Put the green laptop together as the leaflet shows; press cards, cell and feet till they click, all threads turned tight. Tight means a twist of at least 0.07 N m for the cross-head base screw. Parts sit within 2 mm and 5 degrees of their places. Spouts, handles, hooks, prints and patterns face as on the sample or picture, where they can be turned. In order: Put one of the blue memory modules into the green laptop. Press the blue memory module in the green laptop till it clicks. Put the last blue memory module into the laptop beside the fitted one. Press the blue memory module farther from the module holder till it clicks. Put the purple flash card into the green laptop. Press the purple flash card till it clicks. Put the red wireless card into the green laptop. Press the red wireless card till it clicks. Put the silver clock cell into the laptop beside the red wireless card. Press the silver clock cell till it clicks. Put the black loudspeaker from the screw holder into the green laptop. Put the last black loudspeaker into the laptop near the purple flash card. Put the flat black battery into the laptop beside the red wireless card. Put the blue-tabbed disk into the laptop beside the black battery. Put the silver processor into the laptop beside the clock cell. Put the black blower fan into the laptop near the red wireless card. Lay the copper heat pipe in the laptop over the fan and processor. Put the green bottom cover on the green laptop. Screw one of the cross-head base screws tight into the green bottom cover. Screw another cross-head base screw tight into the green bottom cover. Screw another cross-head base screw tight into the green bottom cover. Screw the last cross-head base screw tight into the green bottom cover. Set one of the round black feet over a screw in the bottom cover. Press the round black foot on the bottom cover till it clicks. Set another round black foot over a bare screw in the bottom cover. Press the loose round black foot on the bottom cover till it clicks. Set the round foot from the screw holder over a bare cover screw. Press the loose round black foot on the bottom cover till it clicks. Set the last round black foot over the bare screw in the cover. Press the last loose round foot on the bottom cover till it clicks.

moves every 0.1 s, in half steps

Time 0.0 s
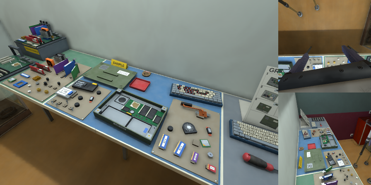C541 R351583352500600500403500524110e299547281

hold
B502498500
B509493500
B517485500
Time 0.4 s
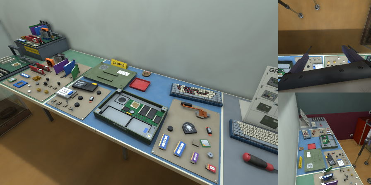C541 R353582354500600500403500524110e300547282

B526478500
B534471500
B540466500
B543463500
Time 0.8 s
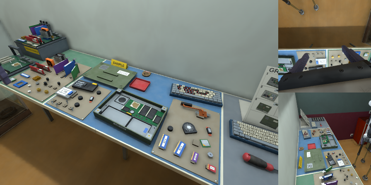C541 R369583365500600500403500524110e314547292

B546461500
B547460500
B546461500
B543463500
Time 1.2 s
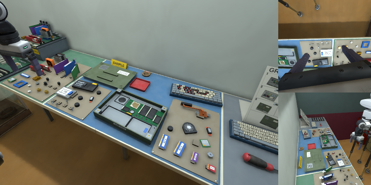C541 R390583381500600500403500525110e335547308

B539466500
B534471500
B527478500
B519485500
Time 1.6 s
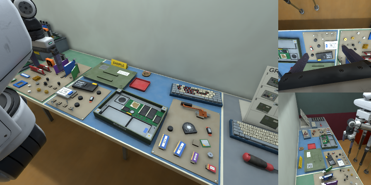C541 R405583391500600500403500524110e351547319

B510492500
hold
hold
hold
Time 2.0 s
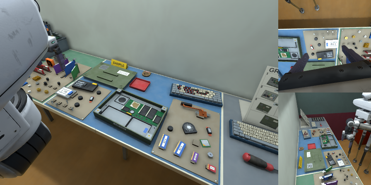C541 R406582392500600500403500524110e354547321

hold
hold
hold
hold
R513504494500496500460
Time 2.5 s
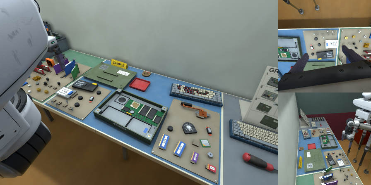C541 R406583392500600500403500524110e354547321

R532510487500490500460
R557518475500484500460
R574524467500478500500
R587526461500474500460
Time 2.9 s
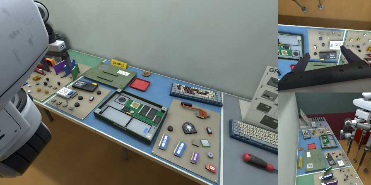C541 R417586387500600500401500513094e355546323

R593528460500472500474
R594530458500470500500e523470531
R595530456499470497500
R595528456499472497500
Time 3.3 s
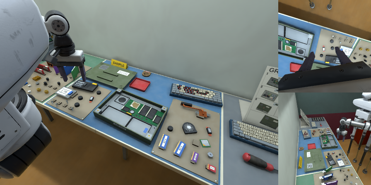C541 R437592378500600500400500492068e359540330

R594528458498472499500e536492562
R595528459500470500500e542506575
R595530459501470498500e555496574
R595530459501472498500e560500577
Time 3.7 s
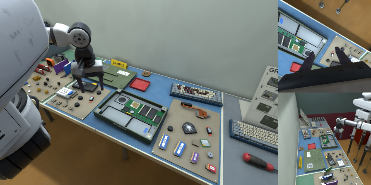C541 R457599369500600500404500471068e369538344

R594528458498472499500e568510582
R594530458498470499500e579500577
R594530458500470500500e587504575
R595528456501470498500e597516575
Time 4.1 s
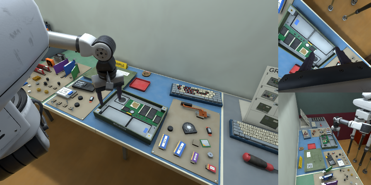C541 R477605360499600500413499452068e386539361

R596528458501472498500e603508566
R595530459501472498500
R594530458500470500500
R594528458498470499500e613526547
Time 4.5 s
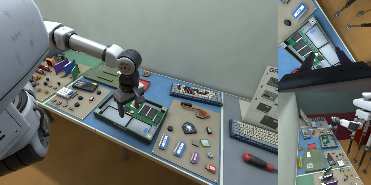C541 R497611350499600500425500434068e410539374

R594528458499470497500e615538539
R594530458501472498500e617522525
R594530458500472500500
R594530458500470500500
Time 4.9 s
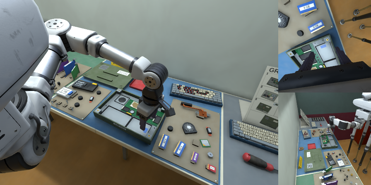C541 R517618341499600500440500420068e436544380

R590532460501472498500
R573542468501478498500
R550550478499484497500
R526548489
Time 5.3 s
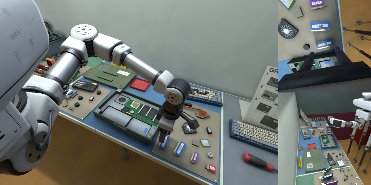C541 R532626334500600500455500411068e455548378

R509536497
R501520498500500500500
hold
hold
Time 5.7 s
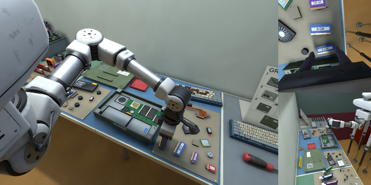C541 R534632333500600500456500410068e458550379

hold
hold
R498512499
R497524498500498500500
R499526497
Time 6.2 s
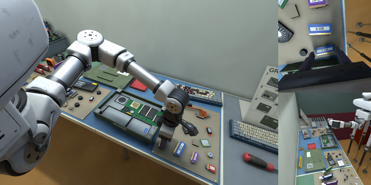C541 R533635333500600500457500410068e458552379

R501522498
R500512500
hold
hold
hold
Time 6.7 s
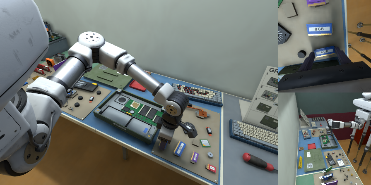C541 R533637333500600500457500410068e459553379

R500500500500500500497
R500500500500500500496
hold
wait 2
R500500500500500500497
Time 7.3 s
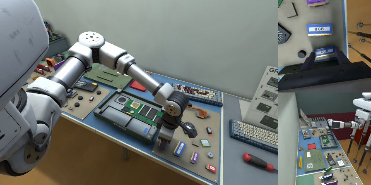C541 R533637333500600500457500410062e459553379

hold
R500500500500500500497
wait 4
R500484500
R499466502
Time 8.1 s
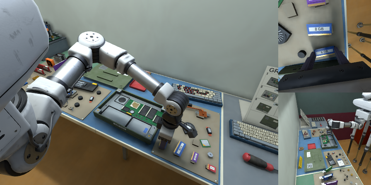C541 R533636333500600500457500410061e458552379

R496440509
R493428522500502500500
R485446552
R477474583500504500500
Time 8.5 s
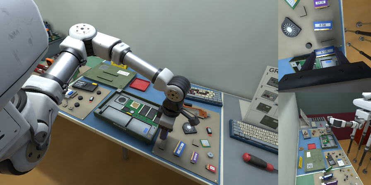C541 R532623339500600500456500410061e452546379

R471492600500504500500
R470500602500504500500
R471504600500504500500
R474508595500504500500
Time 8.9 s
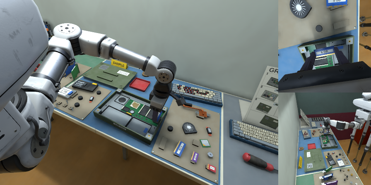C541 R526622360500600500453500412061e438548380

R479526572500504500500
R486544543
R494546520
R498538506
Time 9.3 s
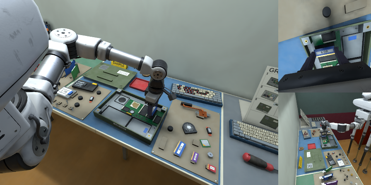C541 R523630371500600500451500413061e434552381

R500520500
hold
hold
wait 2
R501504498502500501500
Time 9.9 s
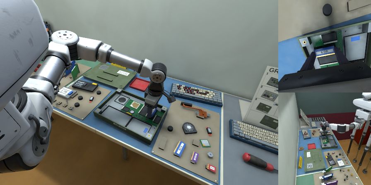C541 R523632371500600500451500413061e434554382

R503510499
R503510499
R501508498499500502500
hold
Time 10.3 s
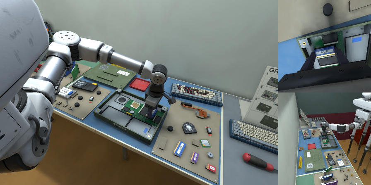C541 R523634371500600501452500413061e435554382

hold
R500500500
R500494500
hold
hold
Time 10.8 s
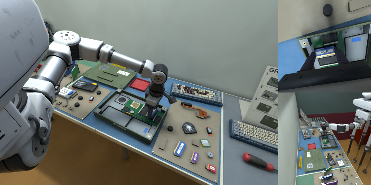C541 R523633371499600500451500413061e436554382

hold
R497500498
R496500495499500497500
hold
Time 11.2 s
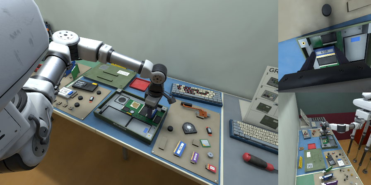C541 R523633370500600500452500413061e435554382

hold
hold
R501504498
R500508500
R500506500
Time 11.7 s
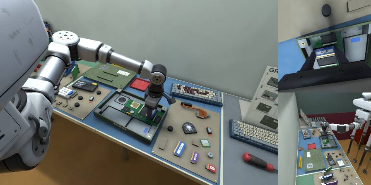C541 R523634370500600500451500413061e435554382

hold
hold
R500502500500500500505
hold
hold
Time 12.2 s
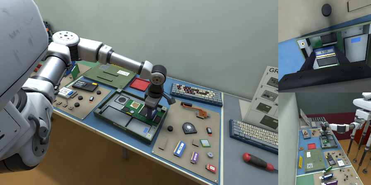C541 R523634370500600500451500413066e435554382

hold
R500498500
R501492498
R503490499500500500478
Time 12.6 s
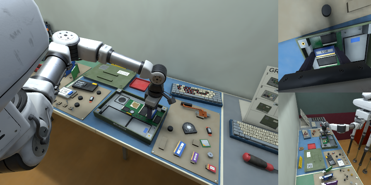C541 R523633370500600500451500413066e435554382

hold
hold
hold
hold
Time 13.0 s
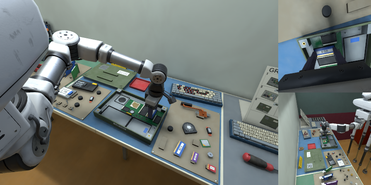C541 R523633370500600500451500413046e435554382

hold
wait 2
R500504500
R500512500
R500518500
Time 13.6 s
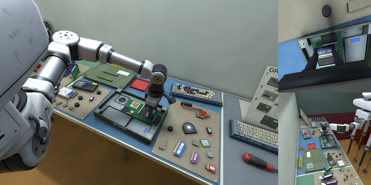C541 R523634370500600500451500413044e435554382

R498520499
R498526499
R498534499
R498536499
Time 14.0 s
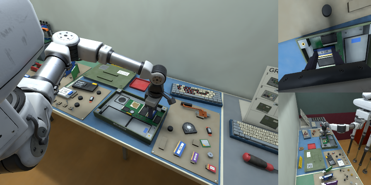C541 R523634370501600500451501413044e435554382

R500536500499500502500
hold
hold
R498528499
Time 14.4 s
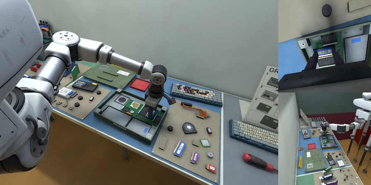C541 R523634370500600500451500413044e435555382

R498518499
R500508500
R501500498
R501486498
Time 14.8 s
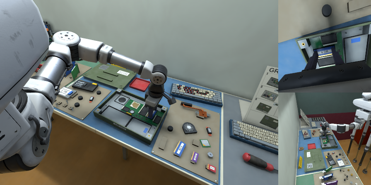C541 R523634370500600500451500413044e435554382

R502470497500500500524
R509452487
R517444470500502500500
R533460445500506500500
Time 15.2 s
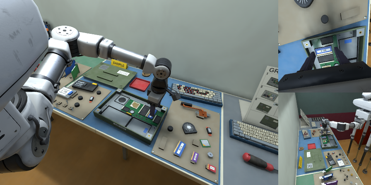C541 R526624366500600500451500413068e436549381

R545484427500508500500
R551498417500508500500
R553500415500508500500
R551500414500508500500
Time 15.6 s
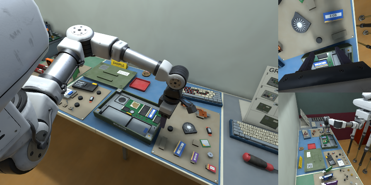C541 R536623348500600500445500416068e450548380

R551500414500506500500
R553502415500506500500
R550506418500508500500
R540522435
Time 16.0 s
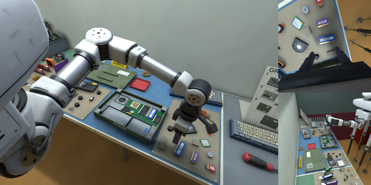C541 R547624330499600500441500419068e467548375

R527538455498504499500
R514540478
R505532492
R501518498
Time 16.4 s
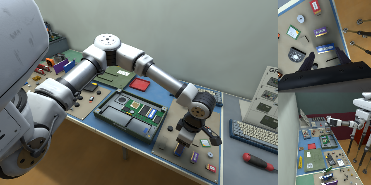C541 R549630326500600500440500420068e474552373

hold
hold
R497514498
R495526497
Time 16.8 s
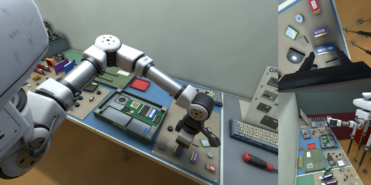C541 R549633325500600500440500420068e474553373

R495528497
R498522499
R500512500
hold
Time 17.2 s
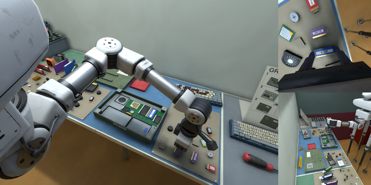C541 R549637325500600500440500420068e475556374

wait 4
R500498500500500500497
R500498500500500500496
R500500500
R500500500502500501497
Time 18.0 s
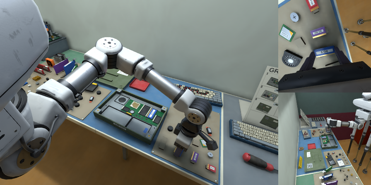C541 R549637325500600500440500420062e475556374

hold
R500500500500500500497
hold
hold
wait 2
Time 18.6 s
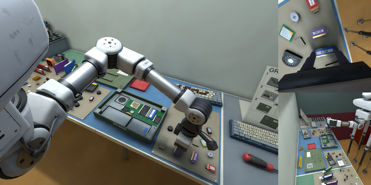C541 R549637325500600500440500420061e475555373

R500486500
R500466500
R496440507
R485428519500498500500
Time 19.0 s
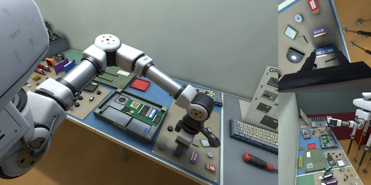C541 R549632325500600500440500420061e473552373

R468446546500496500500
R452474571500494500500
R440492585500494500500
R439498587500494500500
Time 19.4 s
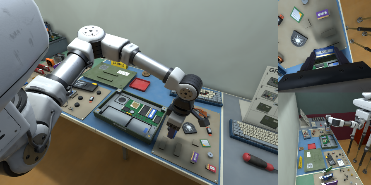C541 R539622339500600500443500418061e458547378

R439500587500494500500
R439500587499494502500
R439500587499494502500
R439502587502494501500
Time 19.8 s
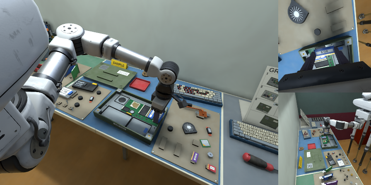C541 R527622357500600500447500415061e440547380

R440504585502494501500
R444508580500494500500
R458526561
R475544539
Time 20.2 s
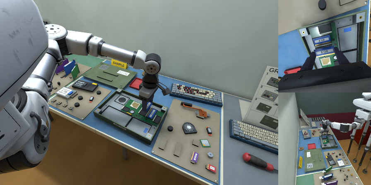C541 R515625374500600500450500413061e426549380

R490546515
R497536505
R500520500
hold
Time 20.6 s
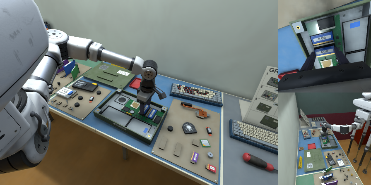C541 R514632376500600500450500413061e425553381

hold
hold
R499500497500498500500
R499502494
R498502496
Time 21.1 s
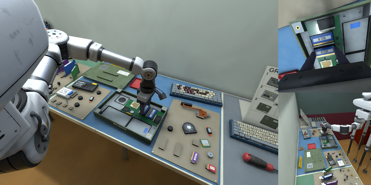C541 R514632376500600500451500413061e425553381

hold
hold
hold
R500506500
R500510500
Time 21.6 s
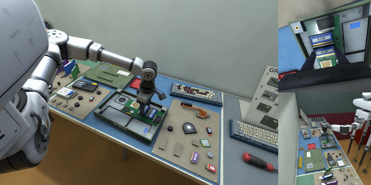C541 R514633375500600500451500413061e425553381

R500508500
hold
hold
R500502500500500500505
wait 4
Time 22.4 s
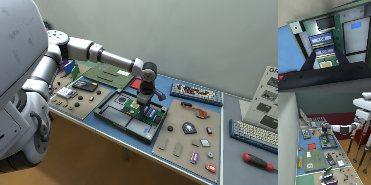C541 R514634375500600500451500413061e425554381

hold
hold
hold
R500500500
R501494498
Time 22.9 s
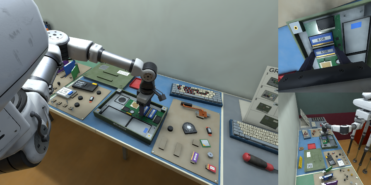C541 R514634375500600500451500413066e425554381

R501490498500500500478
hold
hold
hold
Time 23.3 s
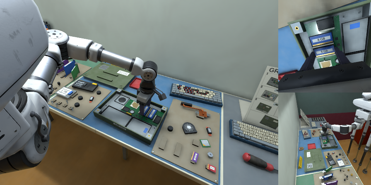C541 R514633375500600500451500413063e425553381

hold
hold
hold
R500506500
R501514498
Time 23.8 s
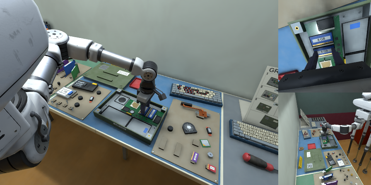C541 R514633375500600500451500413044e425553381

R501520498
R500522500
R500530500
R500534500
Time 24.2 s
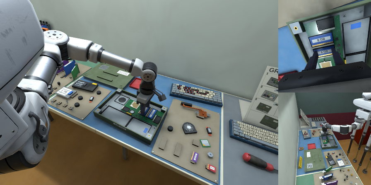C541 R514634375500600500451500413044e425554381

R500536500
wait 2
R500526500
R500518500
R500508500
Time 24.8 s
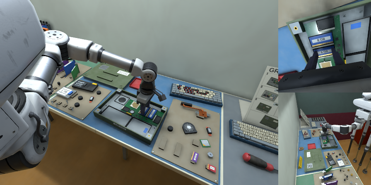C541 R514634375500600500451500413044e426554381

R502498501
R502486501
R504468498
R513450484
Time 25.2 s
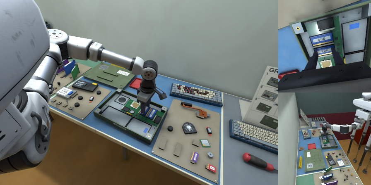C541 R514631375500600500451500413044e425552381

R525444469
R544462447500502500500
R559486431
R569498423500504500500
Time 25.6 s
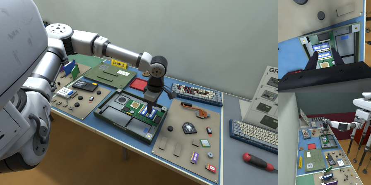C541 R521623367500600500450500413044e434548380

R569500423
R567500422500502500500
R565502421500502500500
R567502422
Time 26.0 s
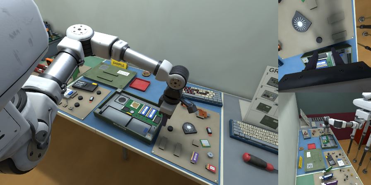C541 R537623348500600500449500414044e453547379

R567502422500504500500
R565500421
R566500424
R566502424498502499500
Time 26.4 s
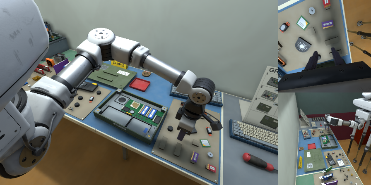C541 R549623333499600500447500415044e472548373

R563506424
R552520438501502498500
R538536456501502498500
R520540477
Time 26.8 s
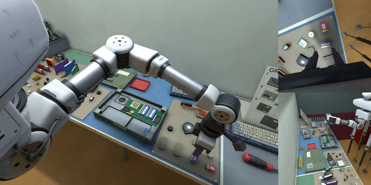C541 R562627317500600500446500416044e487552366

R507534493
R501518498
R500508500
R499502502
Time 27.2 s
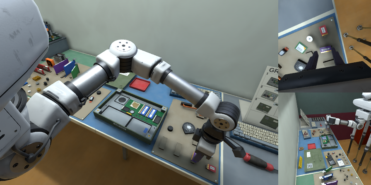C541 R563631316500600500446500416044e488554365

hold
hold
hold
R498512496
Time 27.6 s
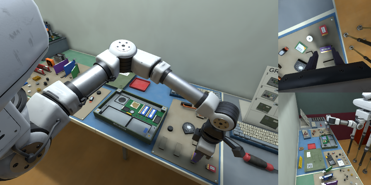C541 R563632317500600500446500416044e488554366

R496524495500498500500
R496526495
R498520499
R500512500
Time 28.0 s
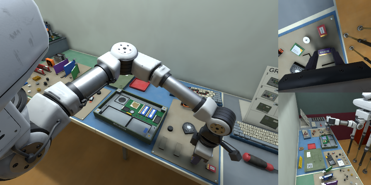C541 R562637316500600500446500416044e489556366

hold
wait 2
R500500500500500500497
R500500500500500500496
hold
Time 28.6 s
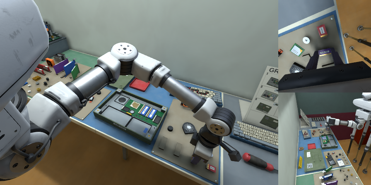C541 R562637316500600500446500416041e489557366

R500500500500500500497
hold
hold
R500500500500500500497
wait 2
R500500500500500500508
hold
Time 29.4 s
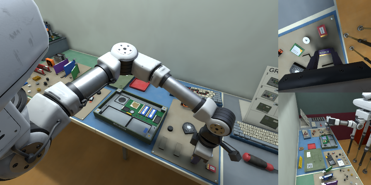C541 R562637316500600500446500416038e489557366

hold
hold
hold
hold
R500494500
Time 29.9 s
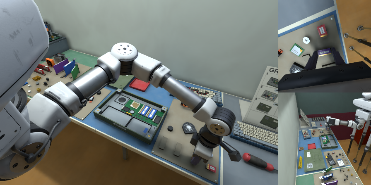C541 R562637316500600500446500416046e489557366

R500484500
R500476500
R500474500
R500480500
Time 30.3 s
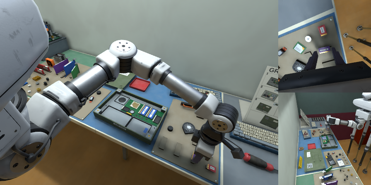C541 R562633316500600500446500416046e488555366

R500490500
hold
hold
R500504500500500500497
R502508501500498500496
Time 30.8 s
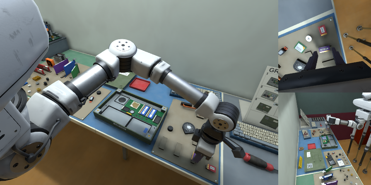C541 R562631316500600500446500416046e488554366

hold
hold
hold
hold
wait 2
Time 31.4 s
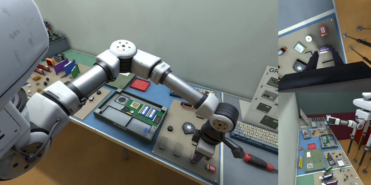C541 R562632316500600500447500415042e488554366

R500512500
R500522500
R500522500
R500516500500502500500
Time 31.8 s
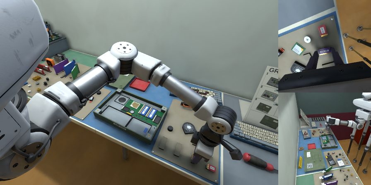C541 R562636316500600500447500415042e488556366

R500510500
hold
hold
hold
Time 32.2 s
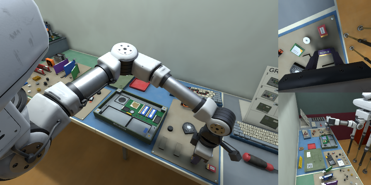C541 R562637316500600500446500416042e489557366

hold
R499498502
hold
hold
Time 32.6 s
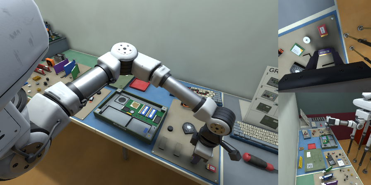C541 R562637316500600500446500416042e489557366

hold
R501500498500500500497
R500500500500500500496
R500500500
R500500500500500500497
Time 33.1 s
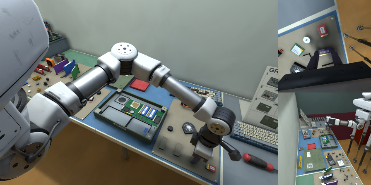C541 R562637316500600500446500416037e489557366

hold
R500500500500500500497
hold
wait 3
R500482500
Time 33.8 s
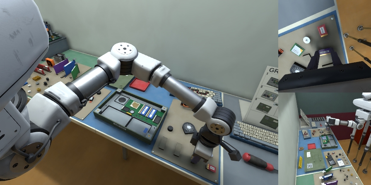C541 R562636316500600500446500416036e489557366

R499462502
R492438512500498500500
R482428524
R462446552
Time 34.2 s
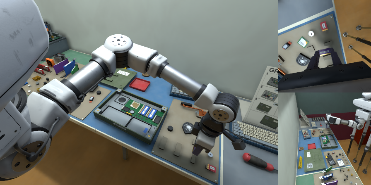C541 R560623320500600500447500415036e485551367

R442476575500498500500
R434496588
R431500589499498502500e407506540
R431500589499496502500e407504533
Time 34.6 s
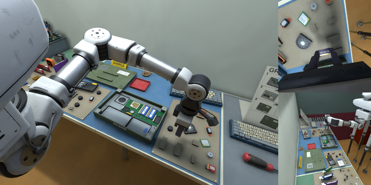C541 R545622338500600500448500414036e466549376

R433500590
R433502590502498501500
R436506585502498501500
R450524566
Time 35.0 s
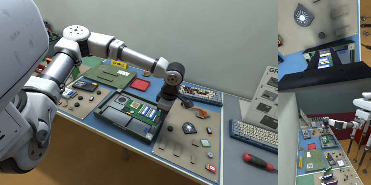C541 R532623357500600500450500413036e447548380

R468544542500498500500
R485548519
R494538506
R498522499
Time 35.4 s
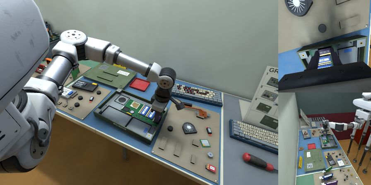C541 R529632361500600500451500413036e442553381

R500508500
hold
hold
R500502500
R500506500
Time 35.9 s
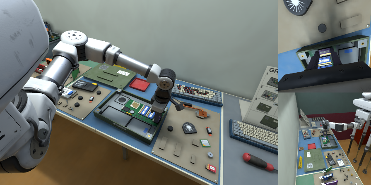C541 R529633361500600500451500413036e442553381

R501508498
R501508498
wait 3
R500500500500500500505
hold
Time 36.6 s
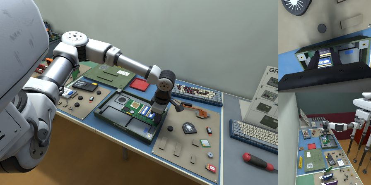C541 R529634361500600500451500413036e443554382

hold
hold
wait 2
R500498500
R500492500
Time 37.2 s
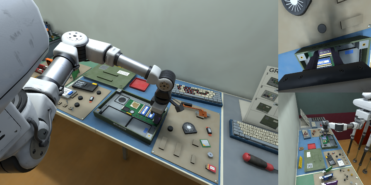C541 R529634361500600500451500413041e443554382

R500492500500500500478
hold
hold
hold
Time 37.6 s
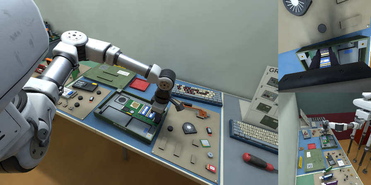C541 R529633361500600500451500413019e443553382

hold
hold
R500502500
R500510500
R501516498
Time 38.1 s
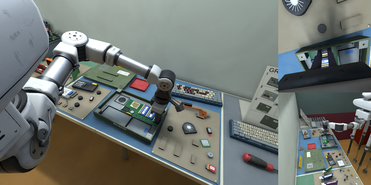C541 R529634361500600500451500413019e443554382

R501520498
R500528500
R500534500
R500538500
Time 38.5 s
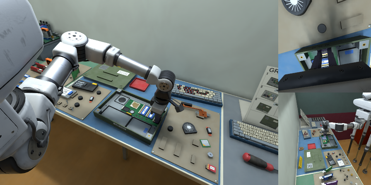C541 R529634361500600501451501413019e443554382

hold
hold
R500526500
R500516500
R501508498
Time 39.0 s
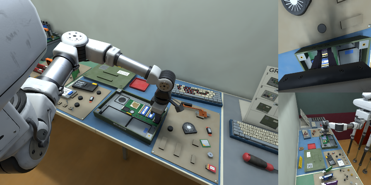C541 R529634361500600500451500413019e443554382

R501498498
R503482499
R504466498500500500504
R516450482
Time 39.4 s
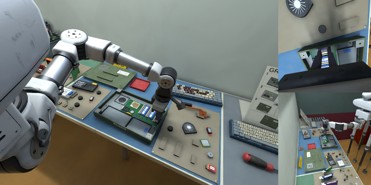C541 R530629360500600500451500413019e443552381

R531444463
R552464441500498500500
R565488425
R572500418500498500500
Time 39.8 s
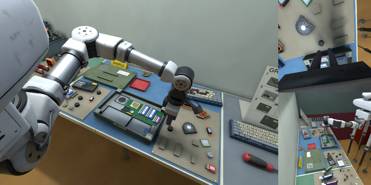C541 R541623346500600500452500412023e455548379

R572500418
R570500417500498500500
R570502417
R572502418498498499500
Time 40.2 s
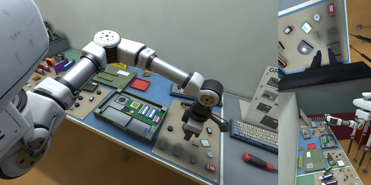C541 R556623329499600500453500412023e475549372

R572502418
R572500418501498498500
R569504419501498498500
R559518431
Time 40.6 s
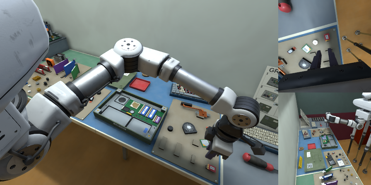C541 R571623311500600500454500411023e493551361

R545534448500498500500
R526540471
R509536489
R500522500
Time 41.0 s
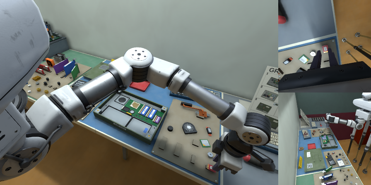C541 R575631306499600500455500411023e501556355

hold
R500500500
hold
R500502500
R497512498
R495524497498500499500
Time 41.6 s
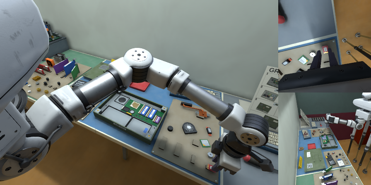C541 R575632306500600500455500411023e501557355

R498526496
R499522497
hold
R500504500
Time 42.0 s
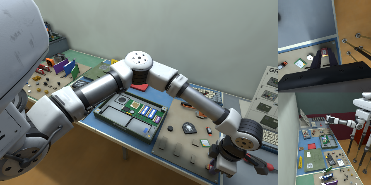C541 R575637305500600499455500411023e501559355

hold
hold
hold
R500500500500500500497
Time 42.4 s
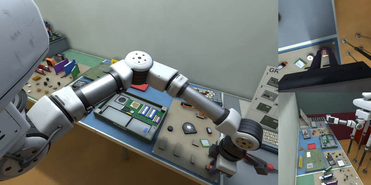C541 R575637305500600499455500411023e501559355

hold
hold
R500500500500500500496
R499500502500500500497
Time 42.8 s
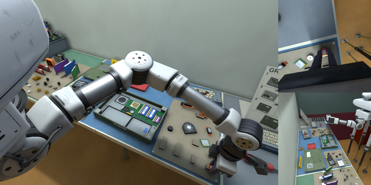C541 R575637305500600499455500411019e501559355

hold
R500500500500500500497
hold
hold
hold
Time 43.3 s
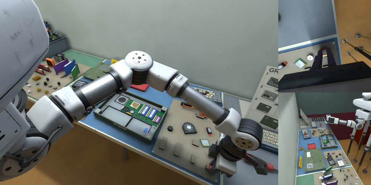C541 R575637305500600499455500411016e501559356

R500484500
R499464502
R490438508
R479426518
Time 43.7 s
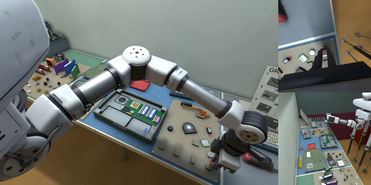C541 R573627306500600499455500411016e499555356

R453446539500502500500
R430476557
R418494568
R417498570
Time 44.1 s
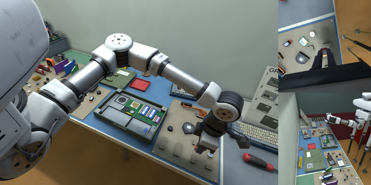C541 R559622319501600499454500411016e485550366

R417500570
R415500569499502502500
R415500569
R415500569
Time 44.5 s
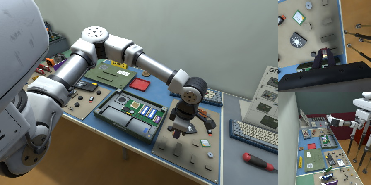C541 R541622334501600499453499412016e464548376

R417502570
R417502570502502501500
R417500570
R415500569
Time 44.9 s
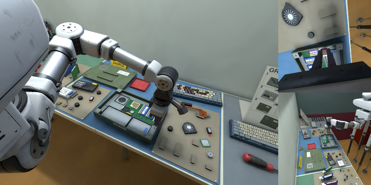C541 R523622349500600500452500412016e442546380

R415500569
R417500570
R417500570499502502500
R417500570
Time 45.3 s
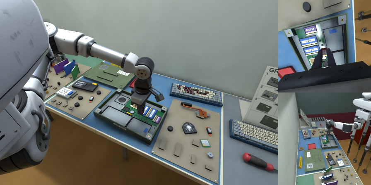C541 R505622364500600499452499413016e419546378

R418502568
R421506563
R440526549
R461544532500502500500
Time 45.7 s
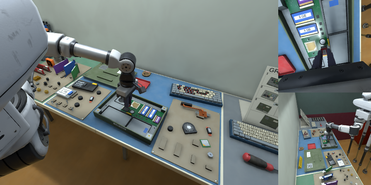C541 R491626376500600499451499413016e402548374

R483548515
R494538506
R500520500
hold
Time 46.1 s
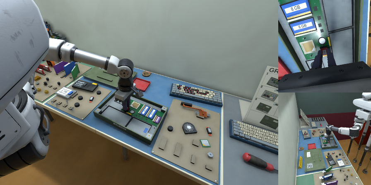C541 R489632377500600499451499413016e401552374

hold
R500504500
R500510500
R500510500
R500508500
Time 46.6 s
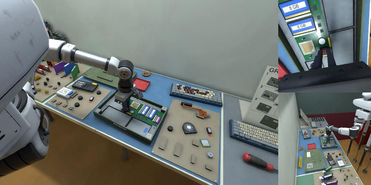C541 R489634377500600499451499413016e401553374

hold
hold
R500502500500498500505
hold
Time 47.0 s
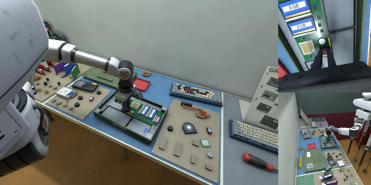C541 R489634377500600499451499413016e401553374

hold
hold
hold
hold
R500498500
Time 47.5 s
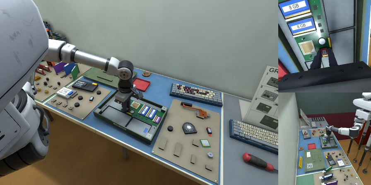C541 R489634377500600499451500413021e401553374

R500494500
R500492500502500501492
R500494500
hold
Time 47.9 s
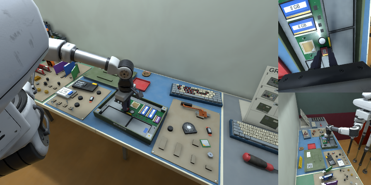C541 R489633377500600500451500413021e401552374

hold
hold
hold
R500506500
R500516500
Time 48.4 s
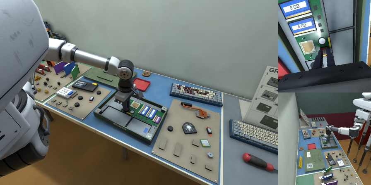C541 R489634377500600500451500413013e401552374

R500522500
R500530500
R500534500
hold
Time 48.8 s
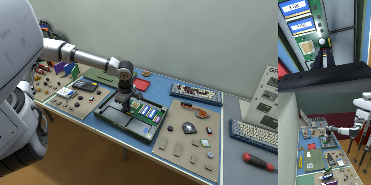C541 R489634377500600501451501413013e402553374

hold
R500524500
R500516500
R500508500
R500500500
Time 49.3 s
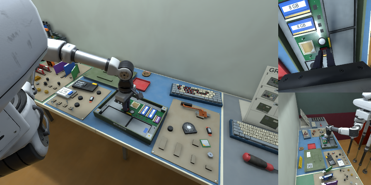C541 R489634377500600500451500413013e402552374

R502484501
R504466498501502498513
R520448487501510498500
R542444472500520500500
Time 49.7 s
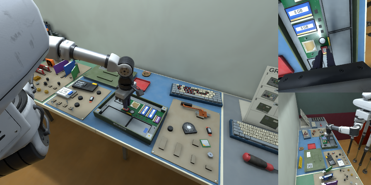C541 R491627376500600501449501414013e402549374

R568464458499532502500
R584488447499542502500
R593500441500546500500
R593500441500544500500
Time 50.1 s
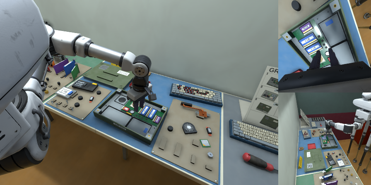C541 R508623365500600500427500432026e419548379

R593500441498544499500
R593502441498544499500
R593502441501544498500
R593500441501546498500
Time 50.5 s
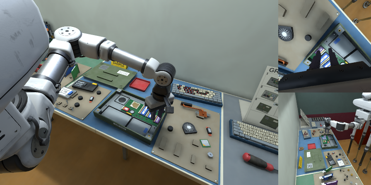C541 R525623354500600500411500455026e442550381

R593500441500546500500
R592500443500544500500
R595500442498544499500
R595500442498544499500
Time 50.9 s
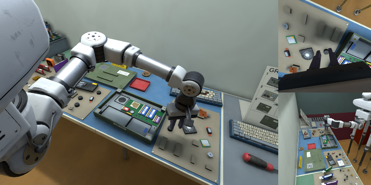C541 R547623340500600500400500491026e465553377

R593502441501544498500
R592502443501544498500
R592500443500544500500
R589502443500544500500
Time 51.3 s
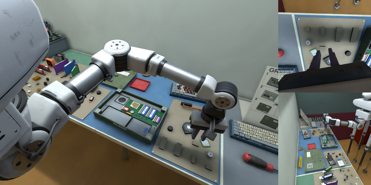C541 R564623329500600500402500520026e486556367

R574520452501536498500
R556538465499526497500
R531542482498514499500
R510536495
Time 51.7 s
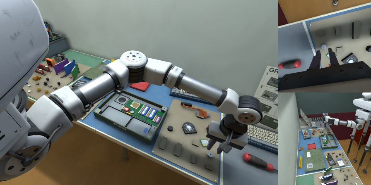C541 R579629319499600499410500543026e498561359

R500522500
R499508502501500498500
hold
R500500500
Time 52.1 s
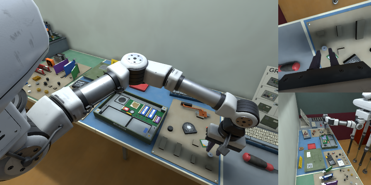C541 R579632319500600500410500544026e498562359

hold
hold
R498512496
R496524495
R496526495
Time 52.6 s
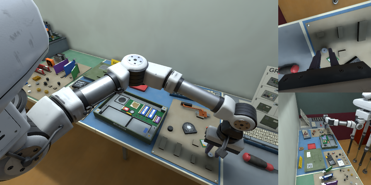C541 R578635318500600500410500544026e498564359

R499520497
R501512498
hold
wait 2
R499500502500500500497
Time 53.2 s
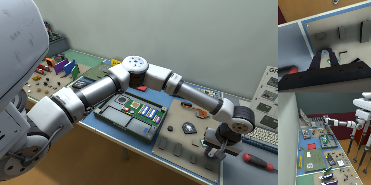C541 R579637318500600500410500544026e498565359

R499500502500500500496
R500500500
hold
hold
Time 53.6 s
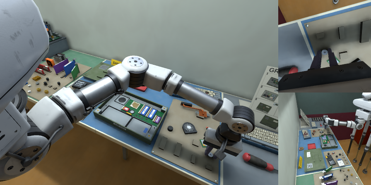C541 R579637318500600500410500544022e498565359

R500500500500500500497
hold
R500500500500500500497
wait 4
R500484500
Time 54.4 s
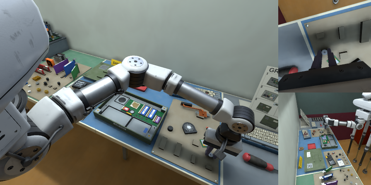C541 R579637318500600500410500544019e498565359

R499464502
R491440506
R479426515
R451444532
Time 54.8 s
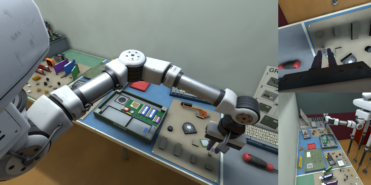C541 R576626320500600500410500544019e495559361

R425474549499502502500
R413494558499502502500
R410500558500502500500
R408500557500502500500
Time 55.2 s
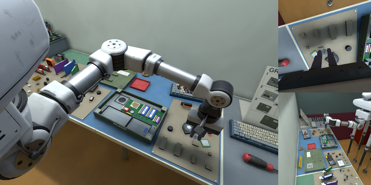C541 R559622331501600500411500545019e478556372

R408500557
R409500560499502502500
R410500561e401504529
R410500558500502500500
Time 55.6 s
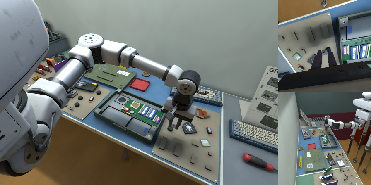C541 R540622344500600500411500546019e456555380

R410500558500502500500
R410500558
R410500558501502503500
R410502558
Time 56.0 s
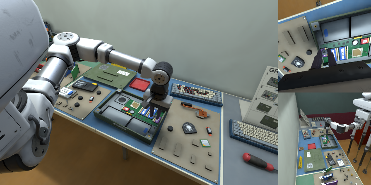C541 R523622355501600500412501547019e433555382

R412502560500502500500
R412502560500502500500
R417506556
R436526540
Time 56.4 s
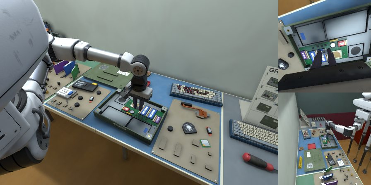C541 R502623369501600500412501548019e412555378

R460546524
R484548511500502500500
R495536504
R500520500
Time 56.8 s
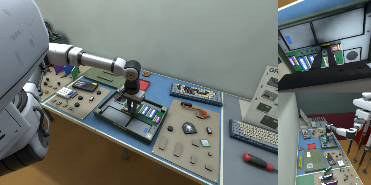C541 R497632373501600500413501549019e406560377

hold
hold
hold
R500502500
R500506500501500503500
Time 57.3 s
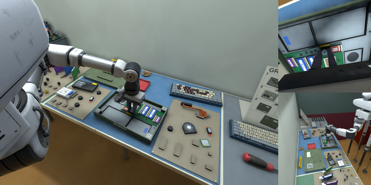C541 R497633373500600500413500549019e407560378

R500508500
R502508501
hold
R500502500
hold
hold
R500502500500500500505
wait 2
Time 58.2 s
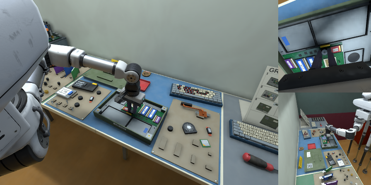C541 R497634373500600500413500549019e408561378

hold
hold
R496502502
R496498502
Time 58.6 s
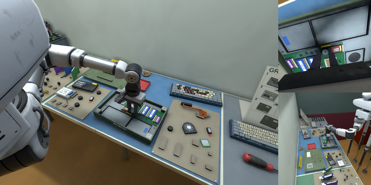C541 R498634372500600500413500549023e408561378

R496492502
R496488502500498500490
hold
hold
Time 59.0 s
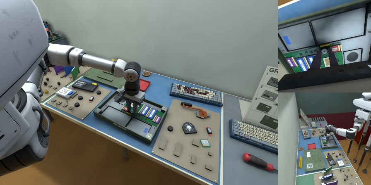C541 R497633373500600500412500548024e407560378

hold
hold
hold
R500506500
R500516500
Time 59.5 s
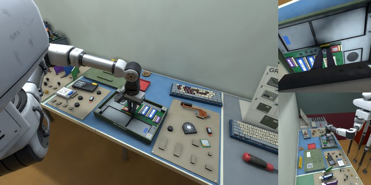C541 R497633373500600500413500548013e407560378

R500524500
R500528500
R500532500
hold
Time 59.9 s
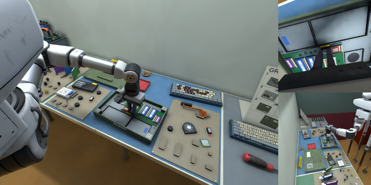C541 R497634373500600501413500548013e407561378

hold
R500524500
R500516500
R500508500
R500498500
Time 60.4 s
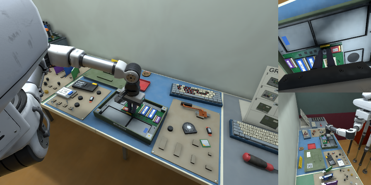C541 R497634373500600500413500548013e407560378

R500484500
R499468502500498500523
R484450506500486500500
R467442514500468500500
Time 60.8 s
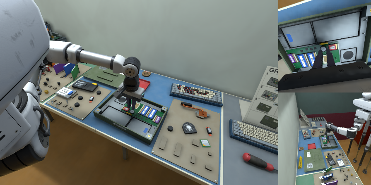C541 R495626374500600500409500542016e406557377

R447458523500448500500
R431484529500432500500
R424498532500426500500
R423500534500426500500
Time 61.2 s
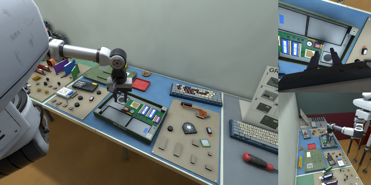C541 R481622380500600500400500494036e392552370

R423500534500426500500
R423502531500424500500
R423502531500424500500e443500456
R423500534500426500500
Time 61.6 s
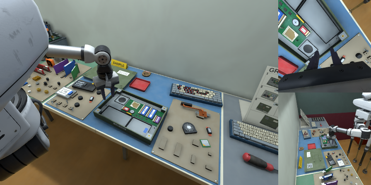C541 R464623387500600500419500442036e379551360

R423500534499426502500
R424500532499426502500
R424500532502426501500
R426504533502428501500
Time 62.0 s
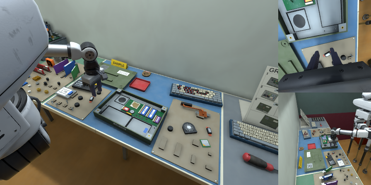C541 R448622395500600500461500408036e370550351

R437522528500438500500
R453538522500452500500
R474542511500474500500
R491534503
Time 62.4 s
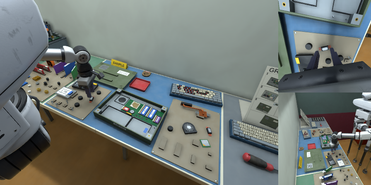C541 R439630399500600500489500401036e366552347

R500520500
R501506498502500501500
R500500500
hold
R500502500
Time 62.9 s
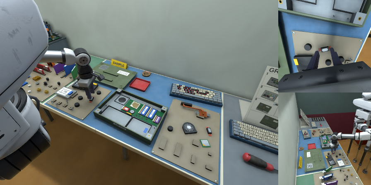C541 R439631398500600500489500401036e366553347

R500514500
R498526499498502499500
R500528500
R500522500
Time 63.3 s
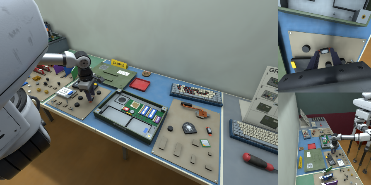C541 R439636398500600500489500401036e366555348

hold
R500504500
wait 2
R500500500500500500497
hold
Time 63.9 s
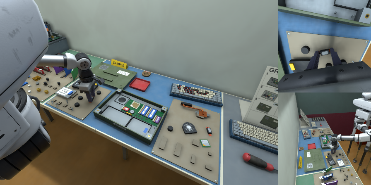C541 R439637399500600500489500401036e366556348

hold
hold
R500500500500500500497
hold
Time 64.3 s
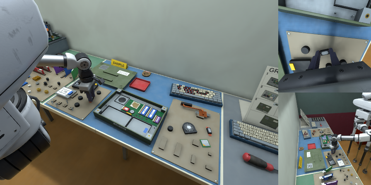C541 R439637399500600500489500401029e366556348

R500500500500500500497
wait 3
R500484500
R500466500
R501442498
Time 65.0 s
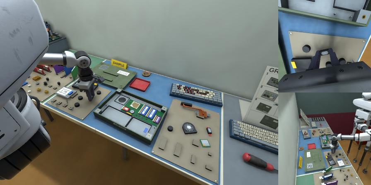C541 R439634399500600500489500401029e366554348

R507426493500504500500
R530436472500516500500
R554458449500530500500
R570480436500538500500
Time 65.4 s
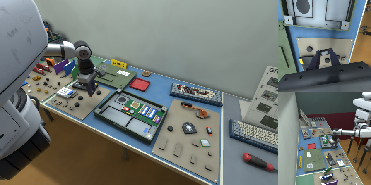C541 R445621393500600500477500403030e368547347

R573498435500540500500
R564518441498536499500
R551532454498528499500
R529536473500516500500
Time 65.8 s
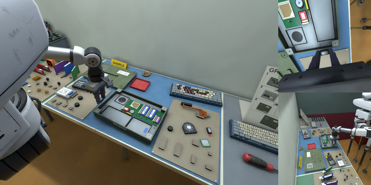C541 R457623381500600500455500411029e373548354

R511532490
R502518497
hold
R500500500
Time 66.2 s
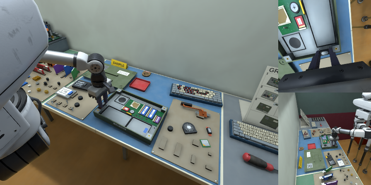C541 R460628379500600500451500413029e374550355

hold
R499502502
R499506502
R499510502497500501500
R499512502
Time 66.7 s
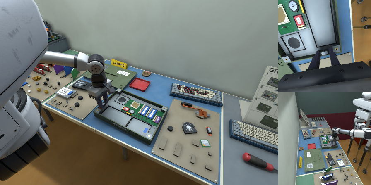C541 R460629379500600499451499413029e374551356

R500512500500500500500
R500512500
R500510500
R500510500
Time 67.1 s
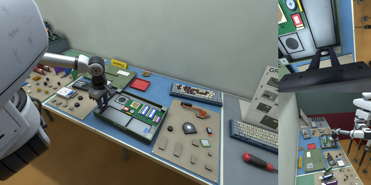C541 R460632379500600499451499413029e374552356

R500512500
R500512500
R502510501
hold
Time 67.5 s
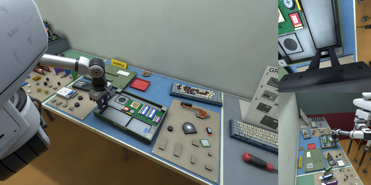C541 R460634379500600499451499413029e375553357

hold
R500504500500500500505
hold
hold
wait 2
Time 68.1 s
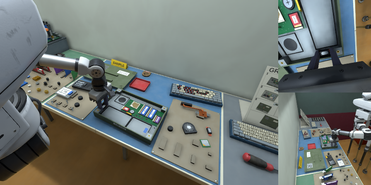C541 R460634379500600500451500413034e374553356

hold
R502494501
R502478501
R514458497
R536442492500498500503
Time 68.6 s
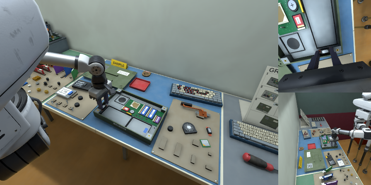C541 R461629379500600500451500413034e375551356

R565450485500494500500
R590476479500492500500
R604496475500490500500
R609500475500490500500
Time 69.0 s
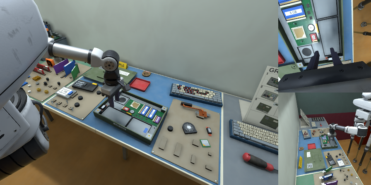C541 R475623375500600500455500411037e389547367

R609500475498490499500
R609500475498490499500
R609502475500490500500
R609500475501490498500
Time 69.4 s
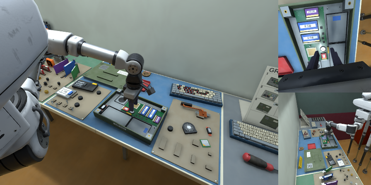C541 R499623370500600499462499408037e413547377

R609500475501490498500
R609500475501490498500
R609500475500492500500
R608500477500492500500
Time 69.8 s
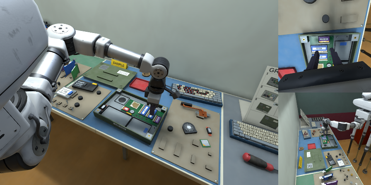C541 R522623364500600499469499405037e437548381

R608500477501490498500
R609500475501490498500
R609500475501490498500
R609500475500490500500
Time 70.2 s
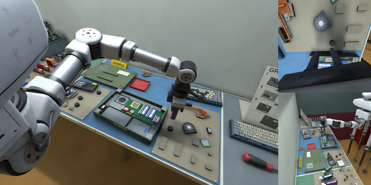C541 R548623358500600499476499403037e460550378

R609500475500490500500
R609500475501490498500
R608500477501490498500
R608500477501492498500
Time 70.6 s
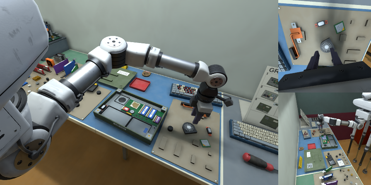C541 R571623352500600499484499401037e482554369

R597510479501492498500
R580528483501494498500
R554540490501496498500
R525542497
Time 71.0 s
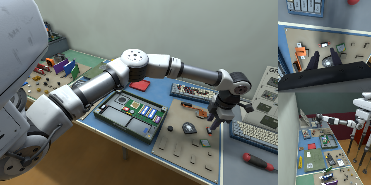C541 R588628348500600499489499401037e498560358

R505530503
R499514502
hold
hold
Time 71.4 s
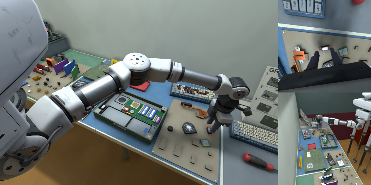C541 R589632348500600499489499401037e499562358

hold
R499512497500498500500
R499524494
R498528496500498500500
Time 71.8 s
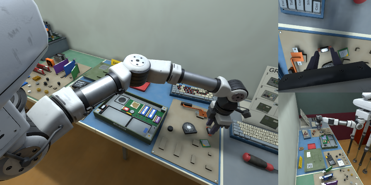C541 R589635347500600499490499401037e499563358

R498522499
hold
R500504500
hold
R500500500
R500500500500500500497
hold
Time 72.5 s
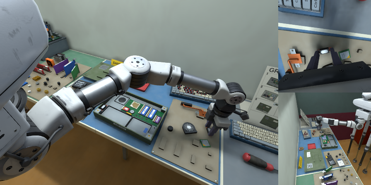C541 R589637347500600499490499400037e499564358

hold
hold
R500500500500500500497
hold
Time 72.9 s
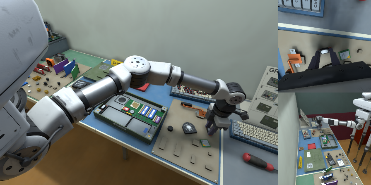C541 R589637347500600499490499400031e499564358

R500500500500500500497
hold
R500500500500500500497
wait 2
R500482500
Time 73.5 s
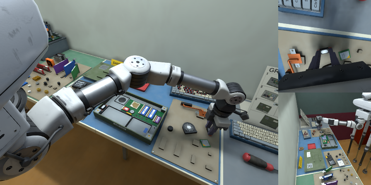C541 R589637347500600499490499400029e499564358

R500462500
R494434501
R481422500500502500500
R449436498500510500500
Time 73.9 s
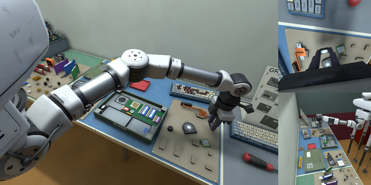C541 R587625347501600499489500401029e497558359

R414466497500516500500
R395488497500518500500
R389496495499518502500
R389500495499518502500
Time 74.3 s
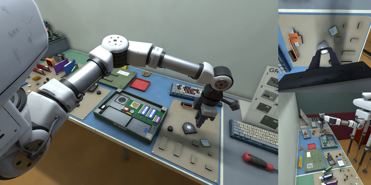C541 R567620347501600500477500403029e479551371

R389502495499520502500
R389502495499520502500
R389500495499518502500
R389500495499518502500
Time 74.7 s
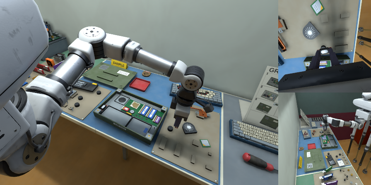C541 R543620346500600500464500407029e459548378

R392504494499518502500
R403516495497518501500
R419528496498514499500
R452536497500508500500
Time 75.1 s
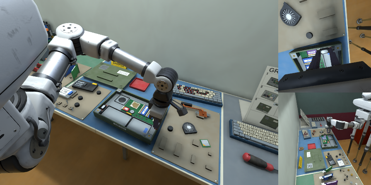C541 R523623345501600500453500412029e440547380

R481536497
R496522500
R500508500499500502500
hold
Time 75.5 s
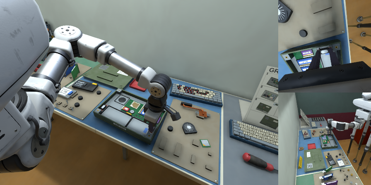C541 R520628345500600500452500412029e439549381

hold
R501506498
R501512498
R501514498
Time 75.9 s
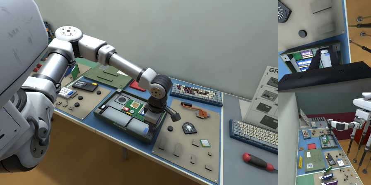C541 R520629345500600499452499412029e440550381

R500514500
R500514500
R500514500
R500514500
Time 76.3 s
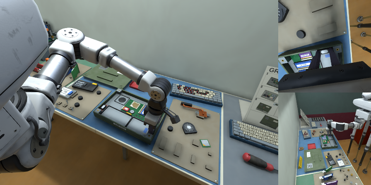C541 R521633345500600499452499412029e440551381

R500512500
hold
R501504498
hold
hold
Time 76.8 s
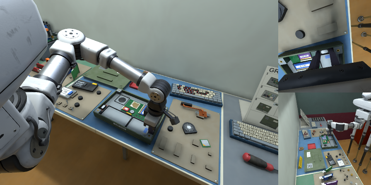C541 R520634345500600500452500412029e440552381

R500504500500502500505
hold
R501504498498500499500
hold
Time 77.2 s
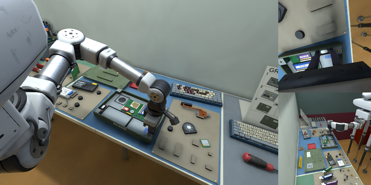C541 R520634345500600500451500413034e440552381

R502504501
hold
R502496501
R502480501
R493460507500500500504
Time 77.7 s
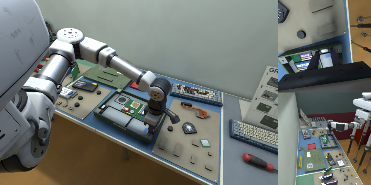C541 R521631345500600499451500413034e440551381

R476442518
R456448536500498500500e433480493
R435472553500496500500
R421494563500494500500
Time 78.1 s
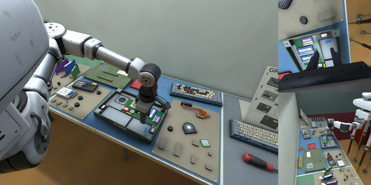C541 R510623354501600500453500412038e426547380

R417500566500494500500
R417502566499496502500
R419500567499496502500
R419500567502496501500
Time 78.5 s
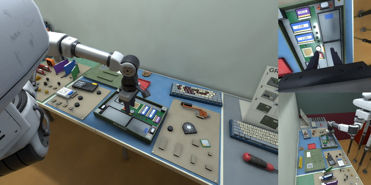C541 R493623368500600499456499410038e405547375

R419500567502494501500
R419500567
R419500567500496500500
R417502566500494500500
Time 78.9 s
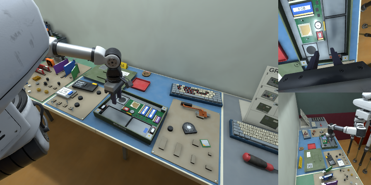C541 R475623382501600500459500409038e389548366

R417502566
R419500567502496501500
R419500567502496501500
R419500567500494500500
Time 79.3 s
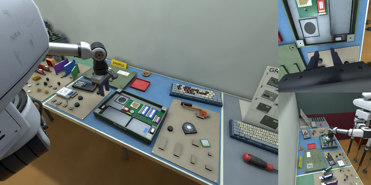C541 R458623397501600500462500407038e378549358

R419500567500494500500
R419500567
R419500567502496501500
R419500567502494501500
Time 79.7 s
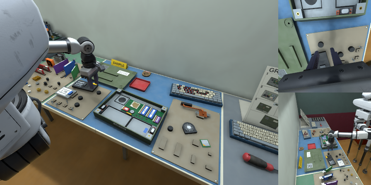C541 R441623411501600500466500406038e372551353

R417500566500494500500
R421504563499496502500
R429514559500496500500
R448522543
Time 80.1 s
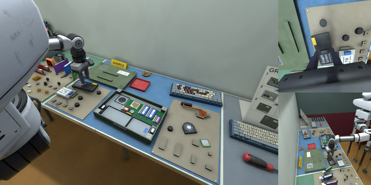C541 R426624423501600499468500405038e370554352

R473528523502498501500
R492524509
hold
hold
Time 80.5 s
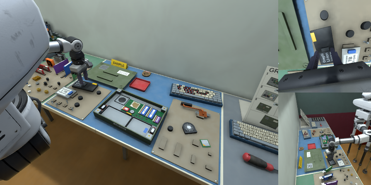C541 R423628426501600500469500405038e370557353

hold
hold
R499514497
R499526497
R499528497
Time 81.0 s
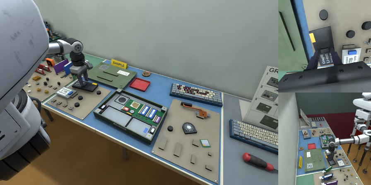C541 R423631426500600500469500405038e370558353

R500522500
hold
hold
R500500500
R500500500500500500492
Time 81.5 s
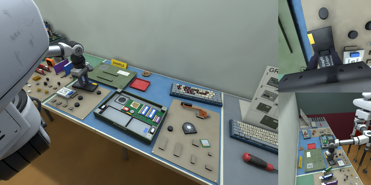C541 R423634426500600500469500405038e370559353

hold
hold
hold
R500500500500500500492
hold
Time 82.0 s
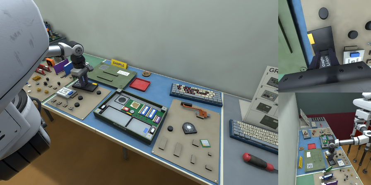C541 R422634426500600500469500405027e370559353

R500500500500500500492
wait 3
R500482500
R501462498
R509434489
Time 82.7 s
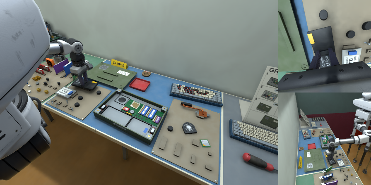C541 R423631426500600500469500405027e370558352

R522420476500502500500
R545440453500506500500
R563474431500508500500
R574494419500508500500
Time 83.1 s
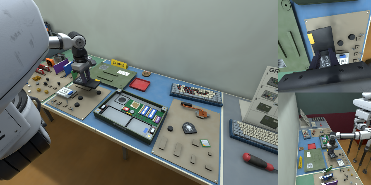C541 R433619414500600500465500406027e369550350

R578498417500508500500
R579498418498508499500
R578498420498508499500
R576498418500508500500
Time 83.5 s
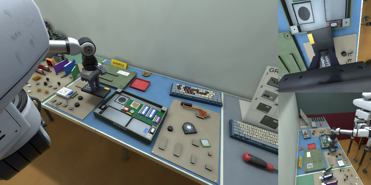C541 R447619399500600500461500408027e371548351

R578498417500508500500
R578498417498508499500e527500529
R576498418498508499500e535498534
R576500418500508500500
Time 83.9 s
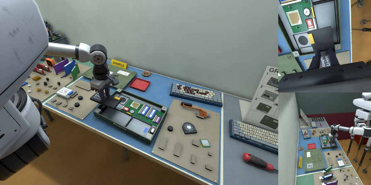C541 R466620379500600500455500411027e377546357

R574502422500508500500
R559520438500506500500
R540538457498504499500
R521544478
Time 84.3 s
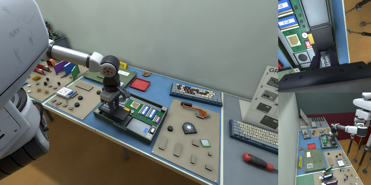C541 R477625366500600500451500413027e387546365

R507536493
R501518498
R500504500
hold
hold
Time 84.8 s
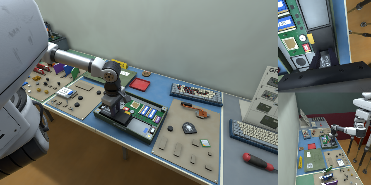C541 R477629366500600499451500413027e388549367

R500504500
R499510502
R499512502
R500512500
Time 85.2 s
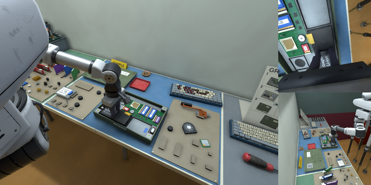C541 R477632366500600499451500413027e389550367

R501512498503500499500
R500514500
R500518500500500500500
R500526500
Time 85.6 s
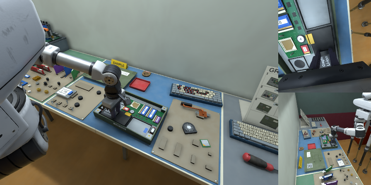C541 R477633366500600501451501413027e389551368

R500528500
hold
hold
R500518500
R500512500
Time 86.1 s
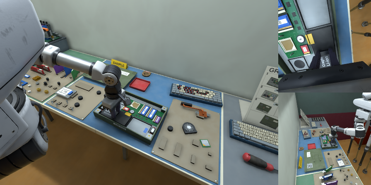C541 R477633366500600501451501413027e389551368

R500504500
R500500500500500500510
R500500500500500500505
hold
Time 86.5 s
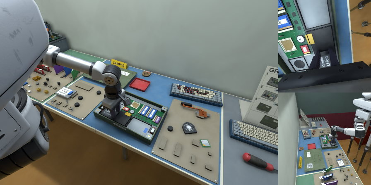C541 R477633366500600500451501413027e389551367

hold
hold
hold
R500498500
R500484500
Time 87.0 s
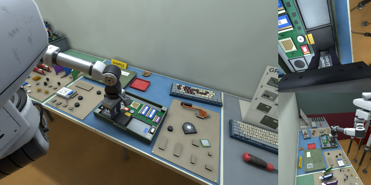C541 R477633366500600500451501413032e389550367

R496470502500500500506
R479454510
R460450522500498500500
R437466535
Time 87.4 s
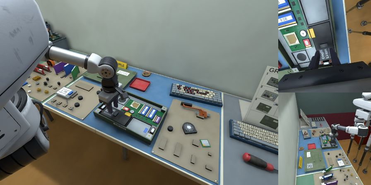C541 R473624369500600501452501412035e384546363

R419488545500498500500
R411498550499496502500
R410500551
R410502551500496500500
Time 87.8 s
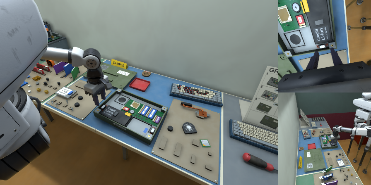C541 R455623379500600500453500412038e370546350

R409502549
R409500549500498500500
R411500550500496500500
R413500551
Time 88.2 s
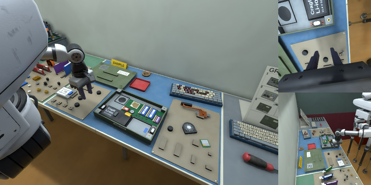C541 R436623390501600500456500410038e362548339

R411500550502496501500
R409500549
R411502550501496503500
R420512546
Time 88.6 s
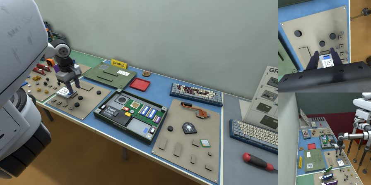C541 R417623401500600500458501409038e358550332

R435522539500498500500
R460530522
R485530509
R498518503
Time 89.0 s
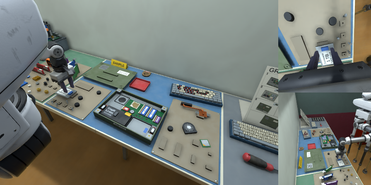C541 R408627406501600500459500409038e356554332

hold
hold
hold
R499514497
R499526497
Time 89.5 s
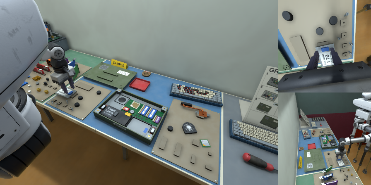C541 R407629406500600500459501409038e356555332

R499528497
R500520500
R500512500
hold
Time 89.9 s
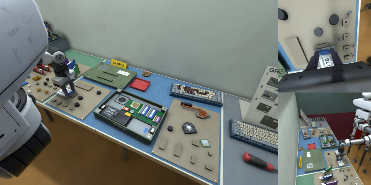C541 R407634406500600500459501409038e356557332

hold
R500500500500498500492
hold
hold
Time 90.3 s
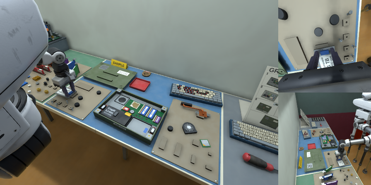C541 R407635406500600500459501409038e356557332

hold
R500500500500500500492
hold
hold
hold
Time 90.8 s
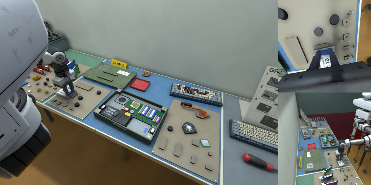C541 R407635406500600500459501409027e356557332

R500482500500500500492
R501464498
R509438494
R523426486500502500500e504466493
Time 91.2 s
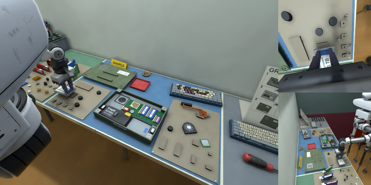C541 R408630406500600500459500409027e356553331

R552444471e506472499
R579474458e510482511
R595492449499502502500
R596498448
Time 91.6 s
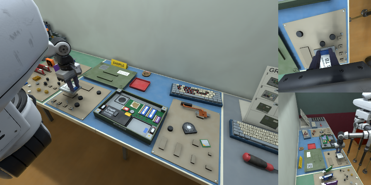C541 R423620397500600500458500409027e359548333

R594500446500504500500
R595500449
R596500448
R596500448500502500500
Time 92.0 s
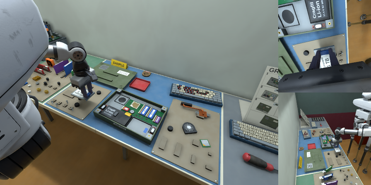C541 R440620387500600500457500410027e365546342

R594500446
R595500449500502500500
R595500449
R596500448499504497500
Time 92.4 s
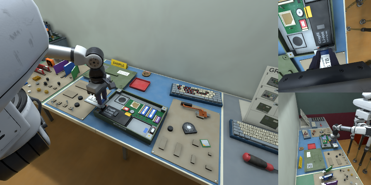C541 R463620374499600500456500410027e376544355

R596498448
R595498449500502500500
R595500449500502500500
R596500448500502500500
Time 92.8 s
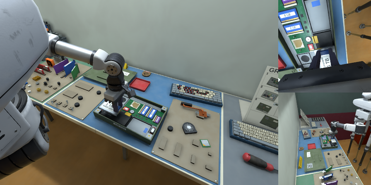C541 R481620364500600500454500411027e395542368

R594500446500502500500
R594500446500504500500
R593500448
R588506452
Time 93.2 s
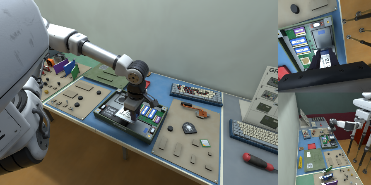C541 R503621351500600500452500412027e419541377

R566526464
R540544478
R518546490
R506536499500502500500
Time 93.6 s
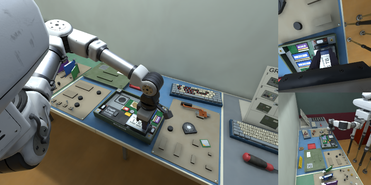C541 R513628346500600500452500412027e433545380

R500520500500502500500
hold
hold
hold
hold
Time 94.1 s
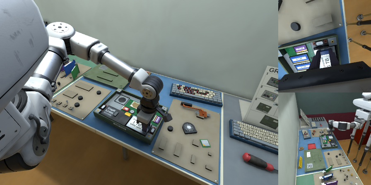C541 R514631346500600500451500413027e433547380

R499504502
R499510502
R499512502
R500508500
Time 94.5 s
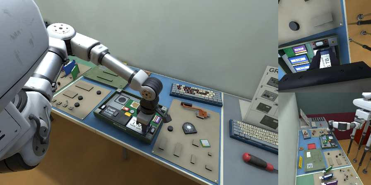C541 R513633346500600500451500413027e433547380

R500504500
hold
hold
R500500500501500498490
R500500500499500497510
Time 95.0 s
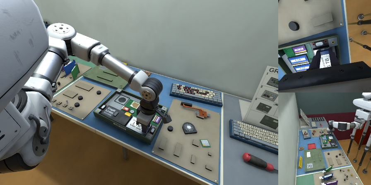C541 R513633346500600501451501413027e434547380

R500498500498500499505
hold
hold
hold
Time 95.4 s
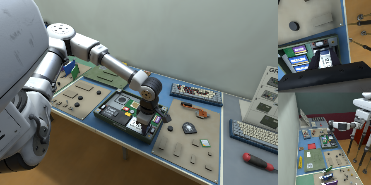C541 R513633346500600500451500413032e433548380

hold
R499500502
R488496507
R477494514
R465496518
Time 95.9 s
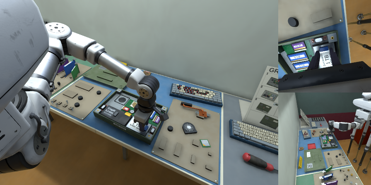C541 R510632348500600500451500413032e430547380

R458504521
R471514515
R488522507
R500524500
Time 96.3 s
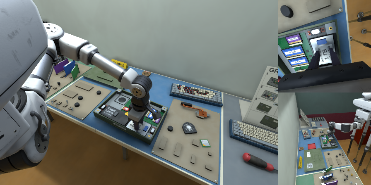C541 R505634350501600500451500413032e423547379

R500528500
R500530500
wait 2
R500522500
R500514500
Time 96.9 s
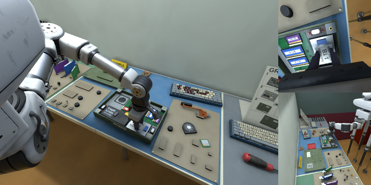C541 R505634350500600500451500413032e424547379

R500506500
R500498500
R500484500
R503466499
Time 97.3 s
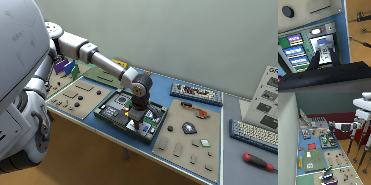C541 R505632351500600500451500413032e423547379

R520450494500496500500
R545446489500490500500
R573464483500484500500
R592488479500480500500
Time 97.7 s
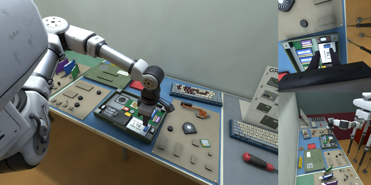C541 R514623348500600500457500410032e431542379

R603500476500478500500
R604502475500478500500
R604500475500478500500
R603500476500478500500
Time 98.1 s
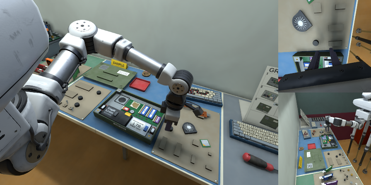C541 R536623343500600500472500404032e454544378

R602500478501478498500
R603500476501478498500
R603500476501480498500
R603502476500480500500
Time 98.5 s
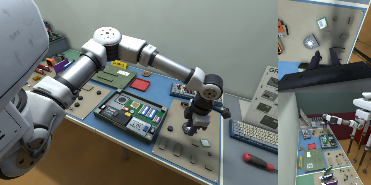C541 R558623337500600500488500401032e475546371

R601504477500478500500
R592510479501480498500
R566530486501486498500
R539546492501492498500
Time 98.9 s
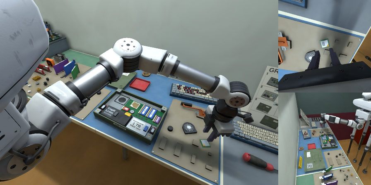C541 R578627333499600500503500400032e492552362

R517548499
R504536500
R500520500
hold
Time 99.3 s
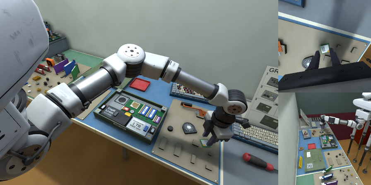C541 R579633332500600500503500400032e495556361

hold
hold
R500508500
R499518497498500499500
R499524497
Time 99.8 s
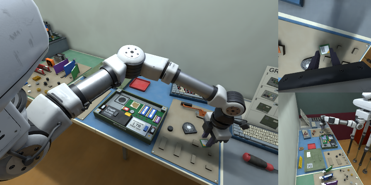C541 R579636332500600499503499400032e494557361

R499522497
R501518498
R501512498
R500506500
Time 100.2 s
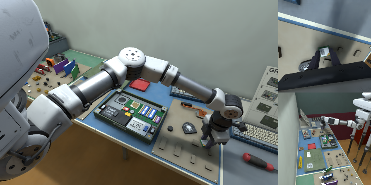C541 R579639332500600499503499400032e495559361

R500504500500500500497
hold
hold
R499504502500500500497
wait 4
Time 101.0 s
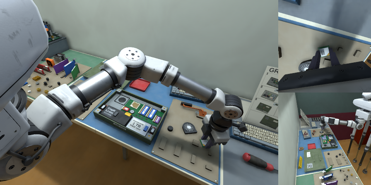C541 R579639332501600499503499400029e495559361

R500488500
R499468502
R496438502
R490422505500502500500
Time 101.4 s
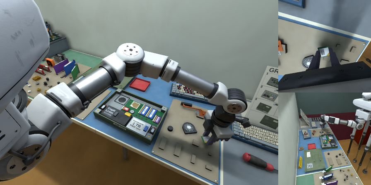C541 R579630332501600499503499400029e494555361

R463434524500508500500
R434458543500512500500
R415482557500516500500
R413494558499518502500
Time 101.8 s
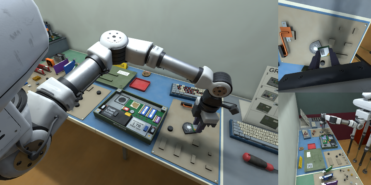C541 R564622342501600500493500400029e481548369

R412502560499518502500
R412500560500518500500
R412500560500518500500
R410500558500518500500
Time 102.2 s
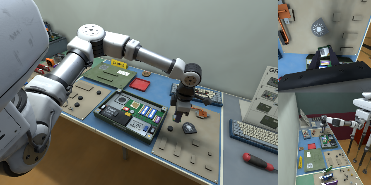C541 R546622355501600500480500402029e461546377

R410502558499516502500
R410500558499516502500
R413500558500518500500
R412500560500518500500
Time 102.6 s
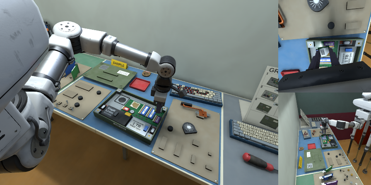C541 R527622367501600499468500405029e440546380

R412500560500518500500
R412502560500518500500
R413504558499518502500
R418508554501516503500
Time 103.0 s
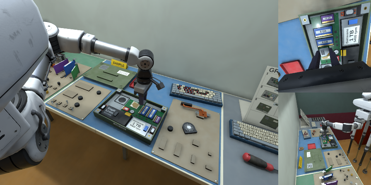C541 R510622379501600499457500410029e420546379

R438526541502512501500
R460544524500506500500
R482546512
R495536504500502500500
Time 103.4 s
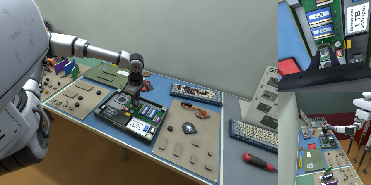C541 R501631385501600499452500413029e412550378

R500520500
hold
hold
hold
R500504500
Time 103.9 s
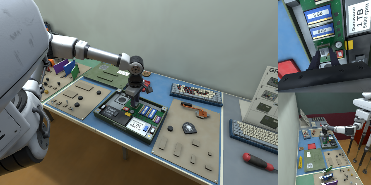C541 R501632385501600499451500413029e412552378

R501510498502498501500
R501512498
R502508501
R500504500
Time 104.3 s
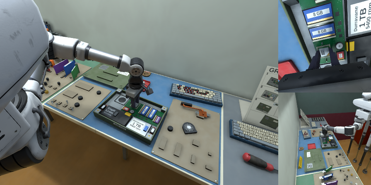C541 R501634385501600500452500412029e413552378

R500502500
hold
hold
R500502500500500500505
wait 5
R500494500
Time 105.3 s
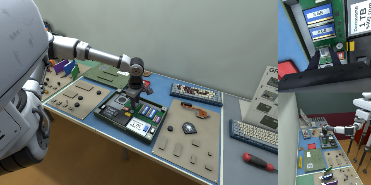C541 R501634385500600500452500412034e413552378

R500480500
R508460495500504500534
R522442488500510500500
R546446477500518500500
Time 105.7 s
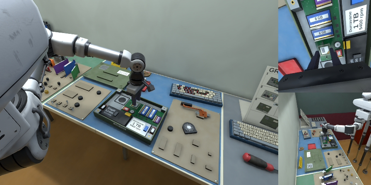C541 R502628384501600500450500413034e414548378

R570470465500528500500
R588492457499536502500
R594500454500538500500
R592500453500538500500
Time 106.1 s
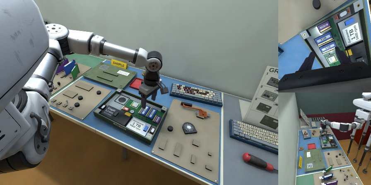C541 R520623375500600500430500429068e430548380

R591500451500538500500
R592500453500538500500
R594502454501538498500
R591500454501538498500
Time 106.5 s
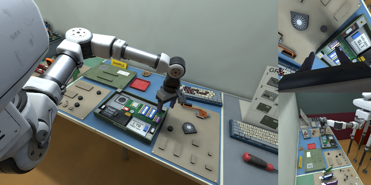C541 R540623365500600500413500451068e451551380

R591500454500538500500
R591502454500538500500
R591504454498536499500
R575516461498530499500
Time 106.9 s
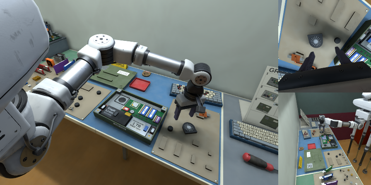C541 R559623355500600499403499477068e471554375

R551536473501522498500
R528546487501512498500
R510542495
R503526499
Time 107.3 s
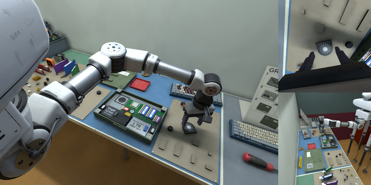C541 R567631351500600499401500488068e479560372

R500512500
hold
hold
R498512499
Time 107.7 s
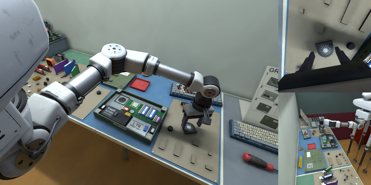C541 R567633351500600499401500488068e479560372

R497524498
R497528498
R498520499
R500512500
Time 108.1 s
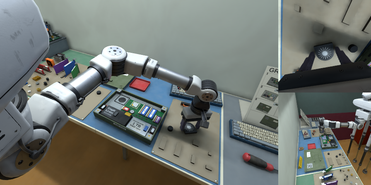C541 R566637350500600499401500487068e479563372

hold
hold
R500500500500500500496
hold
hold
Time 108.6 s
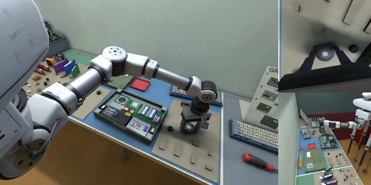C541 R566638350500600499401500487064e479563372

R500500500500500500496
hold
R500500500500500500496
hold
R500500500500500500496
hold
R500500500500500500496
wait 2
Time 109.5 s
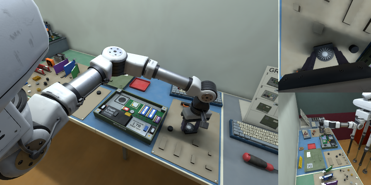C541 R566638350500600499401500487058e479563372

R500482500
R497462501
R493434503500494500500
R485418509500486500500
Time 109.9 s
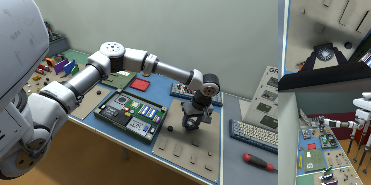C541 R565628351501600499401500484058e478559373

R454436523500462500500
R425468542500436500500
R408490550500422500500
R407496552499420502500
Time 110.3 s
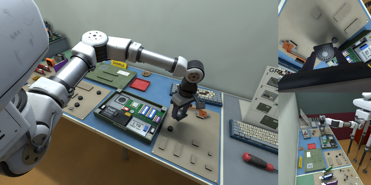C541 R549621359501600500419501442058e463551377

R408500550499420502500
R406500549499420502500
R405500551500420500500
R407500552500418500500
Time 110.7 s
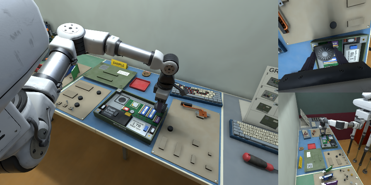C541 R532621369501600500458500409058e442547380

R407500552500418500500
R407500552499420502500
R408500550499420502500
R408500550502420501500
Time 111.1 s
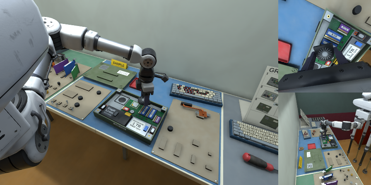C541 R510621382501600500524500403058e423543378

R407500552502420501500e415500481
R407500552500420500500e415514481
R408504550500420500500e423506476
R413508546500426500500
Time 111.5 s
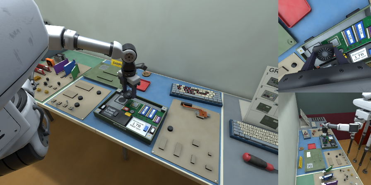C541 R490622393501600500574500433058e405543373

R435528534500444500500
R463546521500466500500
R485550509499486502500
R495538504
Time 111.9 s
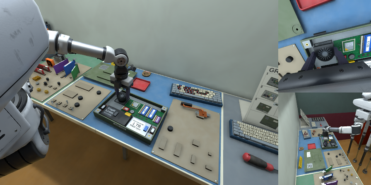C541 R483631397500600500587499451058e399545371

R500520500502500501500
R500508500
hold
hold
R502504501
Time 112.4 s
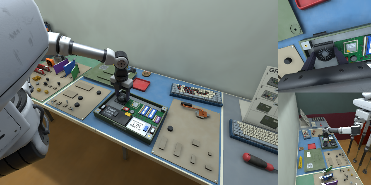C541 R483633397500600500587500451058e400546372

R502510501
R500514500
R500512500
hold
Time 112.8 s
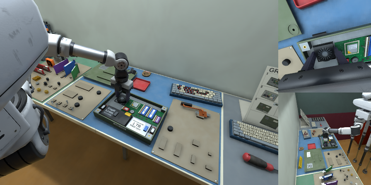C541 R483635397500600500587500451058e400548373

hold
hold
R500502500501500498510
R500502500501500498505
hold
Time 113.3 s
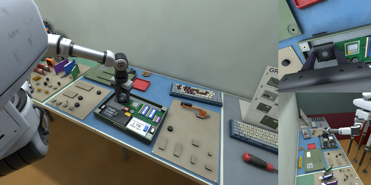C541 R483635397501600501587500451058e400548372

hold
hold
R500500500
R500490500
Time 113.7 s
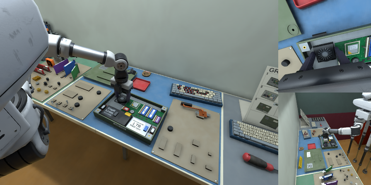C541 R483635397501600501587500451065e400548372

R500476500
R508458498500504500496
R521438497500508500500
R548442493499518502496
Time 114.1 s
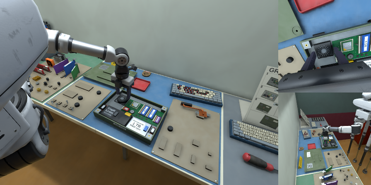C541 R485627397501600501586500449059e400544372

R579468489499530502500
R599492487498538499496
R604500486498540499500
R602500485500542500496
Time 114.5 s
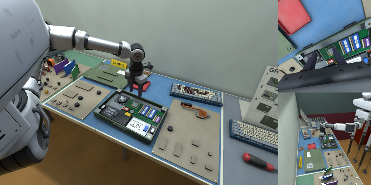C541 R504622394501600499570499429051e416545377

R605500485500542500500
R605500485501540498496
R602500485501540498500
R602500485501540498496
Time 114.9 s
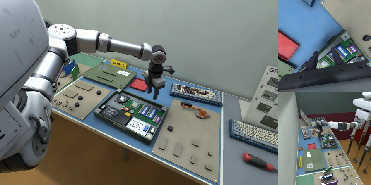C541 R526622390501600500545499411043e436549381

R602500485500540500500
R604500486500540500496
R604500486501540498500
R602500485501540498496
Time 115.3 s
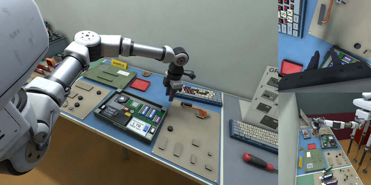C541 R548622387500600499517499401035e458553379

R602500485501540498500
R605502485500540500496
R604500486500540500500
R594510487501536498496
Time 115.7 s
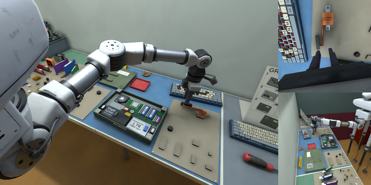C541 R570622383500600499487499401027e480558371

R576526489501530498500
R552536493503520499496
R525538497501510498500
R506528502
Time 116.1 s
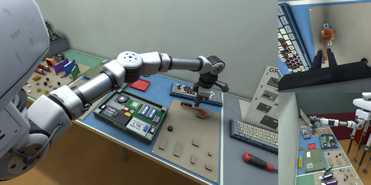C541 R582629381500600499471499404019e493564363

hold
hold
hold
R501514498502500501497
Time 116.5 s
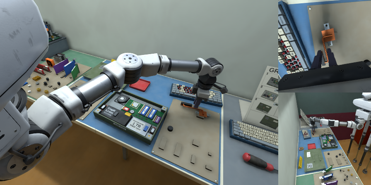C541 R582630382501600499471499404019e493565363

R500526496
R500528496
R498520499
R500512500
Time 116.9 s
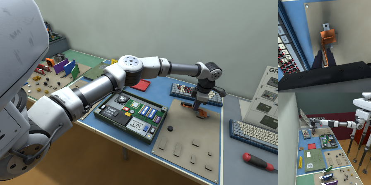C541 R582635381500600500471500404016e493567363

R500504500
R500500500
R499500502500498500496
hold
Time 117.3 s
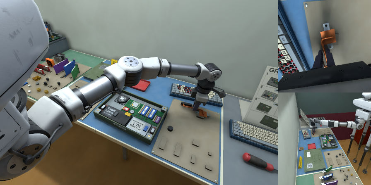C541 R582636381500600500471500404012e493567363

R500500500500500500497
hold
R500500500500500500497
hold
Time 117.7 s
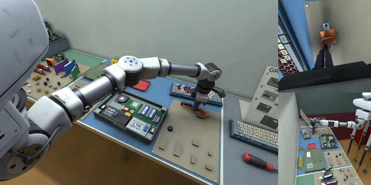C541 R582636381500600500472500404006e493567363

hold
hold
R500482500
R498462499
R493432500
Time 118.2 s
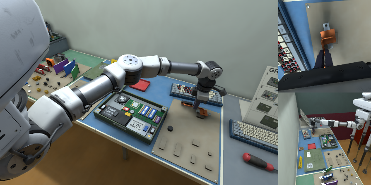C541 R582634381500600500472500404006e493565363

R483418501500502500500
R450434508500504500500
R413466513500506500500
R391488518499508502500
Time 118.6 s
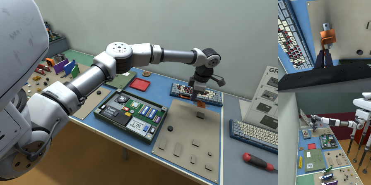C541 R572619383501600501469501405006e481557370

R388496516499508502500
R389500514499508502500
R388502516498508499500
R387502517497508501500
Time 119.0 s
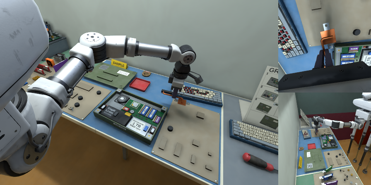C541 R548619386501600501464501407006e457553379

R388502518499508502500
R390500515499508502500
R390500515500508500500
R388500516500508500500
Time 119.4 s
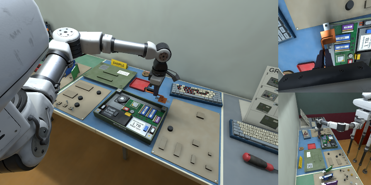C541 R525619390501600501458501409006e434551381

R389502517499508502500
R389502517499508502500
R397506517500508500500
R419524512500506500500
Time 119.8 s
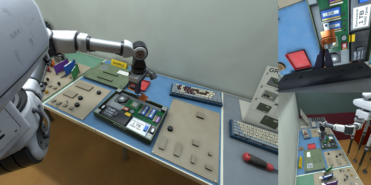C541 R501620394501600501453501412006e412550377

R448542507499504502500
R475548505
R492540502
R500520500
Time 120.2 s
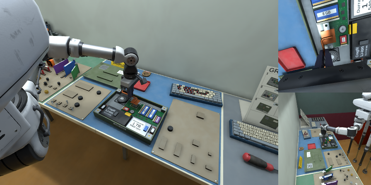C541 R494628395500600500451500413006e406554376

R500506500
hold
R500500500
hold
R500506500
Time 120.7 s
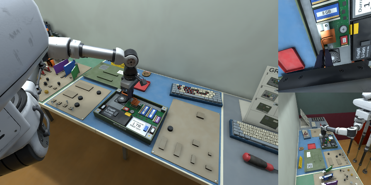C541 R494629395500600500451500413006e406554377

R500510500501502498500
R500512500
R498512499
R500512500
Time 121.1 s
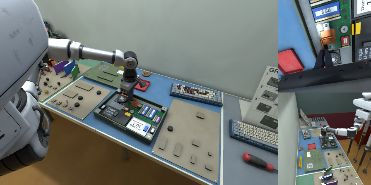C541 R494632395501600501451501413006e406556377

R500510500
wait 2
R500502500500500500510
R500502500500500500507
hold
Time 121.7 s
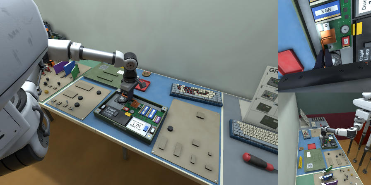C541 R494633395501600501451501413006e406556377

hold
hold
hold
R500498500
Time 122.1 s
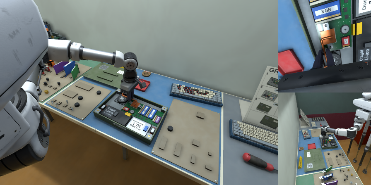C541 R494633395501600501451501413013e406556377

R500484500
R498466503500500500515
R486452522500498500500
R472448546
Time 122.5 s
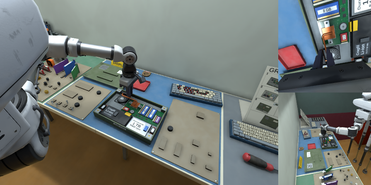C541 R492625398501600501451501413013e405553376

R459466571
R451488587500498500500
R445500596
R445502596500496500500
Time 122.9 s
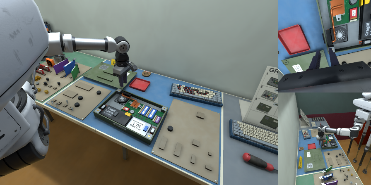C541 R482622417501600500452501412028e401553374

R445500596
R445500596
R445500596502498501500
R446500594502496501500
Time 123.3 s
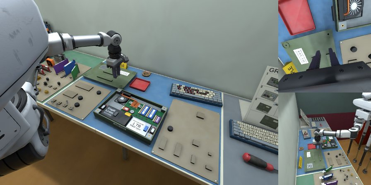C541 R472622435501600500454501411028e402556375

R448500595
R446502594500498500500
R451512587
R459524574502498501500
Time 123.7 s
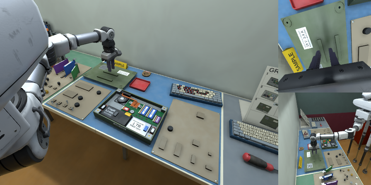C541 R460624456502600500456500410028e410560379

R475532546
R491532521
R498520506
R502506501
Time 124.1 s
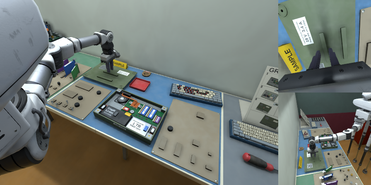C541 R457629461501600500456501410028e415564380

hold
hold
R498514499
R499526497
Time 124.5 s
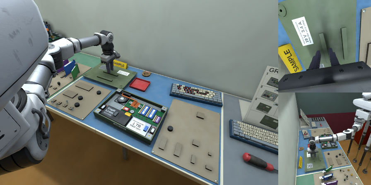C541 R458630461501600501456501410028e414565380

R499530497
R498522499
R500512500500498500500
hold
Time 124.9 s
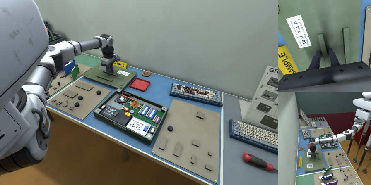C541 R457635460501600500457501410028e414567380

R500500500
R500500500500500500492
hold
hold
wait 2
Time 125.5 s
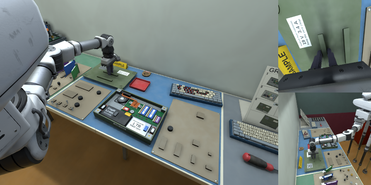C541 R457635460501600500457501410020e414567380

R500500500500500500492
hold
R500500500500500500494
hold
R500500500500500500494
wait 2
R500482500
R501462498
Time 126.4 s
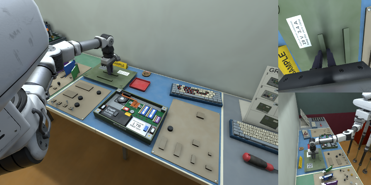C541 R457635460501600500457501410015e414567380

R505436489
R510426473500502500500
R525444442
R540476416
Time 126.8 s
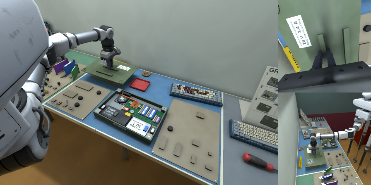C541 R460621454501600501456501410015e409559378

R547496402497502501500
R546498399
R546500399498502499500
R548500400
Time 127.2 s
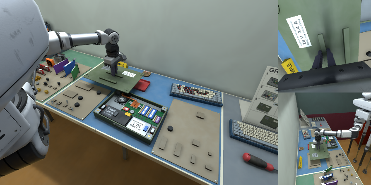C541 R470620433500600500455501411015e400554374

R548500400500502500500
R548500400
R548500400498502499500
R548500400498502499500
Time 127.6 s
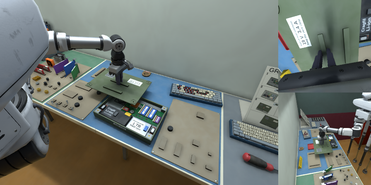C541 R479620412500600501454501411015e397551372

R548500400
R548498400500502500500
R548498400498504499500
R547500402
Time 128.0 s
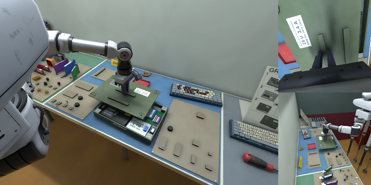C541 R489620390501600501453501412015e400548373

R544508409
R538516420500502500500
R524526449
R511528476
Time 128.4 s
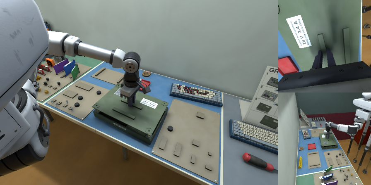C541 R496624374500600501452501413015e407548375

R503520495
hold
hold
hold
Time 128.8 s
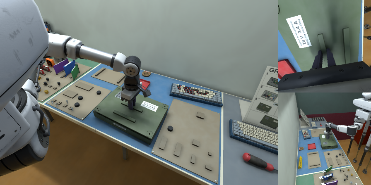C541 R497627373501600500452500412015e407549376

R500504500
R500512500
R500514500
R500512500
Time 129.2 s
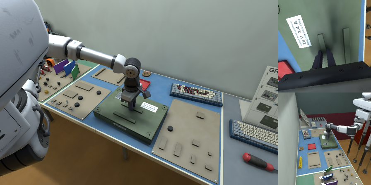C541 R497629373501600500452501412015e407550376

hold
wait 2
R500502500500500500510
R500502500500500500508
hold
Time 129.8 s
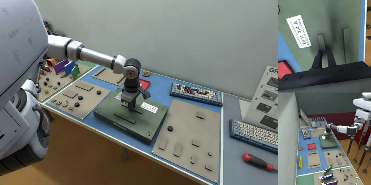C541 R497629373501600500452500413024e408551376

hold
R500492500
R500476500
R487460501500492500494
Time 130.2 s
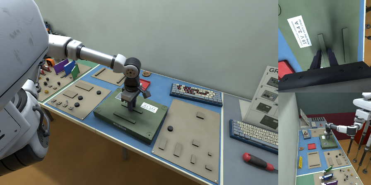C541 R497628373501600500452500413023e407550376

R463446502500478500500
R434454503499462502500
R411476505499446502500
R397494505500438500500
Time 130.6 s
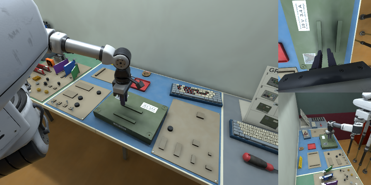C541 R487619374500600500470500405017e395543369

R392500504500436500500
R392500504500436500500
R394500505500434500500
R394500505499434502500
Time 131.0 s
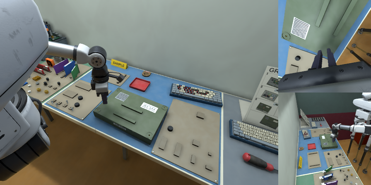C541 R461619375501600500524500403017e375540352

R392500504499436502500e424516415
R392500504499436502500e425534413
R394500505500436500500e437522409
R394502505502436501500e453502408
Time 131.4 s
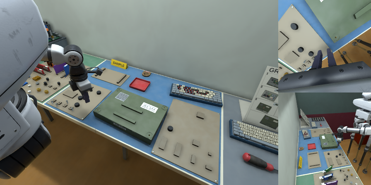C541 R439619376501600500566500425017e360544333

R397506505501438503500
R414520504499448502500
R444538502500466500500
R473548502500484500500
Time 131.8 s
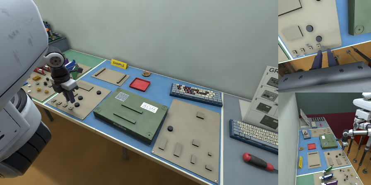C541 R421623377500600500589500454017e353545319

R490542501
R499528502
hold
hold
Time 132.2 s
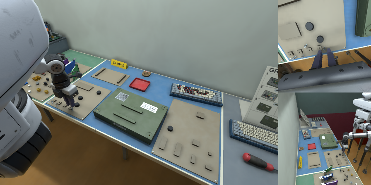C541 R420629377500600500590500456017e353548320

R500500500
hold
R498508499
R499522497
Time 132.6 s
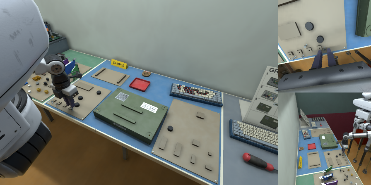C541 R419631377500600500590500456017e353548320

R499528497
R498526499
R498516499
R500506500
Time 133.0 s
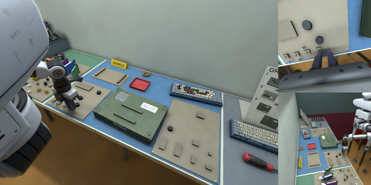C541 R419635377500600500590500456017e353551320

R500502500
R500502500500498500497
R500500500
hold
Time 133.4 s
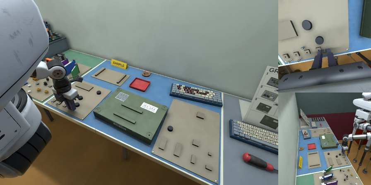C541 R419635377500600500590500457017e353551321

hold
hold
R500500500500500500497
hold
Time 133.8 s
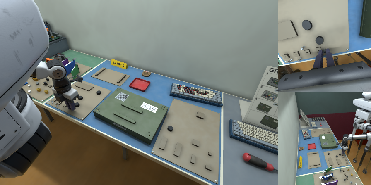C541 R419635377500600500590500457011e353551321

R500500500500500500497
hold
hold
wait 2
R500484500
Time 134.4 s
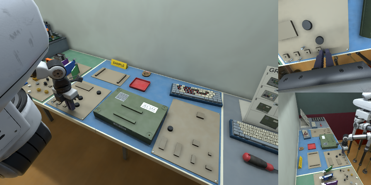C541 R419635377500600500590500457008e353551321

R500466500
R500440500
R503422499500498500500
R518422495500478500500
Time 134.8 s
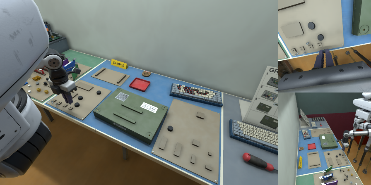C541 R420621377500600500591500459008e353545318

R536438492500456500500e513466509
R550464492500440500500e511498531
R559488490500430500500e512502541
R560500489500424500500e520494546
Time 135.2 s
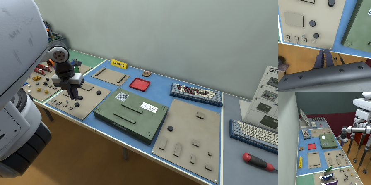C541 R431615375500600500600500504008e356541323

R560502489500424500500e520510554
R561502490500424500500e522508555
R561502490500424500500e527494553
R560500489500424500500e527506553
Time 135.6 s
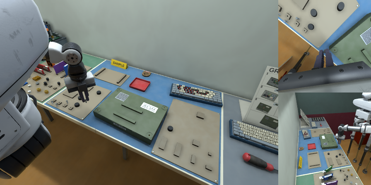C541 R444615372499600500583501556008e361541334

R559502490501424498500e529508552
R553520491501432498500e532500549
R543536492500444500500
R528540494498466499500
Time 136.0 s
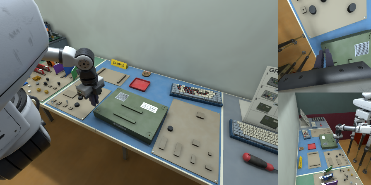C541 R454620370499600500550500587008e368541345

R511532498500486500500
R502518501
hold
hold
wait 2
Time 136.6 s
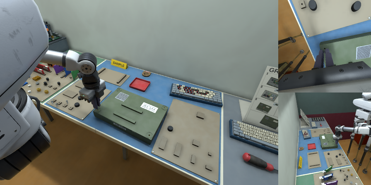C541 R455624370499600500547500588008e370543347

R500504500500488500500
R499510502498478499500
R499512502499482497500
R500512500501490498500
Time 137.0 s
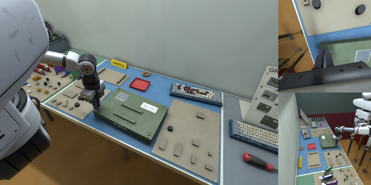C541 R454625371500600500538500593008e369543347

R500512500
R500512500
R500508500
hold
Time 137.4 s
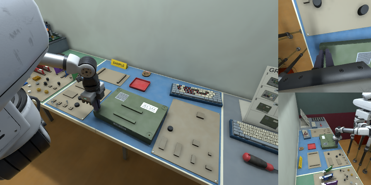C541 R454627371500600500536500593008e369544348

hold
R500506500500498500497
R500512500500506500500
R500510500500550500500
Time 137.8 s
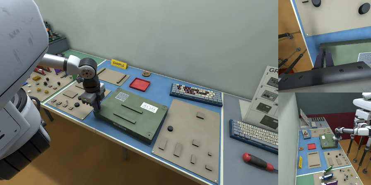C541 R454629370500600500541500591008e370545348

R500504500500596500507
R500504500500616500507
R500502500500622500500e496520502
R500502500500622500500
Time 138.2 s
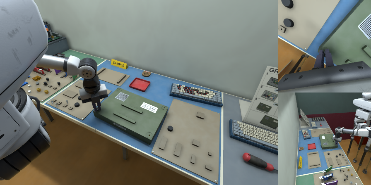C541 R454629370500600500595500530008e369547349

R500502500500622500500
R500502500500622500500
R500502500500624500500
R500502500500624500500
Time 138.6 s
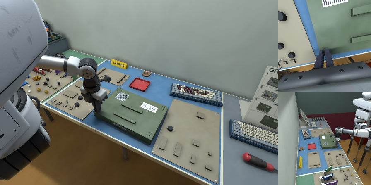C541 R454629370500600500583500444008e368550349

R500502500500622500500e497516501
R500502500500622500500
R500502500500622500500
R500502500500622500500
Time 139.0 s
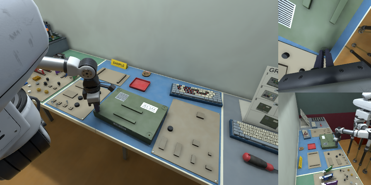C541 R454629370500600500509500400008e368552349

R500502500500622500500
R500502500500624500500
R500502500500624500500e497516501
R500502500500622500500
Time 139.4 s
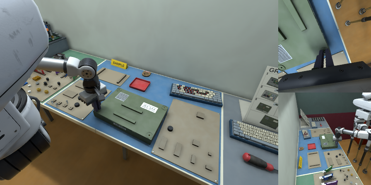C541 R454629370500600500436500423008e367554349

R500502500500622500500
R500502500500622500500
R500502500499622502500
R500502500500622500500
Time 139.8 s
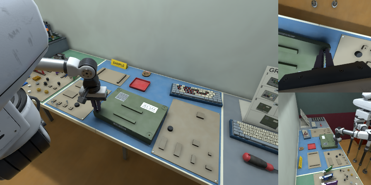C541 R454629371500600500401500512008e367556349

R500502500500622500500e496516500
R500502500500622500500
R500502500500614500510
R500502500500572500505
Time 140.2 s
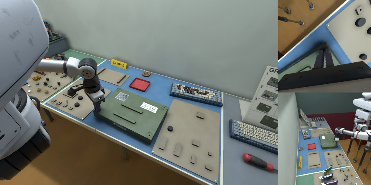C541 R454629370501600500442501581008e367558349

R500502500502528501500
hold
R500502500500500500500
hold
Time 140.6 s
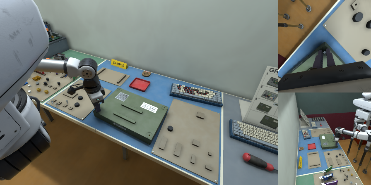C541 R454629370500600500447500585013e367558349

R500500500500490500500
R500500500500450500500
R500502500500406500500
R500502500500384500500
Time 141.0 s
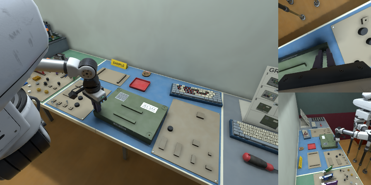C541 R454629370500600500415500552013e367557349

R500502500500378500500
R500502500500378500500
R502502501500378500500
R501502503500378500500
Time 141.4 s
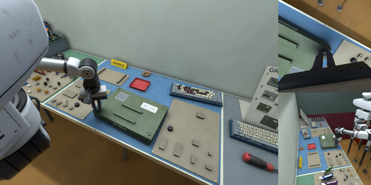C541 R455629370500600500406500466013e367555349

R499502502500378500500e498500499
R499502502500378500500
R500502500500378500500
R500502500500378500500
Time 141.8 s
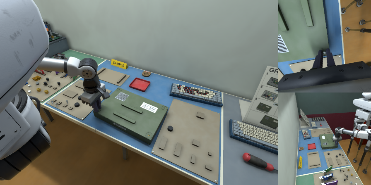C541 R455629370500600500467500406013e367554349

R500502500500378500500
R500502500500378500500
R500500500500378500500
R500502500500378500500
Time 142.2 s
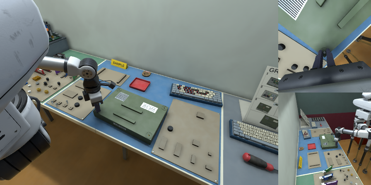C541 R455629370500600500553500415013e368552349

R500502500500378500500
R500502500500378500500e500496500
R500500500500380500500
R500502500500380500500
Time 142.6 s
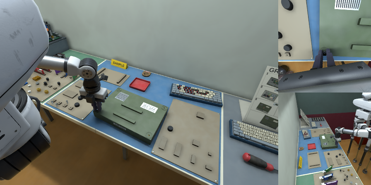C541 R455629370500600500599500488013e368550349

R500502500500378500500
R500502500500378500500
R500500500500378500500
R500500500500378500500
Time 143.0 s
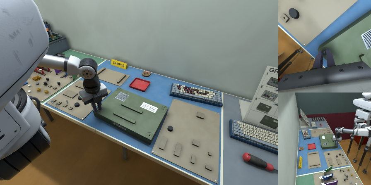C541 R454629370500600500572500570013e369547349

R500502500500386500497
R500500500500428500500
R500500500500472500500e502504501
R500502500500496500497
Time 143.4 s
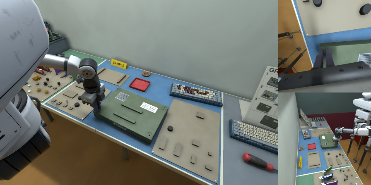C541 R454629370500600500535500594008e370545349

hold
hold
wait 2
R500502500500550500500
R500502500500600500500
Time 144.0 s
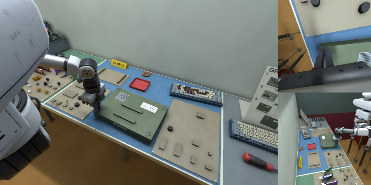C541 R454629370500600500547500588008e370546349

R500502500500620500500
R500502500500622500500
R500502500500624500500
R500500500500624500500e494518501
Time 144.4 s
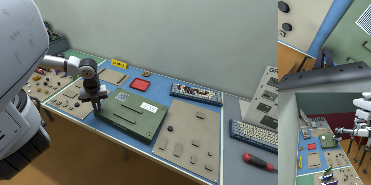C541 R454629370500600500598500520008e369548349

R500500500500624500500
R500500500500624500500
R500500500500622500500
R500500500500620500500
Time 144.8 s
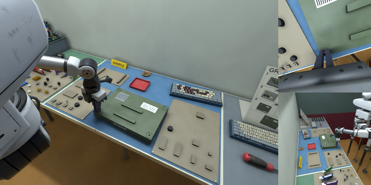C541 R454629370500600500576500435008e368551349

R500500500500622500500
R500500500500622500500e497516501
R500500500500622500500
R500500500500622500500
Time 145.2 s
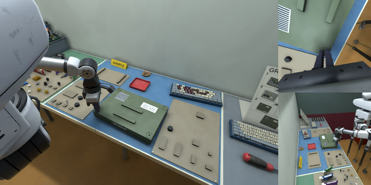C541 R454629370500600500498500400008e367553349

R500500500500622500500
R500500500500622500500
R500500500500622500500
R500500500500622500500
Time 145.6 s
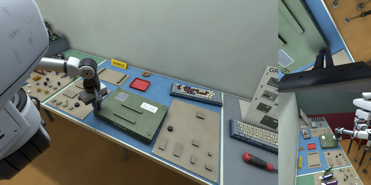C541 R454629370500600500428500431008e367554349

R500500500500622500500e496516500
R500500500500622500500
R500500500500620500500
R500500500500620500500
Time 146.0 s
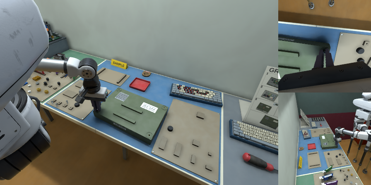C541 R454629370500600500403500523008e367557349

R500500500500622500500
R500500500500614500505
R500500500500572500500
R500500500500528500500
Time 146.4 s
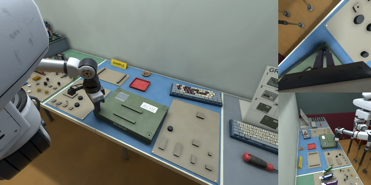C541 R454629370500600500444500583013e367557349

hold
R500500500500492500500
R500500500500450500500
R500500500500406500500
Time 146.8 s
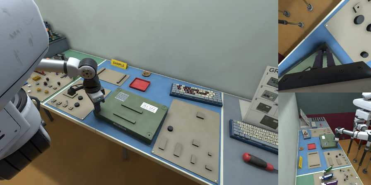C541 R454629371500600500435500576013e367557349

R500500500500382500500
R500502500500378500500e500500500
R500502500500378500500
R500500500500378500500
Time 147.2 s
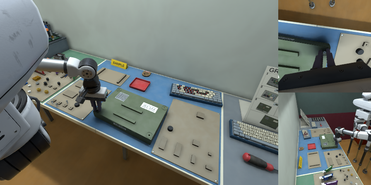C541 R454629370500600500400500499013e367556349

R500500500500378500500
R500500500500380500500
R500500500500380500500
R500500500500378500500
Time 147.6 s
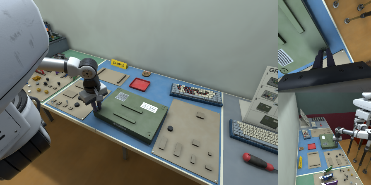C541 R454629370500600500429500429013e368554349

R500500500501378498500e501498498
R500500500501378498500
R500500500500378500500
R500500500500378500500
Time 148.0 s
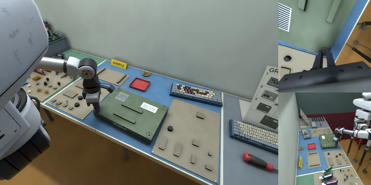C541 R454629370500600500522500403013e368553349

R500500500500378500500
R500500500500378500500
R499500502500380500500
R500502500500380500500
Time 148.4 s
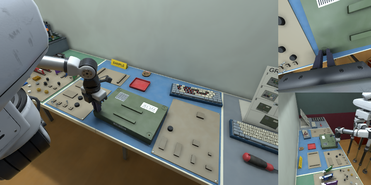C541 R454629371500600500590500456013e368550349

R500500500500378500500
R500500500500378500500e503492499
R500500500500378500500
R500500500500378500500
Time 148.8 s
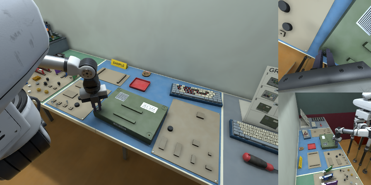C541 R454629371500600500591500542013e369548349

R500502500500378500500
R500500500500386500497
R498500499500428500500e498500499
R500500500500474500500
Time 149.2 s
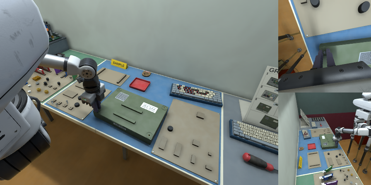C541 R454629370500600500537500593013e369545348

hold
R500500500500500500497
hold
hold
hold
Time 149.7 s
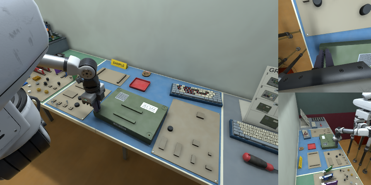C541 R454629371500600500536500593008e369546348

R500500500500550500500
R500500500500600500500
R500500500500620500500
R500500500500620500500
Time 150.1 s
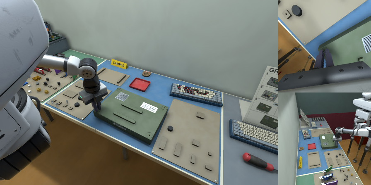C541 R454629371500600500581500559008e369547349

R500502500500622500500
R498502499500622500500
R498502499500622500500
R498502499500622500500e496518500
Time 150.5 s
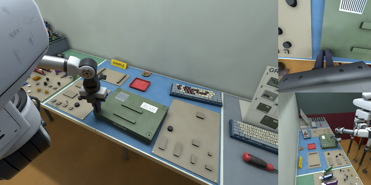C541 R454629371500600500597500475008e368549349

R498500499500622500500
R498500499500620500500
R498500499500620500500
R498500499500622500500
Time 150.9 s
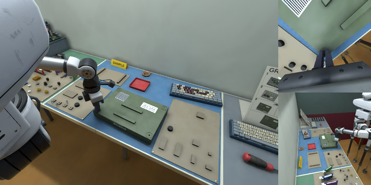C541 R455629371501600500541500409008e368552349

R497500501499622502500
R497500501501622503500
R497500501500622500500e496516500
R497500501500622500500
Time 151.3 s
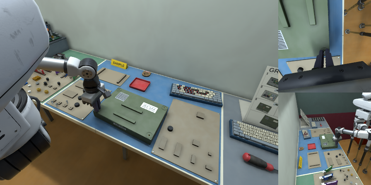C541 R455629370500600500455500411008e367554349

R497500501500622500500
R497500501502622501500
R497500501502620501500
R499500502500620500500
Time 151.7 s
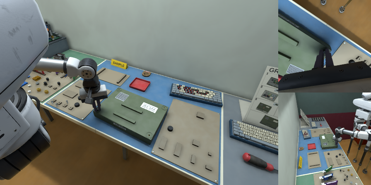C541 R454629370501600500405501469007e367556349

R499500502500622500500e502512501
R499500502502622501500
R499500502502622501500
R499500502500614500506
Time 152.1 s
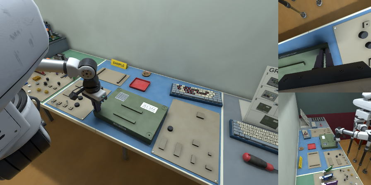C541 R454629370500600500422500563007e367557349

R499500502500572500500
hold
R500500500500504500500
R500500500500492500500
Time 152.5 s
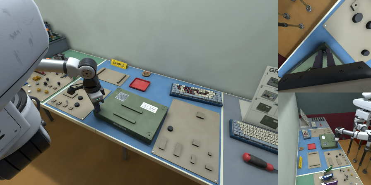C541 R454629371500600500446500584013e367558349

R500500500500450500500
R500502500500406500500
R500500500500384500500e500500500
R501500498500380500500
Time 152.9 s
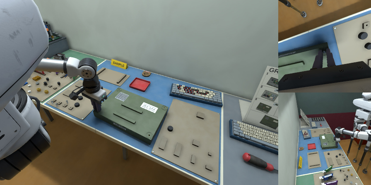C541 R454629371500600500409500542013e367557349

R500500500500378500500
R500500500500378500500
R500500500500378500500
R500502500500378500500
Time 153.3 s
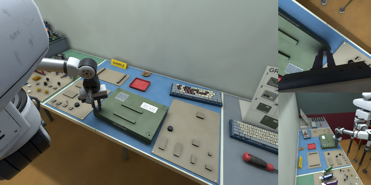C541 R454629371500600500410500456013e367555349

R500500500500378500500
R500500500500378500500
R500502500500378500500
R500502500501378498500e501500498
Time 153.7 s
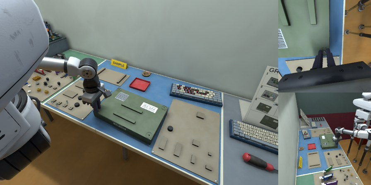C541 R454629370500600500478500402013e368553349

R499502502501380498500
R499502502500380500500
R502502501500378500500
R503502499500378500500
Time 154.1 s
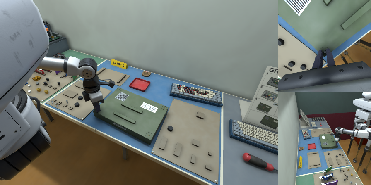C541 R454629371500600500562500422013e368552349

R500502500500378500500
R499502502500378500500
R500502500500378500500
R500502500500378500500e500494500
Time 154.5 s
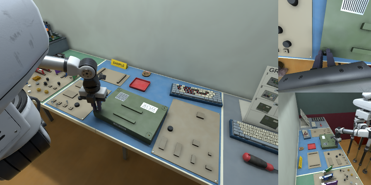C541 R454629371500600500600500499013e369549349

R500502500500378500500
R500502500500378500500
R500502500500378500500
R501502498500386500497
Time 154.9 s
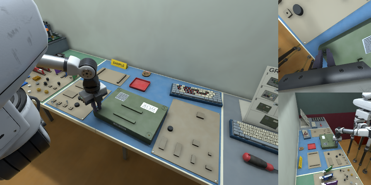C541 R454629371500600500563500577013e369547349

R500502500500428500500
R500502500500474500500
R500502500500496500500
R502502501500500500497
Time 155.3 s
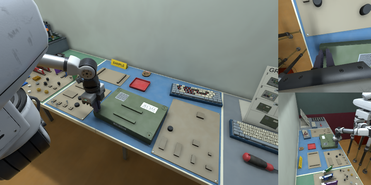C541 R454629370500600500536500593010e369545348

hold
R500502500
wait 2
R500502500500550500500
R500502500500600500500
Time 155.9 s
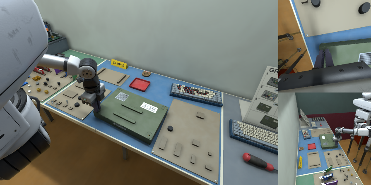C541 R454629371500600500547500588008e369546349

R500502500500622500500e494520501
R500502500500624500500
R500502500500624500500
R500502500500624500500
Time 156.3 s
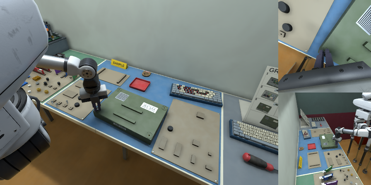C541 R454629371500600500598500520008e369549349

R500502500500624500500
R498502499500624500500e494518498
R498502499500624500500
R498502499500624500500
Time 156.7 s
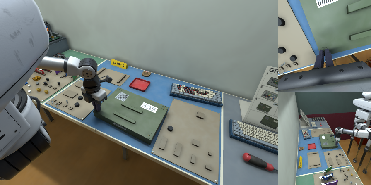C541 R454629371500600500584500445008e368551349

R498502499500624500500
R498502499500624500500
R497502501500624500500
R497502501500624500500
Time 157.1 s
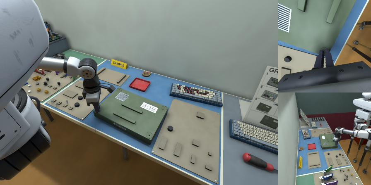C541 R455629370501600500499500400008e367553349

R497502501500624500500e496516500
R497502501502624501500
R497502501502624501500
R499502502501624503500
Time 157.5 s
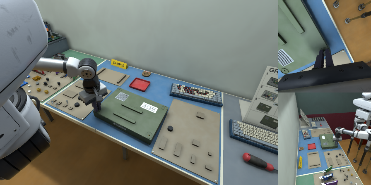C541 R454629370501600500422501438008e367555349

R499502502499624502500
R499502502500624500500e500512500
R499502502500624500500
R499502502500624500500
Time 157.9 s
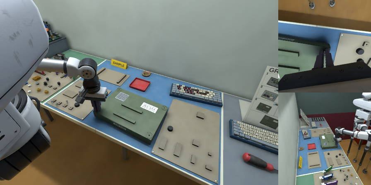C541 R454629370500600500402500522008e367557349

R499502502500624500500
R499502502500616500506
R499502502500574500500
R499502502500530500500
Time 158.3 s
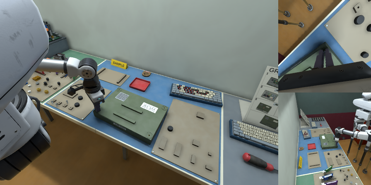C541 R454629370500600500444500583008e367557349

hold
hold
hold
R500502500500492500500
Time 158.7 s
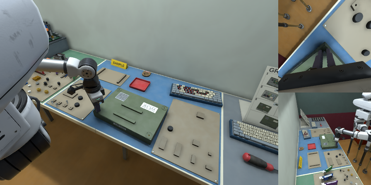C541 R454629371500600500446500584014e367557349

R500502500500450500500
R500502500500406500500e500502500
R500502500500384500500
R500502500500380500500
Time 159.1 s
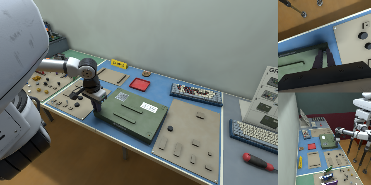C541 R454629371500600500415500552014e367557349

R500502500500378500500
R500502500500378500500
R500502500500378500500
R502502501500378500500
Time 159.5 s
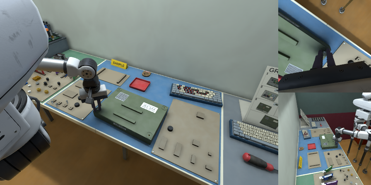C541 R454629370500600500410500456014e367555349

R501502503500378500500e502498501
R499502502500378500500
R499502502500378500500
R499502502500378500500
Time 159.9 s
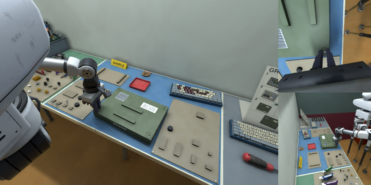C541 R454629371500600500478500402014e367554349

R500502500500378500500
R498502499500378500500e498498499
R498502499500378500500
R500502500500378500500
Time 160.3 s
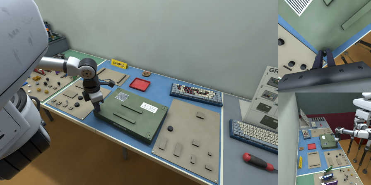C541 R454629371500600500553500415014e367552349

R502502501500378500500
R500502500500378500500
R500502500500380500500
R500502500500380500500
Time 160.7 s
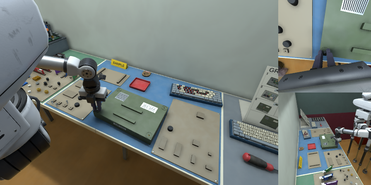C541 R454629371500600500600500499014e368550349

R500502500500378500500
R500502500500378500500
R501502498500378500500
R500502500500386500497
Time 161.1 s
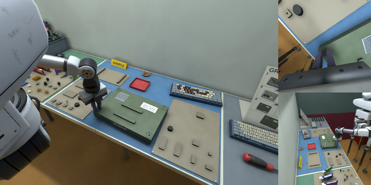C541 R454629371500600500572500569014e369546348

R500502500500428500500
R502502501500472500500
hold
R500502500500500500497
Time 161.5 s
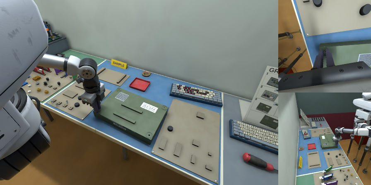C541 R454629370500600500535500594011e370545349

R500502500500500500497
hold
hold
R500502500500502500497
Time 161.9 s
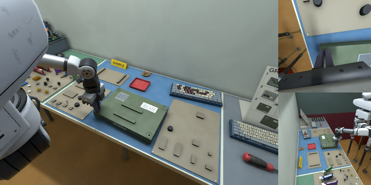C541 R454629371500600500535500594007e370545349

hold
hold
R500502500500550500500e497512501
R500502500500600500500
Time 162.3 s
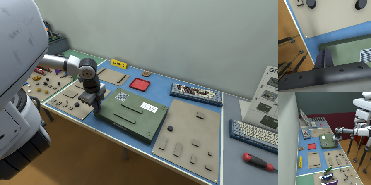C541 R454629371500600500556500583007e369546349

R500502500500622500500
R500502500500624500500
R500502500500624500500
R500502500500624500500e494520501
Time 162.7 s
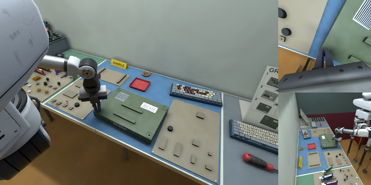C541 R454629371500600500600500509007e369548349

R500502500500624500500
R498502499500624500500
R498502499500624500500
R498502499500624500500
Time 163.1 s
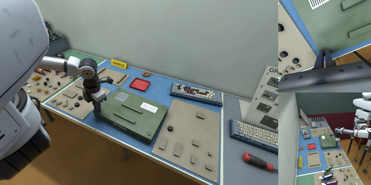C541 R454629371500600500570500428007e368551349

R498502499500624500500
R497502501500624500500
R497502501500624500500e494518498
R497502501500624500500
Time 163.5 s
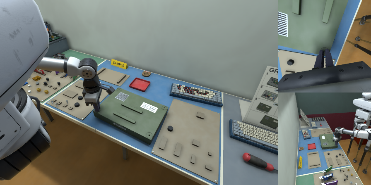C541 R455629370500600500488500401007e367553349

R497502501500624500500
R497502501500624500500
R497502501500624500500
R499502502500624500500
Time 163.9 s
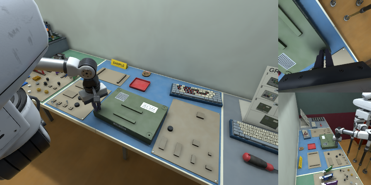C541 R454629371501600500415500447008e367555349

R500502500500624500500
R498502499500624500500e500512500
R498502499502624501500
R499502502502624501500
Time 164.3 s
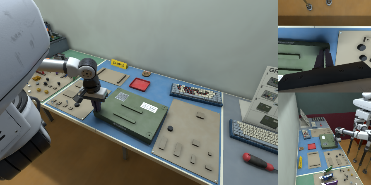C541 R454629371501600500402500522007e367557349

R498502499499626502500
R497502498499616502506
R497502501500574500500
R497502501500530500500
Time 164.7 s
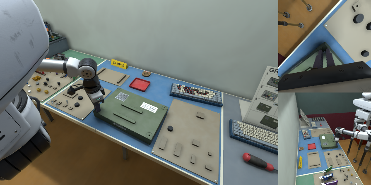C541 R454629370501600500445500584013e367557349

hold
R500502500500492500500
R500502500500450500500
R500502500500406500500e503502502
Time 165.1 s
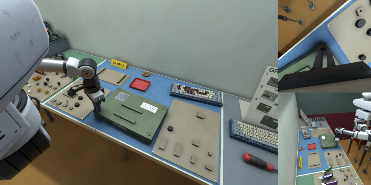C541 R454629371500600500428500569013e367557349

R500502500500384500500
R500502500500378500500
R500502500500378500500
R502502501500378500500
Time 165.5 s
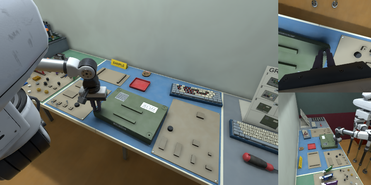C541 R454629370500600500401500488013e367556349

R502502501500378500500
R501502503500378500500
R499502502500378500500
R499502502500378500500e498500499
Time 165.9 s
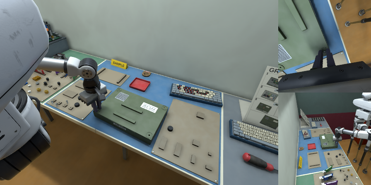C541 R454629370500600500438500422013e367554349

R499502502500378500500
R499502502500378500500
R498502499500378500500
R498502499500378500500
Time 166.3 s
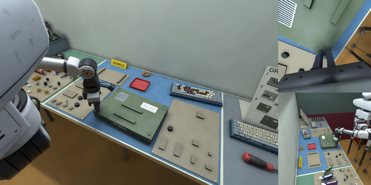C541 R454629371500600500533500406013e367553349

R498502499500378500500
R500502500500378500500
R501502498500378500500
R503502499500380500500e505494503
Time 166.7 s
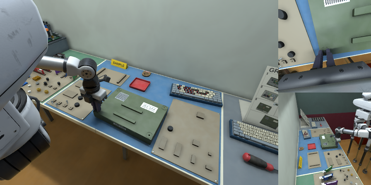C541 R454629370500600500594500467013e368550348

R502502501500380500500
R502502501500378500500
R499502502500378500500
R499502502500378500500
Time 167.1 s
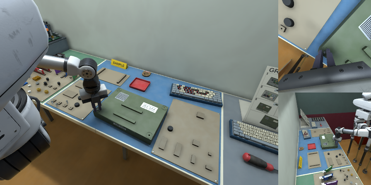C541 R454629371500600500586500552013e369548349

R500502500500378500500
R500502500500386500497e504494500
R500502500500428500500
R500502500500472500500
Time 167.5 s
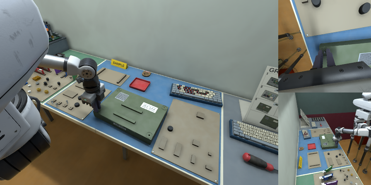C541 R454629370500600500536500593010e369546348

hold
R500502500500500500497
hold
R500502500
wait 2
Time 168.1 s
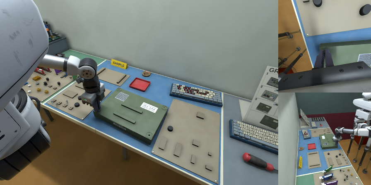C541 R454629371500600500535500594007e369546348

R500502500500550500500
R500502500500600500500
R501502498500622500500
R500502500500624500500
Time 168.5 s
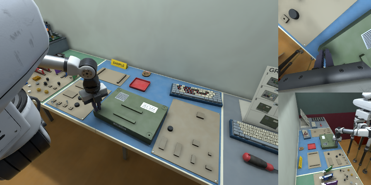C541 R454629371500600500586500551008e369548349

R500502500500624500500e494520501
R500502500500624500500
R498502499500624500500
R498502499500624500500
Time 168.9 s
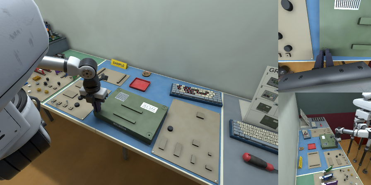C541 R454629371500600500594500465008e368550349

R498502499500624500500
R498502499500624500500
R499502502500624500500
R499502502500624500500e497516501
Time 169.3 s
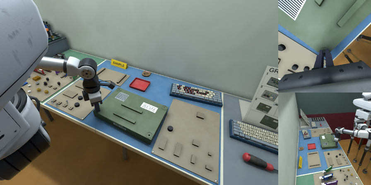C541 R454629370500600500531500405008e368552349

R499502502500622500500
R500502500500622500500
R502502501500622500500
R503502499500622500500
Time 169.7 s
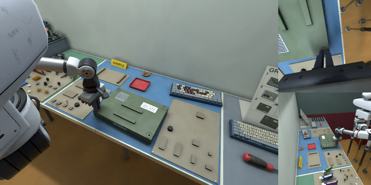C541 R454629371500600500446500416008e367554349

R503502499500622500500
R501502498500622500500e496514500
R500502500500622500500
R500502500500624500500
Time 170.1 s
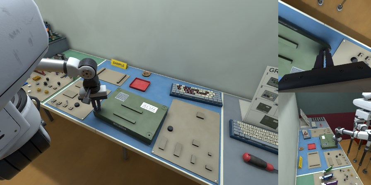C541 R454629371500600500401500490008e367556349

R498502499500624500500
R498502499500622500500
R498502499499622502500
R498502499499614502506e501508503
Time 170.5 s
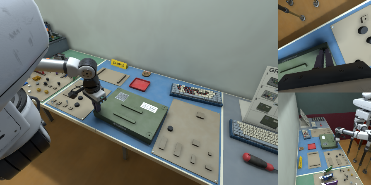C541 R454629370500600500430500571008e367557349

R499502502500572500500
hold
R500502500500504500500
R500502500500492500500
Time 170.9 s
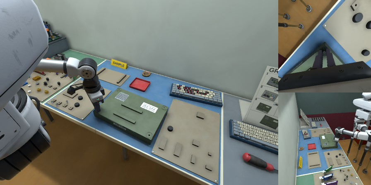C541 R454629371500600500446500584013e367558349

R500502500500450500500
R500502500500406500500
R500502500500382500500
R501502498500378500500
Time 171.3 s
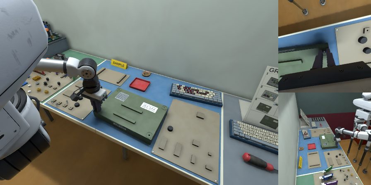C541 R454629371500600500405500532013e367557349

R500502500500378500500e500500500
R502502501500378500500
R501502503500378500500
R501502503500378500500
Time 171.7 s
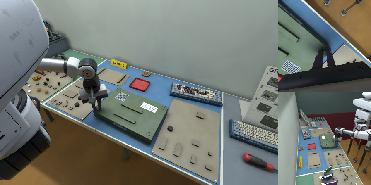C541 R454629371500600500416500446013e367556349

R500502500500378500500
R500502500500378500500
R500502500500378500500
R497502501500378500500e501498498
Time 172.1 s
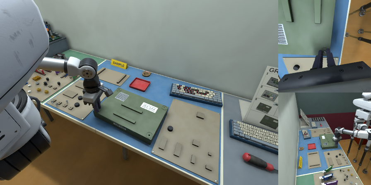C541 R455629371500600500478500402014e368554349

R497502501500378500500
R498502499500378500500
R500502500500378500500
R500502500500378500500
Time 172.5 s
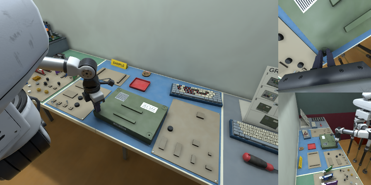C541 R454629371500600500570500429013e368552349

R500502500500378500500
R500502500500378500500e502496501
R502502501500378500500
R500502500500378500500
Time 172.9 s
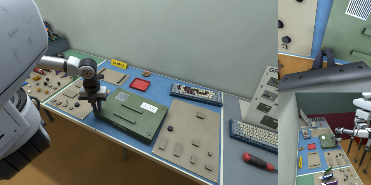C541 R454629371500600500599500510013e368550349

R500502500500380500500
R500502500500378500500
R500502500500378500500
R501502498500386500497
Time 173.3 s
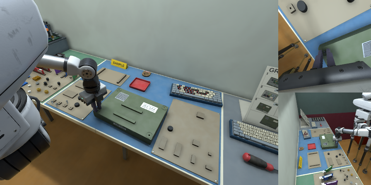C541 R454629370500600500555500583014e369547349

R500502500500428500500
R500502500500472500500
R500502500500496500497
hold
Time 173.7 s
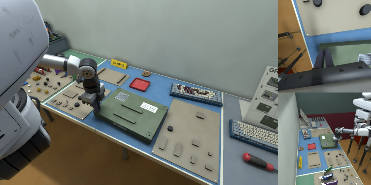C541 R454629370500600500536500593008e369546349

R500502500
hold
R500502500500500500497
R500502500500500500507
R500502500500500500507
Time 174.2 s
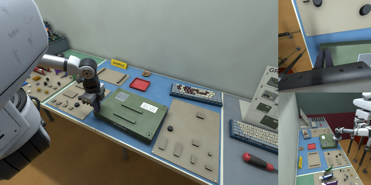C541 R454629371500600500535500594007e369546349

hold
hold
R500502500500502500500
hold
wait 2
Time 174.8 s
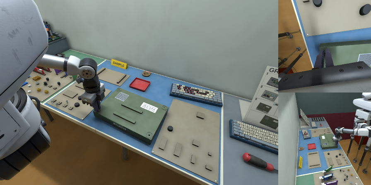C541 R454629371500600500535500594007e369546349

R500502500500550500500
R500502500500600500500e493520500
R500502500500622500500
R500502500500624500500
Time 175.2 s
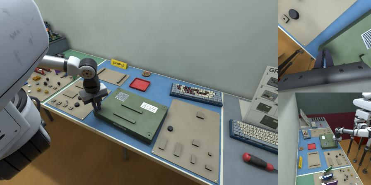C541 R454629371500600500586500551008e369549349

R500502500500624500500
R500502500500624500500
R500502500500622500500
R498502499500622500500
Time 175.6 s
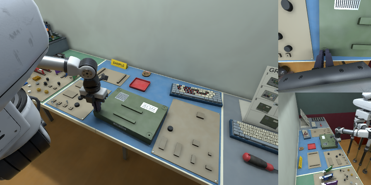C541 R454629371500600500594500465007e368550349

R498502499500622500500
R498502499500622500500e496518500
R499502502500622500500
R499502502500622500500
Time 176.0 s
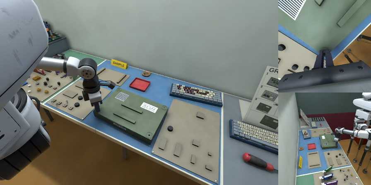C541 R454629370500600500531500405008e367553349

R499502502500622500500
R502502501500622500500
R502502501500622500500
R500502500500622500500
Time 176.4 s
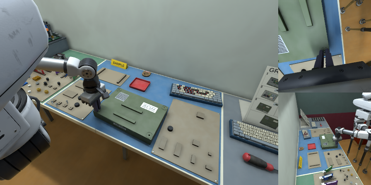C541 R454629370500600500445500416008e367554349

R499502502500622500500e496516500
R500502500500622500500
R500502500500622500500
R498502499500622500500
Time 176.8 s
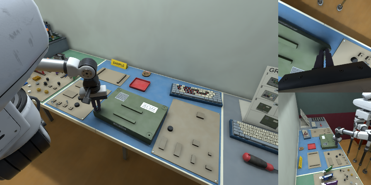C541 R454629371500600500401500490008e367556349

R498502499500622500500
R498502499500622500500
R498502499502622501500
R498502499502614501510
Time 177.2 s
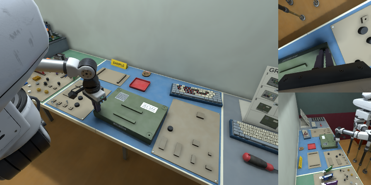C541 R454629370501600500422500563008e366557349

R499502502499572502506
R499502502499528502500
hold
hold
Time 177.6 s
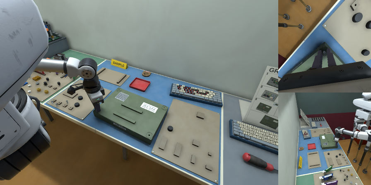C541 R454629370500600500447500585014e367557349

hold
R500502500500492500500
R500502500500456500500e500504500
R500502500500416500500
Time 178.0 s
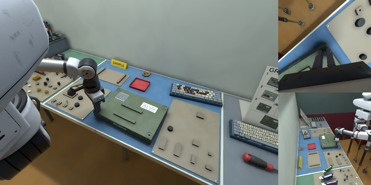C541 R454629371500600500430500572014e367557349

R500502500500396500500
R500502500500392500500
R502502501500392500500
R502502501500392500500e497500501
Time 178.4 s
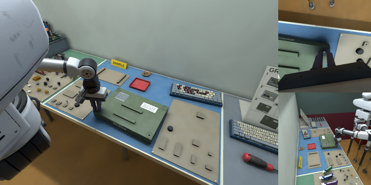C541 R454629370500600500400500501014e367556349

R500502500500392500500
R500502500500392500500
R500502500500392500500
R500502500500392500500
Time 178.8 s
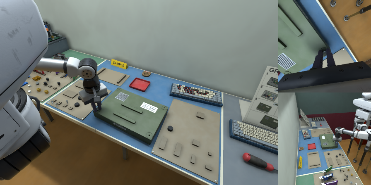C541 R454629370500600500429500430014e367555349

R499502502500392500500
R499502502500392500500
R499502502500392500500
R500502500500394500500
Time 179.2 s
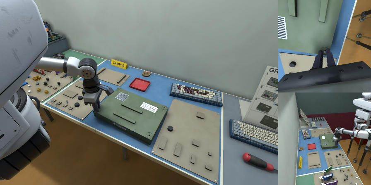C541 R454629371500600500490500400014e367553349

R501502498500394500500e500500500
R500502500500400500497
R502502501500436500500
R500502500500476500500
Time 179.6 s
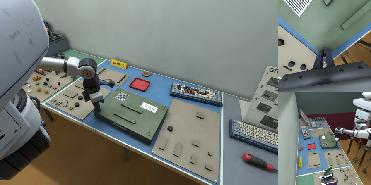C541 R454629370500600500554500416011e368553349

R500502500500496500497
hold
hold
hold
R500502500500500500497
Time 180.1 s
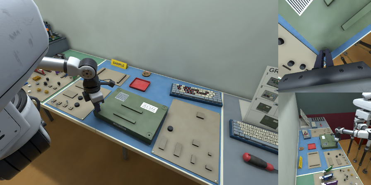C541 R454629370500600500555500416007e368553349

hold
hold
R500502500500540500500
R499502502500580500500
R500502500500596500500
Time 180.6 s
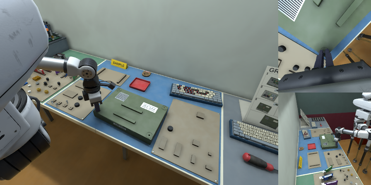C541 R454629370500600500531500405007e367553349

R500502500500598500500
R500502500500598500500
R500502500500592500500
R500502500500560500500
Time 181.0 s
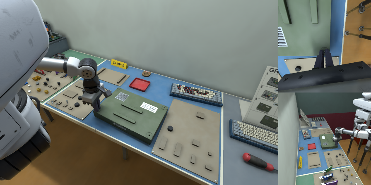C541 R454629371500600500464500407007e367554349

hold
R501502498500506500500
hold
R501502498500502500507
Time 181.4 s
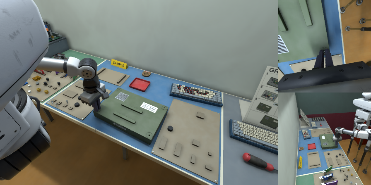C541 R454629371500600500455500411007e367554349

hold
hold
hold
R501500498
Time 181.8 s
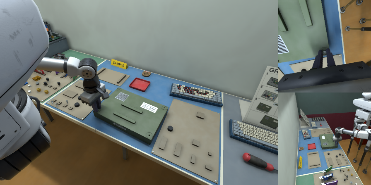C541 R454629371500600500455500411014e367554349

R501488498
R496470502500498500503
R477454509500482500500
R455450518500464500500
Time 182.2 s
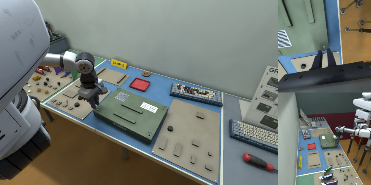C541 R451622372500600500463500407017e366551346

R431466529500446500500e461488439
R415488536500432500500
R408500539498426499500
R408502539500424500500
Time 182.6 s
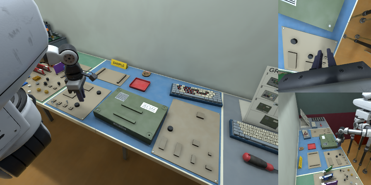C541 R436619378500600500504500400017e358549333

R408500539500424500500
R408500539500424500500
R408504539500426500500
R415512536501432503500
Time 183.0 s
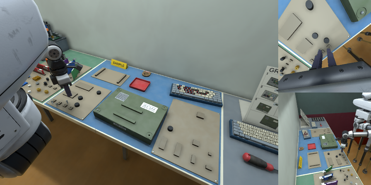C541 R414620388501600500562499422017e354548322

R439530528501452503500
R467546514500472500500
R487546506500488500500
R496536502
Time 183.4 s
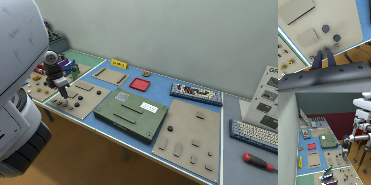C541 R407628391501600499576499435017e352551320

R502520501
hold
hold
hold
R499512497
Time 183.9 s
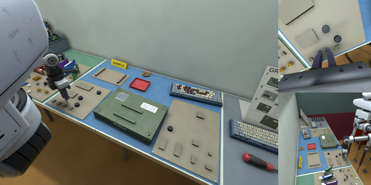C541 R408630391500600500576500435017e352552321

R499524497
R499526497
R500520500
R500512500
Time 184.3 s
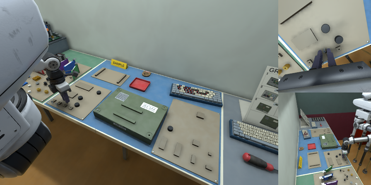C541 R408635390500600500576500435017e352555321

hold
hold
R500500500502500501497
hold
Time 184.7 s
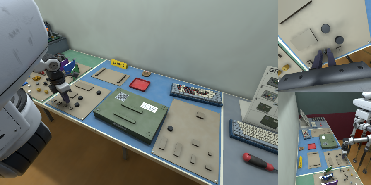C541 R408635391500600500576500435017e352555321

hold
hold
R500500500500500500497
hold
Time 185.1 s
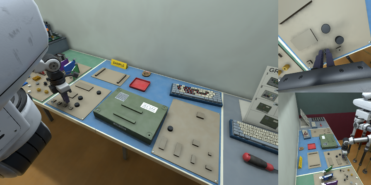C541 R407635391500600501576501435011e352555321

R500500500500500500497
hold
hold
hold
R500482500
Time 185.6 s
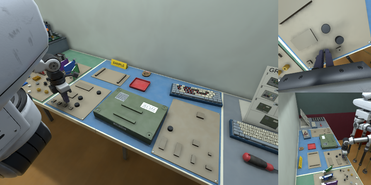C541 R407635391500600501576501435008e352555321

R500462500
R500434500
R507418497
R531424485498492499500
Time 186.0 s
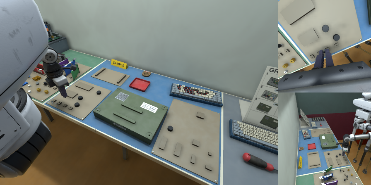C541 R408625391500600501576501435008e353548319

R562442474498484499500
R587470465500478500500
R597490460500476500500
R599500457500474500500
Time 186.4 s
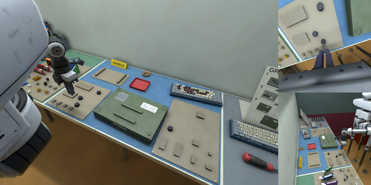C541 R424615383500600500584500446008e357541324

R600502455500474500500e524504558
R600502455500474500500e525524568
R600500455499474497500
R600500455499474497500
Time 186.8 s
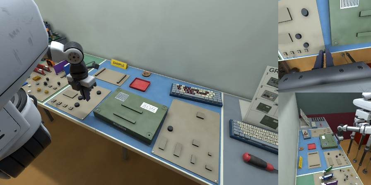C541 R446615373500600500593500463008e363542338

R600500452500474500500e563480576
R598502451500474500500e565510584
R598500451500472500500e573514585
R598500451498472499500
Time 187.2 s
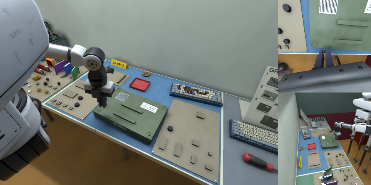C541 R467615363500600501598501482008e377541355

R596500450498474499500e598486570
R596500450501474498500e601512572
R597500449501474498500e609518568
R597500449500474500500e619498555
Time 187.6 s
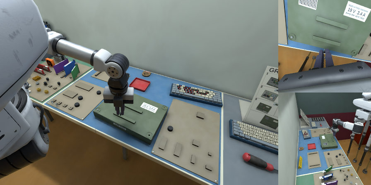C541 R485615353500600501600500499008e400542370

R596500448500472500500e624484540
R595500445498474499500e623492531
R591504447499474497500e619524529
R579518456501478498500e606534523
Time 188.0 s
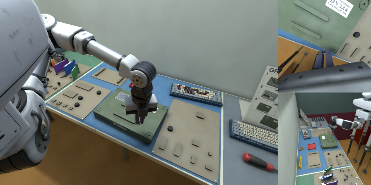C541 R507615340500600500598500520008e426541378

R562534464500482500500
R536538481
R514534493
R501520498
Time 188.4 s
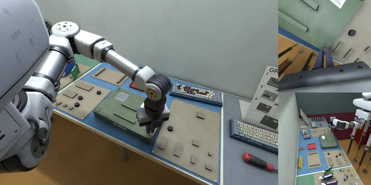C541 R516623335499600500596501528008e439546380

hold
R499500502
hold
hold
hold
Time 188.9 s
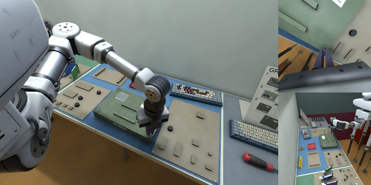C541 R516624335500600500596500528008e439546380

R500504500500486500500
R502510501500476500500
R502512501500480500500
R502510501501488498500
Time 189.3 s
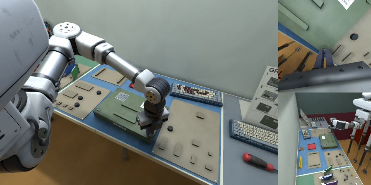C541 R516625335500600500592500540008e440547380

R500508500
R500506500
R500506500
R500508500
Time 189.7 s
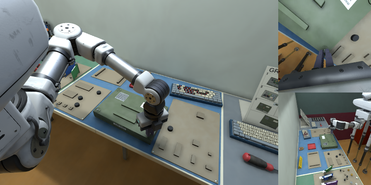C541 R516627335500600501591499541008e440547380

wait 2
R500500500
hold
R500502500
R500506500
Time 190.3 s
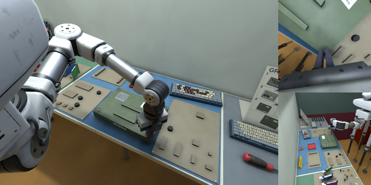C541 R516628335500600501591499541008e440547380

R500512500500508500500
R500510500499546502500
R500504500500588500500
R500502500500608500500
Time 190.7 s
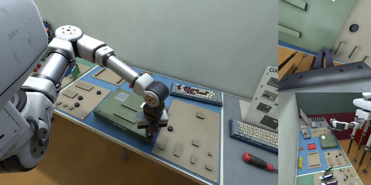C541 R516629335500600500600500500008e440549381

R500502500500612500500
R500502500500614500500e498520503
R502502501500614500500
R502502501500614500500
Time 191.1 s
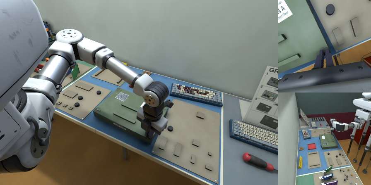C541 R516629335500600500568500427008e439552381

R502502501500614500500
R502502501500614500500
R503502499500614500500
R503502499500614500500
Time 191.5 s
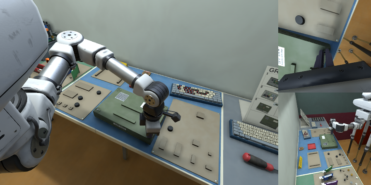C541 R516629336500600501492501400008e439554382

R503502499498614499500
R503502499498614499500
R501502498500614500500e498516503
R501502498500614500500
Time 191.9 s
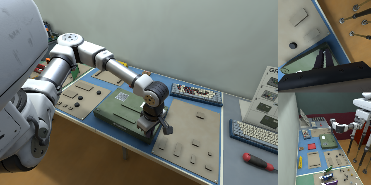C541 R516629336500600501421500438008e439556382

R501502498500614500500
R501502498498614499500
R501502498500614500500
R501502498500614500500
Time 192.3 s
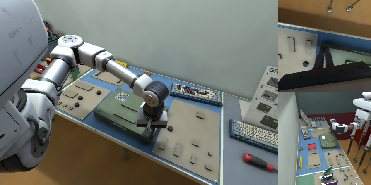C541 R516629336501600501401500516008e439557382

R501502498499614502500
R499502497499612502500e502514501
R499502497500614500500
R499502497500614500500
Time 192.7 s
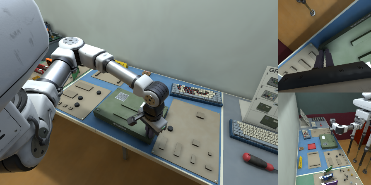C541 R516629336501600500445500583008e439559383

R498502499500614500500
R498502499499614502500
R498502499499606502505
R498500499500568500500
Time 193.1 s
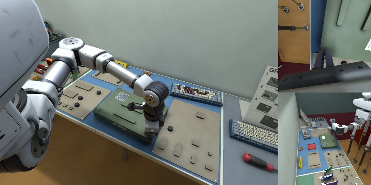C541 R516629336500600500518500598008e439560383

R500500500500526500500
hold
hold
hold
R500500500500492500500
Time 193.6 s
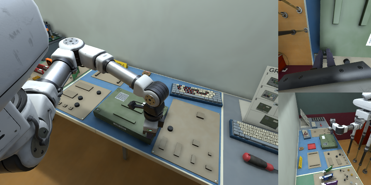C541 R516629336500600500523500597013e439560383

R500500500500452500500
R500500500500406500500e500502500
R500500500500384500500
R500500500500378500500
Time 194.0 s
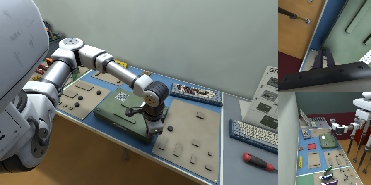C541 R516629336500600500467500594013e439560383

R500502500500378500500
R498502499500378500500
R500500500500378500500
R500500500500378500500
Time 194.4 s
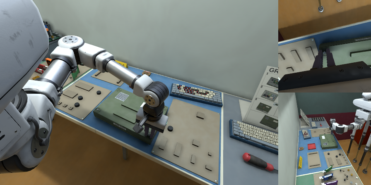C541 R516629335500600500406500533013e439558382

R500500500500378500500e500498500
R500502500500378500500
R500500500500380500500
R501500503501380498500
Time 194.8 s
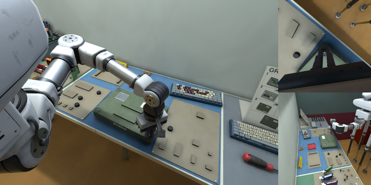C541 R516629335500600500415500448013e439557382

R501502503501378498500
R500500500500378500500
R501502498498378499500
R501502498500378500500
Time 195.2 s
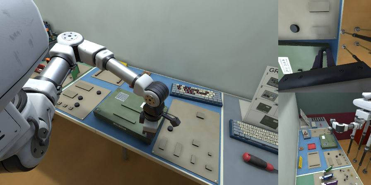C541 R516629336500600500476500403013e439554382

R500500500500378500500e500496500
R500500500500378500500
R500502500500378500500
R500500500500378500500
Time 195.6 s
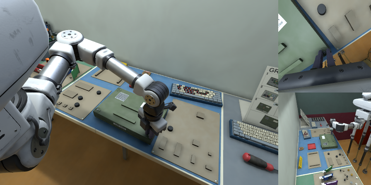C541 R516629336500600500561500421013e439553382

R500500500500378500500
R500500500500380500500
R500500500500380500500
R500500500500386500497
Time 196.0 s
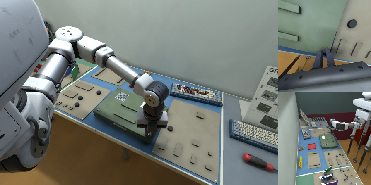C541 R516629335500600500600500508013e440550381

R500500500500428500500
R500502500500472500500
R500502500500496500497
hold
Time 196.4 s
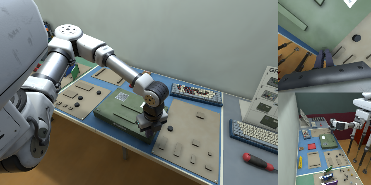C541 R516629335500600500592500540008e440548381

hold
hold
hold
R500500500500550500500
R500500500500598500500e498518503
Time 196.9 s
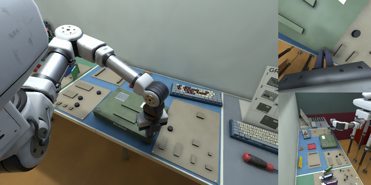C541 R516629335500600500599500517008e440549381

R500500500500620500500
R500500500500622500500
R500500500500622500500
R500500500500622500500
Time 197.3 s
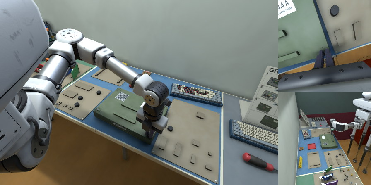C541 R516629335500600500575500434008e439552381

R500500500500622500500
R500500500500622500500
R500500500500622500500
R500500500500622500500
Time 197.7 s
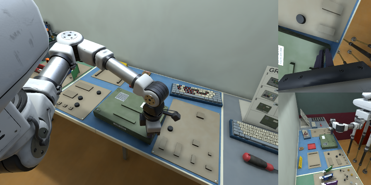C541 R516629336500600500495500400008e439554382

R500500500500620500500
R500500500500620500500e502516501
R501500498500622500500
R501500498500622500500
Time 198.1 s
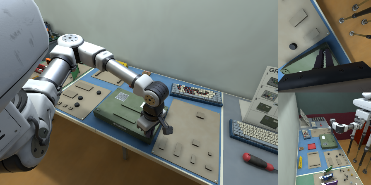C541 R516629336500600500420500440008e439556382

R501500498500622500500
R500500500500622500500
R500500500500622500500
R500500500500622500500
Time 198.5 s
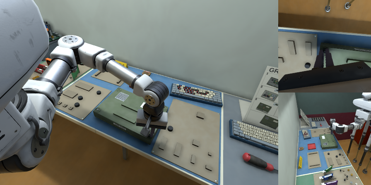C541 R516629336500600500403500525008e439558382

R500500500500622500500
R500500500500622500500
R500500500500622500500e499514502
R500500500500622500500
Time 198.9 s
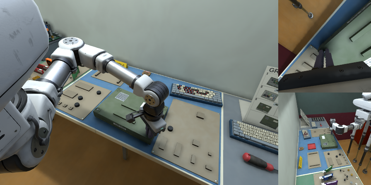C541 R516629336500600500459500591008e438559383

R500500500500622500500
R500500500500614500505
R500500500500572500500
hold
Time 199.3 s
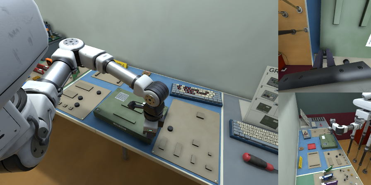C541 R516629336500600500521500598013e439560383

R500500500500504500500
R500500500500492500500
R500500500500450500500
R500500500500406500500
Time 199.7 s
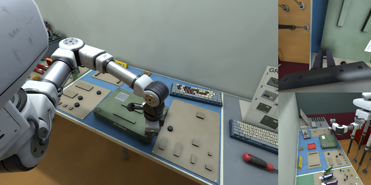C541 R516629336500600500499500600013e439560383

R500500500500384500500
R500500500500378500500
R500502500500378500500e500500500
R498502499500378500500
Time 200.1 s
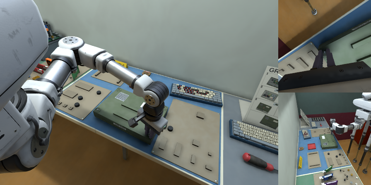C541 R516629336500600500422500563013e439559383

R500500500500378500500
R502500501500378500500
R500502500500378500500
R500500500500378500500
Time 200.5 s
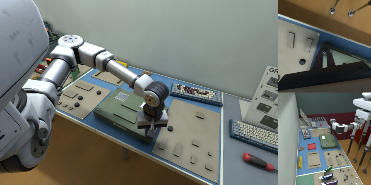C541 R516629335500600500402500478013e439557382

R500502500500378500500
R500502500501380498500e497498501
R499502502501380498500
R500502500500378500500
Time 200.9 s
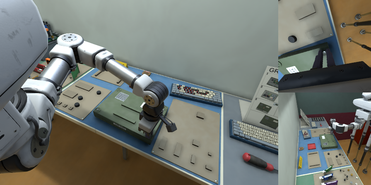C541 R516629336500600500445501416013e439556382

R503502499498378499500
R503502499500378500500
R502502501500378500500
R500502500500378500500
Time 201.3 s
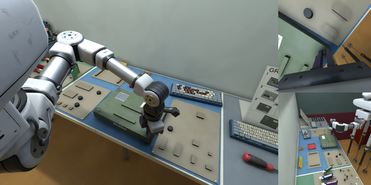C541 R516629335500600500541500409013e439554382

R499502502500378500500
R500502500500378500500
R500502500500378500500
R498502499500378500500e501494498
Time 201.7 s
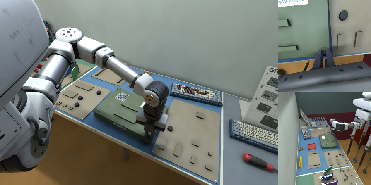C541 R516629336500600500597500475013e440551381

R498502499500378500500
R500502500500386500497
R501502498500428500500
hold
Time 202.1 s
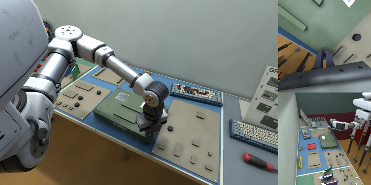C541 R516629335500600500592500539010e440549381

R500502500500496500497
hold
hold
R500502500
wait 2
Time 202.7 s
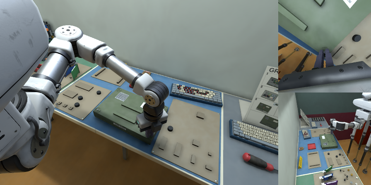C541 R516629336500600500592500540008e440549381

R500502500500550500500
R500502500500600500500
R500502500500622500500
R500502500500624500500
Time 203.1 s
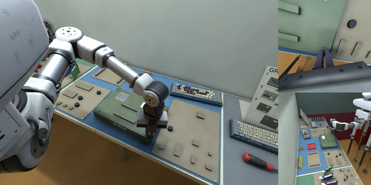C541 R516629336500600500599500485008e440550381

R500502500500624500500
R500502500500624500500
R500502500500624500500e498520503
R500502500500624500500
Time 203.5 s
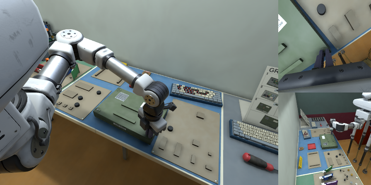C541 R516629336500600500551500414007e439553382

R500502500500624500500
R500502500500626500500
R500502500500626500500
R500502500500624500500
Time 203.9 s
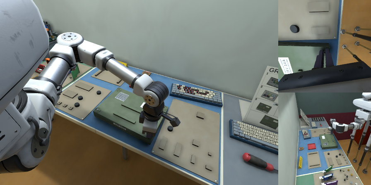C541 R516629336500600500464500407007e439555382

R500502500500624500500
R500502500500624500500
R500502500500624500500
R500502500500624500500e502516501
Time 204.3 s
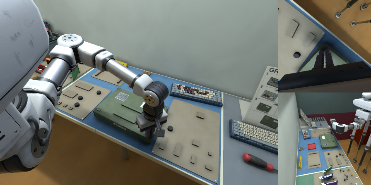C541 R516629336500600500405500469007e439557382

R500502500500624500500
R500502500500624500500
R500502500500624500500
R500502500500624500500
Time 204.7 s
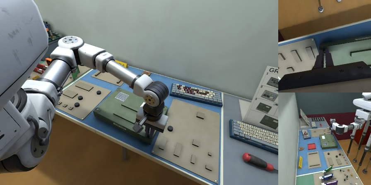C541 R516629336500600500416500554007e439559383

R500502500500624500500
R500502500500624500500
R500502500500624500500e499514502
R500502500500618500506
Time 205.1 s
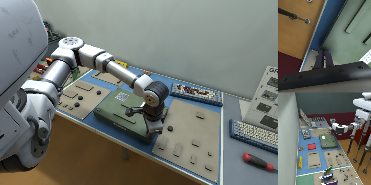C541 R516629336500600500489500599007e439560383

R500502500500576500500
R500502500500530500500
hold
R500502500500494500500
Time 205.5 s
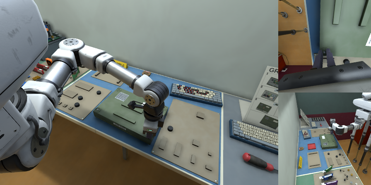C541 R516629336500600500522500597013e438561383

R498502499500452500500
R500502500500406500500
R500502500500384500500
R502502501500380500500
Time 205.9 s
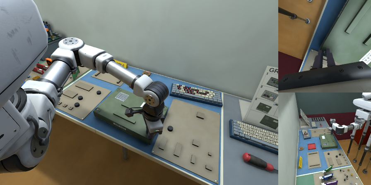C541 R516629336500600500477500597013e438560383

R500502500500378500500
R500502500500378500500
R500502500500378500500
R502502501500378500500e500498500
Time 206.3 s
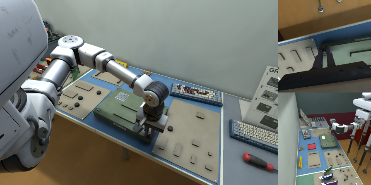C541 R516629335500600500406500534013e439558382

R502502501500378500500
R502502501500378500500
R499502502500378500500
R499502502500378500500
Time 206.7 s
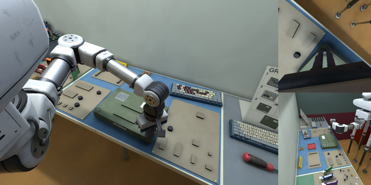C541 R516629335500600500409500458013e439556382

R498502499500378500500e500498500
R500502500500378500500
R500502500500378500500
R500502500500378500500
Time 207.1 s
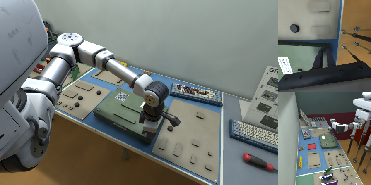C541 R516629335500600500487500401013e439555382

R500502500500378500500
R500502500500378500500
R500502500500378500500
R500502500500380500500
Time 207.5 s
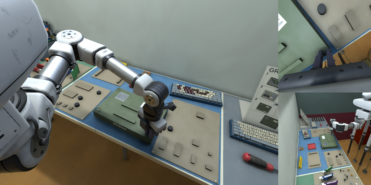C541 R516629335500600500561500421013e439553382

R502502501500380500500
R500502500500378500500e501494498
R500502500500378500500
R500502500500386500497
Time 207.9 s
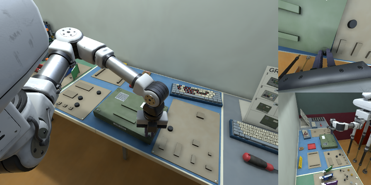C541 R516629335500600500600500497013e439551381

R500502500500428500500
R500502500500472500500
R500502500500496500497
R500502500500500500500
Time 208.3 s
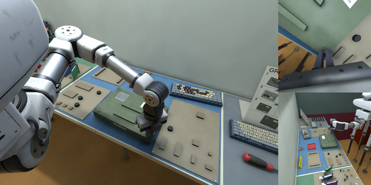C541 R516629336500600500592500540008e440549381

R500502500500502500497
hold
hold
hold
hold
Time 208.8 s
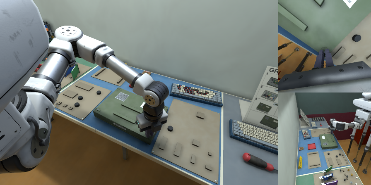C541 R516629336500600500592500540008e440549381

R500502500500550500500
R500502500500600500500
R500502500500622500500
R500502500500624500500
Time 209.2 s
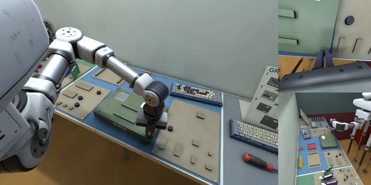C541 R516629336500600500597500474008e439551381

R500502500500624500500
R500502500500624500500e497522505
R500502500500624500500
R500502500500624500500
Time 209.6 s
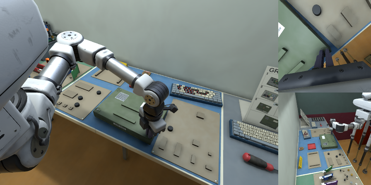C541 R516629336500600500551500414008e439554382

R500502500500624500500
R500502500500626500500
R500502500500626500500
R500502500500624500500
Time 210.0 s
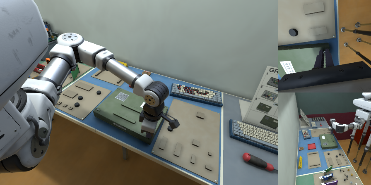C541 R516629336500600500454500411008e439555382

R500502500500624500500
R500502500500624500500
R500502500500624500500
R500502500500626500500e499516502
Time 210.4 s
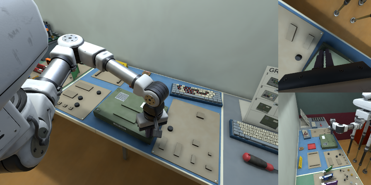C541 R516629336500600500402500479008e439557382

R500502500500626500500
R500502500500624500500
R500502500500624500500
R500502500500624500500
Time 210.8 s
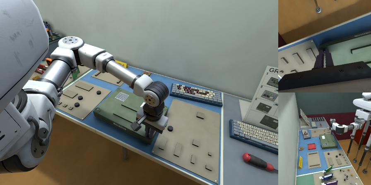C541 R516629336500600500423500563008e439559382

R500502500500624500500
R500502500500624500500
R500502500500624500500
R500502500500618500506
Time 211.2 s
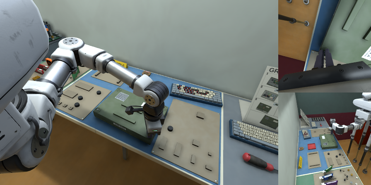C541 R516629336500600500500500600008e439560383

R500502500500576500500
R500502500500530500500
hold
R500502500500494500500
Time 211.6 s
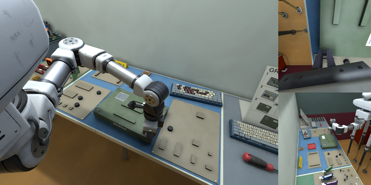C541 R516629336500600500523500597013e438560383

R500502500500454500500e503506499
R500502500500410500500
R502502501500388500500
R502502501500382500500
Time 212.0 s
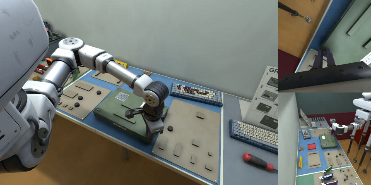C541 R516629336500600500469500595014e438560383

R500502500500382500500
R500502500500382500500
R500502500500382500500
R500502500500384500500e500500500
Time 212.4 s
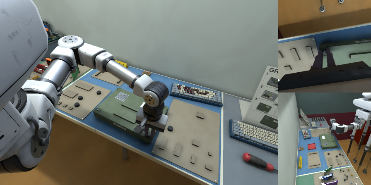C541 R516629335500600500404500528013e439558382

R502502501500384500500
R502502501500382500500
R499502502500382500500
R499502502500382500500
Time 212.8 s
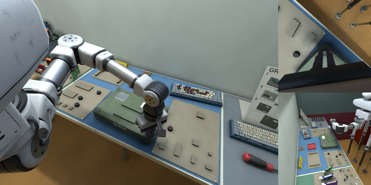C541 R516629336500600500416500446013e439557382

R500502500500382500500
R499502497500384500500
R501502498500384500500e503498499
R500502500500382500500
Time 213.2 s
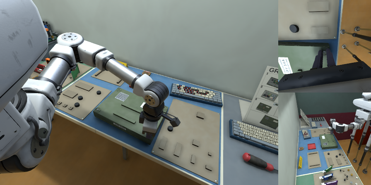C541 R516629335500600500475500403014e439555382

R502502501501382498500
R499502502500382500500
R500502500500382500500
R502502501500382500500
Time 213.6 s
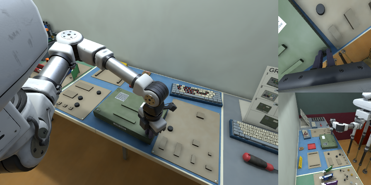C541 R516629335500600500566500425014e439553382

R501502498500384500500
R500502500500384500500e500496500
R500502500500382500500
R500502500500390500497
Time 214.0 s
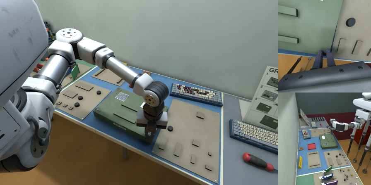C541 R516629336500600500600500501014e439552381

R498502499500430500500
hold
R501502498500496500500
R503502499500500500497
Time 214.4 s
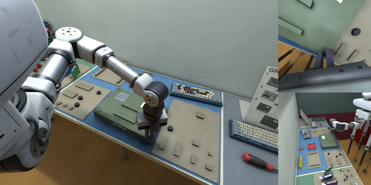C541 R516629336500600500598500522010e439550381

hold
hold
hold
R500502500500548500497
R500502500500594500500
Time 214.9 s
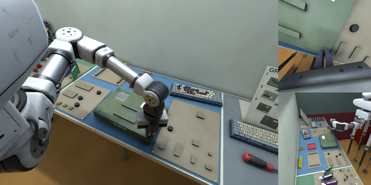C541 R516629336500600500600500500007e440551381

R500502500500612500500
R500502500500614500500
R500502500500614500500
R500502500500614500500
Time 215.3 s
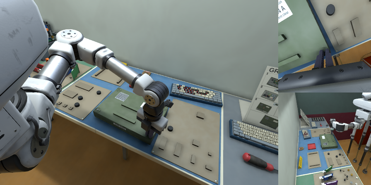C541 R516629336500600500569500427007e439552382

R500502500500616500500e498518503
R500502500500616500500
R500502500500616500500
R500502500500616500500
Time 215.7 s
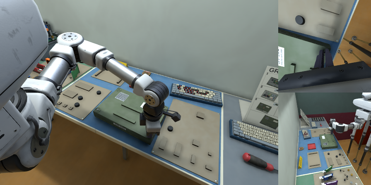C541 R516629336500600500503500400007e439555382

R500502500500614500500
R500502500500614500500
R500502500500616500500
R500502500500616500500
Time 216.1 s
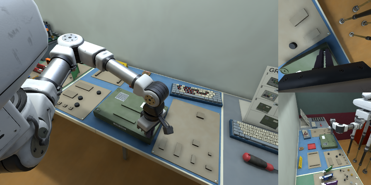C541 R516629336500600500422500437007e439556382

R500502500500614500500
R500502500500614500500e499514502
R500502500500616500500
R500502500500616500500
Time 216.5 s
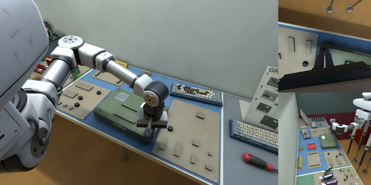C541 R516629336500600500401500514007e439558382

R500502500500616500500
R500502500500608500500
R500502500500570500500
R500502500500528500500
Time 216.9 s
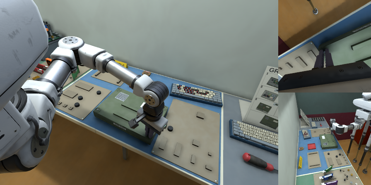C541 R516629335500600500427500568007e439559383

hold
hold
R500502500500502500507
hold
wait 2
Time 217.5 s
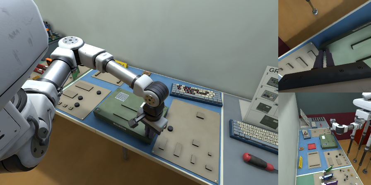C541 R516629335500600500427500569014e439559383

hold
hold
R500492500
R500476500
R486460510500490500503
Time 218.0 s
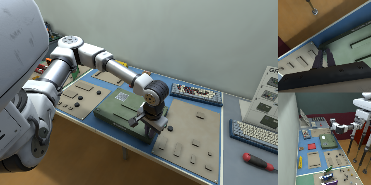C541 R516627335500600500427500569014e438558382

R463450524500472500500
R436460540500454500500
R417480551500438500500
R407496556500430500500e371498474
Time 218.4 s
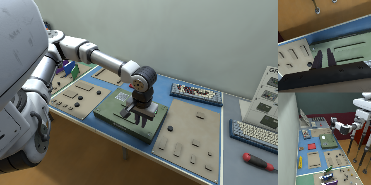C541 R504619343500600500410500543017e421553380

R405500555500428500500
R403500554500428500500
R401500553500428500500
R399502549499428502500
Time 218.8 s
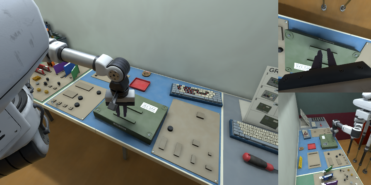C541 R483619355501600500400501491017e393553370

R399502546499428502500
R399500546502428501500
R398500544502428501500
R397500541499428502500
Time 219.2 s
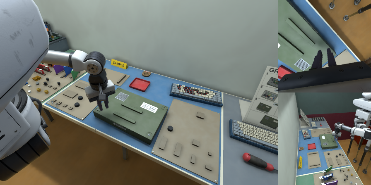C541 R464619364501600500416501447017e371551353

R396500540499428502500
R395500537500428500500
R395500534500428500500
R394500532500428500500
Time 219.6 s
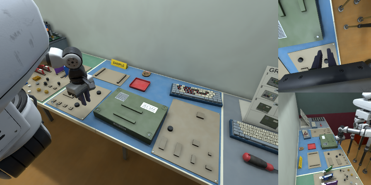C541 R439619373501600500461500408017e358551333

R392500530501428503500
R392500528501428503500
R393500526500428500500
R394502524500428500500
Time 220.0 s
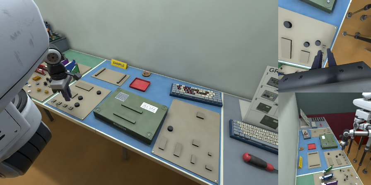C541 R416619380501600500514500401017e352550316

R392504523500430500500
R410516518500442500500
R439538510500460500500
R468550505501480503500
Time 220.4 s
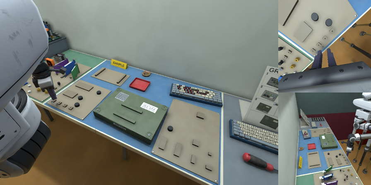C541 R398623384501600500554499416017e349551307

R488546504501492503500
R499530502
hold
hold
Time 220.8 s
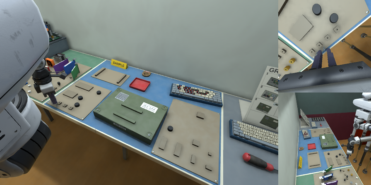C541 R396630384500600500557500418017e349554308

hold
R501512503500502500500
R501524503
R499526502e496522502
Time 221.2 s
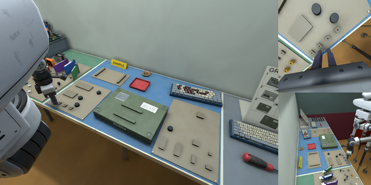C541 R396632384500600500556500417017e349555309

R497520501
R500512500
hold
R500500500
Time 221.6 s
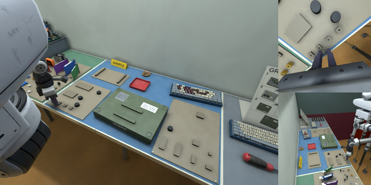C541 R396635385500600500556500417017e348558309

R498498499500500500497
hold
R500500500
hold
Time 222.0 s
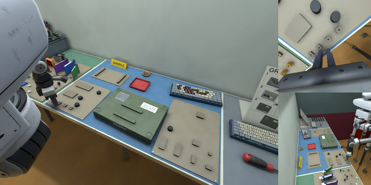C541 R396635384500600500556500417014e348558309

R500500500500500500497
R500500500
R500500500500500500497
hold
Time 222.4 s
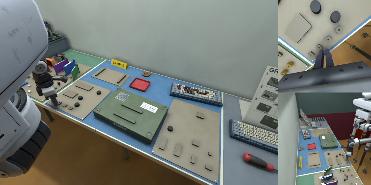C541 R396635384500600500556500417008e348558309

hold
R500500500500500500497
hold
hold
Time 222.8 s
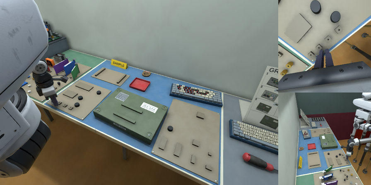C541 R396635384500600500556500417007e348558309

R500484500
R500464500
R500436500
R506418499
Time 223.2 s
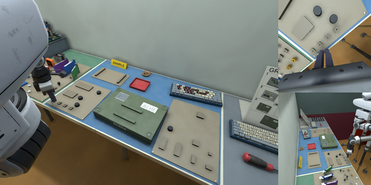C541 R396625384500600500556500417007e349554308

R533422497500490500500
R564440496500478500500
R590468496500468500500
R603490495500464500500
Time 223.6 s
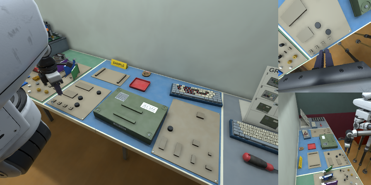C541 R411615383500600500570500428007e352545312

R608500496500462500500
R607500493498462499500
R607500493499462497500
R609500494501462498500e540500583
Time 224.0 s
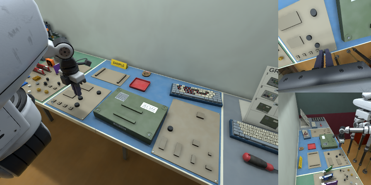C541 R434615382500600500587500450007e359540328

R608500496500462500500e544516590
R608500496500462500500e554508590
R609500494500460500500
R609500494501460498500
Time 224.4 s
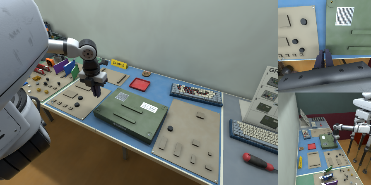C541 R457615380500600500597500477007e371540348

R609500494501462498500e573516583
R608500496501462498500e579524580
R608500496500462500500e589508572
R609500494500462500500e597490560
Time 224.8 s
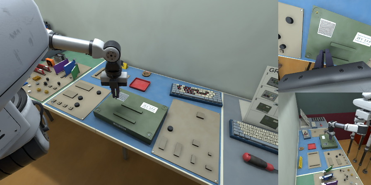C541 R480615379500600500600500504007e388542364

R609500494501462498500
R608500496501462498500
R608498496498462499500
R609500494498460499500
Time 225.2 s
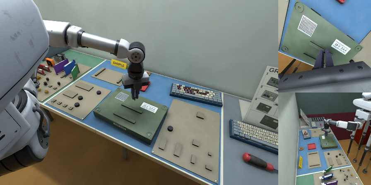C541 R503615377500600499595500532007e411540374

R609500494501462498500
R607500493501462498500
R607498493500462500500
R606502495500462500500
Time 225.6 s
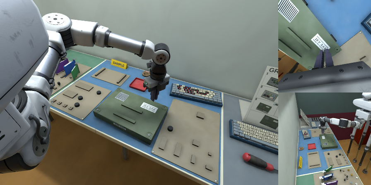C541 R526614376500600499582500557007e434539378

R590518496501468498500
R569534497501476498500
R539540499500486500500
R514534500
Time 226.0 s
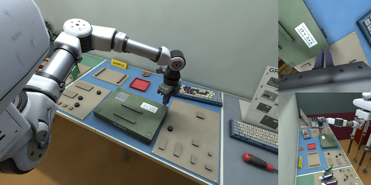C541 R539621375500600499572501569007e449543378

R502520501
hold
hold
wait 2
R499506502501488498500
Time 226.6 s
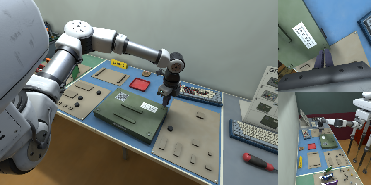C541 R539623375500600500572500569007e450544379

R501512503501476498500
R501514503500476500500
R502514501500484500500
R500514500
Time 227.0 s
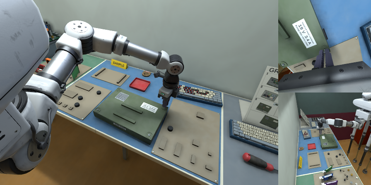C541 R539625376501600500561500579007e450545379

R500512500
R500508500
hold
hold
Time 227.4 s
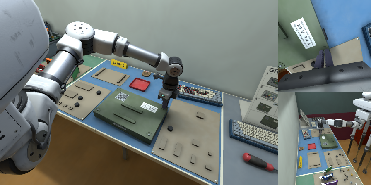C541 R539627376501600500561499579007e450545379

hold
R500506500
R500512500500508500500
R500510500500550500500
R500504500500594500500
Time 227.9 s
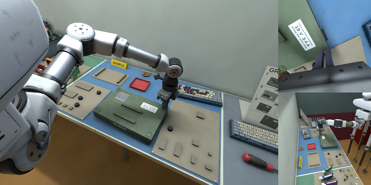C541 R539628376501600500572499570007e450547379

R500504500500616500500
R500504500500622500500
R500504500500622500500
R500504500500622500500
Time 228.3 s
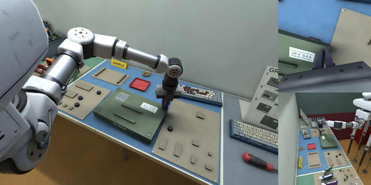C541 R539628376501600500600499491007e449551380

R500502500500622500500
R500502500500624500500
R500502500500624500500
R500502500500622500500
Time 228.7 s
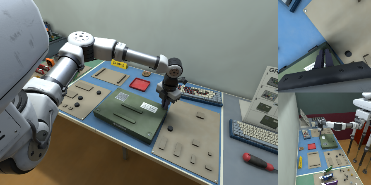C541 R539629376500600500555500416007e449554381

R500502500500622500500
R500502500500622500500
R500502500500622500500
R500502500500622500500
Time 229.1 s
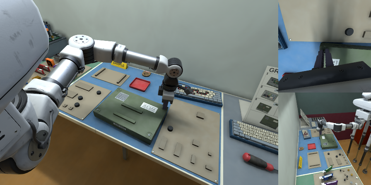C541 R539629376500600500469500405007e448557382

R500502500500622500500
R500502500500622500500
R500502500500620500500
R500502500500620500500
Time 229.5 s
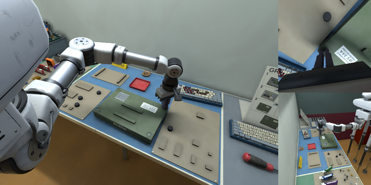C541 R539629376500600500407500464007e448559382

R500502500500622500500
R500502500500622500500
R500502500500622500500
R500502500500622500500
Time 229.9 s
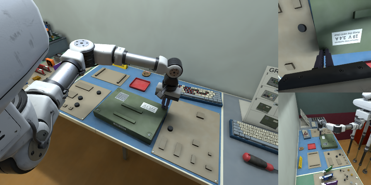C541 R539629376500600500413500550007e448561382

R500502500500622500500
R498502499500614500506
R498502499500572500500
hold
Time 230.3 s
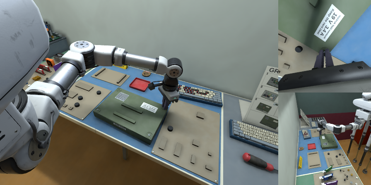C541 R539629376500600500468500595007e448562382

R500502500500504500500
R502500501500492500500
R500500500500450500500
R500500500500406500500
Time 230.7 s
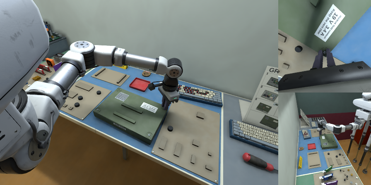C541 R539629376500600500459500591013e448562382

R500500500500384500500e497502501
R500500500500378500500
R500500500500378500500
R500500500500378500500
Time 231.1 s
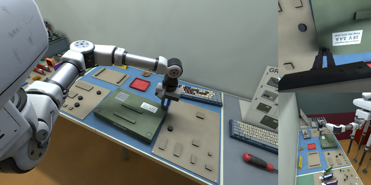C541 R539629376500600500407500538013e448562382

R500500500500378500500
R500500500500378500500
R500500500500378500500
R500500500501378498500
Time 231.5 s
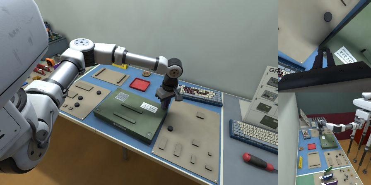C541 R539629376500600500413500452013e448560382

R500500500501378498500
R500500500500380500500
R500500500498380499500
R500500500498378499500
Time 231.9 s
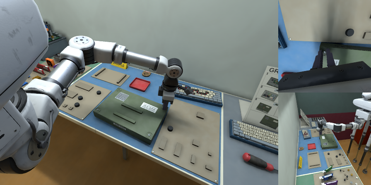C541 R539629376500600500482500402013e448557382

R500500500500378500500
R500500500500378500500
R501500498500378500500
R500500500500378500500
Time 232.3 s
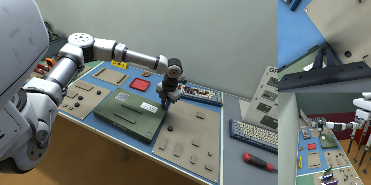C541 R539629375501600500574500433013e449555381

R500500500500380500500
R500500500500380500500
R500500500500378500500
R500500500500378500500
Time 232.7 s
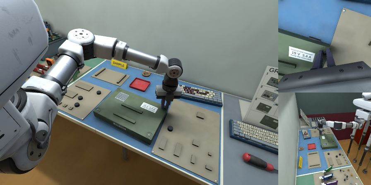C541 R539629376500600500599500515013e449551380

R500500500500378500500
R500500500500386500497
R500500500500428500500
R500500500500474500500
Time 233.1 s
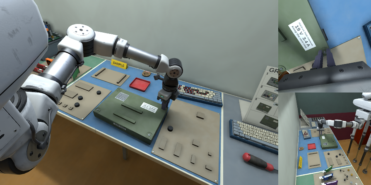C541 R539629375500600500562500578013e450547379

R500500500500496500500
R500500500500500500497
hold
R498500499500500500497
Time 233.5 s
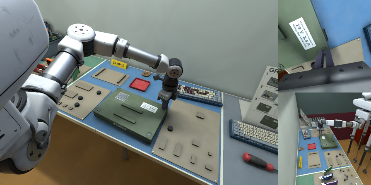C541 R539629376500600500561499579009e450547379

hold
hold
hold
R498500499500550500500
R498500499500600500500
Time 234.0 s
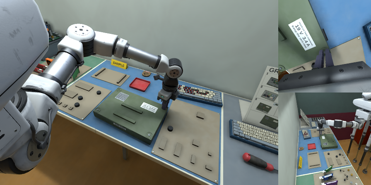C541 R539629376501600500570499571008e450548380

R498500499500620500500
R500500500500622500500
R500500500500624500500
R500500500500624500500
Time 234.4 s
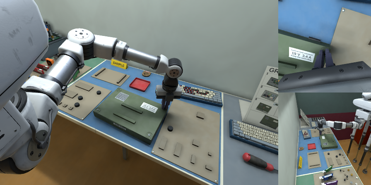C541 R539629376501600500600499490008e449552381

R500500500500622500500
R500500500500622500500
R500500500500622500500
R500500500500622500500
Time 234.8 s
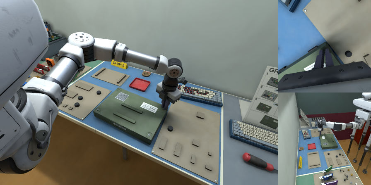C541 R539629376500600500555500416008e449555381

R500500500500622500500
R500500500500622500500
R500500500500622500500
R500500500500622500500
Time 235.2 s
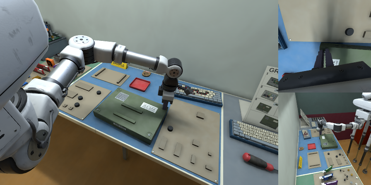C541 R539629376500600500469500405008e448558382

R500500500500622500500
R500500500500620500500
R500500500500620500500
R500500500500622500500
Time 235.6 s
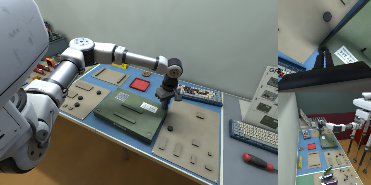C541 R539629376500600500407500463008e448560382

R500500500500622500500
R500500500500622500500
R500500500500622500500
R500500500500622500500
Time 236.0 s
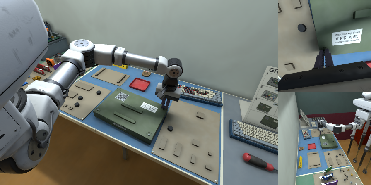C541 R539629376500600500408500540007e448561382

R498500499500622500500
R498500499500614500506
R498500499500572500500
R500500500500528500500
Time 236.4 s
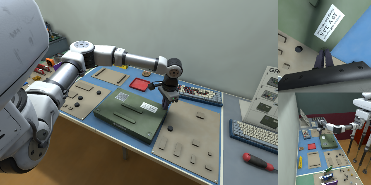C541 R539629376501600500471500596007e448562382

hold
R500500500500490500500
R500500500500448500500e500502500
R500500500500406500500
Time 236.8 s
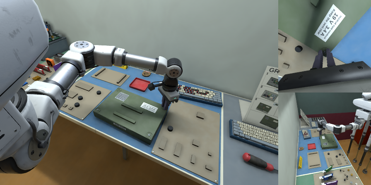C541 R539629376501600500466500594013e448563382

R500500500500384500500
R500500500500378500500
R500500500500378500500
R500500500500378500500
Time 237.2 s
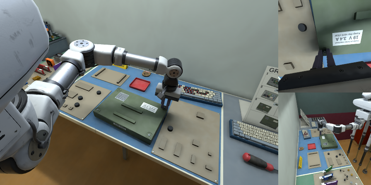C541 R539629376500600500404500527013e448561382

R500500500498378499500
R500500500498378499500
R500500500500380500500
R500500500500380500500
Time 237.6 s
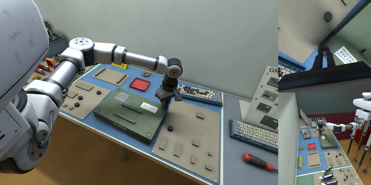C541 R539629376501600500418500442013e448559382

R501500498500378500500e500498500
R500500500500378500500
R500500500500378500500
R500500500500378500500
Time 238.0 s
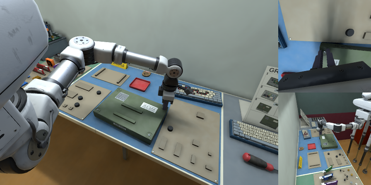C541 R539629376500600500483500402013e448558382

R500500500500378500500
R500500500500380500500
R500500500500380500500
R500500500500378500500
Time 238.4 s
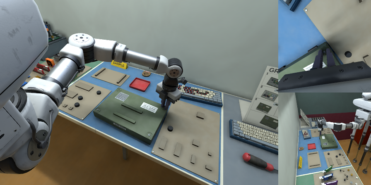C541 R539629376500600500573500432013e449555381

R500500500500378500500
R500500500500378500500
R501500498500378500500
R500500500500378500500
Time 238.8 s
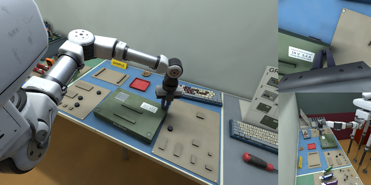C541 R539629375500600500600500504013e450551380

R500500500500380500500
R500500500500388500497
R500500500500428500500
R500500500500472500500
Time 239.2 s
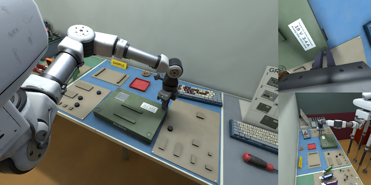C541 R539629375500600500565500576013e450548380

hold
R500500500500500500497
hold
hold
hold
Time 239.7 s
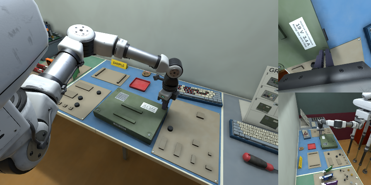C541 R539629376501600500561500579008e450548380

R498502499500500500497
R498502499500508500500
R498502499500550500500
R498502499500594500500
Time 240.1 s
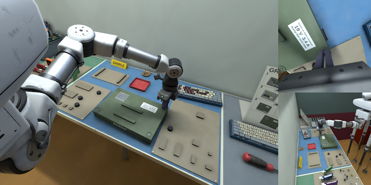C541 R539629375501600500571499570007e450548380

R500502500500618500500
R500502500500622500500
R500502500500622500500
R500502500500622500500
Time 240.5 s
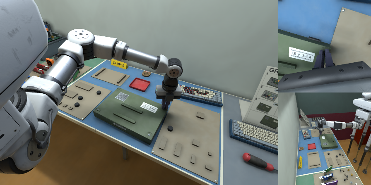C541 R539629375501600500600499491007e449552381

R500502500500622500500
R500502500500622500500
R500502500500622500500
R500500500500622500500
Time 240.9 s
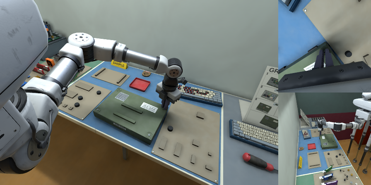C541 R539629376500600500555500417007e449555381

R500500500500622500500
R500500500500622500500
R501500498500622500500
R501500498500622500500
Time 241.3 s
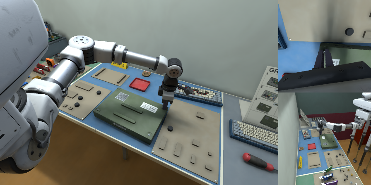C541 R539629376500600500470500405007e448558382

R501500498500622500500
R501500498500622500500
R501500498500622500500
R501500498500622500500
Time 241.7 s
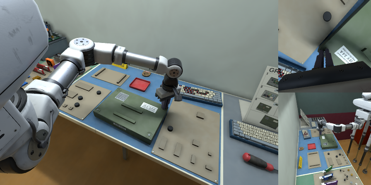C541 R539629376500600500407500464007e448560382

R501500498500622500500
R499500497500622500500
R499500497500622500500
R499500497500622500500
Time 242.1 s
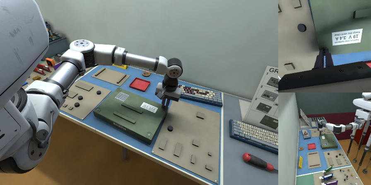C541 R539629376500600500413500550007e448561382

R499500497500622500500e502514501
R498500499500614500506
R498500499500572500500
R498500499500528500500
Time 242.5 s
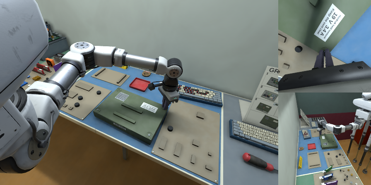C541 R539629376501600500470500595007e448563382

hold
hold
hold
R500500500500492500500
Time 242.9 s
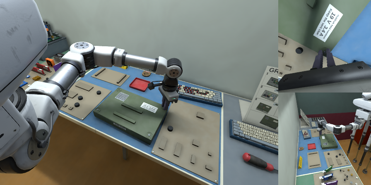C541 R539629375501600500473500596013e447563382

R500500500500450500500
R500500500500404500500
R500500500500382500500
R500500500500380500500
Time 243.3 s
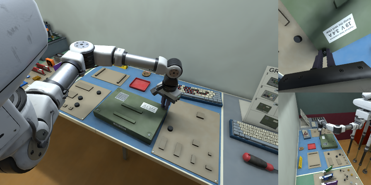C541 R539629375501600500432500574013e448562382

R500500500500380500500
R500500500500378500500
R500500500498378499500
R500500500498378499500
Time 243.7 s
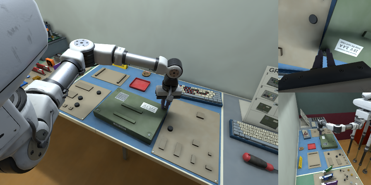C541 R539629375501600500401501483013e448561382

R500500500500378500500
R500502500500378500500
R500500500500378500500
R500500500500378500500
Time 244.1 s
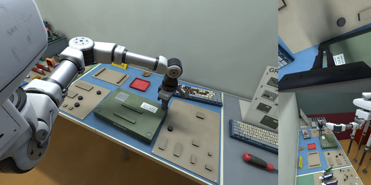C541 R539629376500600500452500413013e448558382

R503502499500380500500
R500500500500380500500
R500500500500378500500
R500502500500378500500
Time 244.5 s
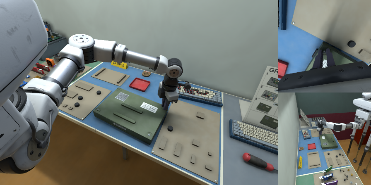C541 R539629376500600500537500407013e449556381

R500502500501378498500
R500502500500378500500e501494498
R500502500500378500500
R502502501500378500500
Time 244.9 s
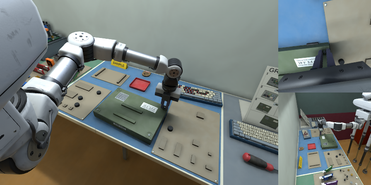C541 R539629376500600500596500471013e449554381

R501502498500380500500
R502502501500378500500
R500502500500378500500
R499502502500386500497
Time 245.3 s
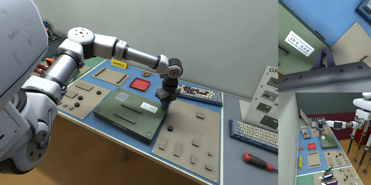C541 R539629375500600500588500547013e450550380

R500502500500428500500
hold
R503502499500496500497
hold
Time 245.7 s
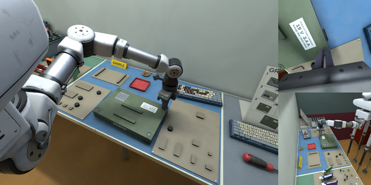C541 R539629376500600500561500580008e450548380

R501502498
hold
hold
R501502498500550500500
R501502498500600500500
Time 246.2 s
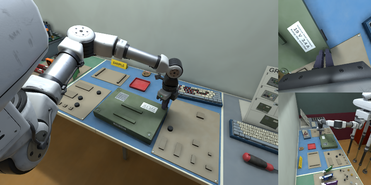C541 R539629376500600500570500571008e450549380

R501502498498622499500
R501502498498624499500
R499502497500624500500
R499502497500624500500
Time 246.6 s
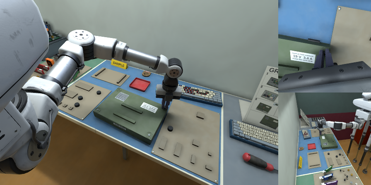C541 R539629376500600500598500481008e449552381

R499502497500624500500
R499502497500624500500
R498502499500626500500
R498502499499626502500
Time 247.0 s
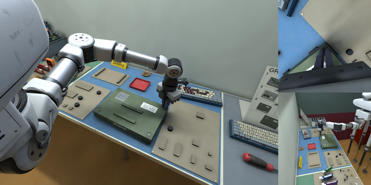C541 R539629376501600500546500411008e448555381

R498502499499624502500
R498502499500624500500
R498502499500624500500
R498502499500624500500
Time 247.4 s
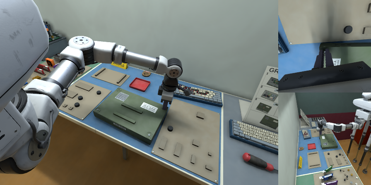C541 R539629376501600500460500408008e448558382

R498502499502624501500
R498502499502624501500
R498502499500624500500
R499502502499624502500
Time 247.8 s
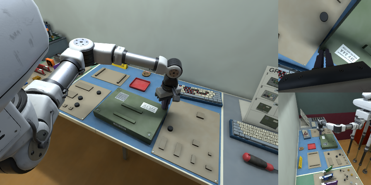C541 R539629375501600500404501473008e448560382

R499502502499624502500
R499502502500624500500
R499502502500624500500
R500502500502624501500
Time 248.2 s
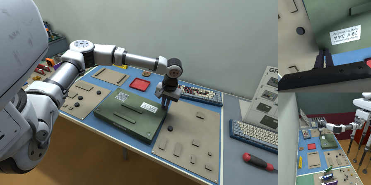C541 R539629375500600500419500559008e448562382

R500502500500624500500
R500502500500614500506
R500502500500572500500
R500502500500528500500
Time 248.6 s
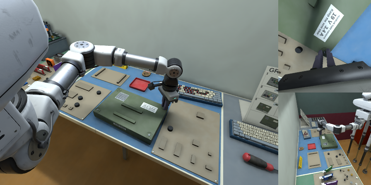C541 R539629376500600500471500596014e448563382

hold
R500502500500494500500
R500502500500454500500e497504501
R500502500500410500500
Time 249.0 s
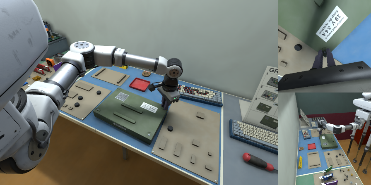C541 R539629376500600500452500588014e448563382

R500502500500388500500
R500502500500384500500
R502502501500384500500
R501502503500386500500
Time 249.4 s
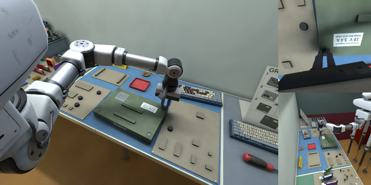C541 R539629375500600500402500522014e448562382

R499502502500386500500
R499502502500384500500
R500502500500384500500
R500502500500384500500
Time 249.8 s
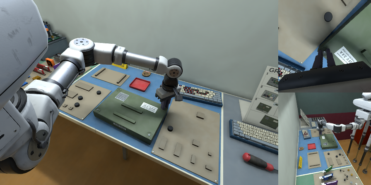C541 R539629376500600500419500442014e448560382

R500502500500386500500e500498500
R500502500500386500500
R502502501500384500500
R500502500500384500500
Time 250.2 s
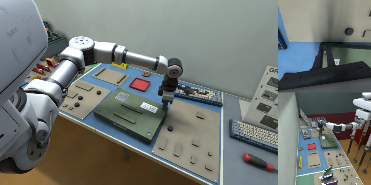C541 R539629376500600500479500402014e448558382

R500502500500384500500
R500502500500386500500
R500502500500386500500
R500502500500384500500
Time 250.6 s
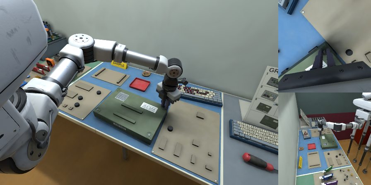C541 R539629376500600500559500419014e449556381

R500502500500384500500
R501502498500386500500
R501502498500386500500
R500502500500384500500
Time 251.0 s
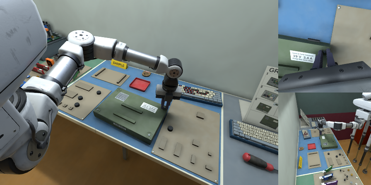C541 R539629375500600500600500501014e449553381

R502502501500384500500
R500502500500392500497
R500502500500432500500
R500502500500474500500
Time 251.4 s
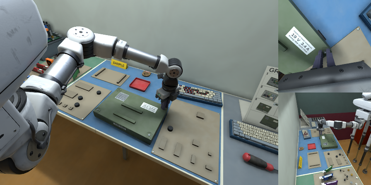C541 R539629375500600500582500558013e450550380

R502502501500496500497
R500502500500500500497
R500502500
hold
hold
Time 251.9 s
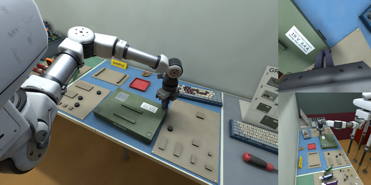C541 R539629376500600500580500560008e450549380

R500502500500548500497
R500502500500594500500
R500502500500614500500
R500502500500616500500
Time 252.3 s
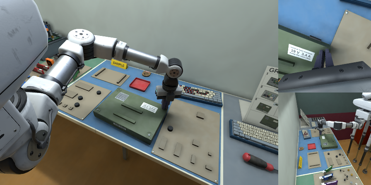C541 R539629376500600500599500511007e449552381

R500502500500616500500
R500502500500616500500
R500502500500616500500
R500502500500616500500
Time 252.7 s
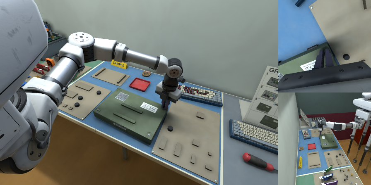C541 R539629376500600500568500427007e449555381

R500502500500616500500
R500502500500616500500e493518503
R500502500500616500500
R500502500500616500500
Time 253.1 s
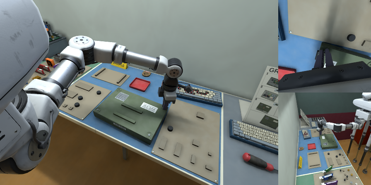C541 R539629376500600500502500400007e448558382

R500502500500618500500
R500502500500618500500
R500502500500616500500
R500502500500616500500
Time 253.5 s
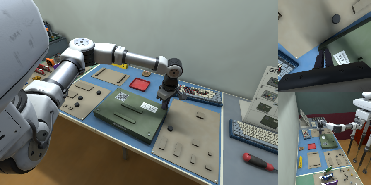C541 R539629376500600500421500439007e448560382

R500502500500616500500
R500502500500616500500
R500502500500616500500
R500502500500610500500
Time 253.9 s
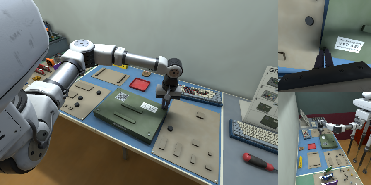C541 R539629376500600500402500517007e448561382

R498502499500570500500
R499502497500528500500
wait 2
R498502499500502500507
hold
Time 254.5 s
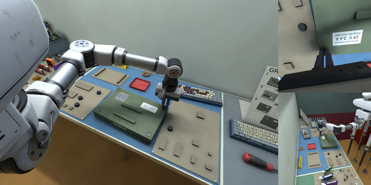C541 R539629376501600501407500537007e448562382

hold
hold
R500500500
R500486500
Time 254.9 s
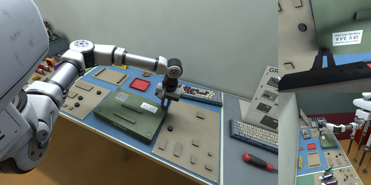C541 R539629376501600500407500538014e448562382

R496468500500498500503
R470452502500484500500
R442450505500468500500
R416468508498452499500
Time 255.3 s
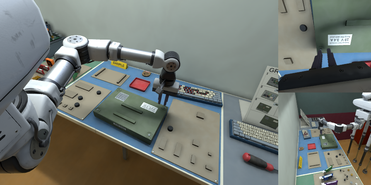C541 R533620376501600501404500527017e441557382

R399488509500440500500
R392500509499436502500
R390500508500436500500e392492483
R390500508500436500500e389496476
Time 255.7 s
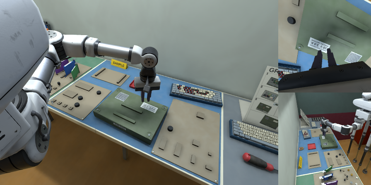C541 R513619378501600500401501487017e419554380

R389500509498436499500e390494467
R391500511497436501500
R392502509499436502500
R392502509499436502500
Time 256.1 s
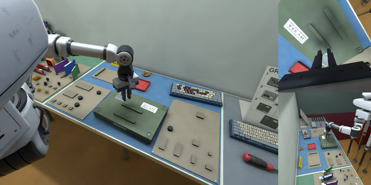C541 R490619380501600500418501443017e396552372

R389500509500436500500
R389500509500436500500
R390500508499436502500
R392500509499436502500
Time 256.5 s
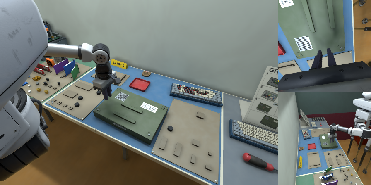C541 R466619382501600501453501412017e376549357

R392500509500436500500
R392500509500436500500
R390500508499436502500
R389502509499436502500
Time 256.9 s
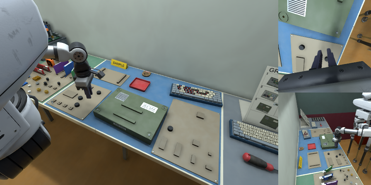C541 R443619384501600501499501400017e362548339

R391502511500436500500
R392500509500436500500
R392500509500436500500
R391500511500436500500
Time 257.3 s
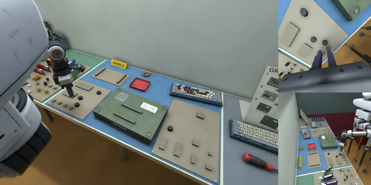C541 R420619386501600500545500411017e354547322

R391500511500436500500
R392502509499438502500
R399508509499442502500
R425528506500456500500
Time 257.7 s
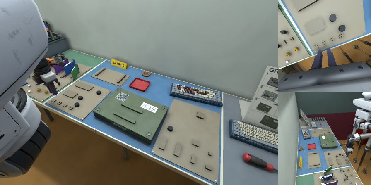C541 R394620389501600500584500445017e351546310

R455546504500472500500
R482548502
R496538502
R500522500
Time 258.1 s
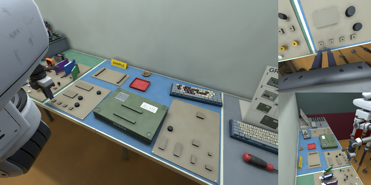C541 R388629390501600500590499456017e350550309

hold
hold
hold
R501512498
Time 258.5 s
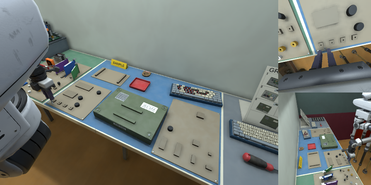C541 R388630390501600500590500456017e350551309

R500524496500498500500
R500526496
R499520497
R500510500
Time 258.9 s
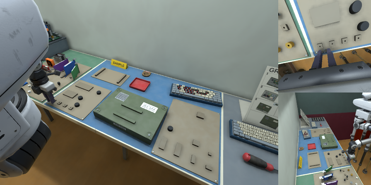C541 R388635389501600500590499457017e349553309

R500504500
hold
R500500500502500501497
hold
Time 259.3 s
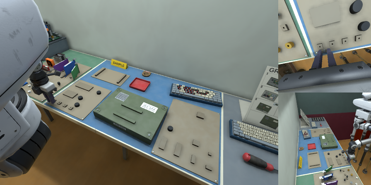C541 R388635389500600501590500457017e349553309

hold
hold
R500500500498500499497
Re498506499
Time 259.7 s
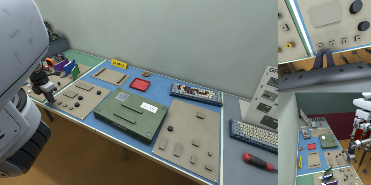C541 R388635389501600500590500457012e349553309

R500500500500500500497
hold
R500500500500500500497
hold
hold
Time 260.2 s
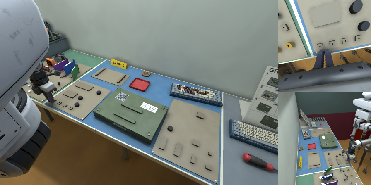C541 R388635389500600501590500457008e349554309

hold
R500484500
R500466500
R500440500
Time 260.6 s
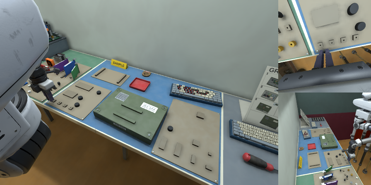C541 R388632389501600501590500457008e349552309

R504422500499498502500
R527422506499486502500
R553436513500470500500
R580464520500456500500
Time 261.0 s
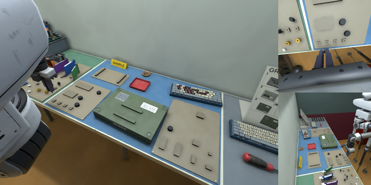C541 R396615391500600501596500471008e352543310

R594488525500448500500
R601500527500444500500e522502576
R602502526501442498500e523520579
R602502526501442498500e532510580
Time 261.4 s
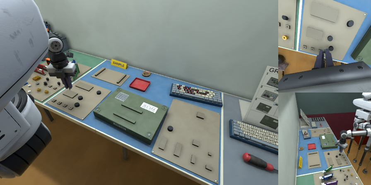C541 R417615396500600500599500511008e357542326

R600500526500442500500
R600500526500442500500
R601500525500442500500e551504580
R602500526501442498500e549522579
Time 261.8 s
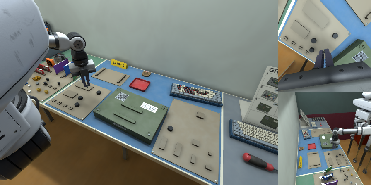C541 R439615401500600500586500551008e367541343

R601500527501442498500e558512576
R601500527500442500500
R601500525500444500500
R601500525500444500500
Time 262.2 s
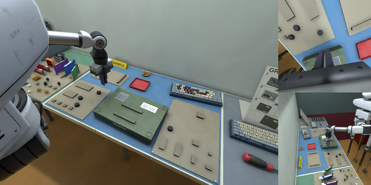C541 R461615406500600500558500582008e382541359

R598502525501444498500
R581518522501452498500
R560536515500466500500
R532540509500480500500
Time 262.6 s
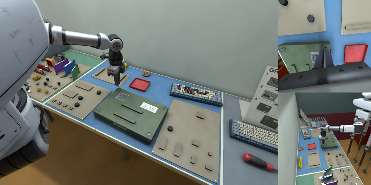C541 R477620410500600499530501595008e396542369

R512534503
R502518501
hold
R500500500
hold
R500502500500498500500
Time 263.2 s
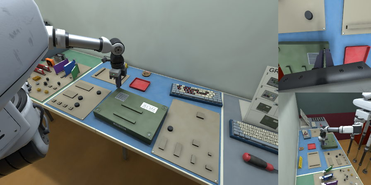C541 R477623411500600500528500596008e398544370

R500504500500488500500
R500508500500478500500
R500510500500480500500
R500512500500488500500
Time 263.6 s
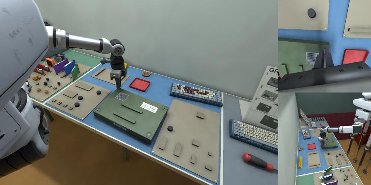C541 R477625411500600500517500599008e398544371

R500514500
R500514500
hold
hold
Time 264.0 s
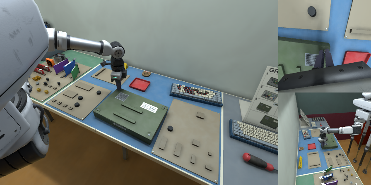C541 R477627411500600500515500599008e399545371

hold
R499506502
R499512502500508500500
R500510500500548500500
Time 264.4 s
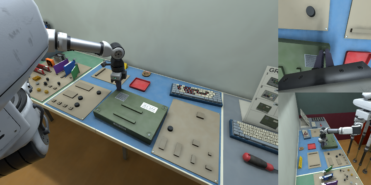C541 R477629411500600500517500599008e399546371

R500504500503594499500
R500504500500618500500
R500502500500622500500
R500502500500622500500e492526502
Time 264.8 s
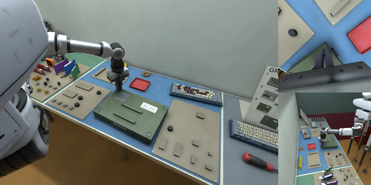C541 R477629411500600500587500550008e397549372

R499502502500622500500
R499502502500622500500
R499502502500622500500
R500502500500622500500
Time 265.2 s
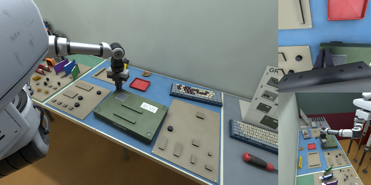C541 R477629411500600500593500463008e396553372

R500502500500622500500
R500502500500620500500
R500502500500620500500
R500502500500622500500
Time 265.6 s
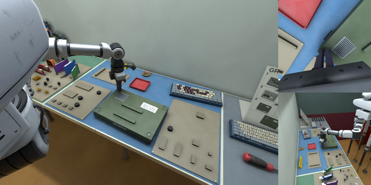C541 R477629411500600500530500405008e396556372

R500502500500622500500
R499502502500622500500
R499502502500622500500
R500502500500622500500
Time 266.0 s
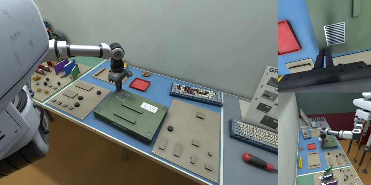C541 R477629411500600501454501411008e395558372

R500502500500622500500
R500502500500622500500
R500502500499620502500
R500502500499620502500
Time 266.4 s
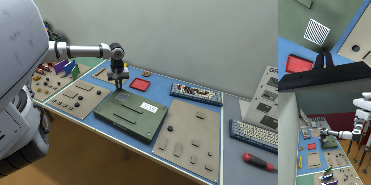C541 R477629411500600500400500490008e395560372

R500502500500622500500
R500502500500622500500
R500502500500614500506
R500502500500572500500e497514501
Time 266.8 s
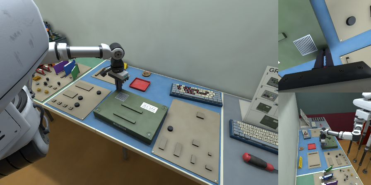C541 R477629411500600500426500567008e394562372

R500502500500528500500
hold
R500500500500492500500
R500500500500450500500
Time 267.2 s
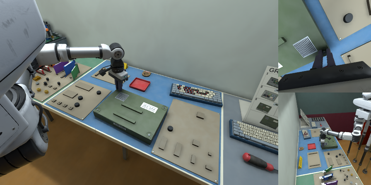C541 R477629411500600500425500567014e394563372

R500500500500404500500
R500500500500382500500
R502500501500380500500
R502500501500378500500
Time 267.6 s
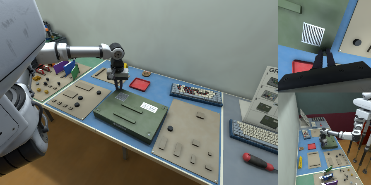C541 R477629411500600500400500500014e394562372

R500500500500378500500
R500500500500378500500
R500500500500378500500
R500502500500378500500
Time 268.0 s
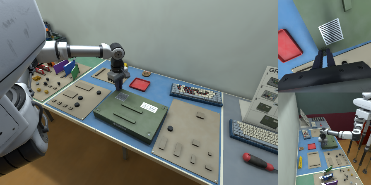C541 R477629411500600500447500415014e395560373

R500500500500378500500
R499500502500378500500
R500500500500380500500
R500500500500380500500
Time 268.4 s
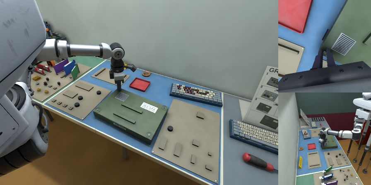C541 R477629411500600500522500402014e395558372

R500502500500378500500
R500502500502378501500
R498502499500378500500
R500502500501378498500
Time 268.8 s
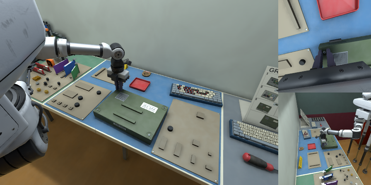C541 R477629411501600500594500466014e396555372

R499502502500378500500
R500502500500378500500
R501502498500378500500
R501502498500378500500
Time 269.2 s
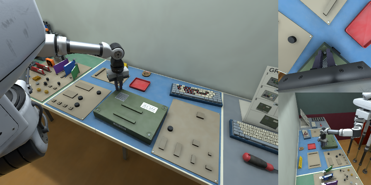C541 R477629411500600500591500542014e396551372

R501502498500380500500
R502502501500380500500
R503502499500386500497
R502502501500428500500
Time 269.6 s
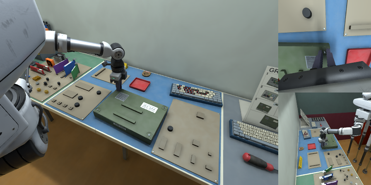C541 R477629410500600500520500598013e398547372

R499502502500472500500
R499502502500494500497
R499502502500500500500
hold
hold
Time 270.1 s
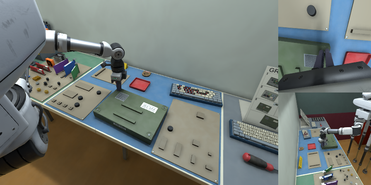C541 R477629411500600500514500599008e398547372

R500502500500502500497
R500502500500502500507
R500502500500500500507
hold
hold
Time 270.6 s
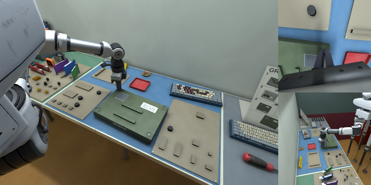C541 R477629411500600500514500599008e398547372

R499502502500502500500
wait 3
R500502500500550500500
R500502500500600500500
R500502500500622500500
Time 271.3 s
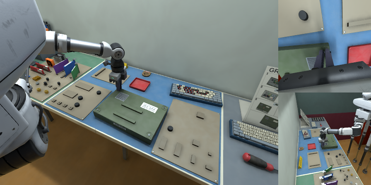C541 R477629411500600500547500588008e398548372

R499502502500624500500
R499502502500624500500
R499502502500624500500
R499502502500624500500
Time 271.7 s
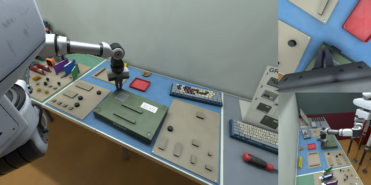C541 R477629410500600500598500519008e396552372

R499502502500624500500
R499502502500624500500
R499502502500624500500
R500502500500624500500
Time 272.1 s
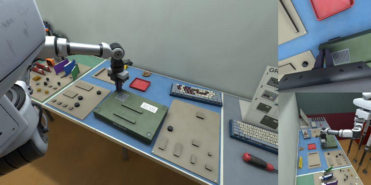C541 R477629411500600500576500436008e396554372

R500502500500624500500
R500502500500624500500
R500502500500624500500e499518502
R500500500500624500500
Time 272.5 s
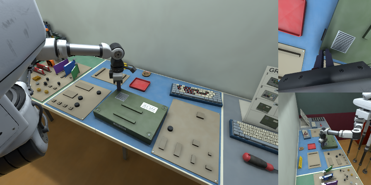C541 R477629411500600500498500400008e395557372

R500500500500624500500
R500500500500622500500
R500500500500622500500
R500500500500622500500
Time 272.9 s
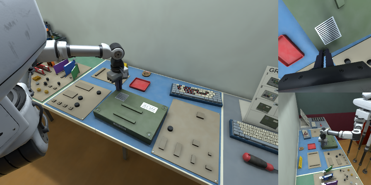C541 R477629411500600500420500440008e395559372

R500500500500622500500
R500500500500622500500
R500500500500622500500
R500500500500622500500
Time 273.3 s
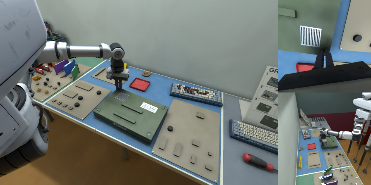C541 R477629411500600500403500524008e395561372

R500500500500612500510
R500500500500572500505
hold
hold
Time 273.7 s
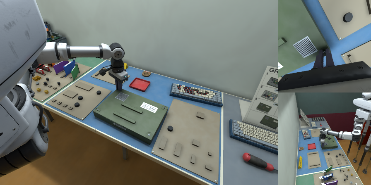C541 R477629411500600500429500571017e395561372

R500500500500492500500
R500500500500450500500
R500500500500406500500
R500500500500384500500e500498500
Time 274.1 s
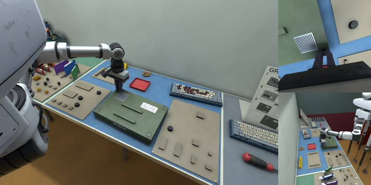C541 R477629411500600500409500542013e395561372

R500502500500380500500
R500502500500378500500
R500502500500378500500
R500502500500378500500
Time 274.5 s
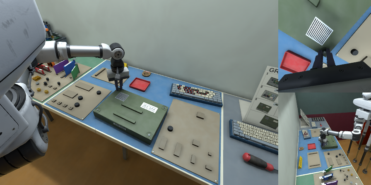C541 R477629411500600500410500457013e395559372

R499502502500378500500
R499502502500378500500
R499502502500378500500
R500502500500378500500e498498499
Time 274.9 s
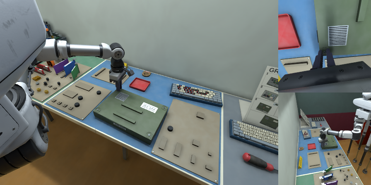C541 R477629411500600500477500403013e395557372

R498502499500378500500
R500502500500378500500
R500502500500378500500
R500502500500378500500
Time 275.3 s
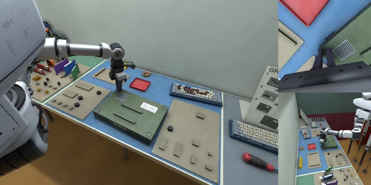C541 R477629411500600500562500421013e395556372

R500502500500378500500
R500502500500378500500
R500502500500380500500
R500502500500378500500
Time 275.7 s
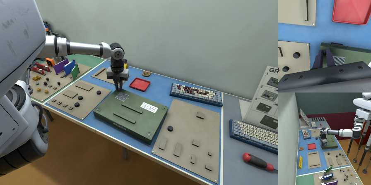C541 R477629411500600500600500498013e396553372

R502502501500378500500
R503502499500378500500
R501502498500378500500
R500502500500378500500e503490499
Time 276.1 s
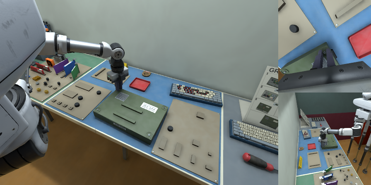C541 R477629411500600500572500569013e397549372

R502502501500388500497
R500502500500428500500
R500502500
R500502500500496500497
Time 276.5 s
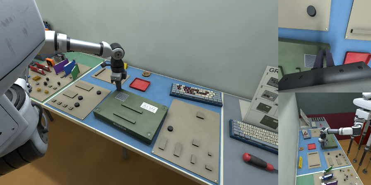C541 R477629410500600500515500599010e398547372

hold
R500502500
hold
hold
R500502500500550500500
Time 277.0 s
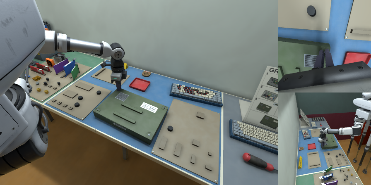C541 R477629411500600500518500598008e398547372

R500502500500600500500
R500502500500622500500
R500502500500624500500
R500502500500624500500
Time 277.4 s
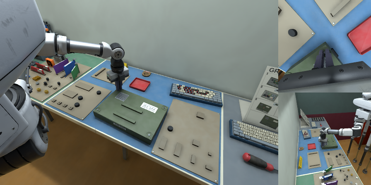C541 R477629411500600500586500550008e397550372

R500502500500624500500
R500502500500624500500
R500502500500624500500
R500502500500624500500
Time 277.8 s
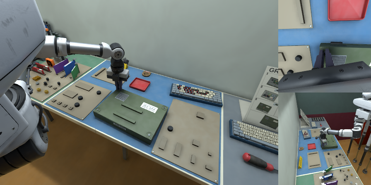C541 R477629411500600500593500464008e396553372

R500502500500624500500
R500502500500624500500e499520502
R500502500500624500500
R500502500500624500500
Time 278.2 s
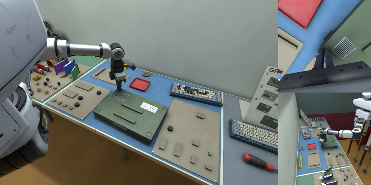C541 R477629411500600500531500405008e395556372

R500502500500624500500
R500502500500624500500
R499502502500624500500
R499502502500624500500
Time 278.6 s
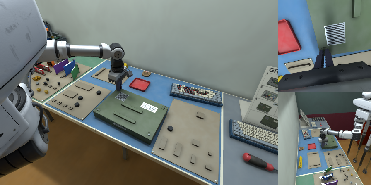C541 R477629411500600500446500416008e395558372

R499502502500624500500
R500502500500624500500
R499502502500624500500
R499502502500624500500
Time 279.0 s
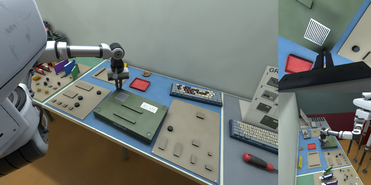C541 R477629411500600500401500489008e395560372

R499502502500624500500
R499502502500624500500
R499502502500616500506
R499502502500576500500
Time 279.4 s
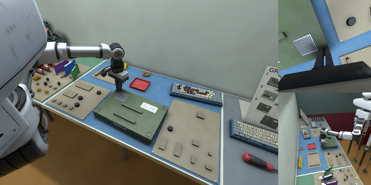C541 R477629411500600500425500566008e395561372

hold
hold
hold
hold
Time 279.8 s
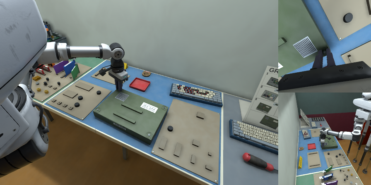C541 R477629411500600500429500570013e395561372

R500502500500494500500
R500502500500452500500
R500502500500406500500
R500502500500384500500e502498501
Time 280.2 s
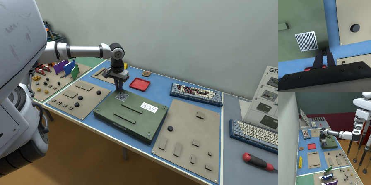C541 R477629411500600500405500532014e395561372

R499502502500380500500
R499502502500378500500
R499502502500378500500
R500502500500378500500
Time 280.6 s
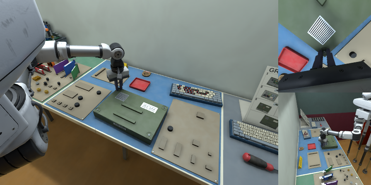C541 R477629411500600500415500447014e395560372

R500502500500378500500
R501502498500378500500
R500502500500378500500e498498499
R499502502500378500500
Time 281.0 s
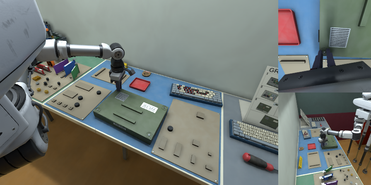C541 R477629410500600500477500403014e395558372

R499502502500378500500
R499502502500378500500
R498502499500378500500
R500502500500378500500
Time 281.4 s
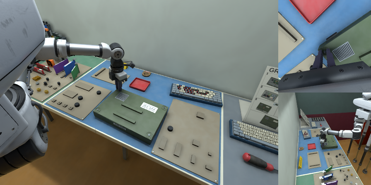C541 R477629411500600500570500429014e395556372

R503502499500378500500
R502502501500378500500
R498502499500380500500
R498502499500380500500
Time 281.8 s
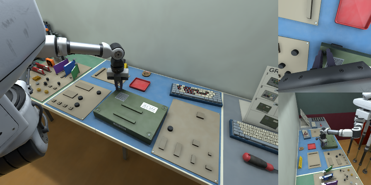C541 R477629410500600500600500509014e396553372

R500502500500378500500
R502502501500378500500e503490499
R500502500500378500500
R500502500500378500500
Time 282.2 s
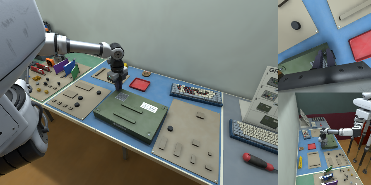C541 R477629411500600500555500583014e397550372

R503502499500386500497
R503502499500428500500
R500502500500472500500
R500502500500496500497
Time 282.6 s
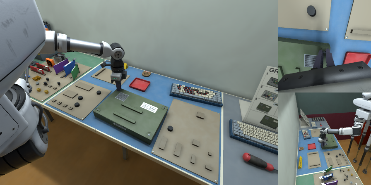C541 R477629411500600500514500599009e398547372

R500502500500500500497
hold
hold
R500502500500502500500
R500502500500502500497
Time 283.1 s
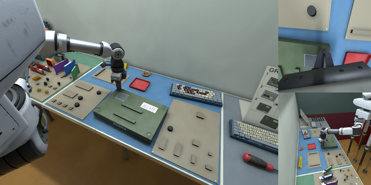C541 R477629411500600500514500599008e398547372

hold
hold
R500502500500550500500
R500502500500600500500
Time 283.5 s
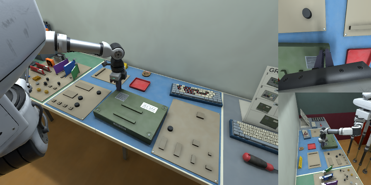C541 R477629411500600500527500596007e398548372

R500502500500622500500
R500502500500624500500
R500502500500624500500
R500502500500624500500
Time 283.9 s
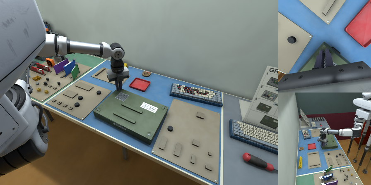C541 R477629411500600500591500541007e397551372

R500502500500624500500e496522502
R500502500500626500500
R500502500500626500500
R500502500500624500500
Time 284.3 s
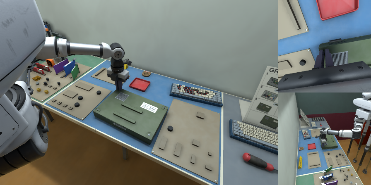C541 R477629411500600500583500445007e396555372

R500502500500624500500
R500502500500624500500
R500502500500624500500
R499502502500624500500
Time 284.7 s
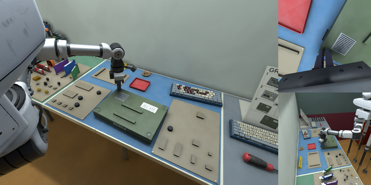C541 R477629411500600500510500400007e395557372

R499502502500626500500
R499502502500626500500
R499502502500624500500
R499502502500624500500
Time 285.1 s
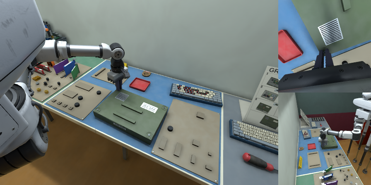C541 R477629411500600500437500423007e395559372

R499502502500624500500
R499502502500624500500
R499502502500624500500e496518500
R499502502500624500500
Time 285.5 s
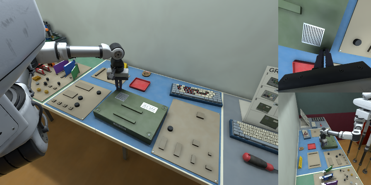C541 R477629410500600500401500512007e395561372

R499502502500624500500
R499502502500616500506
R499502502500576500500
hold
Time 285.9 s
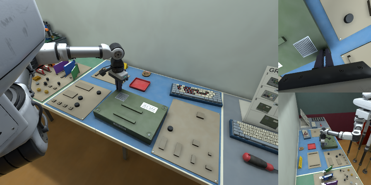C541 R477629411500600500429500570007e394562372

hold
hold
hold
R499502502500494500500
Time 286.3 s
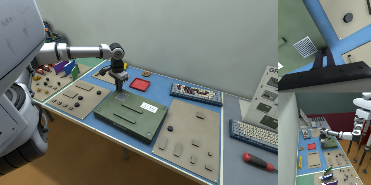C541 R477629410500600500429500570013e394562372

R499502502500454500500
R499502502500412500500
R500502500500390500500
R500502500500384500500
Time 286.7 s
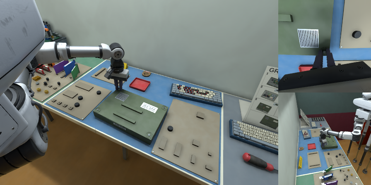C541 R477629411500600500401500514013e394561372

R500502500500384500500
R501502503500384500500
R499502502500384500500
R500502500500384500500
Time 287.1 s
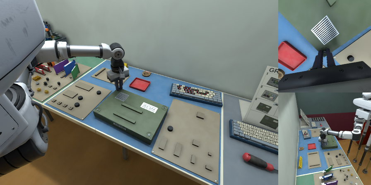C541 R477629411500600500418500443013e395559372

R498502499500384500500
R500502500500384500500e500500500
R499502502500384500500
R499502502500384500500
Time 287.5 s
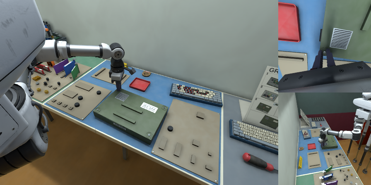C541 R477629411500600500499500400013e395558372

R500502500500384500500
R500502500500384500500
R500502500500384500500
R500502500500384500500
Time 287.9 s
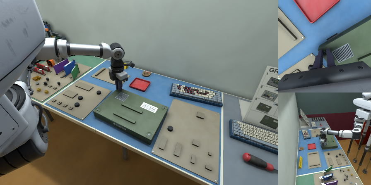C541 R477629411500600500574500433013e395556372

R500502500500386500500
R499502502500386500500
R500502500500384500500
R500502500500384500500
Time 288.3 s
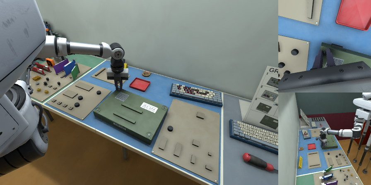C541 R477629411500600500599500511013e396553372

R500502500500384500500
R500502500500384500500
R501502498500384500500e503492499
R500502500500392500497
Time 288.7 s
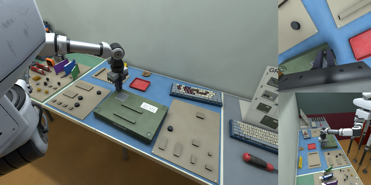C541 R477629410500600500558500582013e397550372

R502502501500432500500
R502502501500474500500
hold
R500502500500500500497
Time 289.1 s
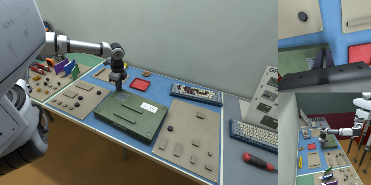C541 R477629411500600500539500592008e397549372

hold
R500502500500502500497
hold
hold
hold
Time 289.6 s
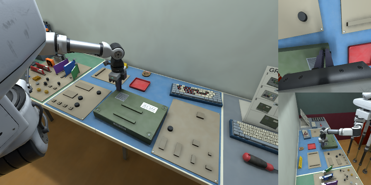C541 R477629411500600500540500592007e397549372

R500502500500548500500
R500502500500594500500
R500502500500614500500
R500502500500616500500
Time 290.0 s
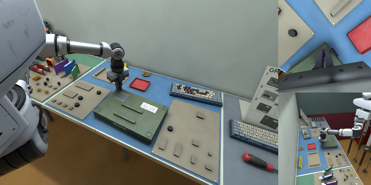C541 R477629411500600500586500550007e397551372

R500502500500616500500
R500502500500616500500
R500502500500616500500
R500502500500616500500
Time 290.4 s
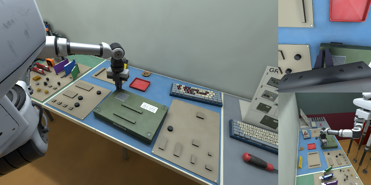C541 R477629411500600500595500470007e396554372

R500502500500616500500
R500502500500616500500
R500502500500616500500
R500502500500616500500
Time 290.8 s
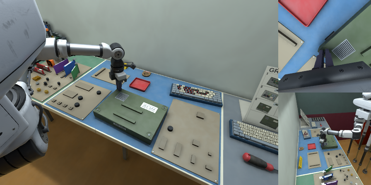C541 R477629411500600500551500414007e395556372

R500502500500616500500
R500502500500616500500
R499502502500616500500
R499502502500616500500
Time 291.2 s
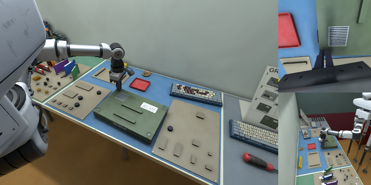C541 R477629410500600500460500408007e395558372

R499502502500616500500e496516500
R499502502500616500500
R499502502500616500500
R499502502500608500500
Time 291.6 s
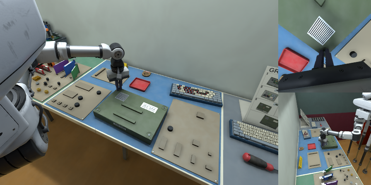C541 R477629411500600500405500468007e395560372

R499502502500570500500
R500502500500528500500
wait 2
R500502500500502500506
hold
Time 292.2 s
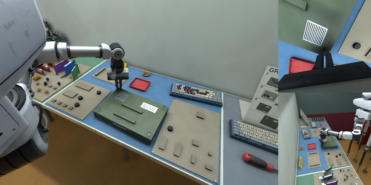C541 R477629411500600500401500489008e395561372

hold
R500502500500500500500
hold
hold
R500500500
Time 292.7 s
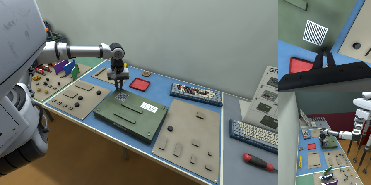C541 R477629411500600500401500489013e395561372

R500488500
R496474500500500500520
R480456501
R460448503500502500500
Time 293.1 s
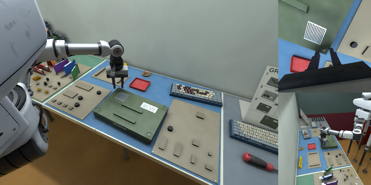C541 R476624411500600500401500489034e393558371

R433464504
R414486504500504500500
R403498506500504500500
R406504506500504500500
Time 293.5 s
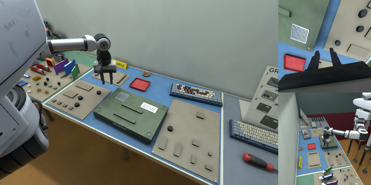C541 R459619412501600500400501491034e381556363

R424520503
R446538503
R470548502
R490548501500502500500
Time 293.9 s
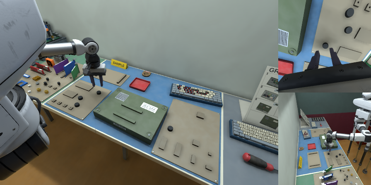C541 R446626413501600500400501492034e374559357

R500540500
R502532501
R500518500
hold
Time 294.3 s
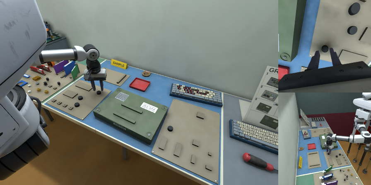C541 R446632413501600500400501493034e374563358

hold
R497512501
R497524501
R498528499
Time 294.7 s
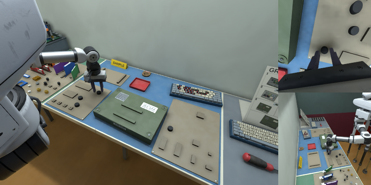C541 R446635413501600500400501493034e374564358

R500522500
R500512500
hold
hold
R500500500499498502492
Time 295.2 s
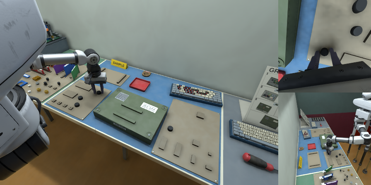C541 R446638413501600500400501493034e374565358

hold
R500500500500500500500
hold
hold
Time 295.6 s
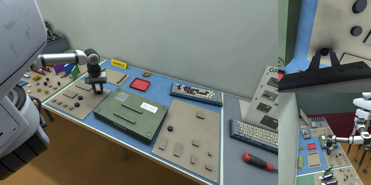C541 R446638413500600500400500493026e374565358

R500500500500500500492
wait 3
R500500500500500500492
hold
hold
R500486500
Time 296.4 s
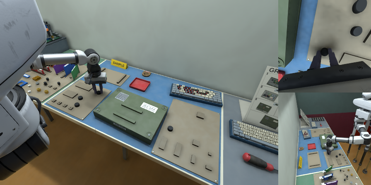C541 R446638413500600500400500493024e374565358

R500468500
R500444500
R504426498e501472498
R523422498e512470508
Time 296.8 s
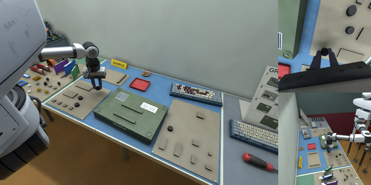C541 R446629413500600500400500493024e374560357

R547432497e527466520
R573460497e545478536
R590486496
R598500496
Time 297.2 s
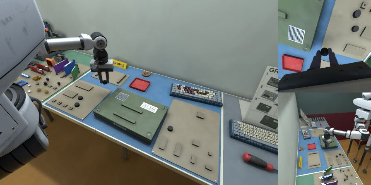C541 R460618412500600500400500493024e382556364

R594508494
R574524496
R550540499
R524542499
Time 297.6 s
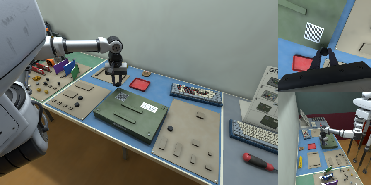C541 R476622411500600500400500493024e394558372

R507532500
R500518500
hold
hold
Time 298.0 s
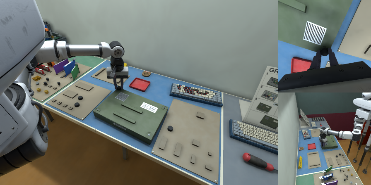C541 R477627411500600500400500493024e394560372

hold
R500504500
R500512500
R500520500
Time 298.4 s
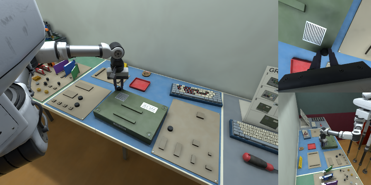C541 R477628411500600500400500493024e394561372

R500524500
R500532500
R500540500
R500542500
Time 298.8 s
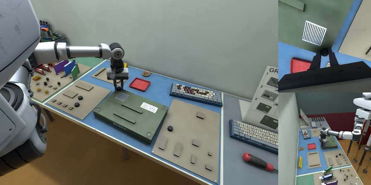C541 R477629411501600501400501493024e395561373

hold
hold
R500526500
R500516500
R500506500
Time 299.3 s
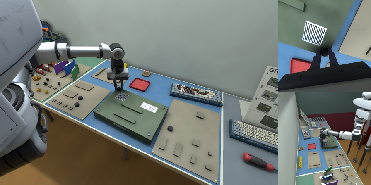C541 R477629411500600500400500493024e395561373

R500496500
hold
R500498500
hold
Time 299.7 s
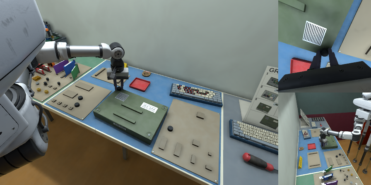C541 R477628411500600500400500493024e395561372

hold
R500504500
R499508497
R499514497
R499522497
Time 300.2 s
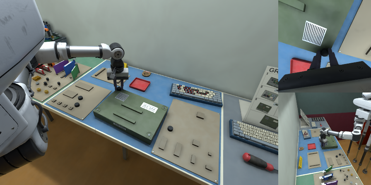C541 R477629411501600500400501493024e394561372

R499530497
R498536499
hold
R499536497
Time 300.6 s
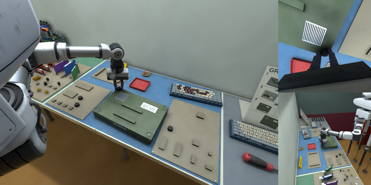C541 R477629411501600501400501493024e395561373

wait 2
R499526497
R499516497
R499506497
R499498497
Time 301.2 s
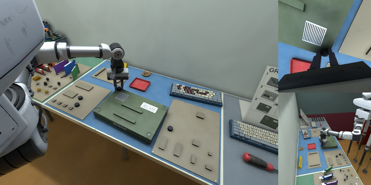C541 R477629411500600501400500493024e394561372

R499496497
hold
R501498498
hold
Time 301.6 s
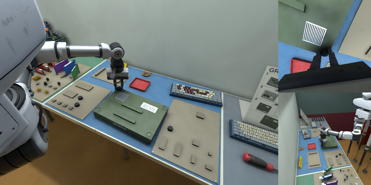C541 R477628410500600500400500493024e394560372

hold
R500504500
R498510499
R500516496
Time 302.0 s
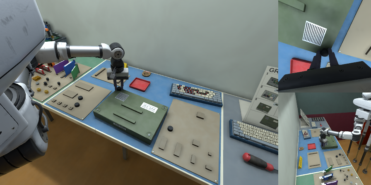C541 R477629411500600500400500493024e394561372

R499524497
R499530497
R499534497
R500536496
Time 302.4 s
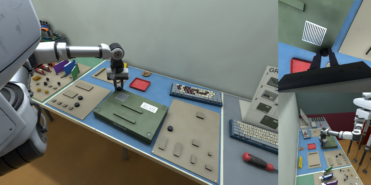C541 R477629411501600501400501493024e395561373

hold
hold
R500526496
R500516496
R500506496
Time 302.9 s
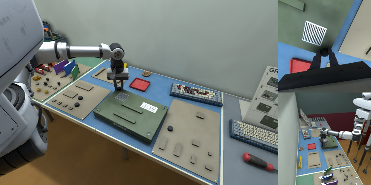C541 R477629411500600501400500493024e395561372

R500496496
R500496496
hold
hold
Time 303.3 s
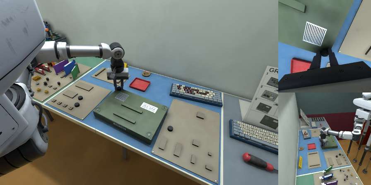C541 R477628410500600500400500493024e394560372

hold
R500510500
R500520500
R500526500
R500534500
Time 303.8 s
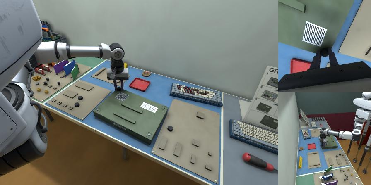C541 R477629410500600501400500493024e395561373

R500536500
hold
hold
R500540500
R500546500
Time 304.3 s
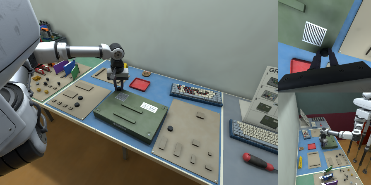C541 R477629410500600501400500493024e395561373

R500550500
R500554500
R502506504
hold
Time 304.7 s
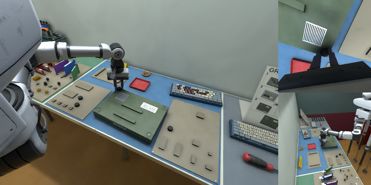C541 R477629411500600500400500493024e395561373

R502508504500500500500
hold
hold
R502504501
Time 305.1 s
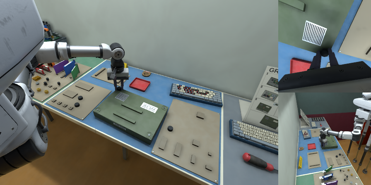C541 R477629411500600500400500493024e395560373

hold
R502502501
hold
hold
R502502501500500500510
R502502501501500498508
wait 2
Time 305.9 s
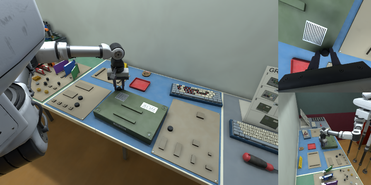C541 R478629411501600501400501493032e395560373

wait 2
R499500502
R499494502
R500488500
R499484497
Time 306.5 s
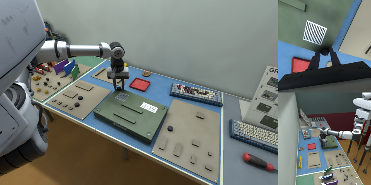C541 R477628411501600501400501493032e395560372

R498488499
R500494500
hold
R502500501499500502481
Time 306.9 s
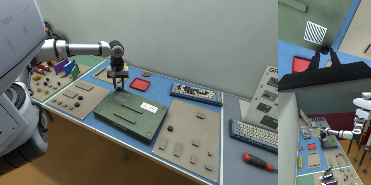C541 R477626411501600501400501493032e394559372

R500500500
hold
hold
hold
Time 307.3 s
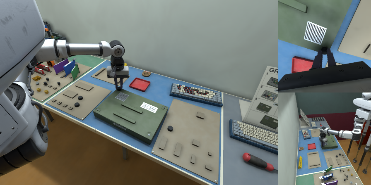C541 R477626411500600500400500493016e395559372

hold
R500504500
R500510500
R500518500
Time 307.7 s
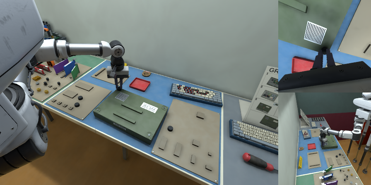C541 R477626411500600501400500493013e395559372

R500526500
R500534500
R500542500
R500548500
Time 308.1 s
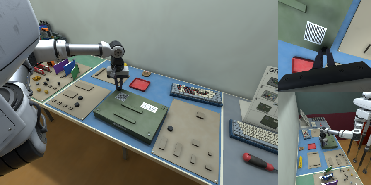C541 R477626411500600501400500493013e395559373

R500548500
hold
R501506506500500500500
hold
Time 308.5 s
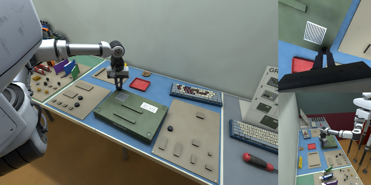C541 R477626411500600501400500493013e395559372

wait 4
R500504500
R500502500
hold
hold
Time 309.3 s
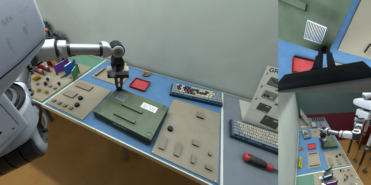C541 R478626411500600501400500493013e395559372

R498496499
R497480498
R482466495500500500521
R448466488
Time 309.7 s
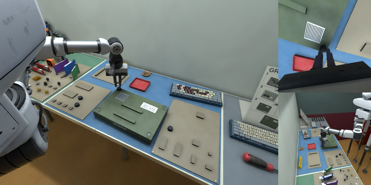C541 R475622411500600501400500493013e393557371

R418476483
R399488480498500499500
R393496478
R391500477497500501500
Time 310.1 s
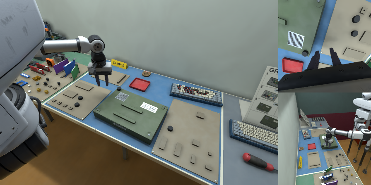C541 R453619406501600501400501493034e377555360

R391500477
R389500476
R394506477
R406518480
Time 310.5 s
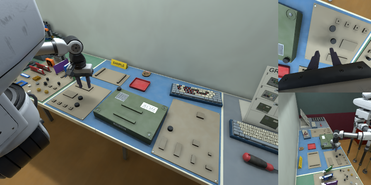C541 R430620402500600500400501493034e363555343

R427532484
R460546491
R485554497
R497548501
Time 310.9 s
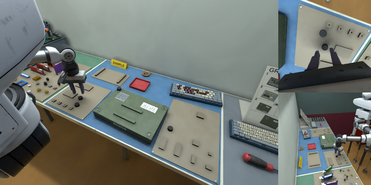C541 R422630400500600500400500493034e358559336

R500534500
R501516498
hold
hold
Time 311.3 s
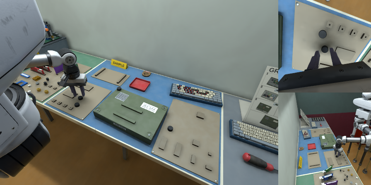C541 R422633400500600500400500493034e358561337

R499512502
R499524502
R500528500
R500520500
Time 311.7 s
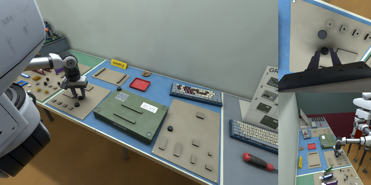C541 R422637400500600500400500493034e358563337

R500510500
R500504500
hold
R500500500500500500492
hold
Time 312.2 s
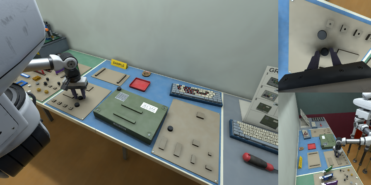C541 R422638400500600500400500493034e358564337

hold
hold
R500500500500500500492
hold
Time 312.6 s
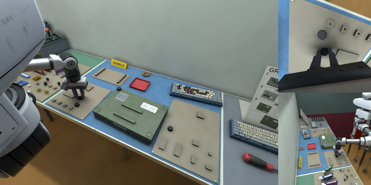C541 R422638400500600500400500493024e358564337

hold
hold
R500486500500500500492
R500468500
R500442500e499478494
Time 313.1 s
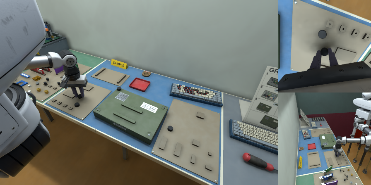C541 R422635400500600500400500493023e358562337

R502424497
R518422483
R538432467
R556460450
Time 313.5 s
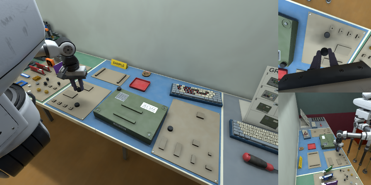C541 R426619397500600500400500493023e358555336

R569486437
R577500433
R577500433
R575502432
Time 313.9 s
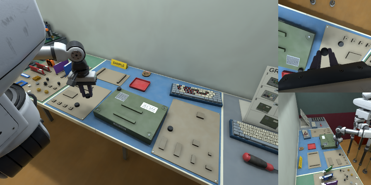C541 R443618381500600500400500493023e361552340

R571506434
R558522447
R540538464
R521542482
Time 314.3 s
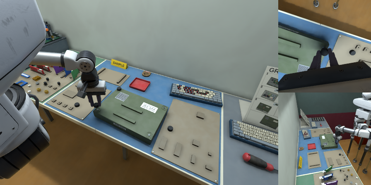C541 R454623371500600500400500493024e366552348

R506534494
R500518500
R500506500
hold
hold
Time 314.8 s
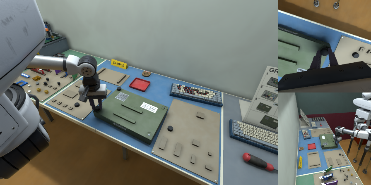C541 R454627371500600500400500493024e367554349

R500506500
R500510500
R500508500
hold
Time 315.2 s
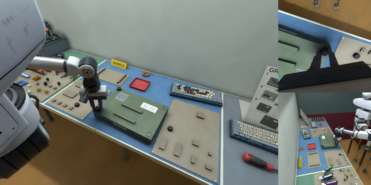C541 R454628371500600500400500493024e367555349

hold
R499500502500500500510
R500500500500500500508
hold
hold
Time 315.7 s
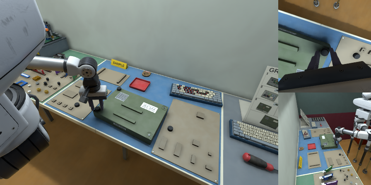C541 R454628371500600500400500493034e367555349

hold
R500496500
R500490500
R500486500
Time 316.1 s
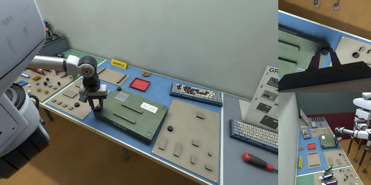C541 R454627371500600500400500493032e367555349

R500488500
R500492500
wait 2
R500500500500500500481
hold
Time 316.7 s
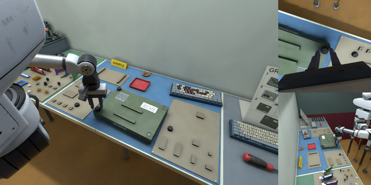C541 R454625371500600500400500493032e367554349

hold
hold
hold
hold
R500502500
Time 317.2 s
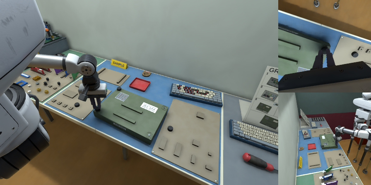C541 R454625371500600500400500493013e367554349

R500510500
R502518501
R502522501
R502528501
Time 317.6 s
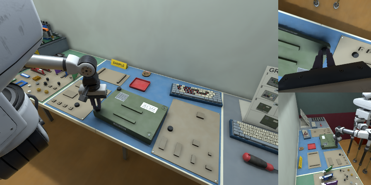C541 R454626371500600500400500493013e367554349

R500530500
hold
hold
R501532503
R501536503
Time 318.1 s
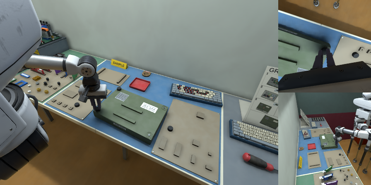C541 R454626370500600501400500493013e367554349

hold
hold
R502504504
hold
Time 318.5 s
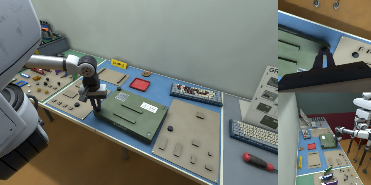C541 R455626370500600500400500493012e367554349

hold
hold
hold
hold
R498502499
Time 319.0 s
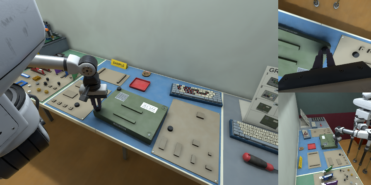C541 R455626371500600500400500493013e367554349

R497490501
R491476503500500500521
R470466514
R443468525
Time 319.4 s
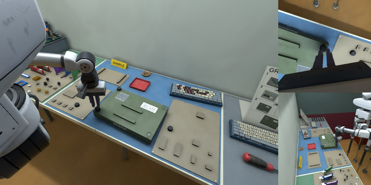C541 R452622372500600500400500493013e365552346

R422480536
R414494542
R410500544
R412504541
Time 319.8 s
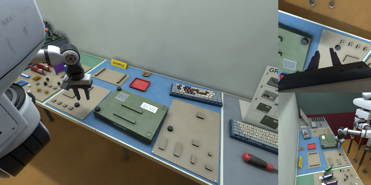C541 R434620381500600500400500493033e357552333

R423518534
R442534527
R469546515
R490550505
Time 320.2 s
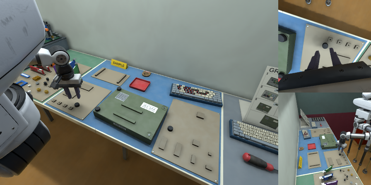C541 R422624386500600500400500493033e354556327

R500544500
R502534501
R500520500
hold
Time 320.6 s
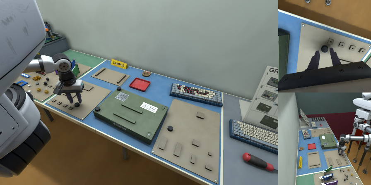C541 R422633387500600500400500493033e354560328

hold
hold
R500496500500516500500
R500494500500532500500
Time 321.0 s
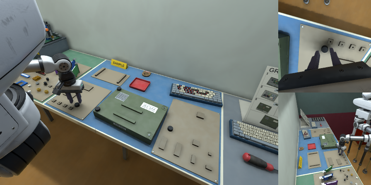C541 R422633387500600500400500501033e354559328

R500498500500536500500
R500506500500530500500
R500508500500518500500
hold
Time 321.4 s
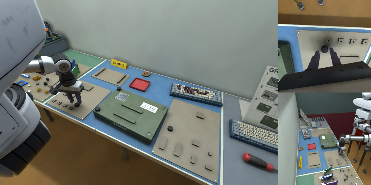C541 R422633387500600500402500519033e354560328

hold
hold
R500510500
R500520500
R500522500e499520502
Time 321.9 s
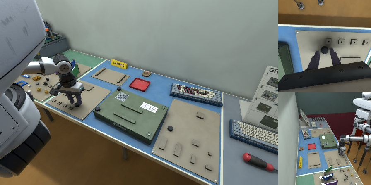C541 R422636387500600500402500518033e354561328

R500518500
hold
R500504500
hold
R500500500500500500492
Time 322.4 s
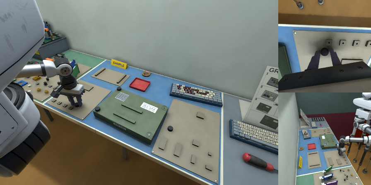C541 R422638387500600500402500518033e354563328

hold
hold
R500500500500500500492
hold
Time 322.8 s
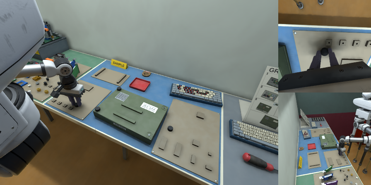C541 R422638387500600500402500518024e354563328

hold
hold
R500500500500500500492
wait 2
R500484500
R500464500
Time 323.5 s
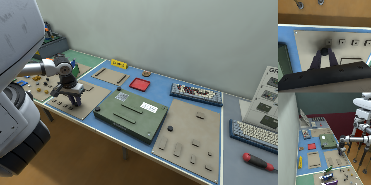C541 R422636387500600500402500518023e354562328

R498436499
R504418498
R529422485
R559440471
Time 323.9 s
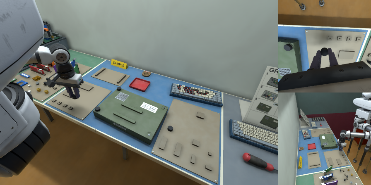C541 R426620384500600501402500518023e354554327

R582468462
R592490457
R597500453
R598500451
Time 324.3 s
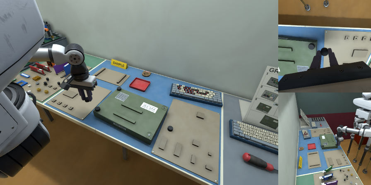C541 R443618376500600500402499518023e360550338

R598500451
R596500450
R596500450
R596500450
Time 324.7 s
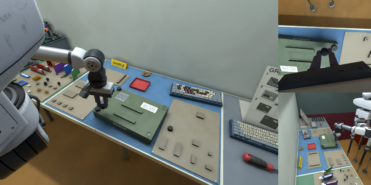C541 R466618364500600500402499518023e374547355

R596500450
R596500450
R595500449
R596500448
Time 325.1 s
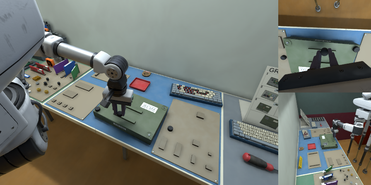C541 R484618354500600500402500518023e395545370

R596500448
R596500448
R593500448
R590504449
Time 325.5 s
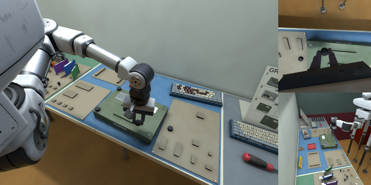C541 R506618341500600500402500518023e422544379

R575520458
R554536468
R530542483
R510536495
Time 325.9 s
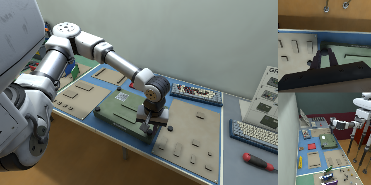C541 R516625336500600500402500518023e439547381

R500520500
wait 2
R500500500
hold
R500504500500502500500
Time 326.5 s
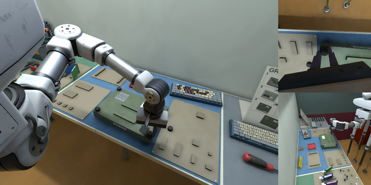C541 R516627336500600500402500518023e439548381

R499506502
R499508502
R500506500
R500504500
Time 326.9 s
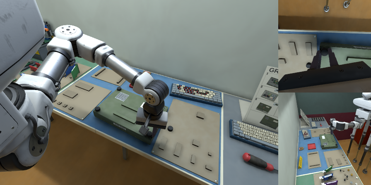C541 R516628336500600500402500519023e439549381

hold
hold
R500500500500500500510
R500500500500500500508
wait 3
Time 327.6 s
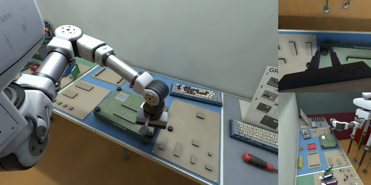C541 R516628336500600500402500519031e440549381

hold
R500498500
R500492500
R500488500
R500486500
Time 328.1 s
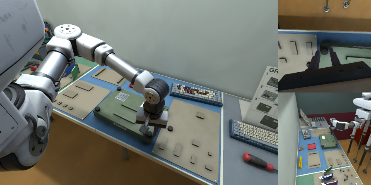C541 R516627336500600500402500519031e439548381

R500490500
hold
hold
R500500500500500500482
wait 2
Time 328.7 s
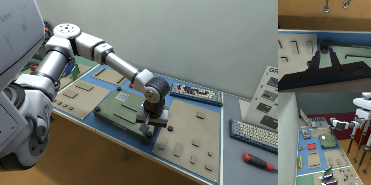C541 R516625336500600500402500519023e439547381

hold
hold
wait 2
R500506500
R500514500
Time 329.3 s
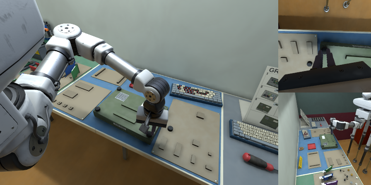C541 R516626336500600500402500519013e439548381

R500518500
R500524500
R500530500
R500536500
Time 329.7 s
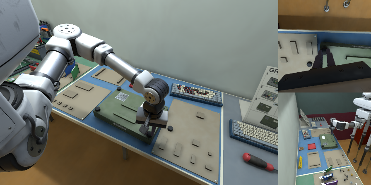C541 R516626336501600501402500519013e439548381

R500538500
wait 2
R500540500
R500542500
R503504502500500500500
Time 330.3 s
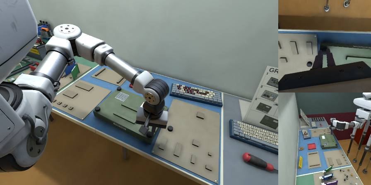C541 R516626336501600501402501519013e440548381

hold
hold
R498504499
hold
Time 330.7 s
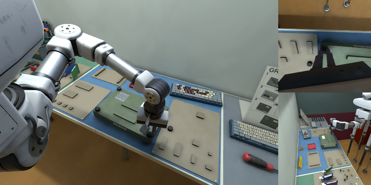C541 R517626336501600501402501519013e440548381

hold
hold
R498502499
R500490500
R505474503499500502521
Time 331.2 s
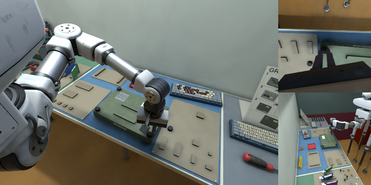C541 R517625336501600501402500519013e440547381

R531466518
R562468533
R583482544
R592496550
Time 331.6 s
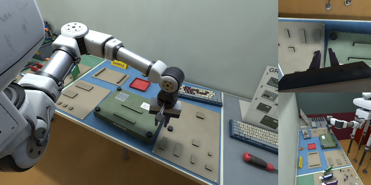C541 R530619343500600500402500519033e446546380

R585514545498500499500
R572528539
R546544525500500500500
R520554510
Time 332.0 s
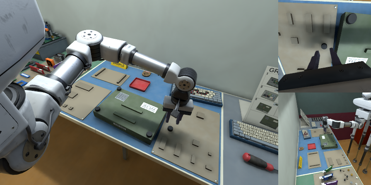C541 R543625350500600499402500519034e458552379

R503550502
R500538500
R500522500
hold
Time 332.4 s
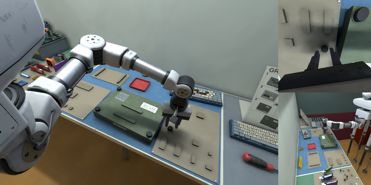C541 R543633350500600500402500519034e459556380

hold
hold
R498512499
R499524497500498500500
R499526497
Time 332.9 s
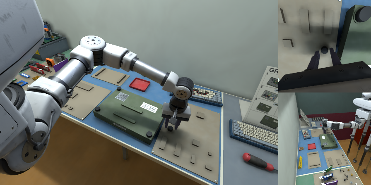C541 R543635350500600500402500519034e459557380

R500520500
hold
hold
R500500500501500498492
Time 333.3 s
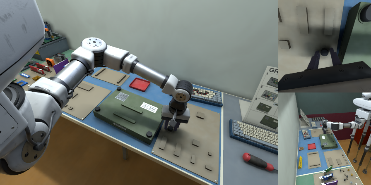C541 R543638350500600500402500518034e460558380

hold
hold
hold
R500500500500500500492
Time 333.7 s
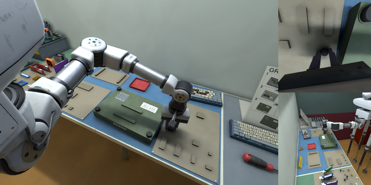C541 R543638350501600500402501518026e459558380

hold
hold
hold
R500484500500500500492
R500464500
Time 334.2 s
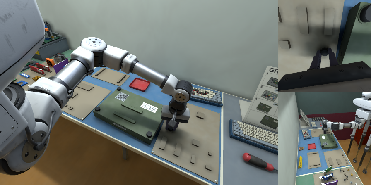C541 R543637350501600500402501518024e459558380

R500436500
R498418506
R493422533
R487440565
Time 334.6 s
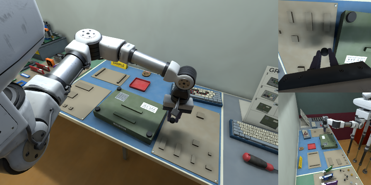C541 R543623351501600500402501518024e456550379

R483468589
R482494598
R485522586
R488540563500500500500
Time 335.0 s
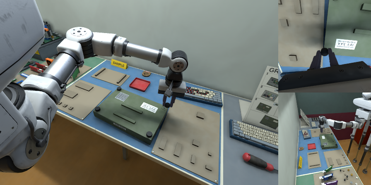C541 R539619371501600499402501518024e449551381

R494544534
R498536511
R500520500
hold
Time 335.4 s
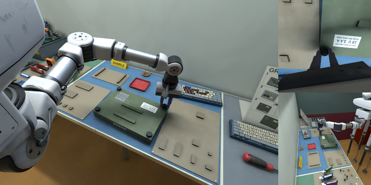C541 R538627376501600500402501518024e448555381

hold
R500500500
R500502500
R500506500
R503510499
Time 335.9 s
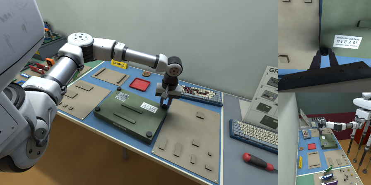C541 R539627376501600500402501518024e448555382

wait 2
R500502500
hold
R500502500499500502510
R500502500499500502508
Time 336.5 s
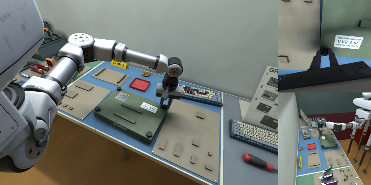C541 R539628376501600500402501518024e449555381

hold
hold
hold
hold
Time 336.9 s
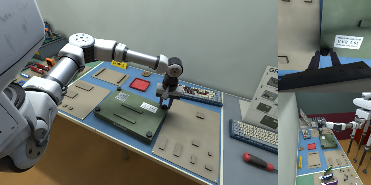C541 R539628376500600499402500518032e449555381

R500498500
R500494500
R500488500
R500486500
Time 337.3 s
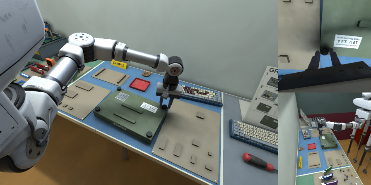C541 R539627376500600499402500518032e449555381

R500486500
hold
hold
R500500500500500500481
hold
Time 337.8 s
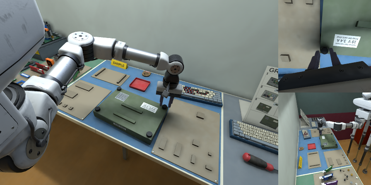C541 R539625376500600499402500518032e449554381

hold
hold
hold
hold
R500502500
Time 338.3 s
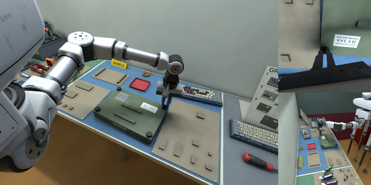C541 R539625376500600499402500518013e449554381

R500508500
R500516500
R500522500
R500530500
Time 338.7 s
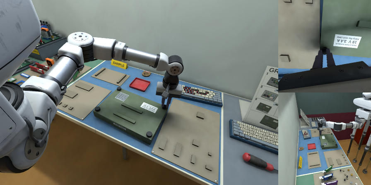C541 R539626376501600500402501518013e449554381

R500538500
R500544500
R500546500
R500544500
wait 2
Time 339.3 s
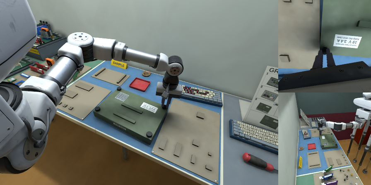C541 R539626376501600500402501518013e449555381

R500532500
R500522500
R500512500
R500500500
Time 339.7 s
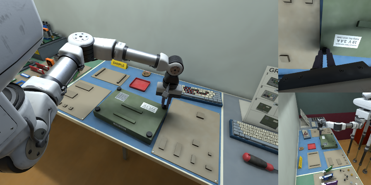C541 R539626376500600500402500518013e449555381

R500486500
R500466500500500500540
R500440500501500498540
R500422500501500498540
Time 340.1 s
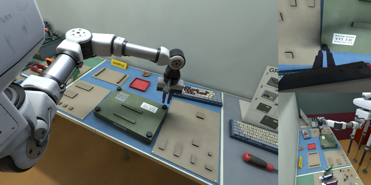C541 R539617376501600500402501518013e448551381

R500414500500502500540
R500416500499500502540
R500436500500500500534
R500460500500500500500
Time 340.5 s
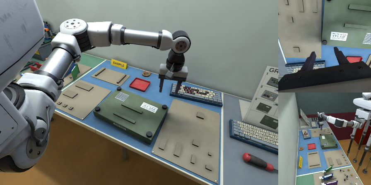C541 R539603376501600500402501519061e447543379

R500482500
R500494500
hold
hold
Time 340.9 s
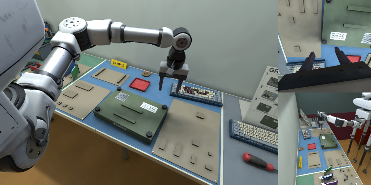C541 R539600376500600500402500519066e447542379

hold
hold
hold
hold
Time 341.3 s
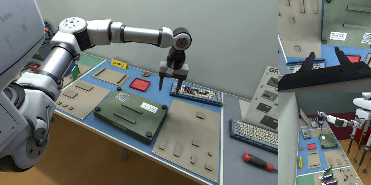C541 R539600376500600500402500519066e447542379

hold
hold
hold
hold
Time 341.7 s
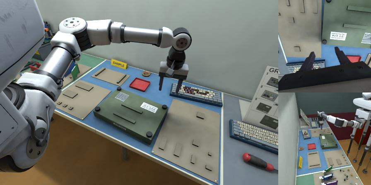C541 R539600376500600500402500519066e447542379

done
